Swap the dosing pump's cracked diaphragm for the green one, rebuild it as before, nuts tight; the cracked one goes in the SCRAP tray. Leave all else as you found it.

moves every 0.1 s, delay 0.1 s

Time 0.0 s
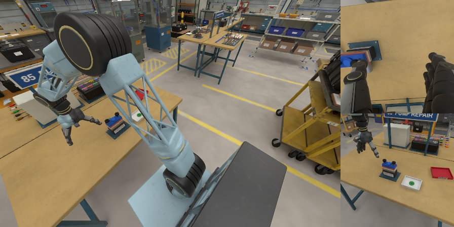C547 R364654352500600500430500429152t500408676i530590678m500590678r470590678e458525322

hold
Ri500503499r500503499
Ri500513494r500513494
Ri500520490r500520490
Ri500528483r500528483
Ri500522485r500522485
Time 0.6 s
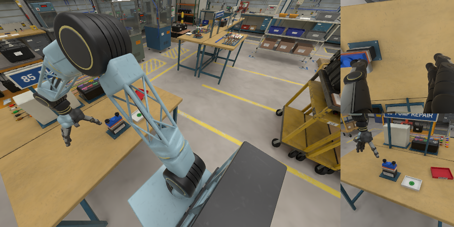C547 R364654352500600500430500429152t500408676i530606671m500590678r470606671e458525322

Ri500512491r500512491
Ri500506495r500506495
hold
hold
R501498502500509500500t500504500i500502498m500497500r500502498
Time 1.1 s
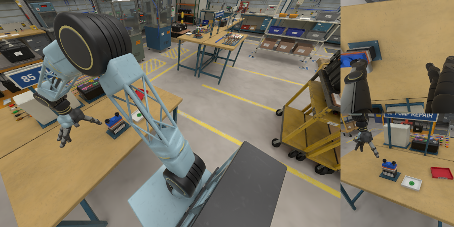C547 R364654352500600500430500429152t500407676i530623659m500590678r470623659e458525322

R503495504500523500500t500507500m500493500
R506492509500532500500t500510500m500490500
R511489515500536500500t500510500m500490500
R516487523500538500500t500510499m500490499
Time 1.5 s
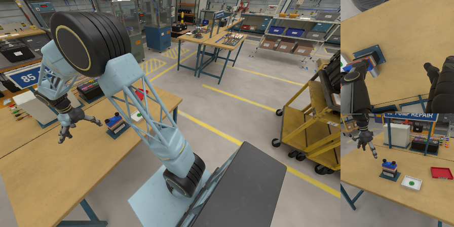C547 R366652354500600500412500452145t500414676i530622659m500583679r470622659e459524320

R521485530500539500500t500508499m500490499
R524485535500538500500t500507500m500489500
R525485537500538500500t500506500m500489500
R523487534500538500500t500507500m500489500
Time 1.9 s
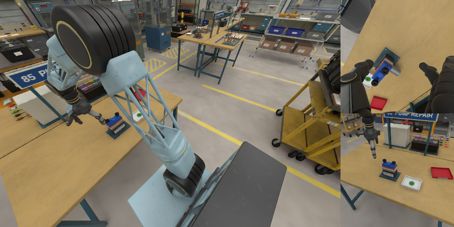C547 R374646366500600500400500509122t500425676i530622659m500570678r470622659e463521318

R520491529500538500500t500507500m500489500
R515496523500538499500t500508500m500489500
R512500517500538499500t500508499m500489500
R508503511500535500500t500509500m500488500
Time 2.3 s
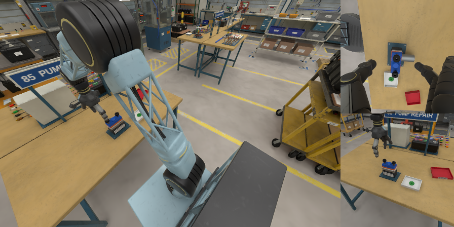C547 R382642379500600500422500562101t500432676i530622659m500556678r470622659e465520318

R505505506501531500500t500509500m500488500
R502505502501521500500t500509500m500488500
Rt500509500m500488500
R500501500500501500500t500509500m500495500
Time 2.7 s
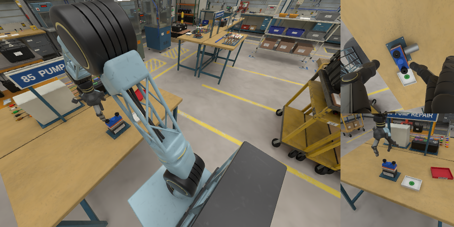C547 R385644382500600500457500590077t500442676i530622659m500542678r470622659e464520317

Rt500509500m500495500
Rt500511500m500497500
Rt500512500
Rt500512500
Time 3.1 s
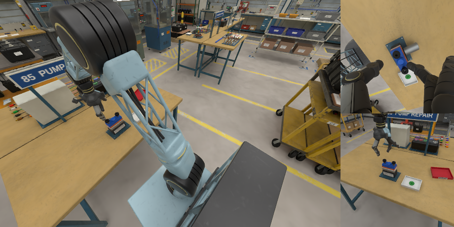C547 R385644382500600500458500591060t500452676i530622659m500535678r470622659e463520317

Rt500504499i500502498m500492498r500502498
Rt500501500m500499500
R500504500t500502500m500501500
R500509500t500506499m500496499
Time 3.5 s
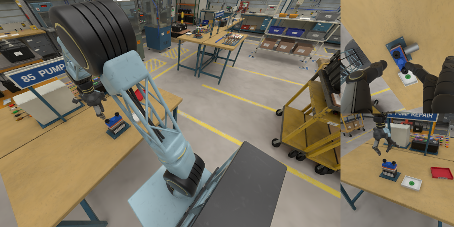C547 R385644382500600500458500591046t500460676i530622660m500530677r470622660e463520317

R500518499t500501500i500503497m500502501r500503497
R500526497t500502500m500502501
R500527497i500505496r500505496
R500521499
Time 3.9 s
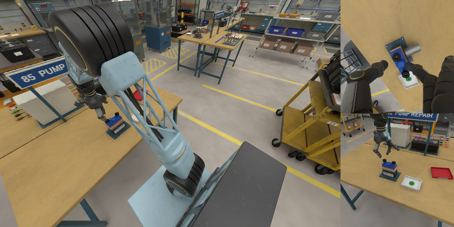C547 R385651382500600500458500591045t500463676i530621660m500532678r470621660e461522318

R500515500i500503497r500503497
R500513500500500500500
R500511500
R501509500
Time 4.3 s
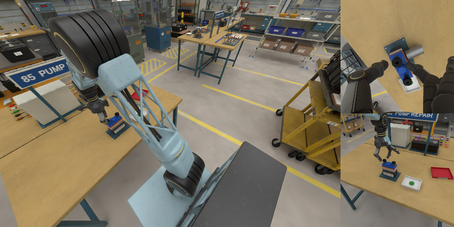C547 R384659381500600500457500591046t500464676i530625657m500533678r470625657e458524320

R501505500
R500503500
hold
R500500500
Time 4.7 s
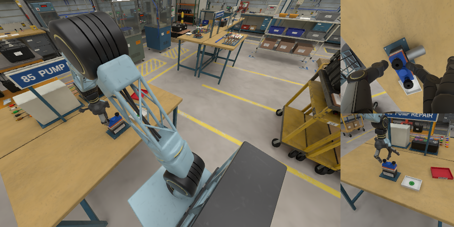C547 R385662381500600500457500591046t500464676i530625657m500533678r470625657e456525321

hold
hold
Rm500499500
R500499500t500504500m500495500
Rt500505500m500494500
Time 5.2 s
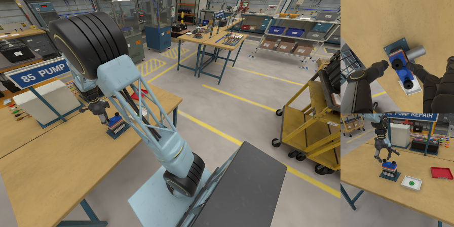C547 R385662381500600500457500591046t500464676i530625657m500533678r470625657e457525321

Rm500494500
Rt500505500m500494500
Rt500505500m500494500
Rm500494500
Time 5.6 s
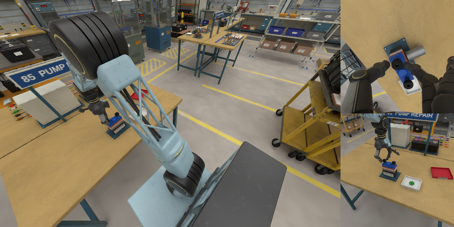C547 R385662381500600500457500591034t500469676i530625657m500526678r470625657e457525321

Rt500505500m500500499
Rt500501500m500497499
Rt500511496i500496503m500480492r500496503
Rt500522491i500493506m500463483r500493506
R500500500500498500500t500529486i500492506m500453474r500492506
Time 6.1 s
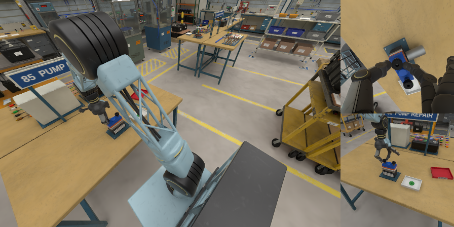C547 R385662381500600500458500591027t500473675i530622659m500523678r470622659e457525321

R500499499500487500500t500529487i500492506m500455475r500492506
R500499499500475500500i500492506m500455475r500492506
R500499500500465500500i500492505r500492505
R500499500500461500500i500492505r500492505
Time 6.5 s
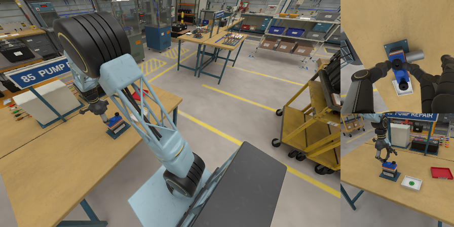C547 R385662381500600500436500577025t500474675i530613666m500523678r470613666e458525322

R500499500500465500500i500492505r500492505
R500499500500472500500i500492505r500492505
R500499500499484500500i500492504r500492504
Ri500491504r500491504
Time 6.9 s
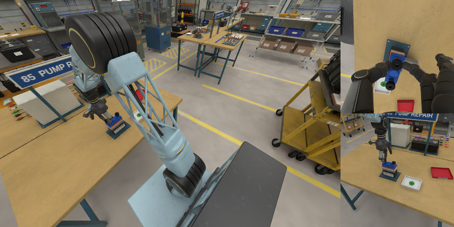C547 R385662381500600500408500538025t500474675i530603672m500522678r470603672e461525326

hold
Ri500495503r500495503
hold
hold
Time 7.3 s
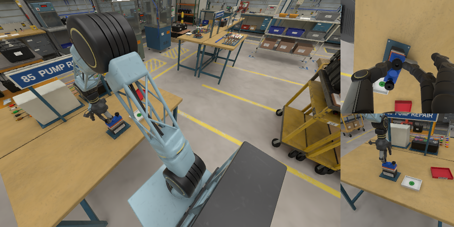C547 R385662381500600500407500537025t500474675i530595676m500522678r470595676e461525327

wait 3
Rt500515495m500475491
Rt500501500m500499500
Rt500499500m500501500
R500499500
Rt500500499m500500499
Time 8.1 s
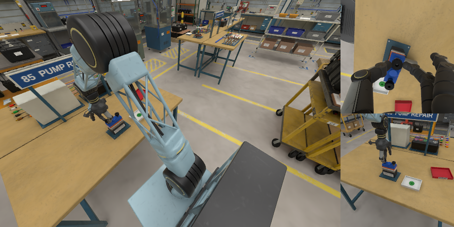C547 R384662381500600500407500537029t500472675i530594677m500525678r470594677e461525327

Rt500500499
Rt500497499m500503499
Rt500497500m500503500
Rt500497500
Ri500513493m500503500r500513493
R504500498t500499501i500519489m500502500r500519489
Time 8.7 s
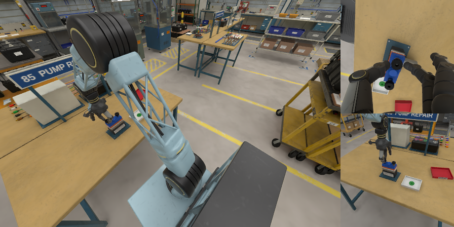C547 R384662381500600500407500537035t500469675i530594677m500528678r470594677e461525327

R510499494i500520488r500520488
R515499485i500518488r500518488
R519499473i500511492m500498500
R502500479i500506495m500491499r500506495
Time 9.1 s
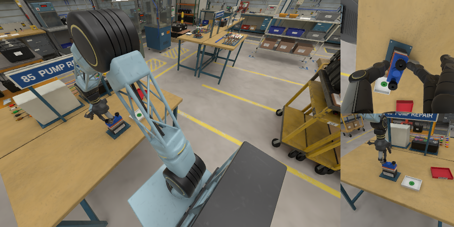C547 R388661378499600500407500537047t500468676i530616664m500538679r470616664e464523325

R468500504m500484498
R458501524m500489498r500502498
R485502528i500502498m500498499r500503497
R505499529i500502498m500501500r500503497
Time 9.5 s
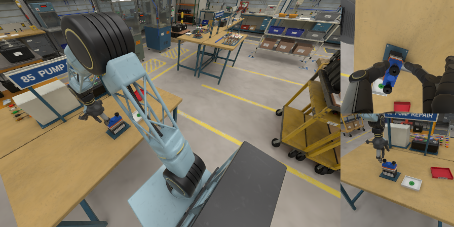C547 R380662377500600500407501537037t500468676i530622659m500528678r470619662e459526326

R497500540t500506499r500503497
R501501527t500511498r500503497
R531501494t500515498r500506494
R541499472t500511498m500501500
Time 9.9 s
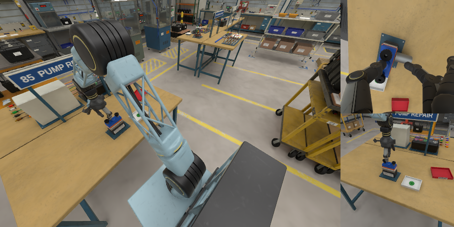C548 R381662389501600499407501537043t500462677i530624657m500529678r470617663e458529331

R516497472t500503499r500507494
R496501473t500499500m500499500
R504502463t500497501m500491499
R499500474m500488499r500505496
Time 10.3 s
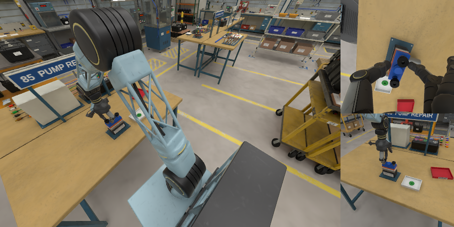C548 R389661379499600500407499538045t500471675i530624657m500539679r470621661e465522324

R468501505m500483498
R457502525m500488498r500502498
R485502528i500501500m500499500
R506497529m500503501
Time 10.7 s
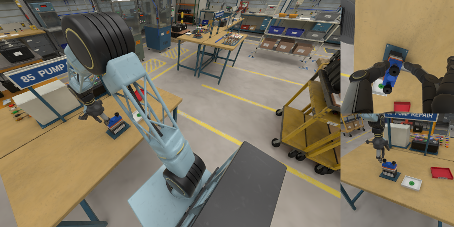C547 R380662377500600500407501537035t500468676i530624657m500527678r470625657e460526326

R498499540m500504501
R501501527t500510498
R530500495t500515497m500501500
R541498473t500512498
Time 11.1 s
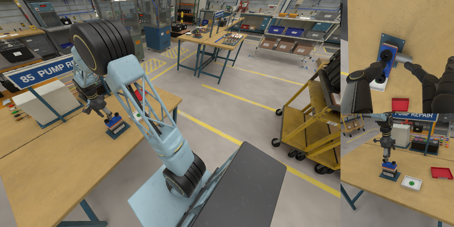C548 R381661389501600499407501537044t500462677i530625657m500529678r470625657e459529331

R516497472t500503499
R496501472t500499500
R503502463t500497501m500491498
R499500475m500487498
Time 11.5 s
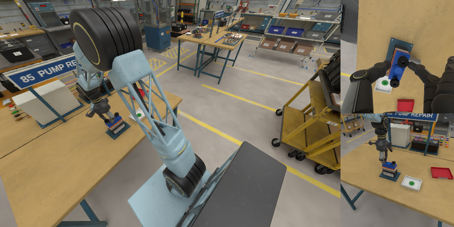C548 R389661379499600500407499538046t500471675i530625657m500540680r470625657e466522324

R468501505m500483497
R457503525t500499500m500488497
R484502527m500499500
R506497529m500503501
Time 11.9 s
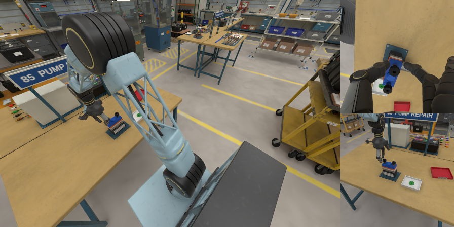C547 R380661377500600500407501537035t500468676i530625657m500526677r470625657e460526326

R498499541t500505499
R501500528t500510498m500503501
R530500495t500515497
R542498473t500512498m500501500
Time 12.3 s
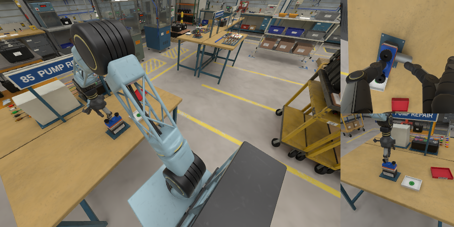C548 R381661389501600499407501537044t500462677i530625657m500529678r470625657e459529331

R516497472t500504500
R496501472t500499501
R503502463m500491499
R499500475m500488498
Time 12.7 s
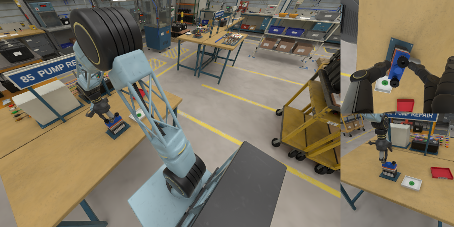C548 R389661379499600500407499538046t500471675i530625657m500539679r470625657e466522324

R468501505t500498500m500483497
R457502525m500488497
R484502527m500498500
R506498529m500503501
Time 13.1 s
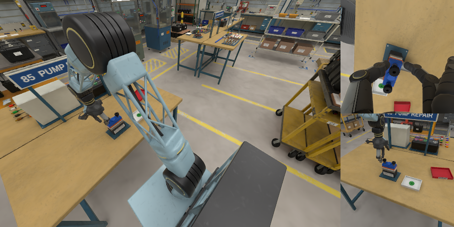C547 R380661377500600499407501537036t500468676i530625657m500526677r470625657e460526326

R498499540t500506499
R501502527t500509499
R531501494t500513498
R542497473t500509498
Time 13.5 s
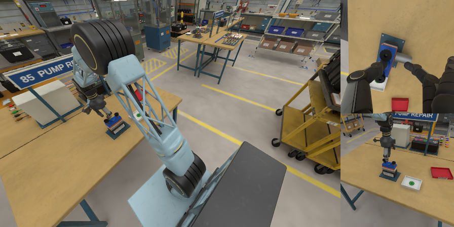C548 R381661389501600499407501537042t500464677i530625657m500529678r470625657e459529331

R517497472t500503499
R495502472t500499500
R501502461t500497501
R493500463m500493499
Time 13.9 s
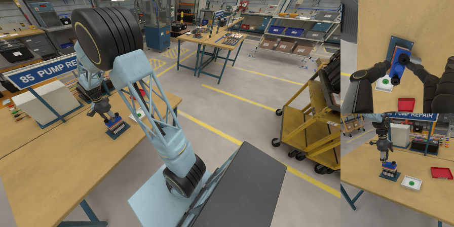C548 R390661381499600501408499539041t500471675i530625657m500535679r470625657e466522324

R463500492m500477497e475513503
R460502520m500481497
R492502526m500496500
R519498516m500502501
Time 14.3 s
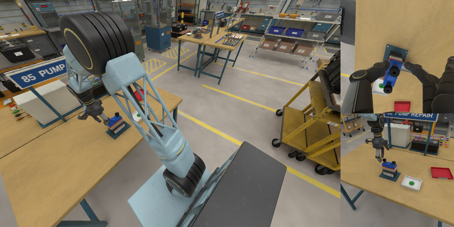C547 R380661377500600500407500538036t500469676i530625657m500527677r470625657e460525325

R520499512m500504501
R507502504
hold
R500499498
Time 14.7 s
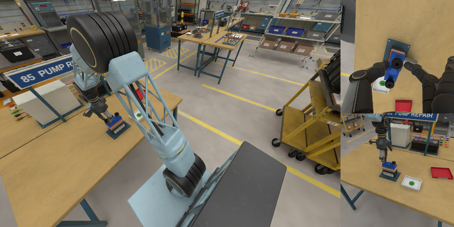C547 R385661381500600499407500537038t500468676i530625657m500529678r470625657e461525326

hold
hold
hold
Rt500502500m500498500
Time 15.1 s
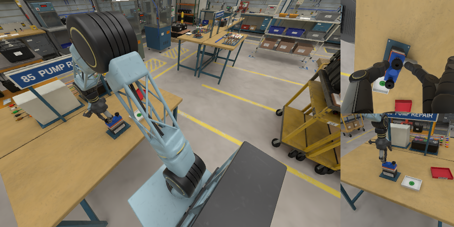C547 R385661381500600500407500537039t500468676i530625657m500529678r470625657e461525327

Rt500506500m500495500
Rm500495500
Rt500506500m500495500
Rt500502500m500495500
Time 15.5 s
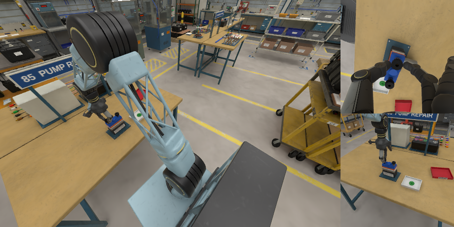C547 R385661381500600500407500537030t500472676i530625657m500525678r470625657e461525327

Rt500504499i500499500m500495499r500499501
Rt500509497i500496503m500487495r500495505
R500500500500498500500t500514495i500493506m500479492r500493506
R500499500500487500500t500515494i500492506m500478491r500493506
R500498500500473500500t500516495i500492506m500478492r500491507
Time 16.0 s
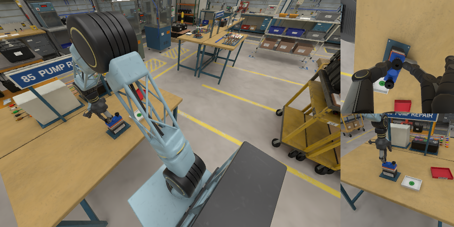C547 R385661381500600500406500534027t500474676i530620661m500523678r470618663e461525327

R501497500500462500500i500492506r500493505
R500497500500457500500i500492505
R500497500500462500500i500492505r500498501
R500498500500470500500t500514495i500492505m500477491
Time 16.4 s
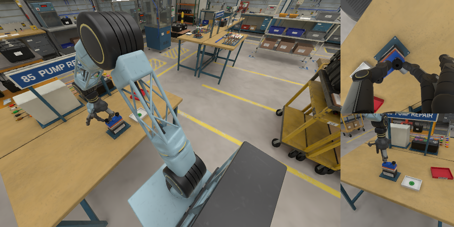C547 R385660381500600500402500479026t500475676i530609668m500524678r470607671e464525330

R500499500500483500500i500492505r500502499
R500500500i500492505
Ri500492504
hold
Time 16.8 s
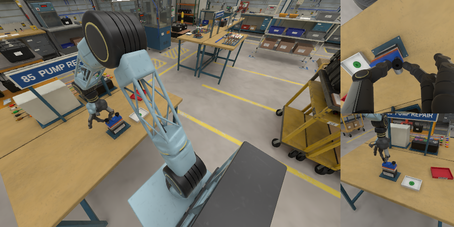C547 R385660381500600500409500459026t500474676i530600674m500524678r470606672e466525332

hold
Ri500497501
hold
R500501500
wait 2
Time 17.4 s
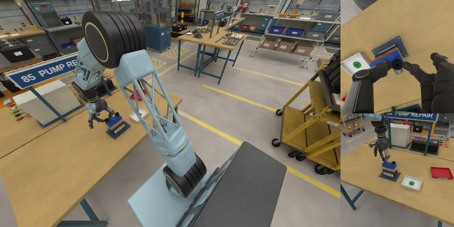C547 R385660381500600500409500460026t500474676i530594676m500524678r470607671e466525332

hold
R500494500
R501489499
R508494491500503500500
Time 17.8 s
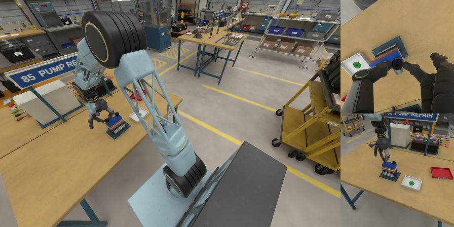C547 R385659381500600500409500460026t500474676i530594676m500524678r470607671e466525332

R515506483500506500500
R520520475500506500500
R523532472500505500500
R524539471500504500500
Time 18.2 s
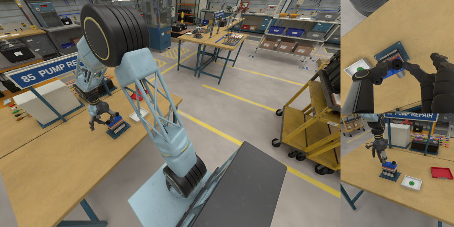C547 R390662375500600500406500466026t500474676i530594676m500524678r470607671e469522328

R524540472500504500500
R522542474500504500500
R519543477500505500500
R513539484500505500500
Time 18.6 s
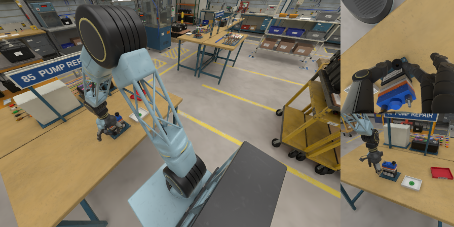C547 R400679363500600500404500472026t500474676i530594676m500524678r470607671e466522327

R508532490500504500500
R504523495499503500500
R502515499
R501510501
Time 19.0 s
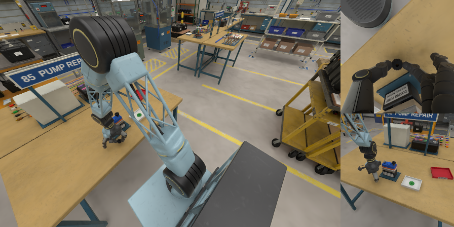C547 R404694357500600500402500478026t500474676i530594676m500524678r470607671e460527330

R500508500
hold
R500502500
hold
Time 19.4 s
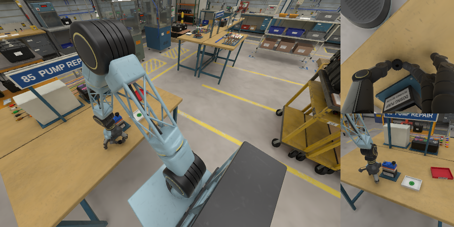C547 R404697358500600500402500478026t500474676i530594676m500523678r470607671e458529331

hold
Rt500511496m500483494
Rt500504499m500494498r500501500
Rt500499500m500500501
R500501500m500501500
Rt500499500r500500501
R500500500t500499500r500498502
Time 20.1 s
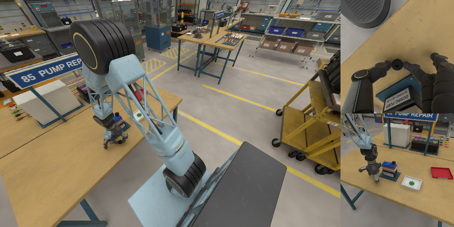C547 R404697358500600500402500478029t500473676i530594676m500525678r470607671e458529331

R500494500t500497500m500502500r500499501
R500486500t500493500i500510495m500507500r500506496
R500473500t500491500i500517491m500509500r500509494
R500462500t500494500i500517491m500506500r500514490
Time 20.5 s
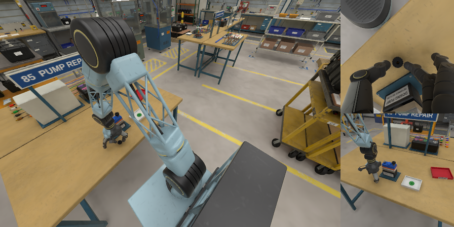C547 R404693357500600500402500478037t500469676i530599674m500529678r470609670e460527330

R500455500i500516489r500510492
R500454500500502500500i500514489r500509492
R500459503500513500500i500511491r500507494
R499467507500525499500
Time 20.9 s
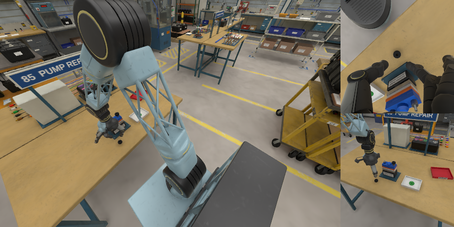C547 R404674358499600500402499482046t500464676i530619661m500534678r470621660e471519322

R497473515500534499500i500504497
R495476524500539500500
R494478535500541500500
R493481543499540500500
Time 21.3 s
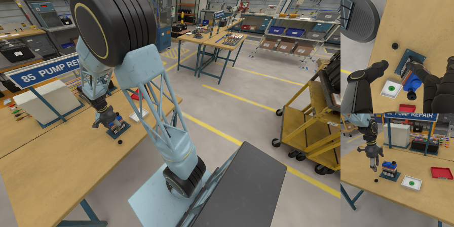C547 R403662366500600500406499534046t500464676i530625657m500534678r470625657e475516317

R492486549500537500500
R492489552500535500500
R492493548500535500500
R493497542500537500500
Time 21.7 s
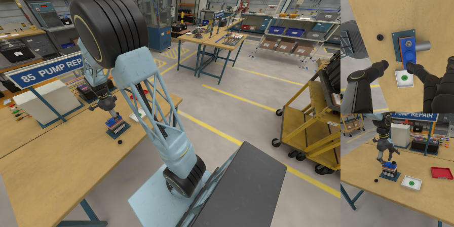C547 R399655387500600499439500579046t500464676i530625657m500534678r470625657e470519322

R495503530501539500500
R497509519501537500500
R499512508501523500500
R500512503501508500500
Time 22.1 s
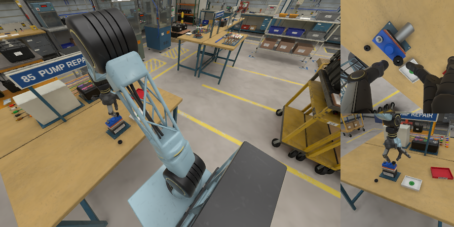C547 R397658398500600499489501599046t500464676i530625657m500534678r470625657e462524326

R500512500
R500510500
R500506500
hold
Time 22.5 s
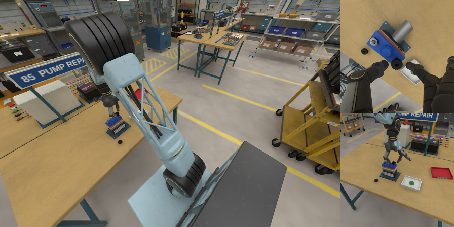C547 R397662399500600500491500600046t500464676i530625657m500534678r470625657e459526327

hold
Rt500502500m500498500
Rt500505500m500495500
Rm500495500
Rt500505500m500495500
Rt500505500m500495500
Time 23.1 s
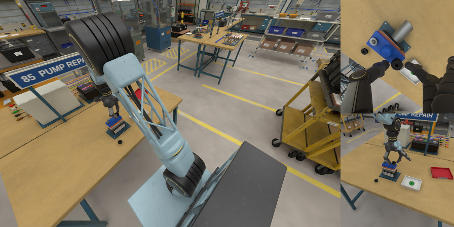C547 R397662399500600500491500600039t500468676i530625657m500530678r470625657e459526327

Rt500505500m500495500
Rt500505500m500495500
Rt500499500m500495500
Rt500505498i500499501m500492497
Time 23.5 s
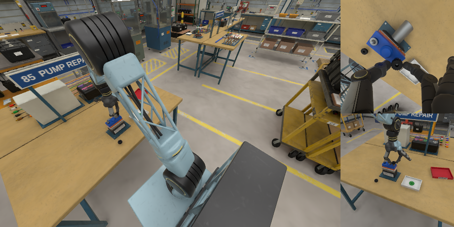C547 R397662399500600500491500600030t500472676i530625657m500525679r470625657e459526327

R500500500t500517494i500494505m500475490r500497503
Rt500528488i500493506m500461480r500493506
R500499499500498500500t500531486i500492506m500457476r500492507
R500499500500488500500i500492506m500456476r500492506
R500499500500477500500t500530487i500492506r500492506
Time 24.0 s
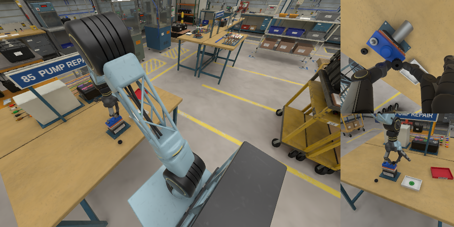C547 R397663398500600500490500600025t500474675i530618662m500523677r470619662e459526327

R500499500500468500500i500492505r500492506
R500499500500463500500i500492505r500492505
R500499500500466500500i500492505r500493504
R500499500499474500500i500492505r500496502
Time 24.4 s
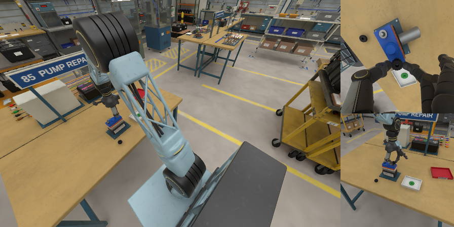C547 R397663398500600501448499586025t500474675i530608669m500523677r470610669e462526330

R500499500499486500500i500492505r500494503
Ri500492504r500493504
hold
Rr500495502
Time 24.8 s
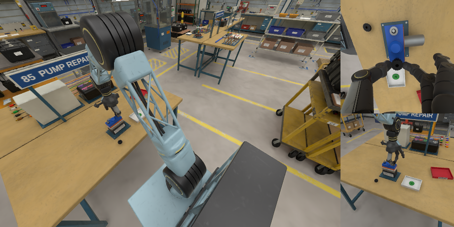C547 R397663399500600500429500570025t500474675i530599675m500523677r470602673e464526332

Ri500498501
hold
Rr500497501
R500498500
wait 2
Rt500515495m500476491
Rt500501500m500499500r500501500
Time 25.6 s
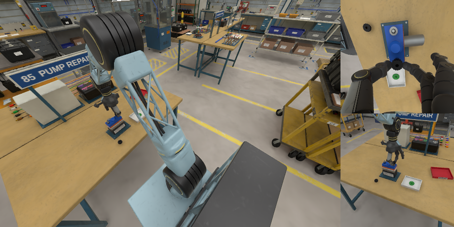C547 R397663398500600500429500571025t500474675i530595676m500523677r470594676e464526332

Rt500499500m500501500
hold
Rt500500499m500500499
Rt500500499
Rt500497499m500503499
Rt500497500m500503500
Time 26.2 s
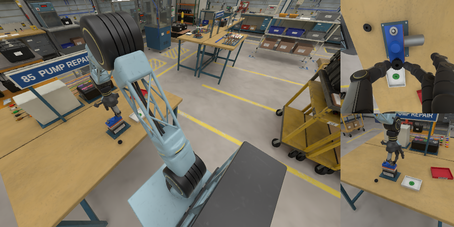C547 R397662399500600500429500571031t500471675i530595676m500525678r470596676e464526332

Rt500497500
Ri500513493m500502500r500513493
R502500496t500499501i500517491r500517491
R506499490i500520487m500502501r500519489
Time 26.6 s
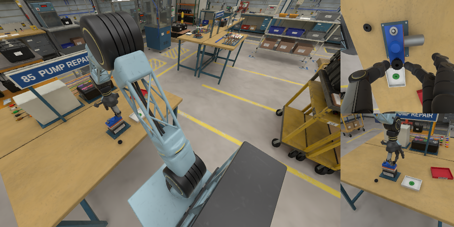C547 R397662398500600500429500571037t500469675i530601673m500528678r470602673e464526332

R508499480i500516489r500515490
R507499467i500512491m500498500
R494500480m500491498r500505496
R472501516i500502498m500483497r500505496
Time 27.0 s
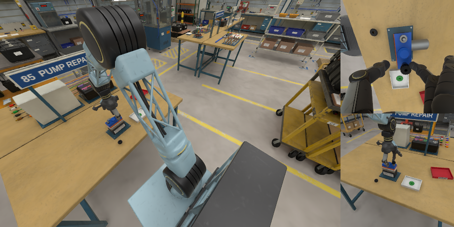C547 R399661389499600500429499570050t500468676i530622660m500541680r470618663e467522328

R471502539m500489498r500505496
R497503532i500501499m500498500r500504496
R516498525i500502498m500502501
R513499538t500506499
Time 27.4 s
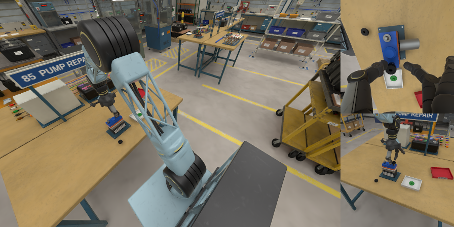C547 R393661400501600499429501571043t500461677i530623659m500527678r470623659e461528334

R512501525t500511498m500502500
R527501484t500516497
R528499459t500512498
R503496467t500503499
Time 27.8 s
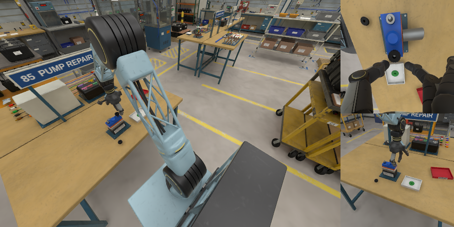C547 R403662401500600499429500571038t500469676i530624658m500530678r470624657e466527335

R485501476t500498500
R489502465t500497501m500492499
R489500477m500488499
R472501516m500482498
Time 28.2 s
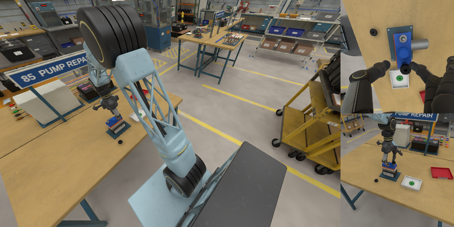C547 R399661389499600500429499571049t500469676i530624658m500541680r470624657e468522328

R470502540m500488498
R497502532m500499500r500501500
R516498525i500501499m500503500
R513499538
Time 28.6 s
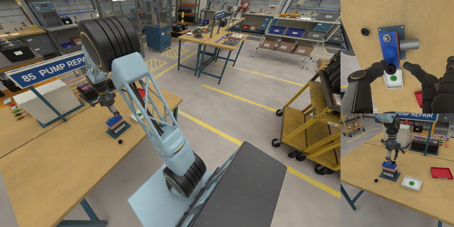C547 R393661400501600499430501571042t500461677i530624657m500527678r470625657e461528334

R512501525t500511498
R527500484t500517497
R528498459t500513497
R503497468t500503499
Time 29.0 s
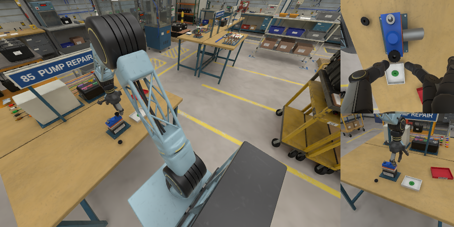C547 R403662401500600499429500571038t500469676i530625657m500530678r470625657e466526335

R485502476t500498500
R489502465m500492499
R490500476t500497501m500489499
R472501516m500483498
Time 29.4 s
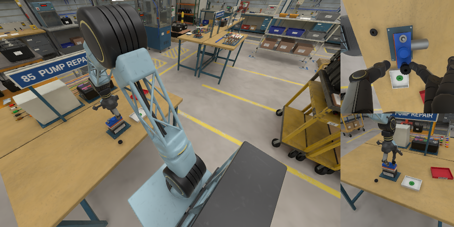C547 R399661389499600500429499571049t500469675i530625657m500541679r470625657e468522328

R470502541m500487498
R497502532m500498500
R516498524m500502500
R513499538t500506499m500504501
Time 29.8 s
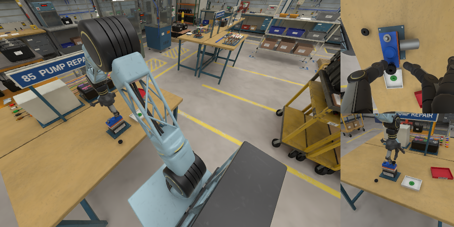C547 R393661400501600499429501571041t500462677i530625657m500526678r470625657e462528334

R512501526t500510498
R527500485t500516497
R528499459t500512498m500501500
R503497467t500503500
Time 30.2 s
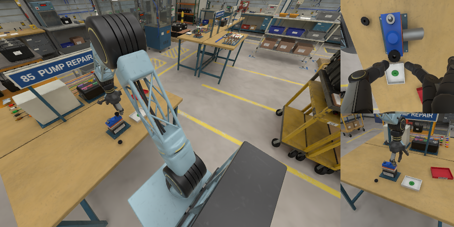C547 R403661401500600499429500571038t500468675i530625656m500530678r470625657e466526335

R485501476t500499501
R489502465m500492498
R489500477t500498500m500488498
R472501517t500498500m500482497
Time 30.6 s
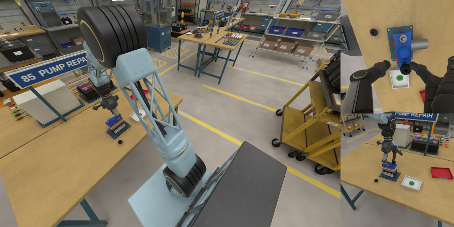C547 R399661389499600500429499571049t500469676i530625656m500541679r470625657e468522328

R470502540m500487498
R497502532m500498500
R516498524m500503501
R513499538t500506499
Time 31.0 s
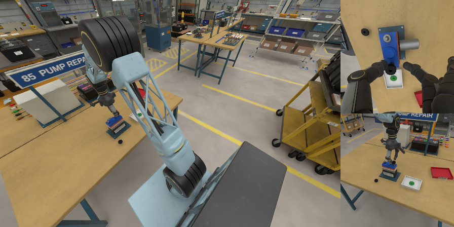C547 R393661400500600499429501571041t500462677i530625656m500526677r470625657e462528334

R512502525t500509499
R527502484t500514498
R528498458t500510498m500501500
R504496467t500502499
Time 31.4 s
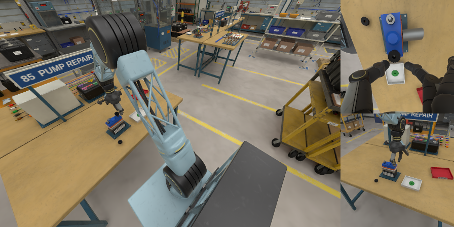C547 R403661401500600499429500571038t500468676i530625656m500529678r470625657e466526335

R485501477t500499500
R489503466t500497501m500493499
R490500478m500488499
R472500517m500484498
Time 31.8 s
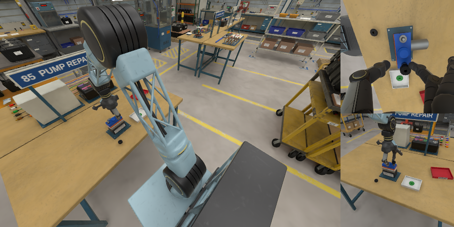C547 R399660389499600500429499571046t500469676i530625656m500538679r470625657e468522328

R471502538
R501503525m500499500
R523498506m500503501
R519499502m500503500
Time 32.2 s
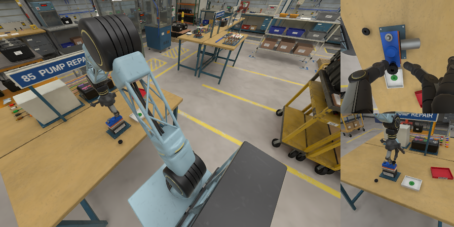C547 R395661399500600500429501571038t500466676i530625656m500527678r470625657e462527333

R505502499m500502500
hold
hold
hold
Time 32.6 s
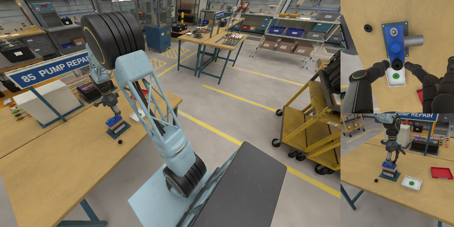C547 R397661398500600500429500571039t500467676i530625656m500529678r470625657e465525333

hold
hold
Rt500503499m500498500
Rt500506499m500495500
Rt500506500
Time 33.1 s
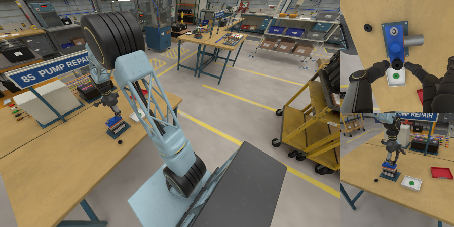C547 R397661398500600500429500571038t500468676i530625656m500529678r470625657e465525332

Rt500505500m500495500
Rt500501500m500495500
Rt500504499i500498502m500492498r500498501
Rt500509497i500494505m500485495r500494505
R500501500500497500500t500515495i500493506m500479491r500493506
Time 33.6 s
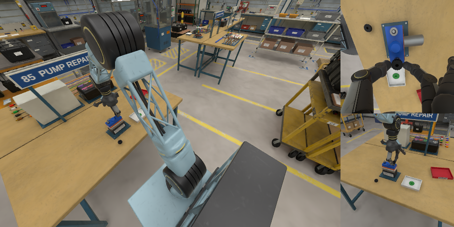C547 R397661398500600500429500571029t500472676i530625657m500524678r470624658e465525332

R500500500500485500500i500492506r500492506
R500498500500472500500t500515495i500492506m500479492r500492506
R501497500500462500500i500492506r500492506
R501497500500457500500i500492505r500492505
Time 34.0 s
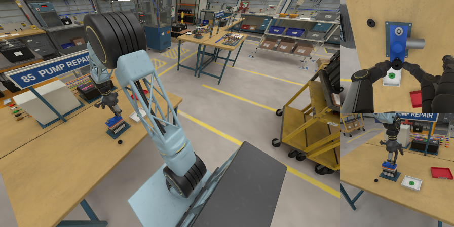C547 R397661398500600500416500553027t500473676i530616664m500523677r470615665e466525334

R500499500500461500500i500492505r500492505
R500500500500468500500i500492505r500492505
R500500500500481500500i500492505r500492505
R500499500i500492505r500492504
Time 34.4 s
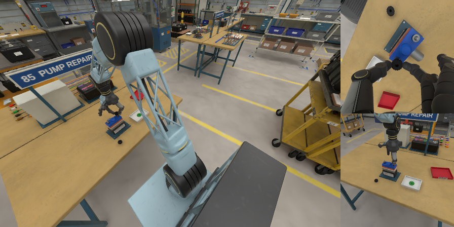C547 R397660398500600500400500499027t500473676i530606670m500523677r470605671e470525337

Ri500492504r500494503
hold
Rr500496502
R500495500i500498501r500497501
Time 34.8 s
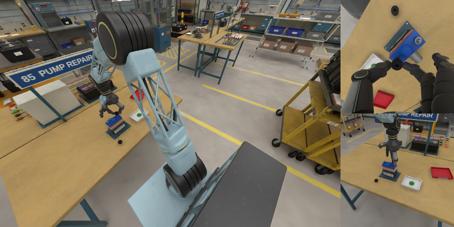C547 R397660398500600500400500493027t500473676i530597675m500523677r470598675e471525338

R500491501
R497493507500504500500
R492501515500509500500
R487515524500510500500
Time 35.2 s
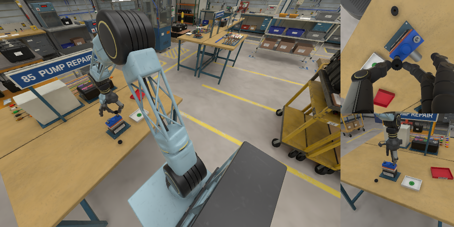C547 R396657400500600500400500496027t500473676i530595676m500523677r470595676e471525338

R484526530500508500500
R484534533500507500500
R484536533500506500500
R484537531500505501500
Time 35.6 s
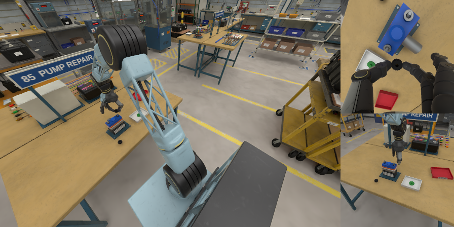C547 R390667411501600500400501509027t500473676i530595676m500523677r470595676e462535347

R484537530501506501500
R485537529501507501500
R486536525501507501500
R489531519501507501500
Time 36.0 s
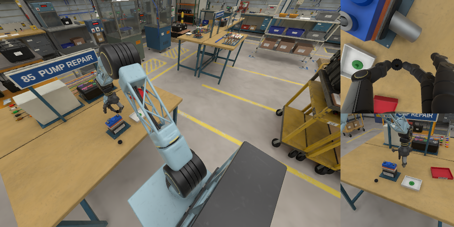C547 R383683425500600499402501518027t500473676i530595676m500523677r470595676e453550359

R493525513501506500500
R497518507501505500500
R499513502
R500508500
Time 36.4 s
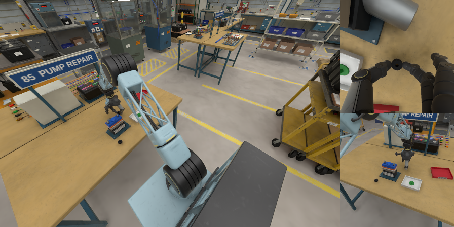C547 R380695431501600499404501527027t500473676i530595676m500523677r470595676e447560364

R500507500
hold
R500502500
hold
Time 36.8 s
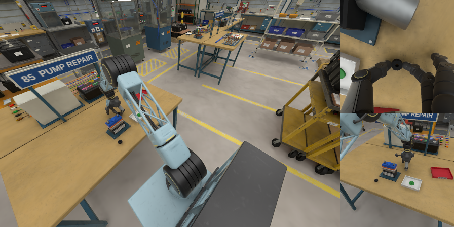C547 R380697431500600500404500528026t500473675i530595676m500523677r470595676e446561364

hold
Rt500508498m500488497
Rt500501500m500499500
Rt500499500m500501500
R500501500
Rt500499500
Rt500499500m500501500
R500497499t500495500m500504500
R500492500t500491500i500514492m500509500r500514493
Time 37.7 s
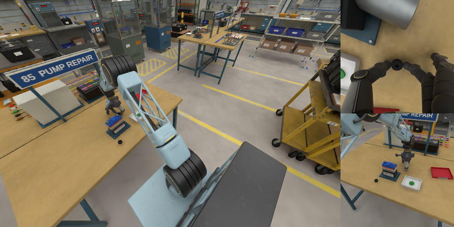C547 R380697431500600500404500527031t500471676i530595676m500526678r470595676e446561364

R500484500t500493500i500517491r500520489
R501481500t500496500i500520488m500504500r500522486
R501484500t500499500i500516489r500516489
R500490500i500512490r500511491
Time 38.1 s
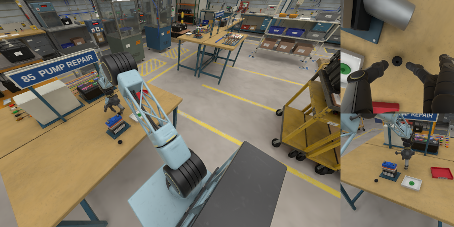C547 R380691431500600500404500527046t500464676i530614666m500533678r470615665e448558363

R500496500i500508493r500506495
Rr500502498
R500499500i500503498r500505496
hold
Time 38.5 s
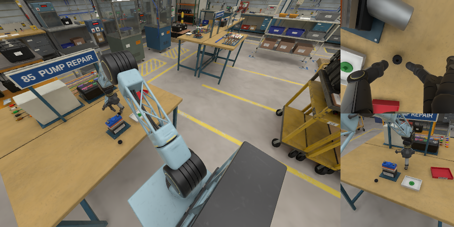C547 R380689431500600500404500527046t500464676i530623658m500533678r470621661e449557362

hold
Rt500492503i500495504m500508502r500497502
Rt500473506i500484512m500527505r500485511
Rt500455503i500477516m500539503r500475517
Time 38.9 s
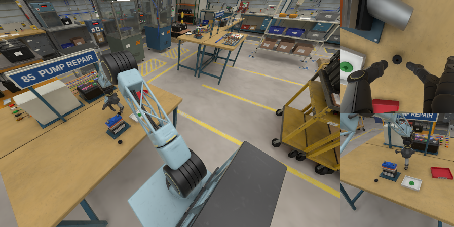C547 R380689431500600500404500527053t500461677i530622659m500537679r470622659e448557362

Rt500452498i500472517m500547498r500472517
Ri500479511r500479511
Rm500519496
Rt500492497
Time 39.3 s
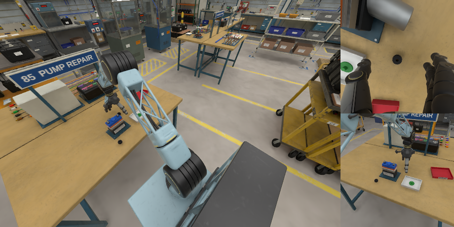C547 R380689431500600500404500527151t500412678i530593677m500587680r470593677e448557362

Rt500496498
R500499500t500499498i500498500m500499499r500497500
R500494500500501500500t500504499i500494500m500495499r500494500
R500485499500502500500t500507499i500492500m500492500r500491500
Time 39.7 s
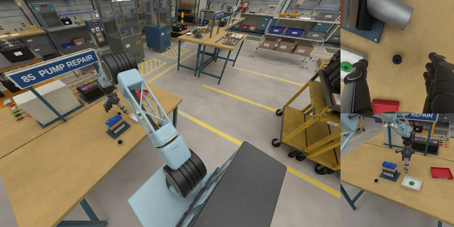C547 R380688431500600500404500528152t500409676i530589678m500589678r470589678e449557362

R501471497500504500500t500509500i500490500m500491500r500490500
R502459494500505500500t500510500i500490500m500490500r500490500
R503452488500506500500t500509500i500490500m500490500r500490500
R505452481500508500500t500508500i500490500m500490500r500490500
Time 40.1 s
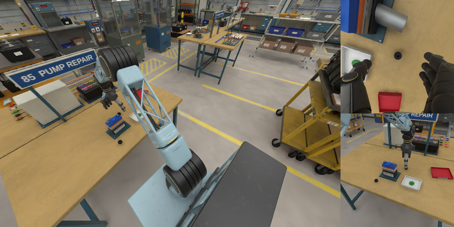C547 R381675429500600500406500533133t500420676i530576679m500576678r470576678e451551358

R508457470500509500500t500506500i500489500m500489500r500489500
R510465461500509500500t500506500i500489500m500489500r500489500
R512477453499508500500t500507500i500489500m500489500r500489500
R513488449499507499500t500508499i500489500m500489500r500489500
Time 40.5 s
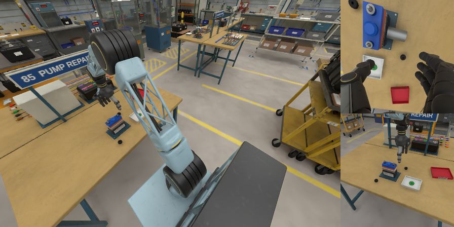C547 R384658415499600501411499546113t500428677i530563678m500564678r470563678e457536346

R514498448499507499500t500509499i500489500m500489500r500489500
R513506451499507499500t500509499i500489500m500488500r500488500
R510516464499507499500t500509500i500490500m500495500r500495500
R506524478499507500500t500510500i500495500m500495500r500495500
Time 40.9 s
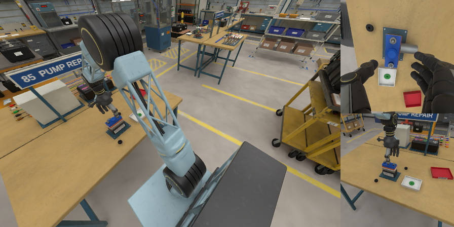C547 R390658394500600500416500555090t500437676i530550678m500550678r470550678e463526332

R503526490t500511500i500497500m500496500r500497500
R501524497500501500500t500511500
R500522500t500501500i500498500m500498500r500498500
R500523500t500504500i500496500m500496500r500495500
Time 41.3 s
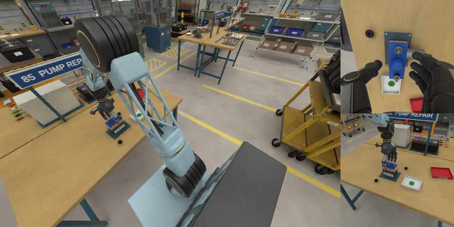C547 R391669390500600500419500559074t500449676i530546678m500546678r470547678e461527331

R500522500t500502500i500499500m500499500r500499500
R500521500t500503500i500499500m500499500r500499500
R500518500t500503500i500501500m500501500r500502500
R500513500500500500500r500501500
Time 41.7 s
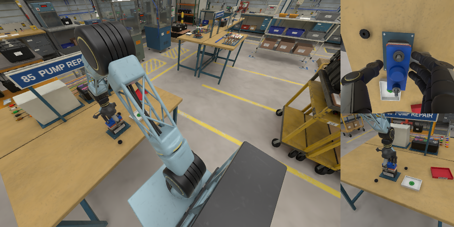C547 R391678390500600500419500559071t500450676i530544678m500544678r470544678e457531335

R500506500
R500502500
hold
R501500500
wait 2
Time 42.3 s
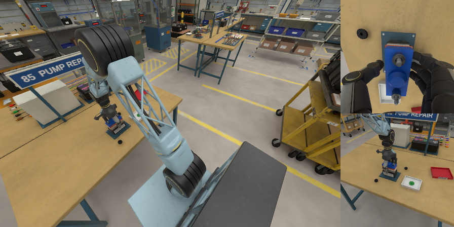C547 R391681390500600500419500559070t500452676i530545678m500545678r470545678e456532336

Rt500502500i500498500m500498500r500498500
Rt500505500i500495500m500495500r500495500
Rt500509500i500491500m500491500r500491500
Rt500511500i500489500m500489500r500489500
Rt500508500i500499500m500494500r500494500
Rt500505499i500497499m500498499r500498499
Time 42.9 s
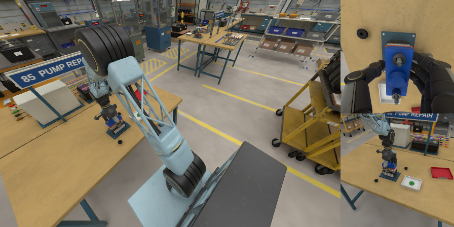C547 R391681390500600500419500559055t500459676i530537679m500538678r470538678e456532336

Rt500512496i500493498m500495498r500495498
Rt500521494i500488497m500489497r500490497
Rt500521494r500489498
Rt500522494i500487498m500487498r500487498
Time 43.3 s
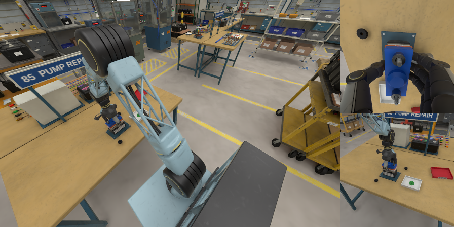C547 R391681390500600500419500559050t500463675i530536678m500536678r470536677e456532336

Rt500522494
hold
R500497500i500487497m500487497
R500495500
R500490500
R500486500
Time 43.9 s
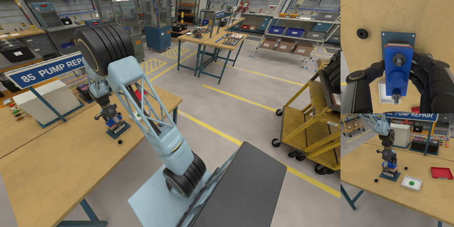C547 R391680390500600500419500559049t500463675i530535678m500535678r470535678e456532336

R500480500
R500475500
R501473500
R501477500
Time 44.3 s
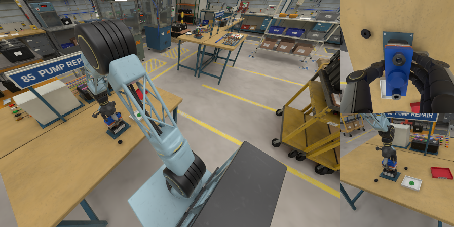C547 R391673390500600500419500559049t500463675i530535678m500535678r470535678e459529333

R500483500
R500489500
R500494500
hold
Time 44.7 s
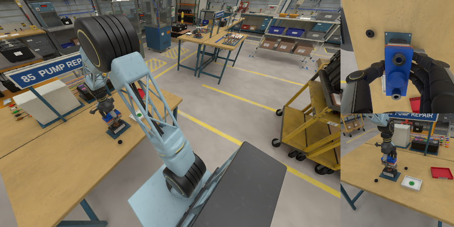C547 R391666390500600500419500559049t500463675i530535678m500535678r470535678e462526331

hold
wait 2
R500499500
hold
hold
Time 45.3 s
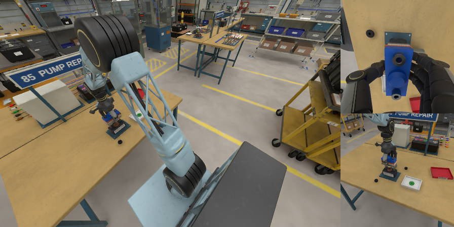C547 R391666390500600500419500559049t500463675i530535678m500535678r470535678e462526331

hold
R501494500
R501490500
R500482500
R500476500
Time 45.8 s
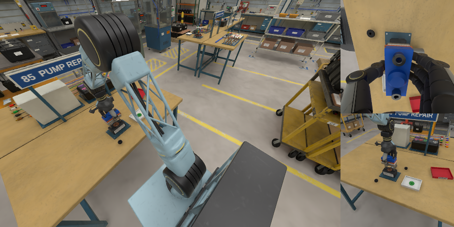C547 R391664390500600500419500559049t500463675i530535678m500535678r470535678e462526330

R500472499
R498471496
R490476487
R483484476
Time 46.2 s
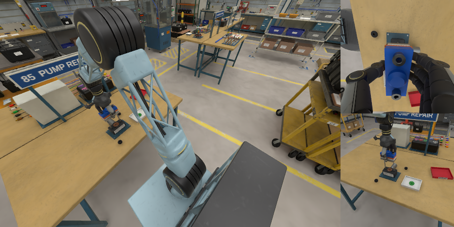C547 R390653389500600500419499559049t500463675i530535678m500535678r470535678e466523327

R477496469
R475505467
R476512467
R477515467
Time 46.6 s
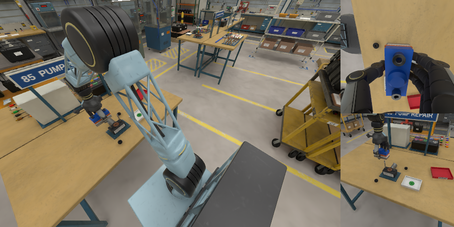C547 R380653376500600500419500559049t500463675i530535678m500535678r470535678e463522322

R477517468e481507491
R478520470
R480524472
R483529475
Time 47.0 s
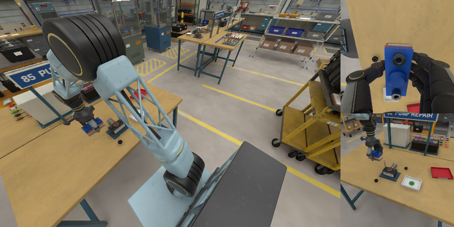C547 R371662362500600500419500559049t500463675i530535678m500535678r470535678e456525319

R485532479
R488536483
R491537487
R494537491
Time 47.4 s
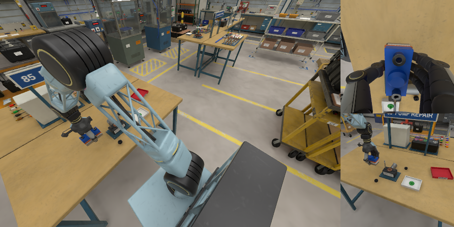C547 R364677353500600500419500559049t500463675i530535678m500535678r470535678e446531318

R496533494
R498528496
R500521498
R501516499
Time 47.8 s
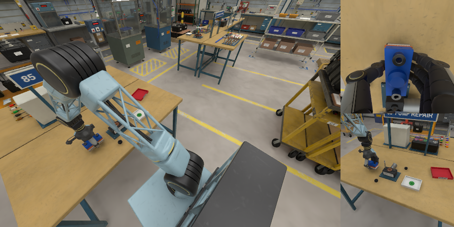C547 R363692351500600500419500559049t500463675i530535678m500535678r470535678e437539320

R501511500
R500507500
R500504500
R500503500
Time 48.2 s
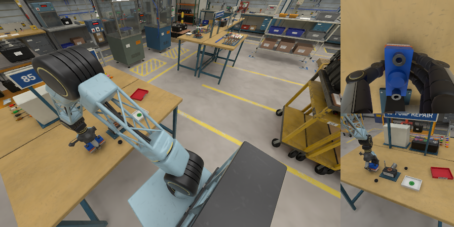C547 R363697351500600500419500559049t500463675i530535678m500535678r470535678e434542321

R501502500
R501500500
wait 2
R500501500t500511498i500494499m500494499r500494499
Rt500499500i500499500m500499500r500499500
Ri500501500m500501500r500501500
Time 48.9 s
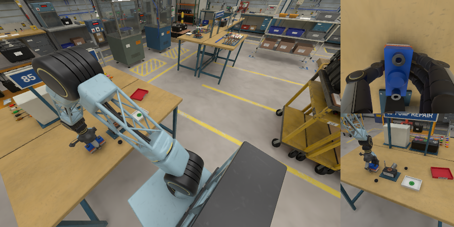C547 R362698351499600500419499559050t500462676i530535678m500535678r470535678e433542322

hold
Rt500501500i500502500m500502500r500502500
R500500500t500500499i500502500m500502500r500502500
R500494500t500496500i500507500m500507500r500507500
R500486501t500491500i500511500m500511500r500511500
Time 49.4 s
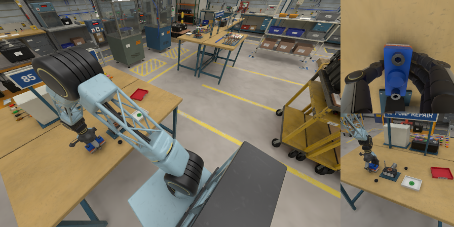C547 R362698351500600500419500559055t500459676i530537678m500537678r470537678e434542321

R500474501t500488500i500512500m500512500r500512500
R500464500i500509500m500509500r500509500
R501461499
R500465500t500498500
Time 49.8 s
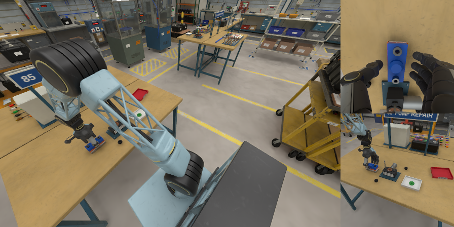C547 R362685351499600500419499559077t500449676i530549678m500549678r470549678e439537320

R500475500
R500485500
R500493500
hold
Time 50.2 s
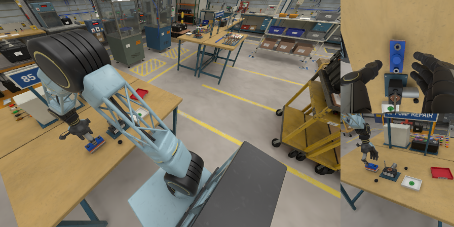C547 R363676351500600500419500559079t500448676i530550678m500550678r470550678e444532317

hold
hold
Rt500499500i500501500r500501500
Rt500494502i500510501m500506501r500510501
Rt500483504i500532500m500519503r500532500
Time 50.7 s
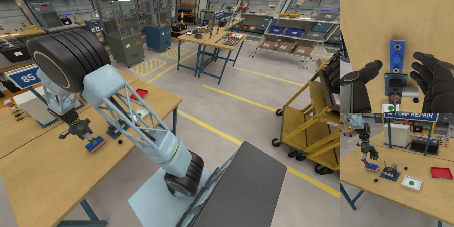C547 R362676351500600500419500559080t500447676i530551678m500550678r470551678e444532317

Rt500468502i500553492m500529502r500553492
Rt500469500i500555484m500533499r500556484
Rt500475497i500536485m500523497r500536485
Rt500487497i500519488r500518489
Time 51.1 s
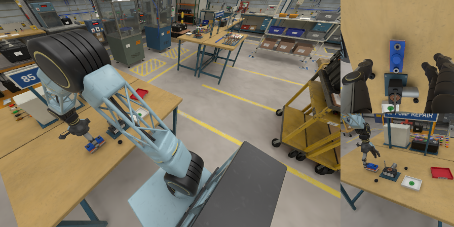C547 R362676351500600500419500559144t500416679i530608669m500584680r470609669e444532317

Ri500513490r500510491
Rr500512490
Rt500500499m500499500r500508493
R501497501500498500500t500504500i500501499m500495500
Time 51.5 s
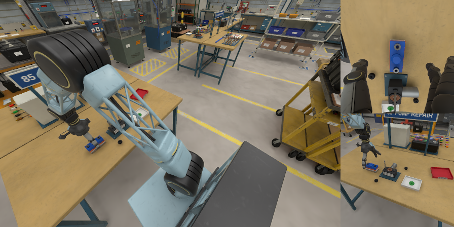C547 R362676351500600500419500559152t500408676i530625657m500590678r470621661e444532317

R503493503500496500500t500508500m500492500r500503497
R505490506500496500500t500510500m500490500
R507490509500495500500t500510499m500490499
R509488513500494500500t500509499m500490499
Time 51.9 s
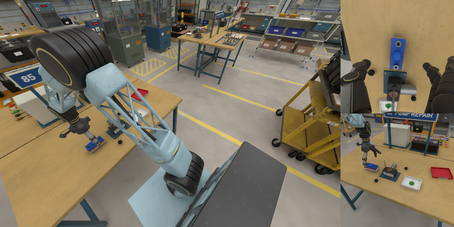C547 R364673353500600500416500555139t500417677i530625657m500580679r470621660e446531318

R512486517500494500500t500507499m500490499
R515486521500495500500t500506500m500489500
R517487523500495500500t500506500m500489500
R518487524500495499500t500507500m500489501
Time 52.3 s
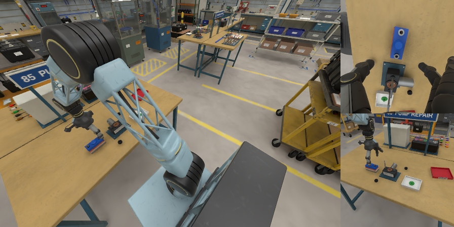C547 R369667361499600500412499547118t500426676i530625657m500567678r470621660e451528320

R519487524500495499500t500508500m500489501
R518488525500495500500t500508499m500488500
R519489526500495500500t500509500m500489500
R519490526500495500500t500509500m500489500
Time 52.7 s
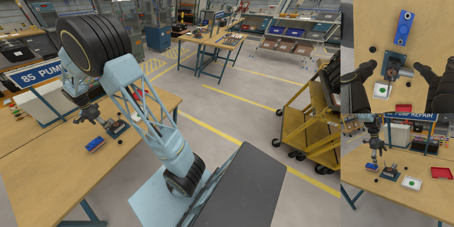C547 R377662371500600500408500540095t500435676i530625657m500553678r470621660e458525323

R519492526500495500500t500509500m500489500
R519493526500494500500t500509500m500488500
R519495526500493500500t500509500m500488500
R516502521500492499500t500509500m500488500
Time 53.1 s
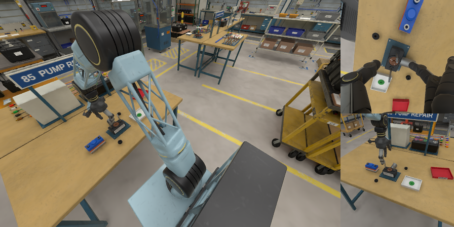C547 R386658382499600500405499532073t500444676i530625657m500540678r470621660e463524327

R512510515500492499500t500510500m500488500
R508514511500492500500t500511500m500489500
R506515508500494500500t500512500m500494500
R503514505500497500500t500512500m500494500
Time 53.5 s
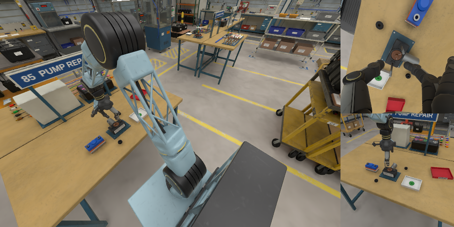C547 R391663389500600500402500520048t500455676i530625657m500526678r470621660e465525332

R501514501t500512500m500495500
R500515500t500512500
R500515500t500512500
R500515500t500503499m500495498r500503497
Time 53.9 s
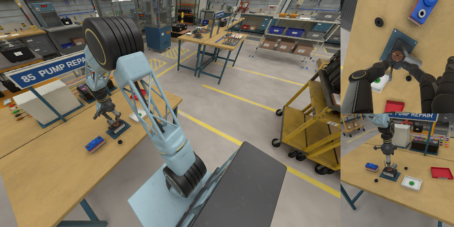C547 R391669390500600499402500519029t500469676i530625657m500521678r470621660e463528335

R500514500501499500500t500508497i500496503m500485494r500500499
R500514500t500503500i500500499m500501500r500503497
R500515500500500500500t500504501i500501499
R500513500
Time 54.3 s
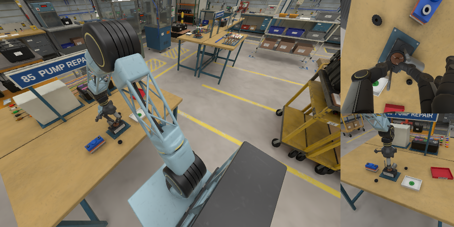C547 R391676390500600500402500518016t500475675i530623658m500515676r470619662e461530337

R501511500t500504499i500499501m500494498r500504496
R501508499t500501500i500500501m500501500r500505496
R500506500
R500504500
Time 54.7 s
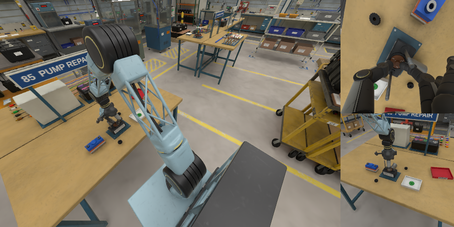C547 R391680390500600500402500518016t500477675i530624657m500517677r470620661e459532339

Rr500504496
hold
hold
R499501499t500503500m500498500r500503497
R499502499t500505500m500496500r500503497
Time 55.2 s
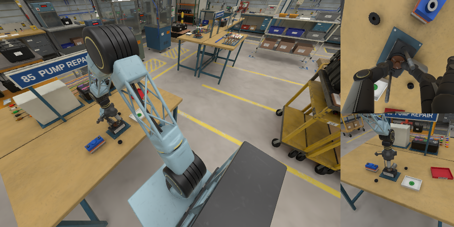C547 R391681390500600500402500518020t500477676i530624657m500520678r470621660e458532339

R500502499
Rt500505500m500496500
Rt500504500m500496500
R500500500t500501500m500501500
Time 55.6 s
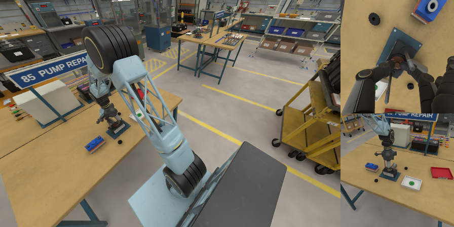C547 R391681389500600500402500518011t500482676i530624657m500516678r470620661e458532339

R500495500t500504498i500498502m500494497r500503497
R500488500i500494505m500493497r500501499
R500478500t500505498i500493506m500491497r500499501
R500469500t500505498i500492506m500491497r500498501
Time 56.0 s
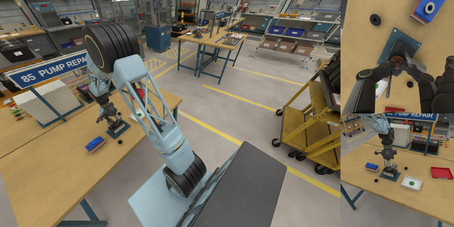C547 R391677389500600500402500518009t500483675i530621660m500515677r470619662e459531338

R500459500t500506498i500492506m500490497r500498501
R500453501500498500500t500507497i500492505m500490496r500497502
R502456508500490500500t500508497i500492505m500489496r500492505
R504467518500481500500t500509497i500492505m500488495r500492505
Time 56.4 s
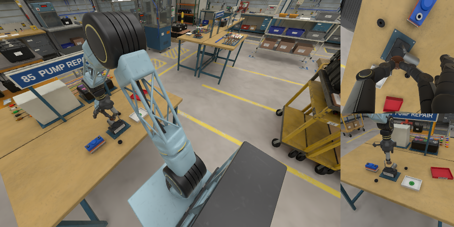C547 R391659390500600500401499515008t500483675i530611667m500514677r470616664e466525333

R508483533499476500500i500494504m500486495r500492505
R511496546499476499500t500510496i500494504m500485494r500492505
R512505552500479500500i500494503m500484493r500493504
R512510553500483500500t500511496i500494503m500483493r500492504
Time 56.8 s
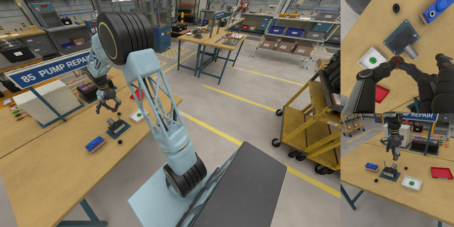C547 R395653405500600500402500481007t500483675i530604672m500514677r470606671e471526338

R513511551500486500500t500512495i500495503m500482492r500493504
R512512551500488500500i500496502r500494503
R512513551501489500500
R513514551501489500500i500497501r500497501
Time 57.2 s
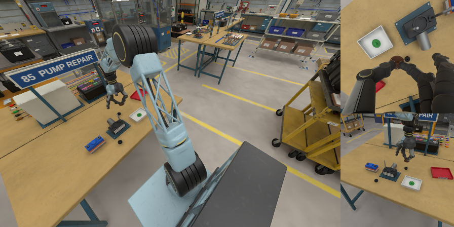C547 R400658428500600499408500461007t500484675i530597675m500514677r470597675e471534353

R512515550501490501500
R512515550501491501500
R512515550501491500500
R512516550501491500500
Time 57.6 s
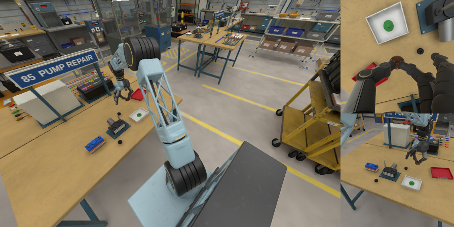C547 R405664450500600499415500447007t500484675i530595676m500514677r470595676e472546367

R512516550501490500500
R513516550501490500500
R511517550501489501500
R511518549501487501500
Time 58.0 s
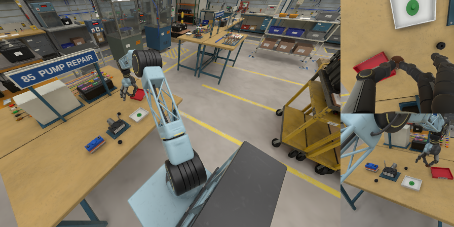C547 R410671471500600499424500435007t500484675i530595676m500514677r470595676e473561381

R512518549501485500500
R512518547501484500500e493553524
R509519540501483500500
R506517531502482500500
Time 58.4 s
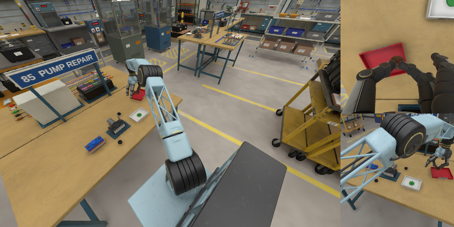C547 R415679492500600499441499419007t500484675i530595676m500514677r470595676e472584393

R504513520502483501500
R502508510502486501500
R500504504502492500500
R499501501
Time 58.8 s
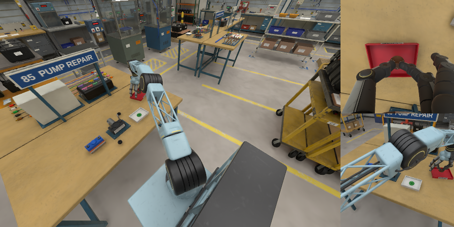C547 R417684500499600501461500408007t500484675i530595676m500514677r470595676e471598398

R500501500501500500500
hold
hold
hold
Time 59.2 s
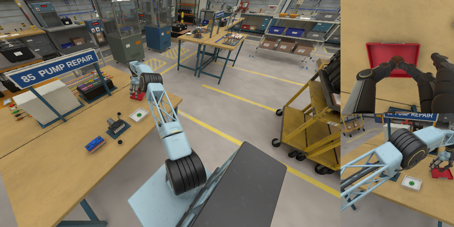C547 R417684500499600502462501408007t500484675i530595676m500514677r470595676e471597398

R499504500
R499510501
R499517501
R499522500501500501500
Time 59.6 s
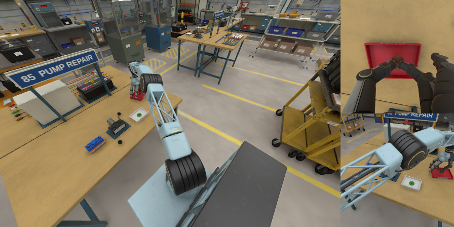C547 R417687500499600502462501408007t500484675i530595676m500514677r470595676e471599398

R500520499
R500513500
R500509500
R500506500
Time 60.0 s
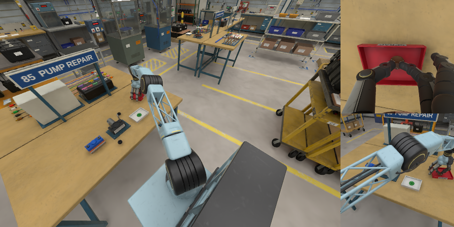C547 R417695500499600502462502408007t500484675i530595676m500514677r470595676e471601399

R500503500
hold
hold
hold
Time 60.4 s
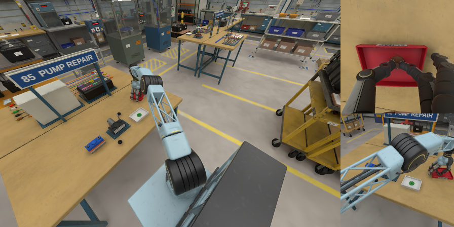C547 R417696500499600503462502408007t500484675i530595676m500514677r470595676e471602399

Rt500506498m500491497
R500501500t500501500m500499500
Rt500499500m500501500
hold
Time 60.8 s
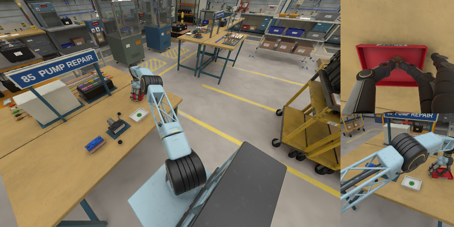C547 R417695500499600503462502408009t500483675i530595676m500515677r470595676e471602399

R500501500t500499500m500501500
R500499500t500498500m500501500
R500494500t500497500m500503500
R500487498499502500500t500497500
R501481492498510499500i500507497r500507497
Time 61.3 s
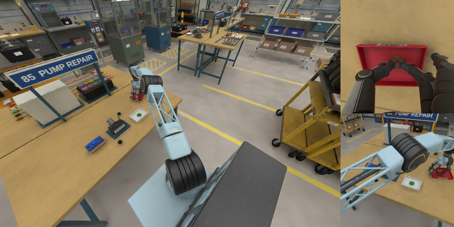C547 R417695500499600503462502408013t500481675i530595676m500517677r470595676e471601399

R502479484498519499500t500498500i500518490r500515492
R504483475498521499500i500520488m500501500r500517491
R506487469499518499500i500516489r500516490
R505491465499515500500i500513490m500501501r500514490
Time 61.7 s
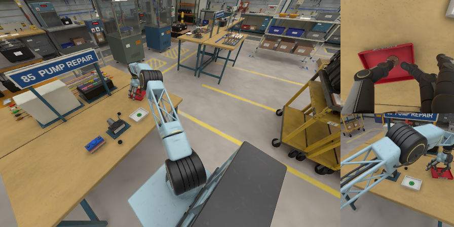C547 R418687494500600500442500419017t500479675i530610668m500519677r470608669e472589396

R506491459499515500500t500499501i500509493r500511491
R507491453499515500500i500506495r500508494
R507491449500514500500t500499500i500503497
R507493447500512500500r500502498
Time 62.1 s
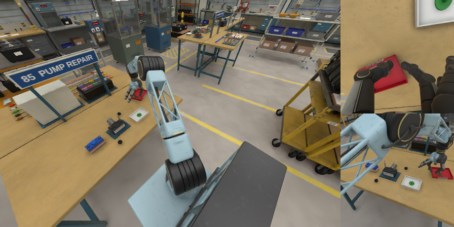C547 R420683476500600500425500434019t500477676i530623659m500520678r470622659e475567386

R508494447499513500500
R508494446498514500500
R508495446499515499500i500501500
R508497447499517499500
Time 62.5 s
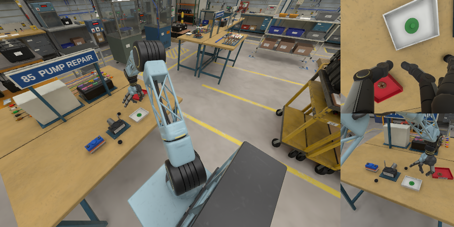C547 R423681453499600501413500451020t500477676i530624657m500520678r470624657e478548372

R506500453499519500500
R506503462499521500500
R504505474499520500500
R501506486499517500500
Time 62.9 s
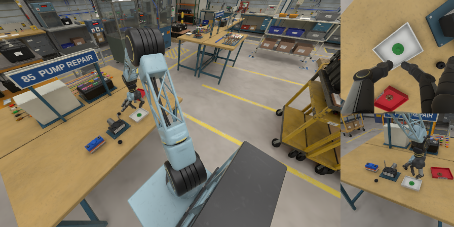C547 R427681433500600501403500478020t500477676i530625657m500520678r470624657e477537360

R500505495499510500500
R501503499
R501501499
hold
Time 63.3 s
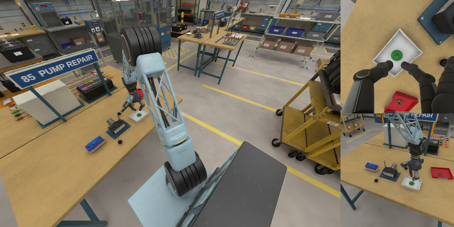C547 R427683429500600500400500494020t500477676i530625657m500520678r470624657e475536358

hold
R500506500500505500500
R501512499500512500500
R501519499500520500500
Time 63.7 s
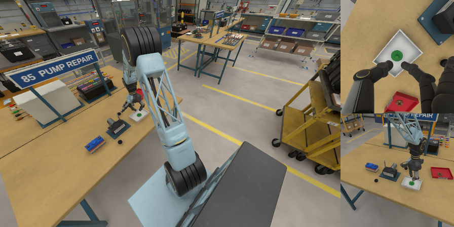C547 R427684429500600500400500497020t500477676i530625657m500520678r470624657e474536358

R501521499500524499500
R500518500500517500500
R500514500
R502511500500501500500
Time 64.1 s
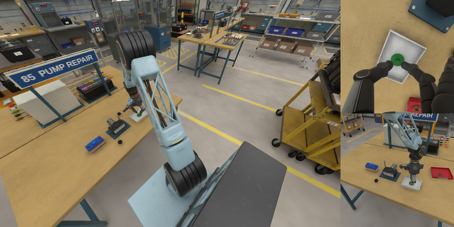C547 R427692429500600500403500525020t500477676i530625657m500520678r470624657e469540359

R501508500
R499505500
R500502500
Rm500501500
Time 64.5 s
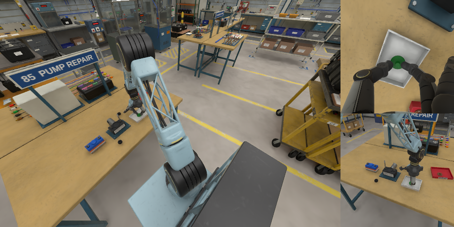C547 R428696429500600500404500526019t500477676i530625657m500520678r470624657e468542361

hold
hold
R500501500t500503500m500496500
R499502501t500504500m500495500
Rt500504500
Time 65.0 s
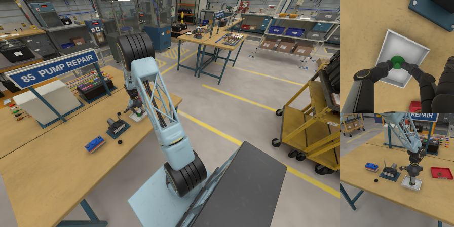C547 R427696429500600500403500526017t500478676i530625657m500519678r470624657e468542361

Rt500501500m500496500
Rt500499500m500496500
Rm500496500
Rt500504499m500496499r500499501
R501500500t500506498i500497503m500494497r500496504
R501496500i500495504r500495505
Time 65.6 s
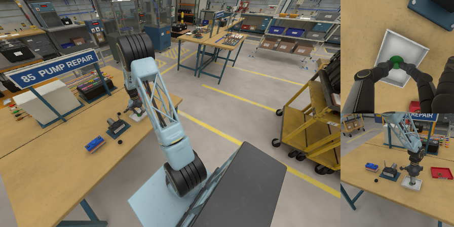C547 R427696429500600500403500526012t500478676i530625657m500514678r470624657e468542361

R500488499i500495504r500493506
R497476497500499500500t500505499i500496503m500494498r500496503
R494465494t500506498i500493505m500493497r500498502
R488459488500498500500t500507498i500492506m500491497r500496503
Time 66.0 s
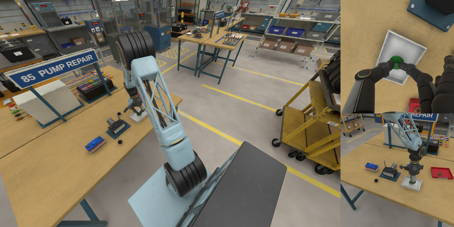C547 R427691429500600500403500526009t500480675i530619661m500513677r470617663e469540359

R482457481i500492506m500490496r500494504
R477460475500499500500t500508498i500492505m500489496r500495503
R474464472500499500500t500508497i500494504m500488495r500495503
R472468470499498500500t500509497i500495503m500486495r500493504
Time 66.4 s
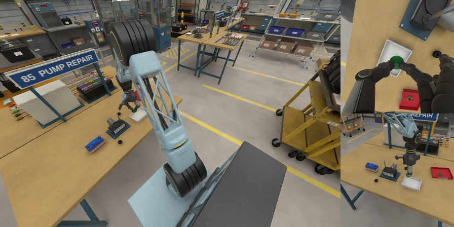C547 R420673421499600501403499524008t500481675i530610668m500513677r470612667e472530347

R471470469t500510496i500494503m500485494r500492505
R470472468t500511496i500495503m500484493r500492505
R469474467500499499500t500512495i500494503m500483492r500493504
R468478466500498499500t500513495i500495503m500482492r500494503
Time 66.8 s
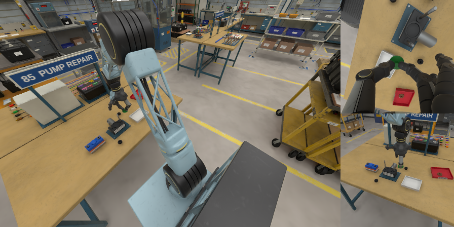C547 R408659408499600500402499522007t500482676i530603672m500512677r470604671e471524336

R468483466i500495503m500481492r500495503
R471499469499498500500i500495502r500495502
R477518476
R487536487
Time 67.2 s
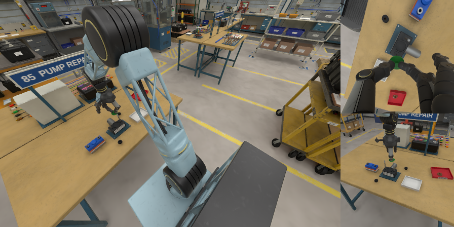C547 R394653393500600500402500519007t500482675i530597675m500512677r470598675e468523329

R496545496500499501500
R501543500e483514511
R501535500
R500522499
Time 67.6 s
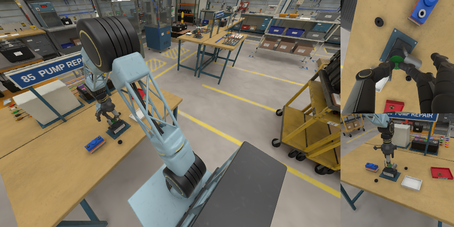C547 R391670390500600500402500518007t500482675i530595676m500512677r470595676e460528333

R501513500
R501506501
hold
R500500500
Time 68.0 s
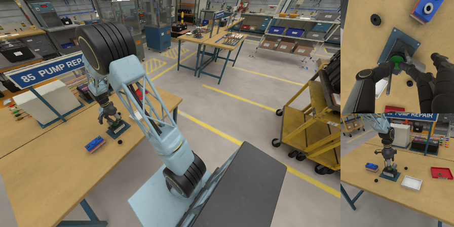C547 R391677390500600500402500518007t500482675i530595676m500512677r470595676e457531335

hold
hold
R500503499
R499506499
R499507499
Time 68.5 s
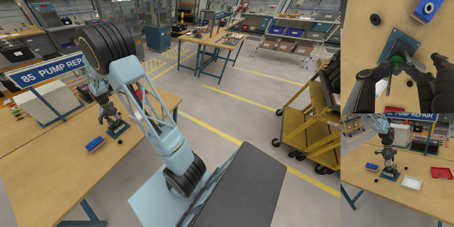C547 R391678390500600500402500518007t500482675i530595676m500512677r470595676e457531335

R499506499
R500505499
R500504500
R500503500
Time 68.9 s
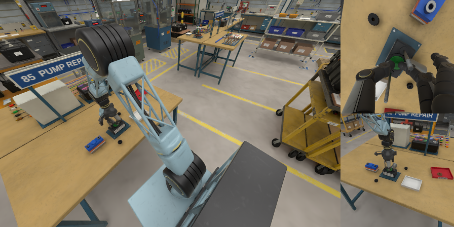C547 R390681389500600500402500518007t500482675i530595676m500512677r470595676e456532336

hold
hold
Rt500506498m500490496
Rt500500501m500499500
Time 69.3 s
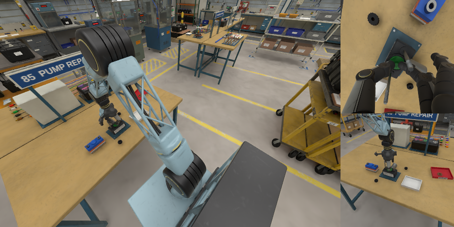C547 R390681389500600500402500518007t500482675i530595676m500512677r470595676e456532336

Rt500499500m500501500
Rt500499500
R501501499t500498499m500500499
R501500499t500498500m500500499
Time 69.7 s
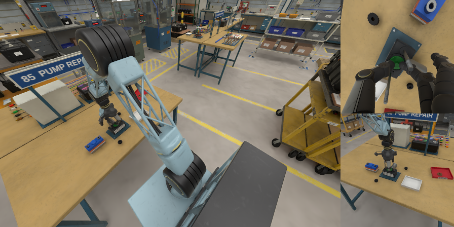C547 R390681390500600500402500518010t500481675i530595676m500514678r470595676e456532336

R500496500t500494500i500502499m500504499r500502499
R500491500t500493501i500514492m500509500r500514492
R500485500t500495501i500520489r500520489
R500481500t500498500i500518489m500505501r500518489
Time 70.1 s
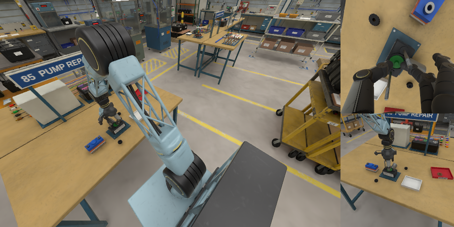C547 R391678389500600500402500518021t500476676i530602672m500520677r470603672e457531336

R500484500i500513491r500513491
R500490500i500511492r500511492
R500496500m500499500
Ri500505496r500505496
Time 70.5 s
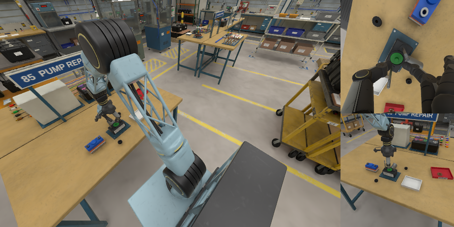C547 R390672389500600500402500518025t500475676i530621660m500523678r470621660e459529333

hold
Ri500501499r500501499
Rm500501500
Rt500491504i500496503m500510503r500496503
Rt500471507i500485511m500530506r500485511
Rt500447504i500474517m500552503r500474517
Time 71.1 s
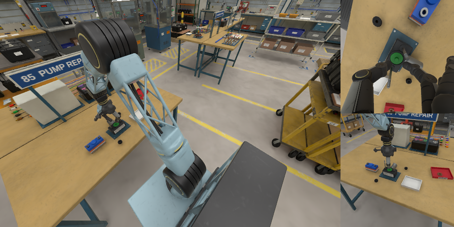C547 R391672389500600500402500518034t500471677i530622659m500528680r470622659e459529333

Rt500442497i500472516m500552498r500472516
Ri500480511m500536495r500480511
Rm500521495
Rt500489496r500496502
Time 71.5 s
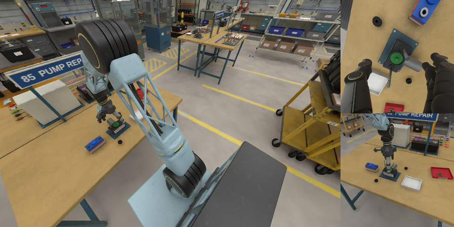C547 R391672389500600500402500518146t500414678i530593677m500583680r470593677e459529333

Rt500495498
Rt500499499i500497500m500499499r500497500
R497500496500501500500t500504500i500494500m500495500r500494500
R493500490500502500500t500507500i500492500m500492500r500492500
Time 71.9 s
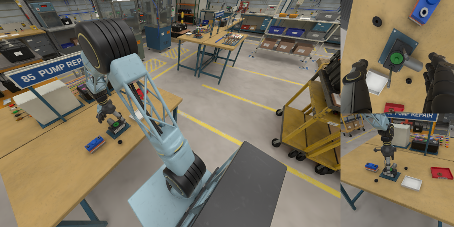C547 R390672389500600500402500518152t500409676i530589678m500588678r470589678e459529333

R486500481500503500500t500509500i500491500m500491500r500491500
R481501474500505500500t500510500i500490500m500490500r500490500
R477501468500506500500t500509499i500490499m500490499r500490499
R475502465500507500500t500507499i500490499m500490499r500489499
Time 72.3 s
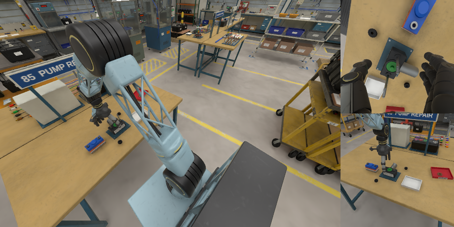C547 R384673380500600500403500524133t500420677i530577679m500576679r470577678e456529330

R473502463500509500500t500506500i500490500m500490500r500489500
R472503462500510500500t500506500i500489500m500490500r500489500
R473504463500510500500t500507499i500489500m500489500r500489500
R476505466500511500500t500508499i500488500m500488500r500489500
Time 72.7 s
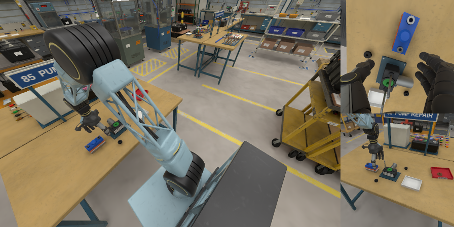C547 R372674364500600500407500537113t500427676i530564678m500564678r470563678e450530322

R479506472500512500500t500509499i500489500m500488500r500489500
R483507477500512500500t500509500i500488500m500488500r500489500
R489507485500512501500t500510500i500495500m500495500r500495500
R495506492500510501500t500511500i500495500m500495500r500495500
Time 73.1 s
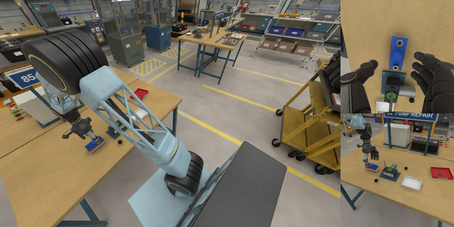C547 R364677352501600500415500553089t500437676i530550678m500550678r470550678e443532315

R498503497499506500500t500511500i500496500m500497500r500496500
R499502498t500510500m500497500
Rt500501500m500497500r500497500
Rt500505500i500496500m500495500r500495500
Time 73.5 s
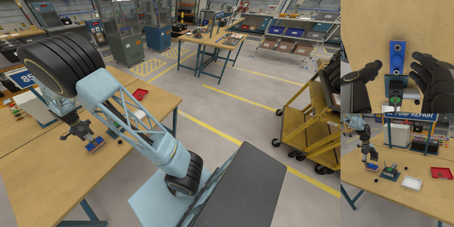C547 R363678351500600500420501560075t500448676i530546678m500546678r470546678e441533314

Rt500502500i500499500m500499500r500499500
Rt500503500i500499500m500499500r500499500
Rt500502500i500501500m500502500r500502500
R500504500t500502500
R501510500
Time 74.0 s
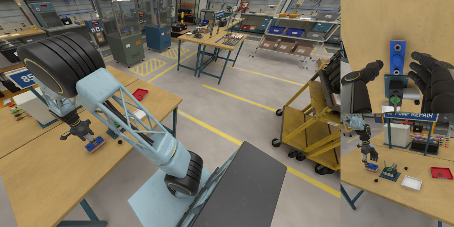C547 R363678351500600500420500560070t500451676i530544678m500544678r470544678e441533314

R501519500500499500500i500501500
R501526499
R501530499
R501529500
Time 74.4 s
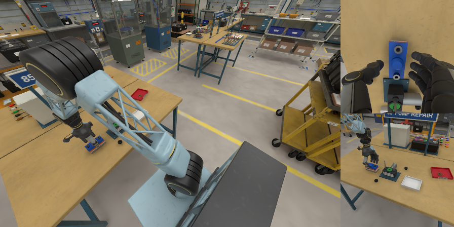C547 R363686351500600500419500559070t500452676i530545678m500545678r470545678e438536315

R501523500
R500517500
R500511500
R500507500
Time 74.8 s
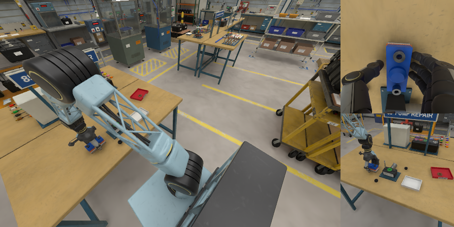C547 R363696351500600500419501559070t500452676i530545678m500545678r470545678e433541318

hold
hold
R500501500500500500500
hold
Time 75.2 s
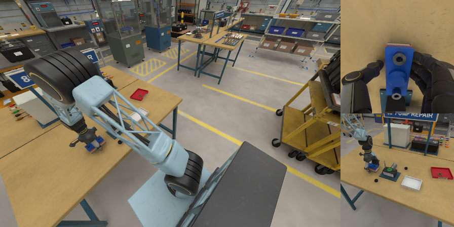C547 R363698351500600500419500559070t500452676i530545678m500545678r470545678e432542318

Rt500502500i500498500m500498500r500498500
R500501500t500505500i500495500m500495500r500495500
Rt500508500i500491500m500492500r500492500
Rt500511500i500489500m500489500r500489500
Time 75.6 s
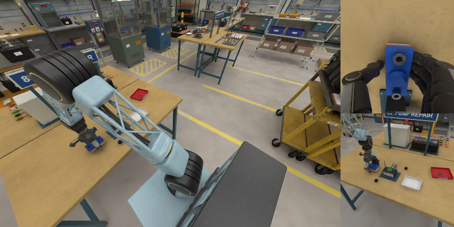C547 R363698351500600500419500559068t500453676i530544678m500544678r470544678e432542318

Rt500512500i500489500m500489500r500489500
Rt500509498i500496499m500496499r500496499
Rt500516496i500494499m500495499r500494499
Rt500523493i500490497m500491497r500491497
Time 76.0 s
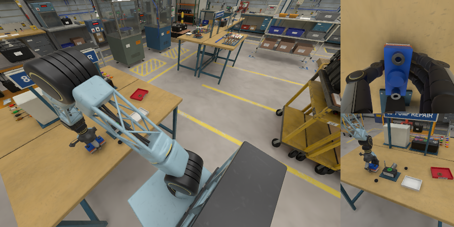C547 R363698351500600500419500559052t500461676i530536678m500536678r470536678e432542318

R500501500t500521494r500490498
Rt500523493i500487497m500487497r500487497
hold
Rm500488498
hold
R500498500
R500496500
R500491500
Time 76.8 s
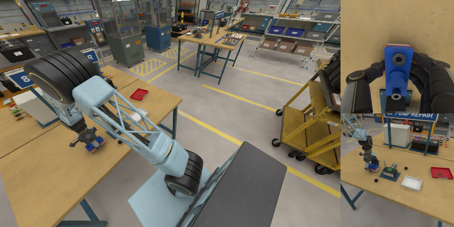C547 R363698351500600500419500559049t500463675i530535678m500535678r470535677e432542318

R500486500
R500480500
R500474500
R500473500
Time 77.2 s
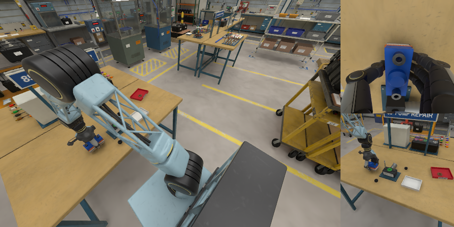C547 R363692351500600500419500559049t500463675i530535678m500535678r470535677e435540317

R500476500
R500483500
R500489500
hold
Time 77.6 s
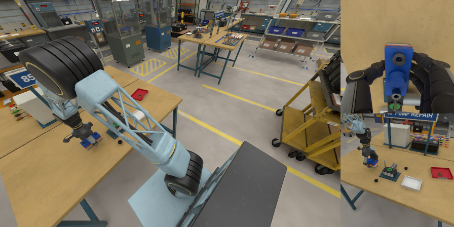C547 R363684351500600500419500559049t500463675i530535678m500535678r470535677e439535315

hold
hold
R501494500
R501489501
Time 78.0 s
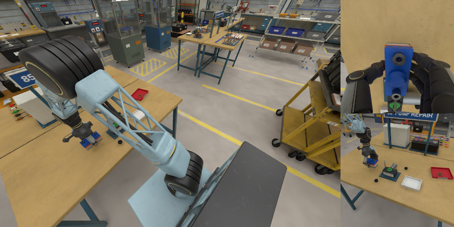C547 R363683350500600500419500559049t500463675i530535678m500535678r470535677e439535315

R501482501
R502476503
R505468507
R509463511
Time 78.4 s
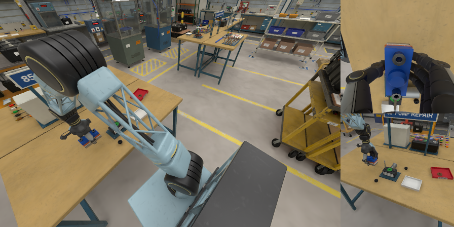C547 R364675352500600500419500559049t500463675i530535678m500535678r470535677e443532314

R513464517
R517467524
R520473529
R523479531
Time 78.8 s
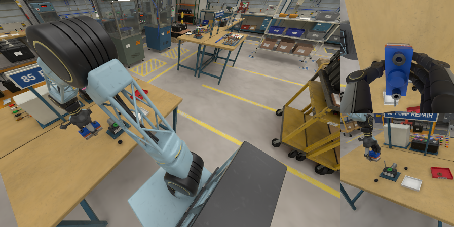C547 R370661360500600500419500559049t500463675i530535678m500535678r470535677e452526314

R524485533
R525489535
R526491536
R525492534
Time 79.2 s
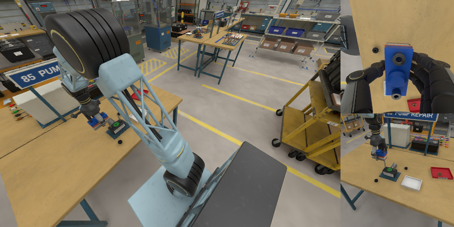C547 R380656374500600500419500559049t500463675i530535678m500535678r470535677e458523318

R523495531
R520499527
R515504520
R510507513
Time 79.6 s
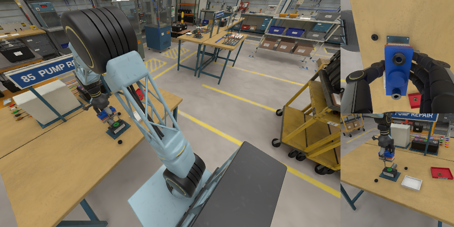C547 R389655387500600500419500559049t500463675i530535678m500535678r470535677e462523323

R505507506
R501504502
R500501500
hold
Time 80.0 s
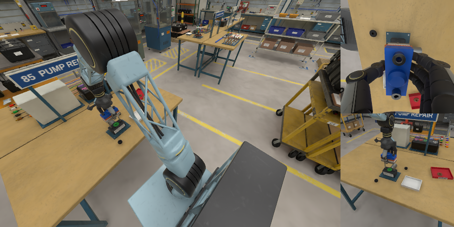C547 R391658390500600500419500559049t500463675i530535678m500535678r470535677e462524325

hold
hold
R500501500
R500503500
R500503500
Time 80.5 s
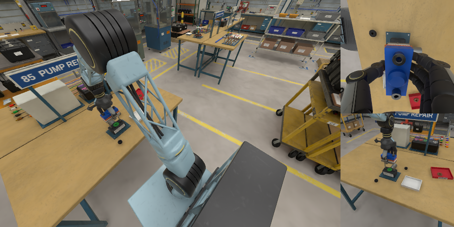C547 R391659390500600500419500559049t500463675i530535678m500535678r470535677e461524326

R501503499
R501503499
R500502500
hold
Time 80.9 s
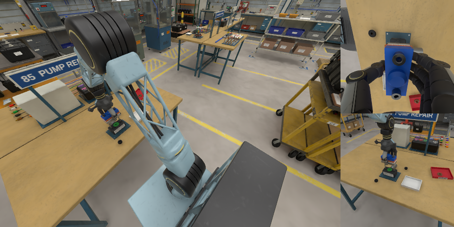C547 R391661390500600500419500559049t500463675i530535678m500535678r470535677e461525326

hold
hold
R501501500
R501505500
R500506500
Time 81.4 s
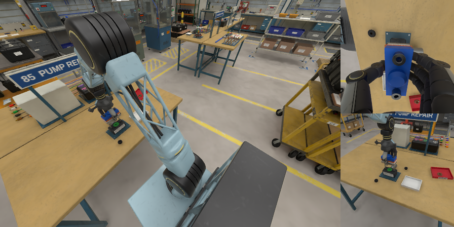C547 R391663390500600500419500559049t500463675i530535678m500535678r470535677e460525327

R500504500
hold
hold
hold
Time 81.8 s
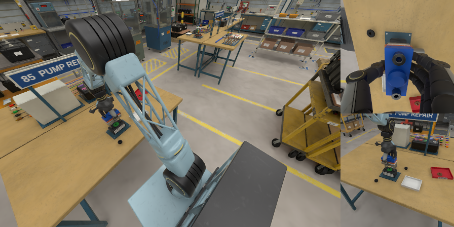C547 R391665390500600500419500559049t500463675i530535678m500535678r470535677e459526327

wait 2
R500501499
R500505499
R500506500
R500504500
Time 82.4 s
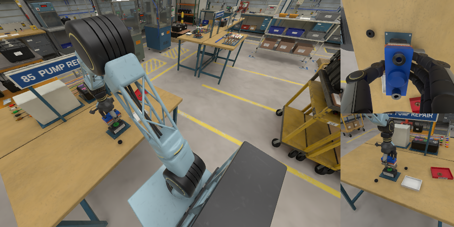C547 R391667390500600500419500559049t500463675i530535678m500535678r470535677e459527328

R501501500
hold
hold
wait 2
R500501500
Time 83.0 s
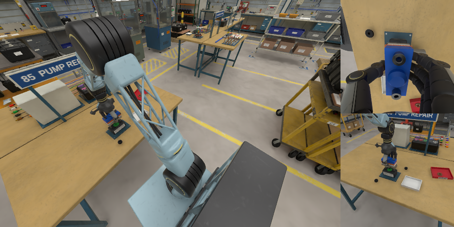C547 R391668390500600500419500559049t500463675i530535678m500535678r470535677e458527328

R500503500
R500504500
R500502500
R501500500
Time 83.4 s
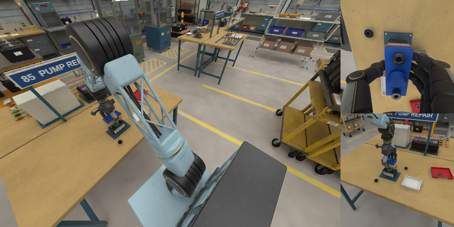C547 R391670390500600500419500559049t500463675i530535678m500535678r470535677e457528329

hold
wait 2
R500498499
hold
hold
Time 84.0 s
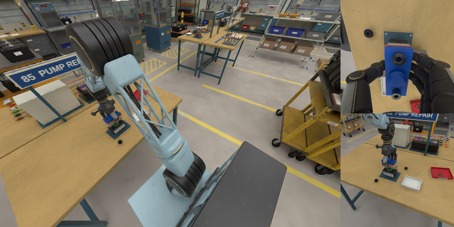C547 R391670390500600500419500559049t500463675i530535678m500535678r470535677e457528329

hold
R500501500
R500504500
R500507500
R500509500e493504500
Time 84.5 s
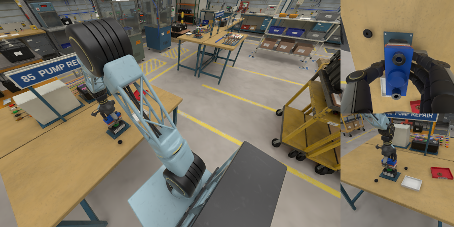C547 R391672390500600500419500559049t500463675i530535678m500535678r470535677e457529330

R501508499
R500505499
hold
hold
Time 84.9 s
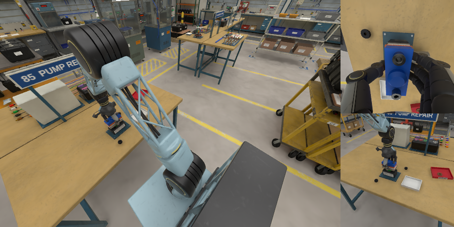C547 R391676390500600500419500559049t500463675i530535678m500535678r470535677e454530330

hold
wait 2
R500502500
R500505500
R501509500
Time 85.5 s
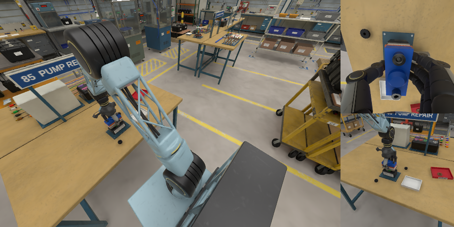C547 R391677390500600500419500559049t500463675i530535678m500535678r470535677e454530330

R501509499
R500507499
R500504500
R500501500
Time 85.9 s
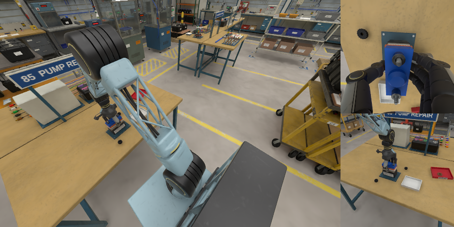C547 R391681390500600500419500559049t500463675i530535678m500535678r470535677e452532332

hold
hold
R500502500t500519496i500492500m500490498r500496500
Rt500502504i500513504m500506504r500513504
Rt500474507i500550501m500527505r500550502
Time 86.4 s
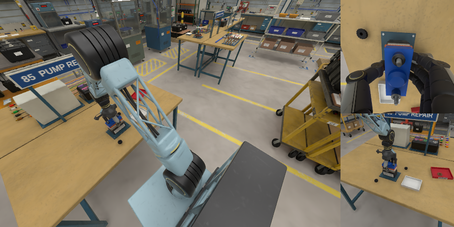C547 R391681390500600500419500559050t500463676i530536678m500536678r470536678e452532332

Rt500453503i500571490m500548501r500571490
R500501500t500449497i500572476m500542497r500572475
Rt500464494i500545477m500525496
Rm500513497r500519487
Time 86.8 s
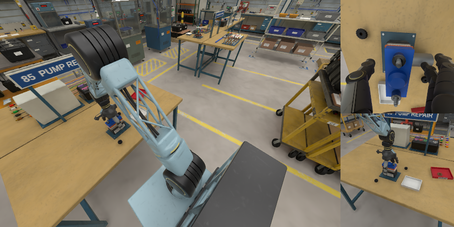C547 R391681390500600500419500559138t500420680i530612667m500581680r470611667e452533332

Rt500494498i500507494r500508494
Rt500496498
R500497500t500501499i500501499m500496500
R500493500t500505499m500492500
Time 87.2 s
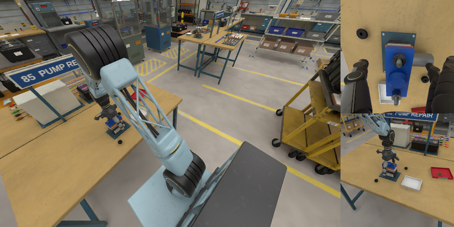C547 R391681390500600500419500559152t500409677i530623659m500590678r470625657e452533332

R500485500t500509499m500490499
R501478500t500510499m500490499
R501472500t500510499m500490499
R500468500500498500500t500508500m500490500
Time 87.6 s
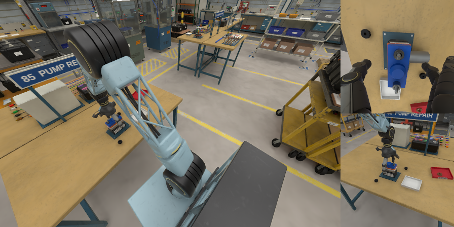C547 R391674390500600500419500559134t500419676i530623659m500577678r470625657e454530330

R501467497500494500500t500507500m500490500
R503467493500491500500t500506500m500489500
R506472486500486500500t500507500m500489500
R509479478500479500500t500508500m500488500
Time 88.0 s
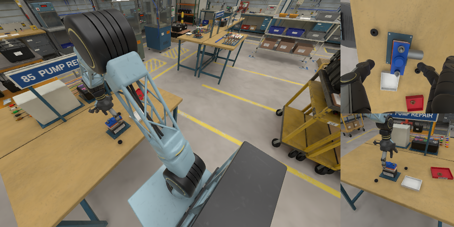C547 R392660388499600500413499550113t500427676i530623659m500564678r470625657e461524325

R512492471500478499500t500508500m500488500
R514507467499481499500t500509500m500488500
R514520466499484500500t500509500m500489500
R513526468500486500500t500509500m500489500
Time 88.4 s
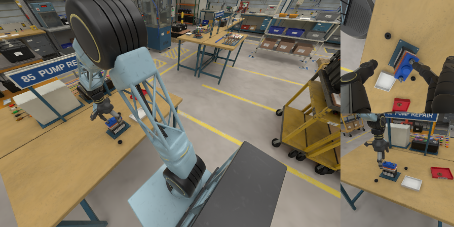C547 R397659375500600500402500521090t500436676i530623659m500550678r470625657e469519320

R512528471500486500500t500509500m500488500
R510531474500486500500t500510500m500488500
R509533479499486500500t500509500m500495500
R507532483499486500500t500510500m500496500
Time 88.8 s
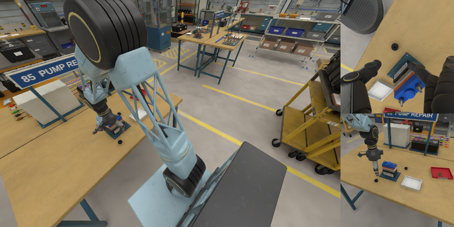C547 R402672363500600500400500500067t500446676i530623659m500536678r470625657e469518319

R505530489500487500500t500510500m500498500
R503526492500489500500t500511500
R502520495500492500500t500512500
R502513499500495500500t500505499i500501499m500491498r500499501
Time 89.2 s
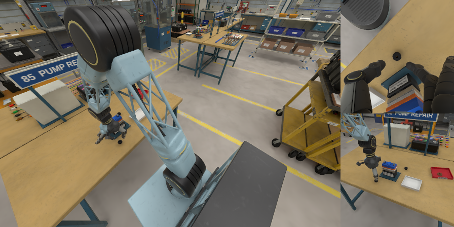C547 R404684358500600500402500482053t500457676i530623659m500534678r470625657e464522323

R501507500500497500500t500501499i500502498m500499500r500499500
R500503500t500502499
Rt500503500i500503497m500504501r500501499
Rr500503497
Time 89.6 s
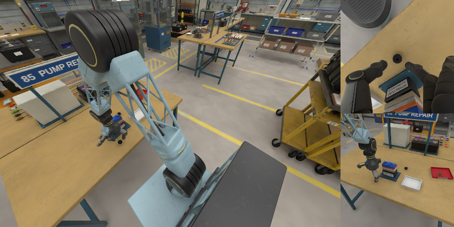C547 R404687358500600500402500478047t500462675i530622659m500532678r470620661e462524325

Rr500503497
R500500500i500504496r500505496
hold
R500502500r500505496
R500506500r500504497
R500510500r500502498
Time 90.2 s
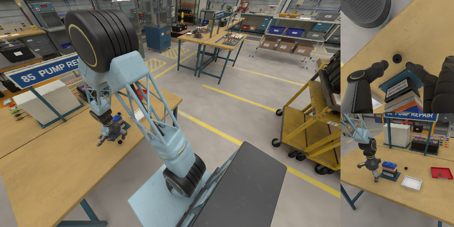C547 R404687358500600500402500478045t500464676i530622659m500533678r470623658e462524325

R500514501
R501515500
R500514500
R500511500
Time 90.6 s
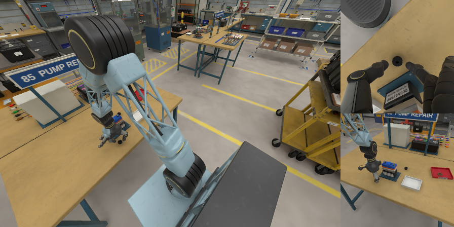C547 R404693358500600500402500478045t500464676i530622659m500533678r470623659e459526327

R500509500
R500506500
hold
hold
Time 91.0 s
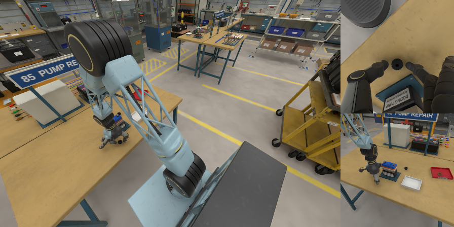C547 R404697358500600500402500478045t500464676i530622659m500533678r470623659e456529329

hold
Rt500503500i500503497m500497500r500502498
R500500499t500505500m500495500
hold
Rt500505500i500503497m500495500
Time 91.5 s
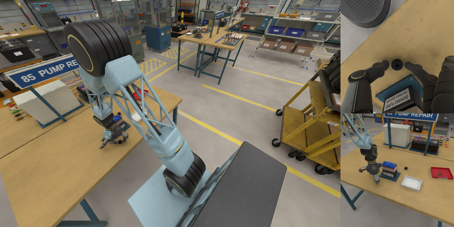C547 R404697358500600500402500478039t500467676i530622660m500530678r470622659e456529329

Rt500504500m500495500
Rt500504500m500495500
Rt500504500m500495500
Rt500501500m500499500
Rt500504499i500503497m500492498r500501499
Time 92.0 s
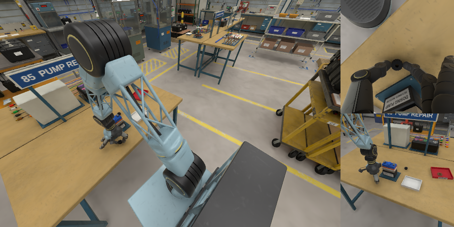C547 R404697358500600500402500478029t500472676i530621661m500525678r470622659e456529329

R500499500t500510497i500499501m500484494r500498502
R500494500t500514495i500495504m500478491r500494505
R500487501500499500500i500493506m500480492r500492506
R497476504500497500500t500515495i500492506m500479492r500492506
R494466508500495500500i500493505r500494504
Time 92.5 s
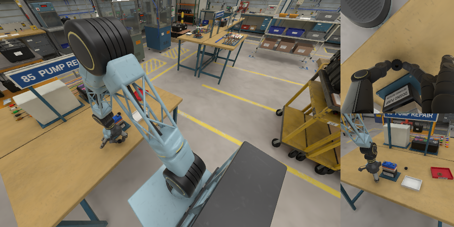C547 R404693358500600500403500477026t500473675i530615665m500522677r470613667e458527328

R488460514500494500500r500498501
R484458520500494500500i500499501
R480459524500494500500
R479461525499495500500
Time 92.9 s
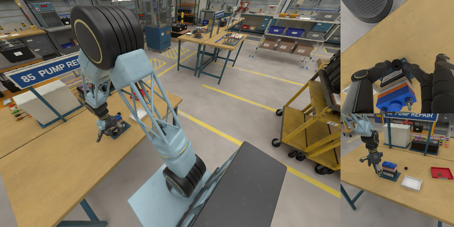C547 R398676365500600500405500468026t500473675i530607671m500523677r470604673e466522325

R479462526499495500500r500504497
R479465527500496500500
R480472524500495500500
R483480520500495500500
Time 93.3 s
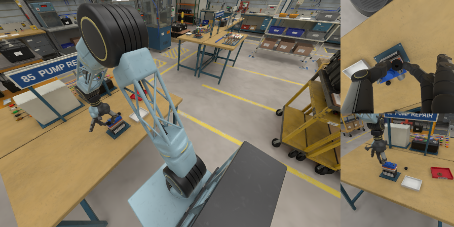C547 R389660376500600500408500462026t500473675i530608670m500523677r470602674e468522327

R489491514500495500500
R494500507500496500500
R497503503501497500500
hold
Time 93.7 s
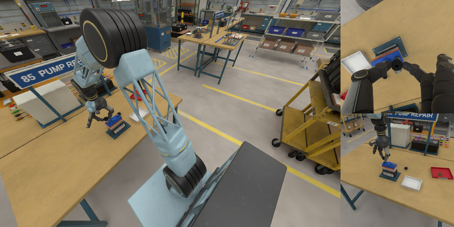C547 R385657381500600499411500455026t500473675i530608670m500523677r470602674e467524330

R500500500
hold
hold
R500503499
R500506499
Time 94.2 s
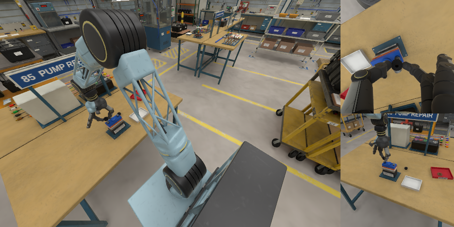C547 R385657381500600500411500455026t500473675i530608670m500523677r470602674e466524330

R500508499
R500507499
R500506500
R500506500
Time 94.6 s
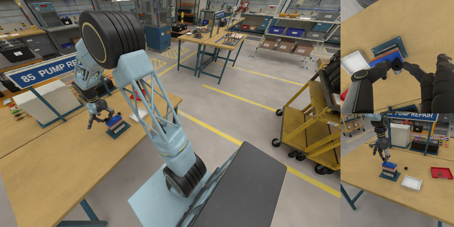C547 R385660381500600500411500455026t500473675i530608670m500523677r470602674e465525331

hold
hold
hold
hold
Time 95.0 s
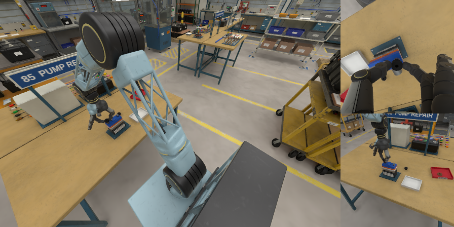C547 R385661381500600500411500455026t500473675i530608670m500522677r470602674e465525331

R500501500500514500500
R500502500500528500500
R500502500500538500500e490500488
R500501500500544500500
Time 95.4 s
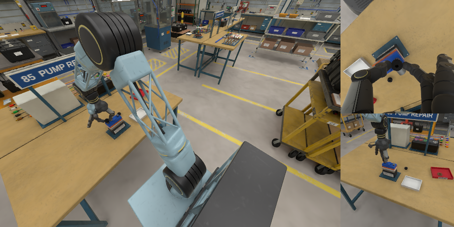C547 R384662381500600500402500480026t500473675i530608670m500523677r470602674e463525330

R500500500500546500500
R500499500500545500500
R500498500500539500500
R500498500500530500500
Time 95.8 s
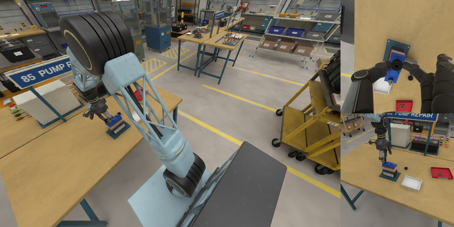C547 R384661381500600500411500546026t500473675i530608670m500523677r470602674e459525324

R500498500500516500500
R500498500500505500500
hold
hold
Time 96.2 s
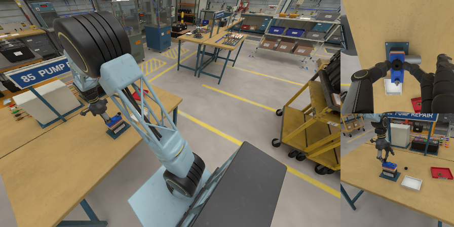C547 R384661381500600500422500563026t500473675i530608670m500523678r470602674e458525322

Rt500507498m500489497r500503498
Rt500501500m500499500r500501500
Rt500499500m500501500
hold
Rt500499499m500500499
Ri500501499m500501499
Rt500496500i500503498m500505500r500504498
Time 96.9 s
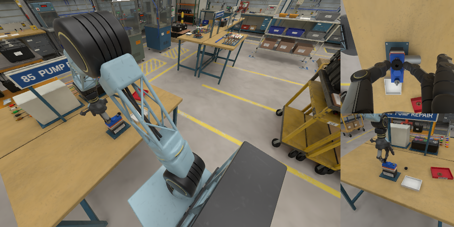C547 R384661381500600500422500563031t500471675i530608670m500525678r470602674e458525322

Rt500496500m500505500
Rt500497500i500504497m500503500r500505497
Rt500499500i500507494r500508494
R504500498i500510492m500501500r500515489
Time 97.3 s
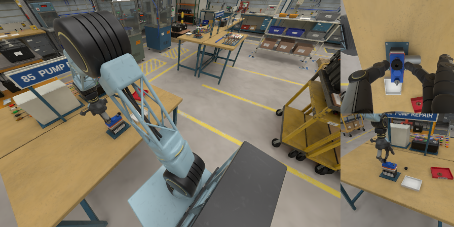C547 R384661381500600500422500563038t500468675i530611668m500529678r470606672e458525322

R511500495i500511491r500511492
R522500495
R534500497r500505496
R520501509i500505496m500490499r500505495
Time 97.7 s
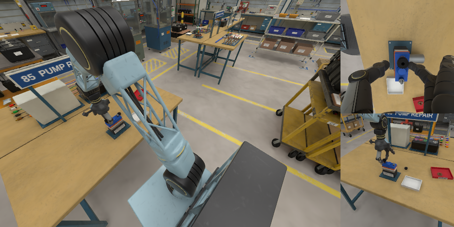C547 R390661380499600501422499563051t500468675i530618663m500542679r470617664e461523321

R481501527m500483498r500505495
R458502525i500505496m500489498r500505496
R468502499i500504496m500498500r500503497
R478498482m500502500r500504497
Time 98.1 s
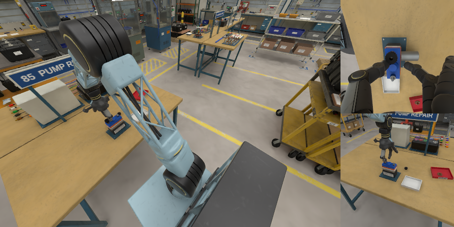C548 R385662387501600499422501563040t500464676i530622659m500527677r470619662e458526325

R464499485t500506500r500505496
R477501487t500510499r500508493
R519501475t500516498r500505495
R544499476t500512498r500502498
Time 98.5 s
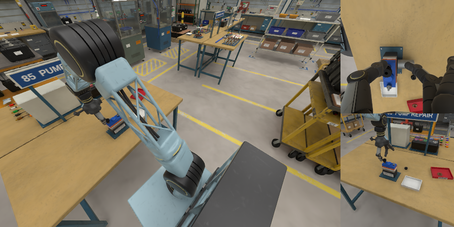C547 R377662379501600500422501563042t500465677i530624657m500530678r470624658e454528323

R533497500t500503499
R522501517t500499500m500499500
R534502515t500497501m500491499
R522500513m500487499
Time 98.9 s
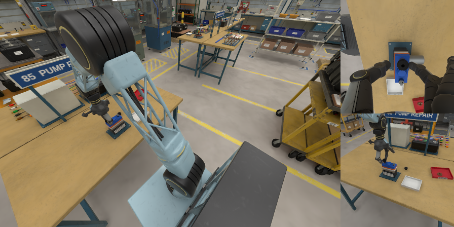C547 R391661379499600500422499563048t500470675i530624657m500542679r470625657e462522320

R481501527t500498500m500481497
R457503526m500487498
R469503500m500499500
R478498482m500503501
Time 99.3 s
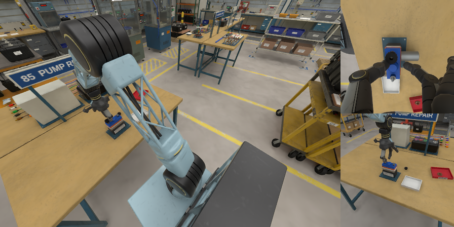C548 R385662387501600499422501563038t500464676i530624657m500525677r470625657e458526325

R464499485
R476501487t500510498m500503500
R519500475t500516498m500502500
R544498477t500512498
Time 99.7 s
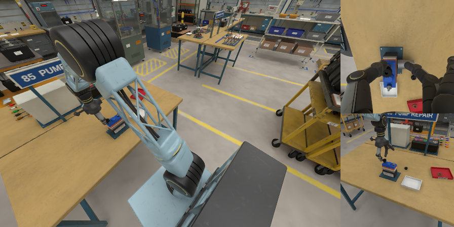C547 R377662379501600500422501563042t500464676i530624657m500529678r470625657e454528323

R533497500t500503500
R522502517t500499501e508496502
R534503515t500497501m500491499
R522501513m500488498
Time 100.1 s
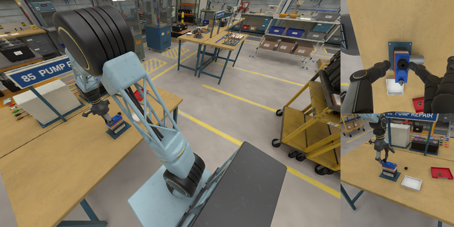C547 R391661379499600501422499563048t500470676i530624657m500542679r470625657e462523319

R481501527m500482497
R457502526m500487497
R468502500m500498500
R478498482m500503501
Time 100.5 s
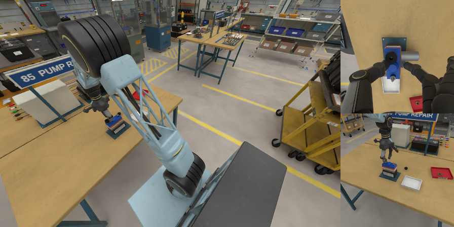C548 R385662388501600499422501563038t500465677i530624657m500526677r470625657e458527324

R464500484
R476501486t500510498
R518500475t500516497
R543499477t500512497
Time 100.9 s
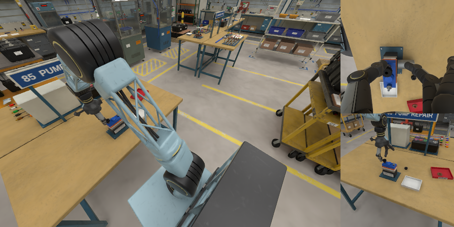C547 R377662379501600500422501563042t500464677i530624657m500529678r470625657e453528322

R533497500t500503499
R523502517t500499500
R534503514t500497501m500492499
R522501513m500488499
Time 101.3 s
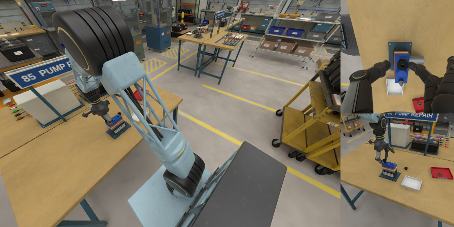C547 R391662379499600501422499563048t500470675i530624657m500542679r470625657e462523319

R481501527m500481498
R457503526m500486497
R469503500m500498499
R478498482m500503500
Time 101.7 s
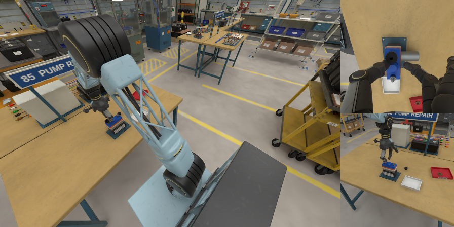C548 R385662387501600499422501563038t500464676i530624657m500525677r470625657e458527325

R464499484t500505499m500505501
R476501485t500510498
R515500473t500518497
R538498477t500517497
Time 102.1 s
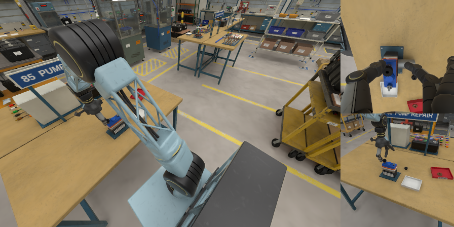C547 R378663379501600500422501563044t500462677i530624657m500530678r470625657e453528323

R526497504t500504499
R504502522t500499500
R499503520t500497501m500496499
R499500506t500497501
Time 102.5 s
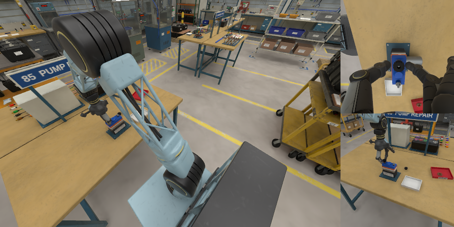C547 R386662380500600500422500563038t500470675i530624657m500531678r470625657e459524321

Rm500499500
hold
R501500501
hold
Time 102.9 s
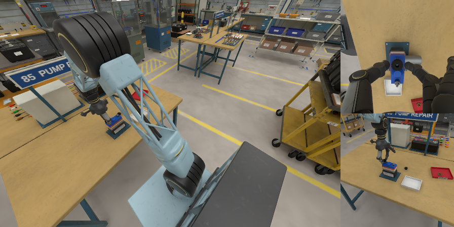C547 R385662381500600500422500563038t500468676i530624657m500530678r470625657e457525322

hold
hold
R501499499
R506499497
R514499494
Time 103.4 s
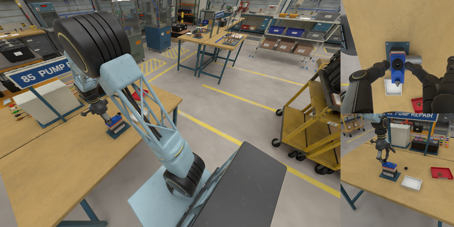C547 R385662381500600500422500563038t500468676i530624657m500530678r470625657e458525322

R527499495
R532500501
R504501520m500485498
R469501532m500478496
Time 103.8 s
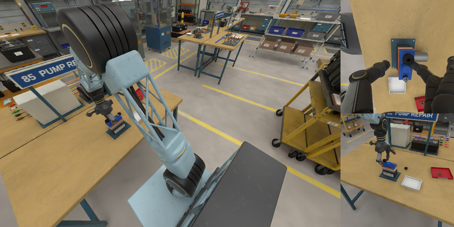C547 R394662381499600500422499563051t500468676i530624657m500542680r470624657e463522321

R461502514m500491498
R475501487m500499500
R472498480m500503501
R462500483t500505499
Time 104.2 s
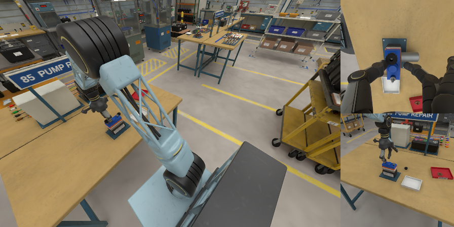C547 R382662385501600500422501562043t500462677i530624657m500528677r470624657e454527325

R489501474t500513498
R526500466t500522497
R536498489t500511498
R516498518t500502500
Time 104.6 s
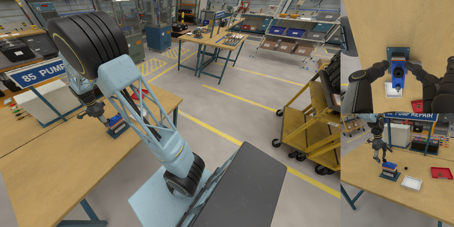C547 R384662375500600500422500563038t500469676i530624657m500530678r470624657e456525321

R500503524
R501501516t500498501
R500499503t500498500
hold
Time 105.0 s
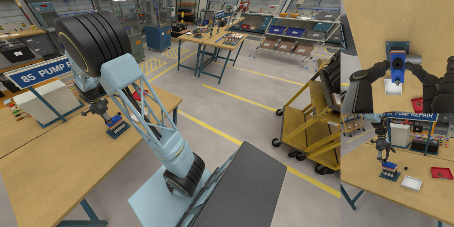C547 R385662382500600500422500563038t500469676i530624657m500530678r470624657e457525323

R499501499
hold
hold
hold
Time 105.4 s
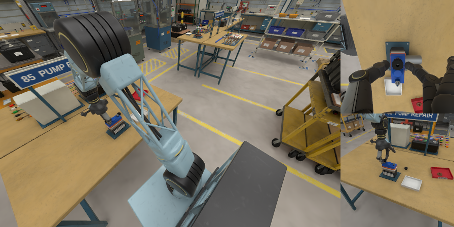C547 R385662381500600500422500563039t500468676i530624657m500530678r470624657e458525323

R500500501500481500500t500503500m500496500
R500500500500462500500t500505500m500495500
R500500501500468500500m500495500e504500506
R500500501500486500500t500505500m500495500
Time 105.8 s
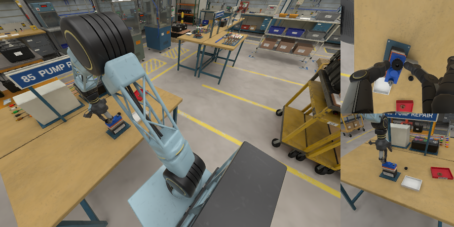C547 R385662381500600500406500533033t500471676i530624657m500527678r470624657e459525325

Rt500505500m500495500
Rt500501500m500498499
Rt500512496i500496503m500480493r500496503
Rt500523490i500493506m500464482r500493506
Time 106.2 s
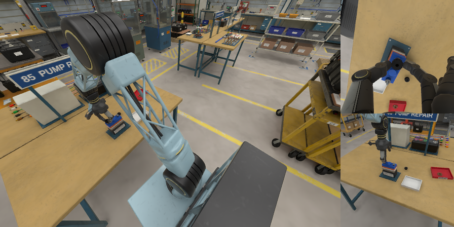C547 R385662381500600500404500527029t500473676i530624657m500525678r470624657e459525325

Rt500530486i500492506m500455475r500493506
Ri500492506m500457476r500492506
R501499500500507500500t500530487i500492506m500456477r500492506
R500499500500516500500i500492505m500456476r500492506
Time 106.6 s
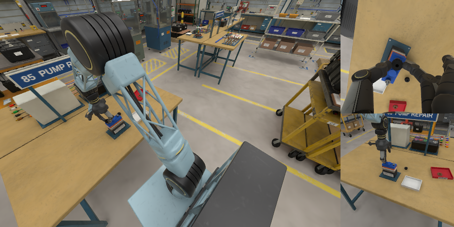C547 R385663381500600500404500529025t500475675i530615664m500523677r470615664e459525325

R500499500500524500500i500492505r500492505
R500499500500529500500i500492505r500492505
R500499500500528500500i500492504r500492505
R500499500500524500500i500492504r500492505
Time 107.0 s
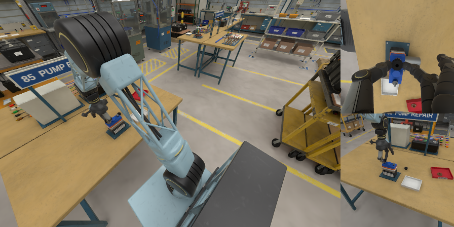C547 R385663381500600500420500560025t500475675i530605670m500523677r470606671e458525323

R500499500500516500500i500493504r500494503
hold
Ri500496503
Ri500496502r500497501
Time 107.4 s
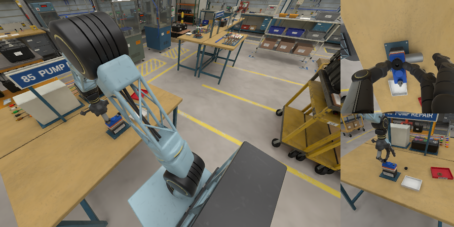C547 R385663381499600500431500573025t500475675i530598675m500523677r470599675e456525321

R500499499500502499500
R500499499500509499500r500497501
R500499499500518500500
R499499499500522500500
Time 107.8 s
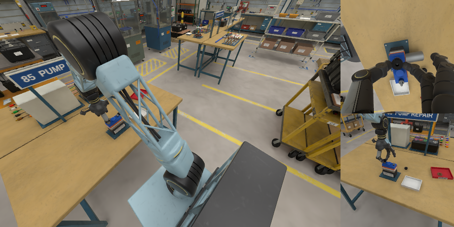C547 R385663381500600500437500578025t500475675i530594676m500523677r470595676e456525320

R499499499500523500500
R498499498500516500500
R499499499500508500500
hold
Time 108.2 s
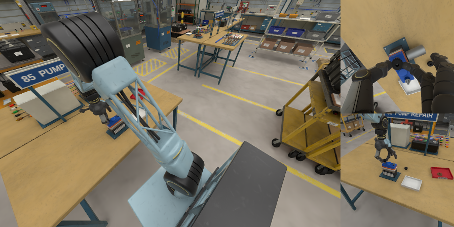C547 R385663381500600500458500591025t500475675i530594676m500523677r470595676e455525318

hold
Rt500520493m500469487
Rt500505499m500492498
Rt500499500m500500501
Rm500501500
Rt500500499
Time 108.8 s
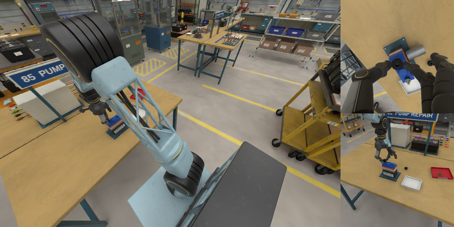C547 R385662381500600500459500591028t500473676i530594676m500524678r470595676e454525318

R500499500t500500499m500500499
R500493500t500497499m500502499
R500487502500499500500t500492500i500513494m500508499r500512494
R499485512500490500500t500491501i500520489m500508500r500520489
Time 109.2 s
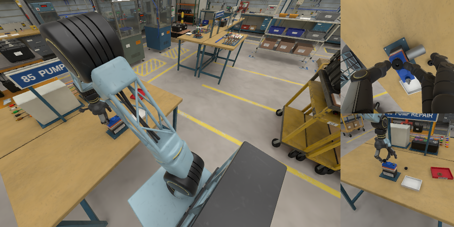C547 R385661381500600500460500592031t500472675i530594676m500526678r470595676e455525318

R498488524500481500500t500495501i500523486m500506501r500520488
R497499539499479500500r500516489
R497509548499482500500i500511491r500511491
R496517552500485500500r500508494
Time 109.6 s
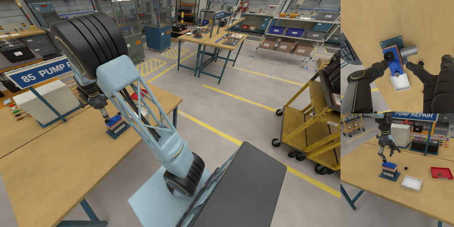C547 R384657391500600500441500581046t500465676i530618663m500534678r470616664e455527324

R496519552501486500500i500505496m500499500r500505496
R496522550501485500500
R496526548500483501500
R496532544500481501500
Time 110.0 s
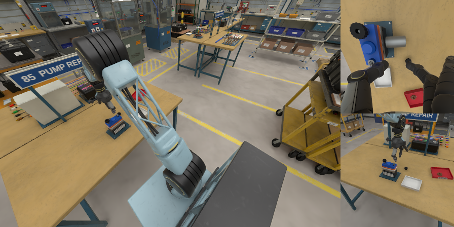C547 R382665413501600500424501565045t500465676i530623659m500533678r470625657e450538340

R497535538501480501500
R497536526501481501500
R499534515501483501500
R500525507501488501500
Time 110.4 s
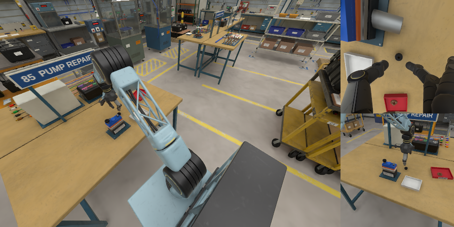C547 R380679429500600499408501540045t500465676i530625657m500533678r470625657e447552355

R500514502501493500500
R500506500501497500500
hold
R500501500
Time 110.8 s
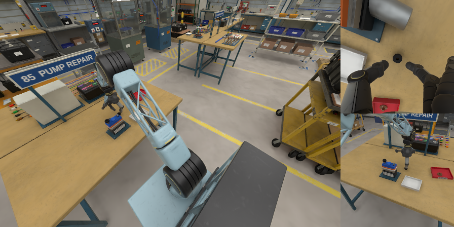C547 R380687431500600500404500528045t500465676i530625657m500533678r470625657e446556359

R500500500500500500500
hold
hold
R500504500
R500508499
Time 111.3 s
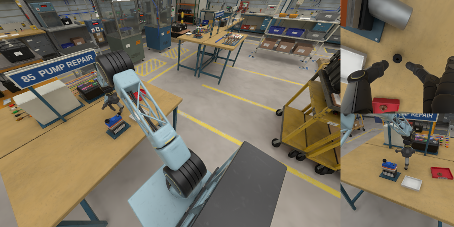C547 R380687431500600500404500528045t500465676i530625657m500533678r470625657e446556359

R500513499
R500515499
R500515500
R499513500
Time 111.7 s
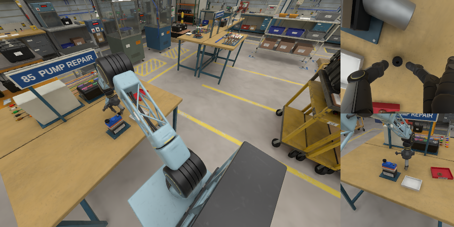C547 R380693431500600500404500528045t500465676i530625657m500533678r470625657e445558360

R500510500
R500508500
hold
hold
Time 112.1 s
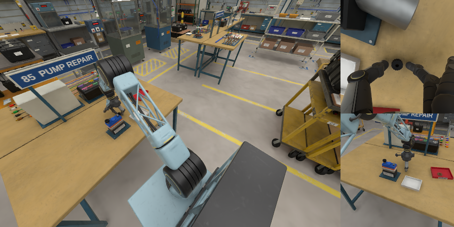C547 R380697431500600500404500528045t500465676i530625657m500533678r470625657e443561361

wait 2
Rt500502500m500498500
R501500501t500505500m500494500
hold
Rt500505500m500494500
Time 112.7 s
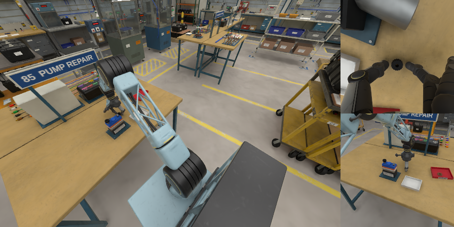C547 R380697431500600500404500528042t500466676i530625657m500531678r470625657e443561361

Rt500505500m500494500
Rt500505500m500494500
Rt500505500m500494500
Rt500502499i500499500m500495498
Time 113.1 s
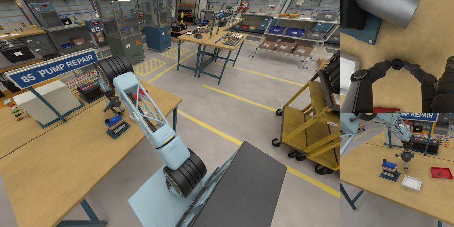C547 R380697431500600500404500528030t500472676i530625657m500525679r470625657e444561362

Rt500507498i500496504m500487495r500497503
R500499500t500513495i500493506m500479491r500493506
R500494499500499500500t500514495i500492506m500479491r500491508
R501486498500497500500t500515495i500492506m500479492r500492506
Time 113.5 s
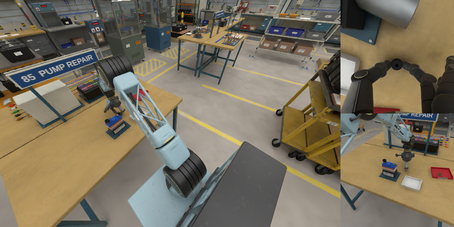C547 R380697431500600500404500528027t500472676i530621660m500523678r470622660e444561361

R505475491500493500500i500492506r500492506
R509467483500489500500i500492505r500493505
R513461475500489500500i500492505
R515459470499490500500i500492505
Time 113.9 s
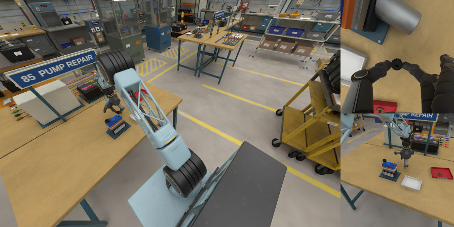C547 R382688427500600500402500518026t500473675i530611667m500523678r470608670e448553358

R517459468499492500500i500492505r500501499
R517460467499493500500i500492505
R517462466499492499500i500493504
R517464467499492499500
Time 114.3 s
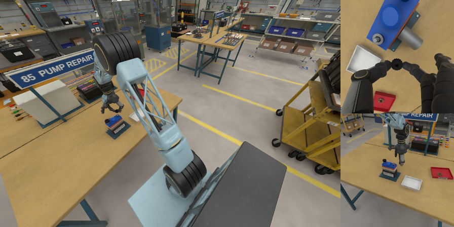C547 R389670414499600500400499505026t500473675i530601673m500523678r470604673e458537347

R516470470500491499500
R513477474500490499500
R508489483499490499500
R504498491499492500500
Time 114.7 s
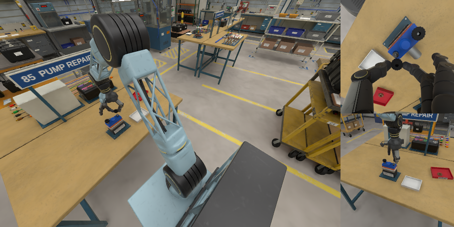C547 R396657401500600501400500491026t500473675i530597676m500523678r470603674e468525336

R502502496499495500500
R501501498
hold
hold
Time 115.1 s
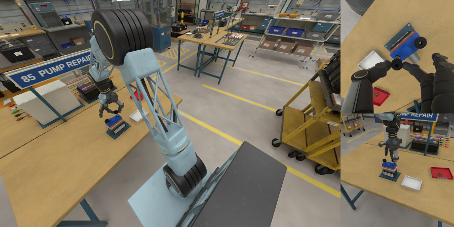C547 R397657398500600500401500483026t500473675i530597676m500523678r470603674e470524335

hold
R501500500
hold
R500503500
R499506500
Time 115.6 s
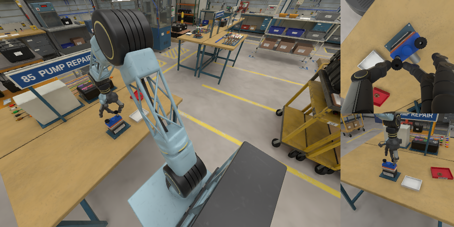C547 R397657398500600500401500483026t500473675i530597676m500523678r470603674e470524335

R499508500
R500508500
R500507500e495502500
R500505500
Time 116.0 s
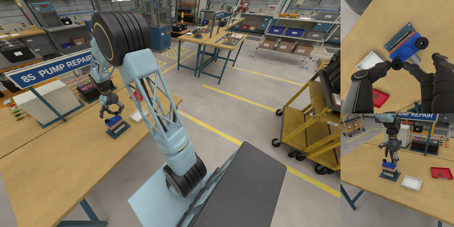C547 R397660398500600500401500483026t500473675i530597676m500523678r470603674e469525336

R500503500
hold
hold
R500501499500513500500
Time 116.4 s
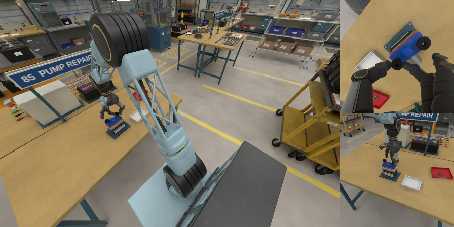C547 R397662399500600500401500483026t500473675i530597676m500523678r470603674e468526336

R500502500500527500500
R500502500500536500500
R500502500500542500500
R500500500500544500500
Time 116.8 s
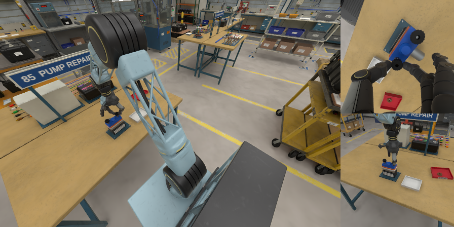C547 R397662399500600500401500517026t500473675i530597676m500523678r470603674e465526334

R500499500500543500500
R500499500500537500500
R500498500500529500500
R500498500500516500500
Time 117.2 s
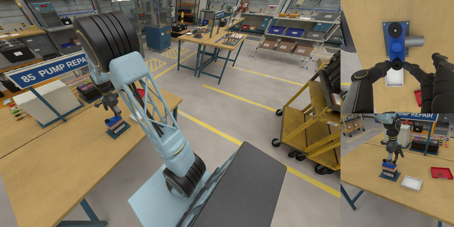C547 R397662399500600500429500571026t500473675i530597676m500523678r470603674e462526329

hold
R500498500500501500500
hold
hold
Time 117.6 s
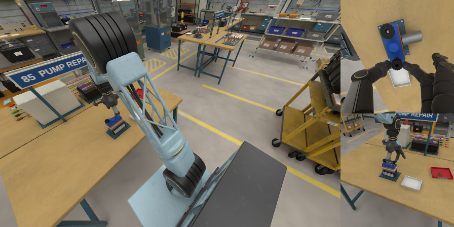C547 R397662399500600500441500580026t500473675i530597676m500523678r470603674e461526328

Rt500511497m500484495r500504498
Rt500504499m500494499r500502499
Rt500499500m500501500r500499500
Rr500498501
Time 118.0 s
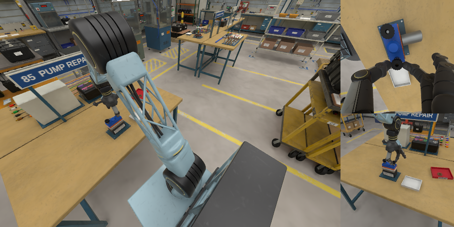C547 R397661399500600500441500580028t500472676i530597676m500524678r470605672e461526328

hold
Rt500500499m500500499
Rt500497500i500503498m500503500r500503498
Rt500496500m500505500
Rm500504500
Rt500498500i500512493r500508495
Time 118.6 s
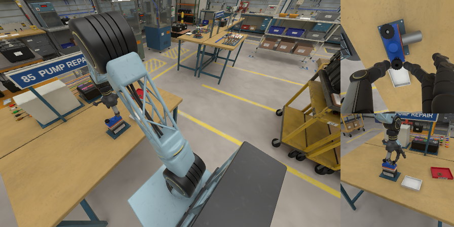C547 R397661399500600500441500580035t500469676i530599675m500527678r470604672e461526328

R501500499t500499500i500516490m500501500r500514490
R505500494t500501500i500516489
R512500489i500514490
R525499488t500501500i500510492r500505496
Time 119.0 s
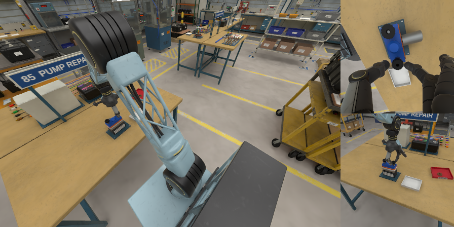C547 R398661398500600500441500580039t500468676i530614666m500529678r470615665e462525328

R531500493r500505496
R507501517i500501499m500486498r500505496
R474501538i500504496m500484497r500505495
R464503524i500505496m500494499r500504496
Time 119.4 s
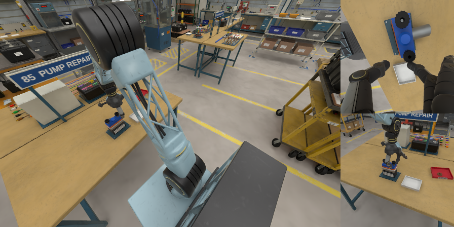C547 R405660398499600501441499580042t500468676i530620661m500533679r470620662e464523327

R473502494m500501500r500504496
R467498487t500503500
R461501495t500508499i500501499r500505496
R491502484t500513498
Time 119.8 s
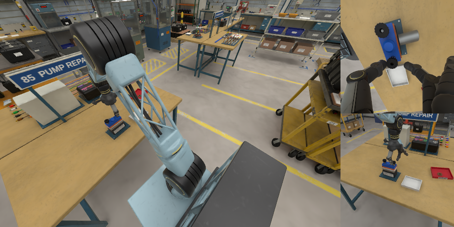C547 R392661402500600499440501580048t500457677i530624658m500529678r470620662e456529332

R530501464t500514497r500505496
R538497475t500505499r500502498
R527499504t500499500
R530503513m500494499
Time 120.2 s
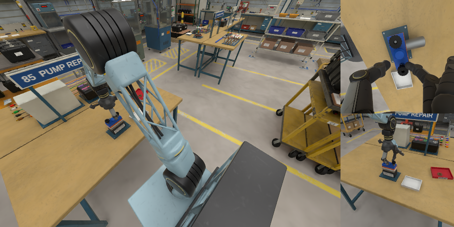C547 R396661392499600501440499580042t500470675i530624658m500536679r470624658e461524326

R536501504m500489499r500503497
R508500517m500485498r500503497
R472502538m500483497
R464504525m500495499
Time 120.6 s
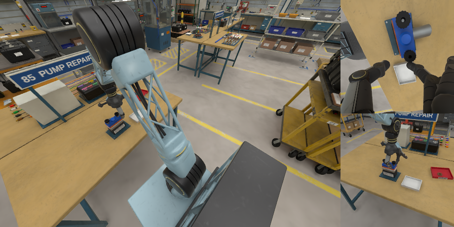C547 R404661398499600501440499580040t500468676i530624658m500532679r470622659e464523328

R474501495m500501500
R468498487t500503500m500504501
R462501496t500508499r500504496
R491501484t500513498
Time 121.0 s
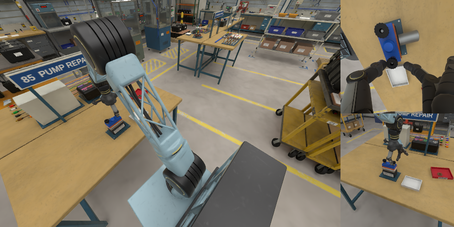C547 R392661402500600499440501580047t500458677i530624657m500528678r470622660e457529332

R529500465t500514498
R537497476t500506499
R527499504t500501500
R530503512t500498500
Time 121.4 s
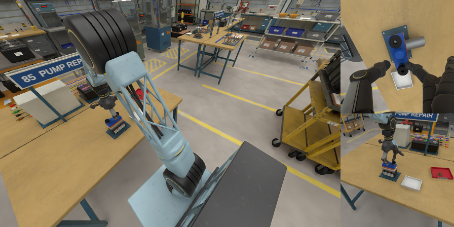C547 R396661393499600501440499580042t500470676i530624657m500536680r470622659e461524326

R536501504m500489498
R508501517t500498500m500484497
R472502538m500483497e475522523
R464503525m500495499
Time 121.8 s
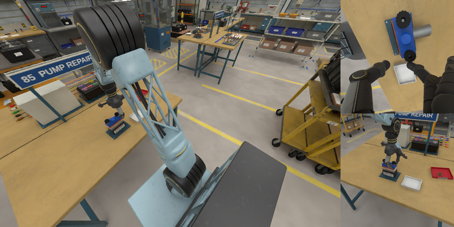C547 R404661398499600501441499580040t500469676i530624657m500532678r470622659e464523328

R473501495m500502501
R468498488
R462501497t500508499m500503501
R491501484t500513498
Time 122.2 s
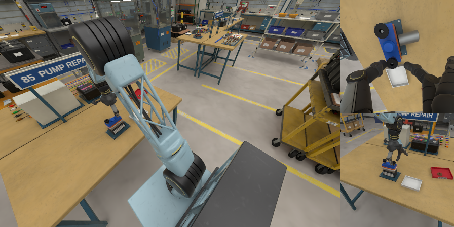C547 R392661401500600499440501580047t500458677i530624657m500528678r470622659e456529331

R529500464t500514498
R537497476t500507499
R527499505t500501500
R530503513t500497500
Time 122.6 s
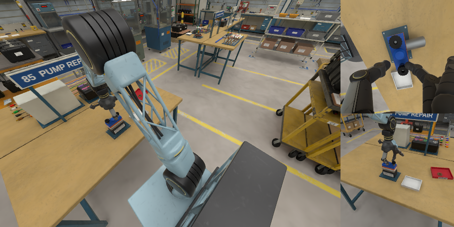C547 R396661392499600501440499580041t500471675i530624657m500535680r470622659e461524326

R536501504m500490498
R509501517m500485497
R473502538m500483497
R464503526m500493499
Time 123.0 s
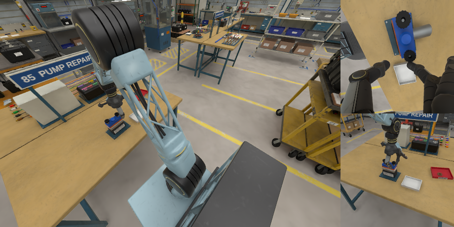C547 R405661398499600501440499580041t500468676i530624657m500532678r470622659e464523328

R473501495m500501500
R467498488m500504501
R461500494t500507499
R484501478t500514499
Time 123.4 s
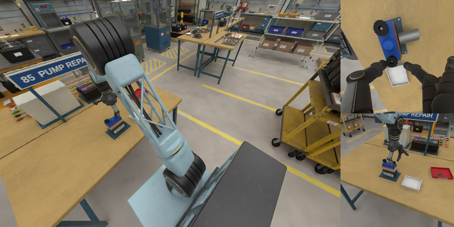C547 R393662403501600500440501580048t500457677i530624657m500528677r470622659e456529332

R518500462501501501500t500522497
R532498481t500511498
R520499514t500502499
R506504523t500498501
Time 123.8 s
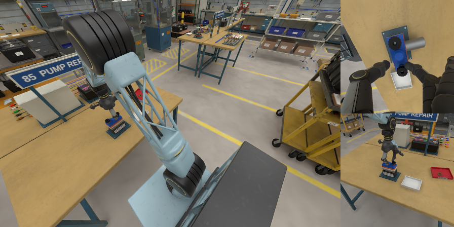C547 R395661393499600501440499580038t500470675i530624657m500531678r470622659e460524326

R505502516m500499500
hold
R497500500t500499500
R498500500
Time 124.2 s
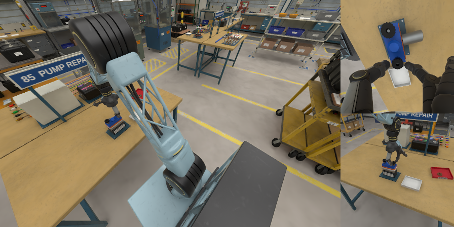C547 R398662399500600500440500580039t500468676i530624657m500530678r470622659e460526329

hold
hold
hold
hold
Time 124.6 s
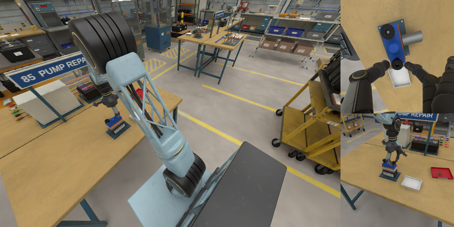C547 R397662398500600500440500580039t500468676i530624657m500530678r470622659e460526328

R501500499
R505500495
R512499490
R525498488
R531499493
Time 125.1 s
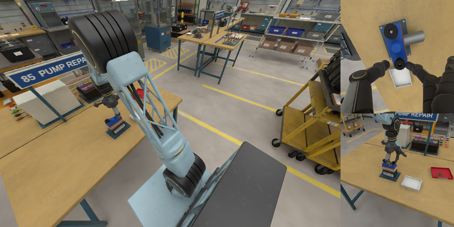C547 R399662396500600500440499580044t500468676i530624657m500535679r470622659e462524327

R508500518m500485498
R477501539m500479497
R465503524m500491498
R472502494m500499500
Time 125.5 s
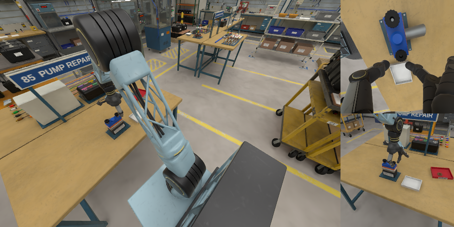C547 R401662403499600500440500580039t500468676i530624657m500530678r470622659e462526331

R468498487m500503501
R459501491t500505499m500503501
R476501470t500510498m500502500
R502501449t500522497
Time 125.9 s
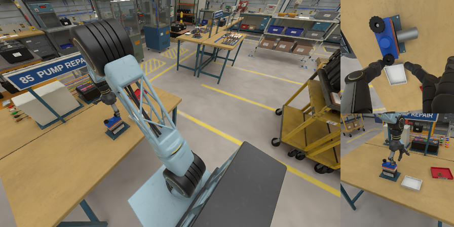C547 R393662404502600500438501578056t500450678i530624657m500529678r470622659e455530332

R524499476t500518497
R523498515t500505499
R509502526t500499500
R505503516t500497501
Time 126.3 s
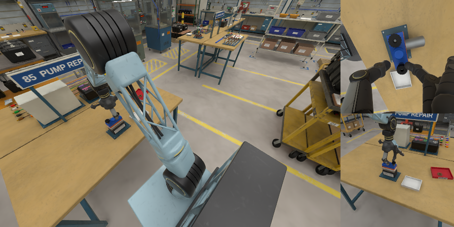C547 R396662394499600500439499579036t500471675i530624657m500530678r470622659e461525326

hold
R499500500
hold
R499500499
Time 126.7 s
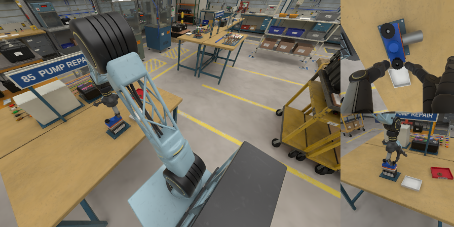C547 R398662399500600500440500580039t500468676i530624657m500530678r470622659e461526329

R499499499500497500500t500502500m500498500r500503497
R500499499500481500500t500505500m500495500e502500501
R500499500500464500500
R501499500500469500500t500505500m500495500r500503497
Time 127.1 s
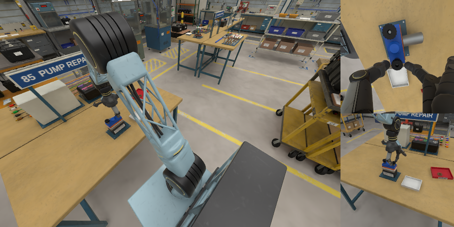C547 R397662398500600500431500573036t500470676i530624657m500529678r470622660e461526329

R501500501500486500500t500505500m500495500
Rt500502499m500497499
R500500500t500513495i500497503m500479492r500501499
Rt500524490i500493506m500464483r500498502
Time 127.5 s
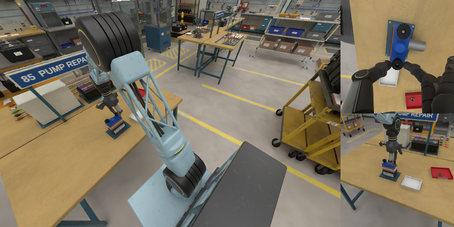C547 R397662398500600500413500550029t500473676i530624657m500526678r470621661e463526331

Rt500530486i500493506m500456476r500494504
Rt500529487i500492506m500457477r500493505
Rt500529487i500492506m500456477r500493505
R500499500500507500500i500492506r500492505
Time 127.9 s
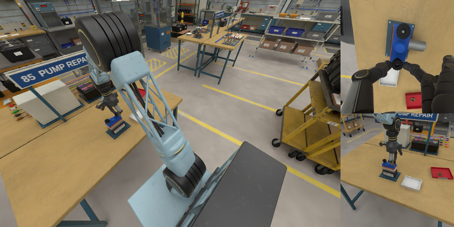C547 R397662398500600500414500550025t500475675i530617664m500524677r470614665e463526331

R500499500500516500500i500492505r500492505
R500499500500524500500i500493505r500492505
R500499500500529500500i500495503r500492505
R500499500500528500500t500529487i500495503m500457477r500493504
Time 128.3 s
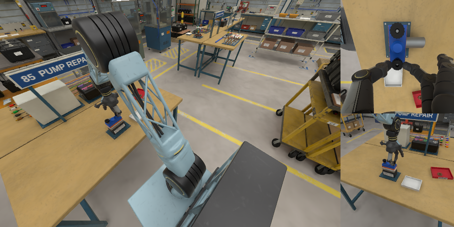C547 R397662398500600500426500567025t500475675i530607670m500523677r470606671e461526329

R500499500500524500500i500499500
R501499500500516500500i500498501
Ri500498501r500498501
Ri500496502
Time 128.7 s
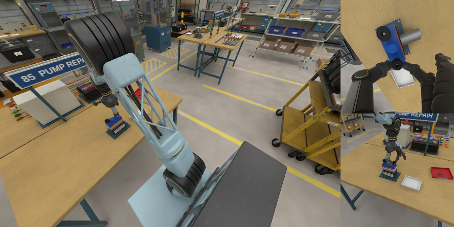C547 R397662398499600500451500587025t500475675i530604672m500523677r470599675e459526327

hold
Rt500527489m500460480r500499500
Rt500512496i500501500m500481493
Rt500499500i500502499m500499500r500501500
Rm500501500
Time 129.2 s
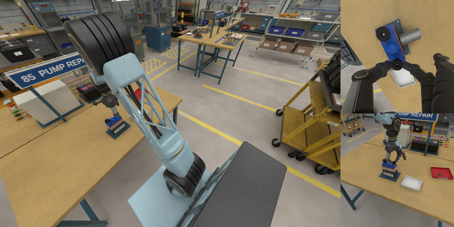C547 R397662398499600500451500587026t500474675i530601674m500524677r470597675e459526327

hold
Rt500500499
R500500500t500499500m500500499
R500496500t500494500i500504498m500505500r500504497
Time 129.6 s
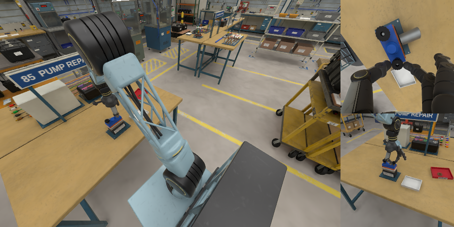C547 R397662398500600500453500588030t500472675i530602673m500526678r470599675e459526327

R500491500t500489500i500513492m500510500r500512493
R501482499t500487500i500514490m500513500r500514491
R502474499t500488500i500515489m500511500r500515490
R504465497t500493500i500509493r500512491
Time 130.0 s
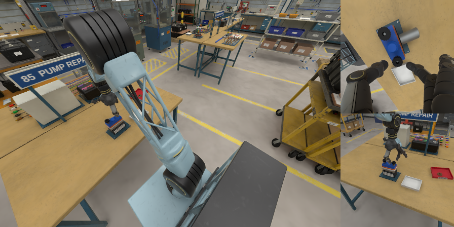C547 R398656398500600500453500588051t500462675i530614666m500536678r470610668e461525325

R506459495i500508493r500512491
R507461494r500508493
R507467495i500503497
R504477497i500503497r500503497
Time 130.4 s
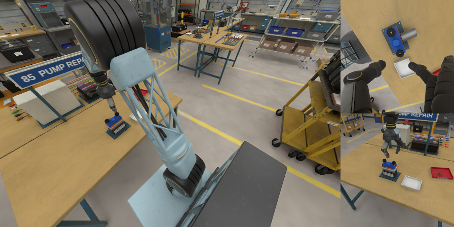C547 R400640396499600501453499588060t500457675i530620661m500541678r470622660e468519320

R503486498i500503497r500503497
R501493499i500503497
Ri500503497
Ri500503497r500503497
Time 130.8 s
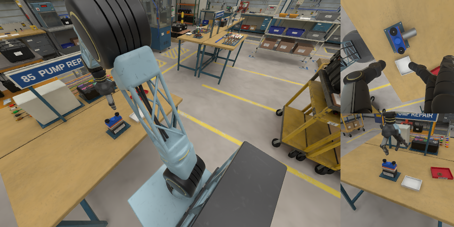C547 R401634395499600500453500588060t500457675i530619662m500541678r470620661e472517317

Ri500503497
Ri500503497r500503497
Ri500504497r500503497
Rr500503497
Rr500503497
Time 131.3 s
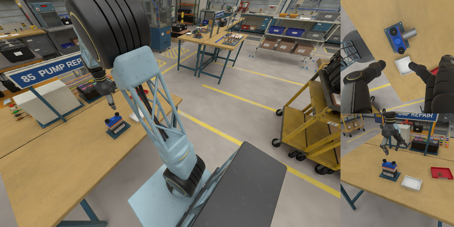C547 R401635395500600500453500588060t500457675i530616664m500541678r470618662e472517317

Ri500505496r500503497
Ri500505496
Ri500504496
hold
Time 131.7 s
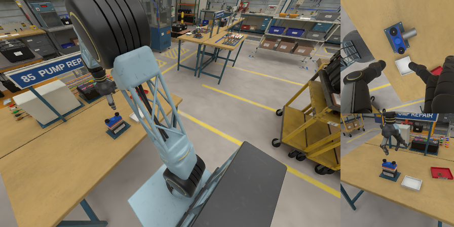C547 R401635395500600500453500588060t500457675i530622659m500541678r470616664e472517317

Ri500503497r500506495
Ri500503497
hold
Rr500505496
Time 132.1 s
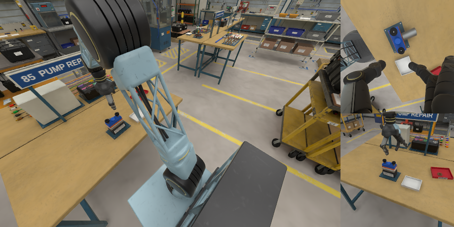C547 R401635395500600500453500588060t500457675i530621660m500541678r470617664e472517317

Rr500505496
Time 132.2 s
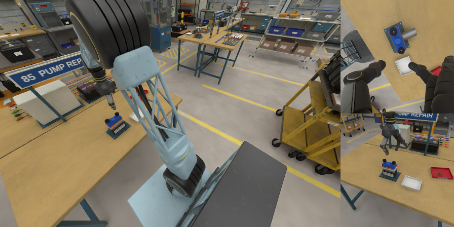C547 R401635395500600500453500588060t500457675i530621660m500541678r470618663e472517317

Ri500503497r500505496
Rr500504496
hold
Ri500503497
hold
Ri500503497
Ri500506495
hold
Ri500505496
Ri500503497
done
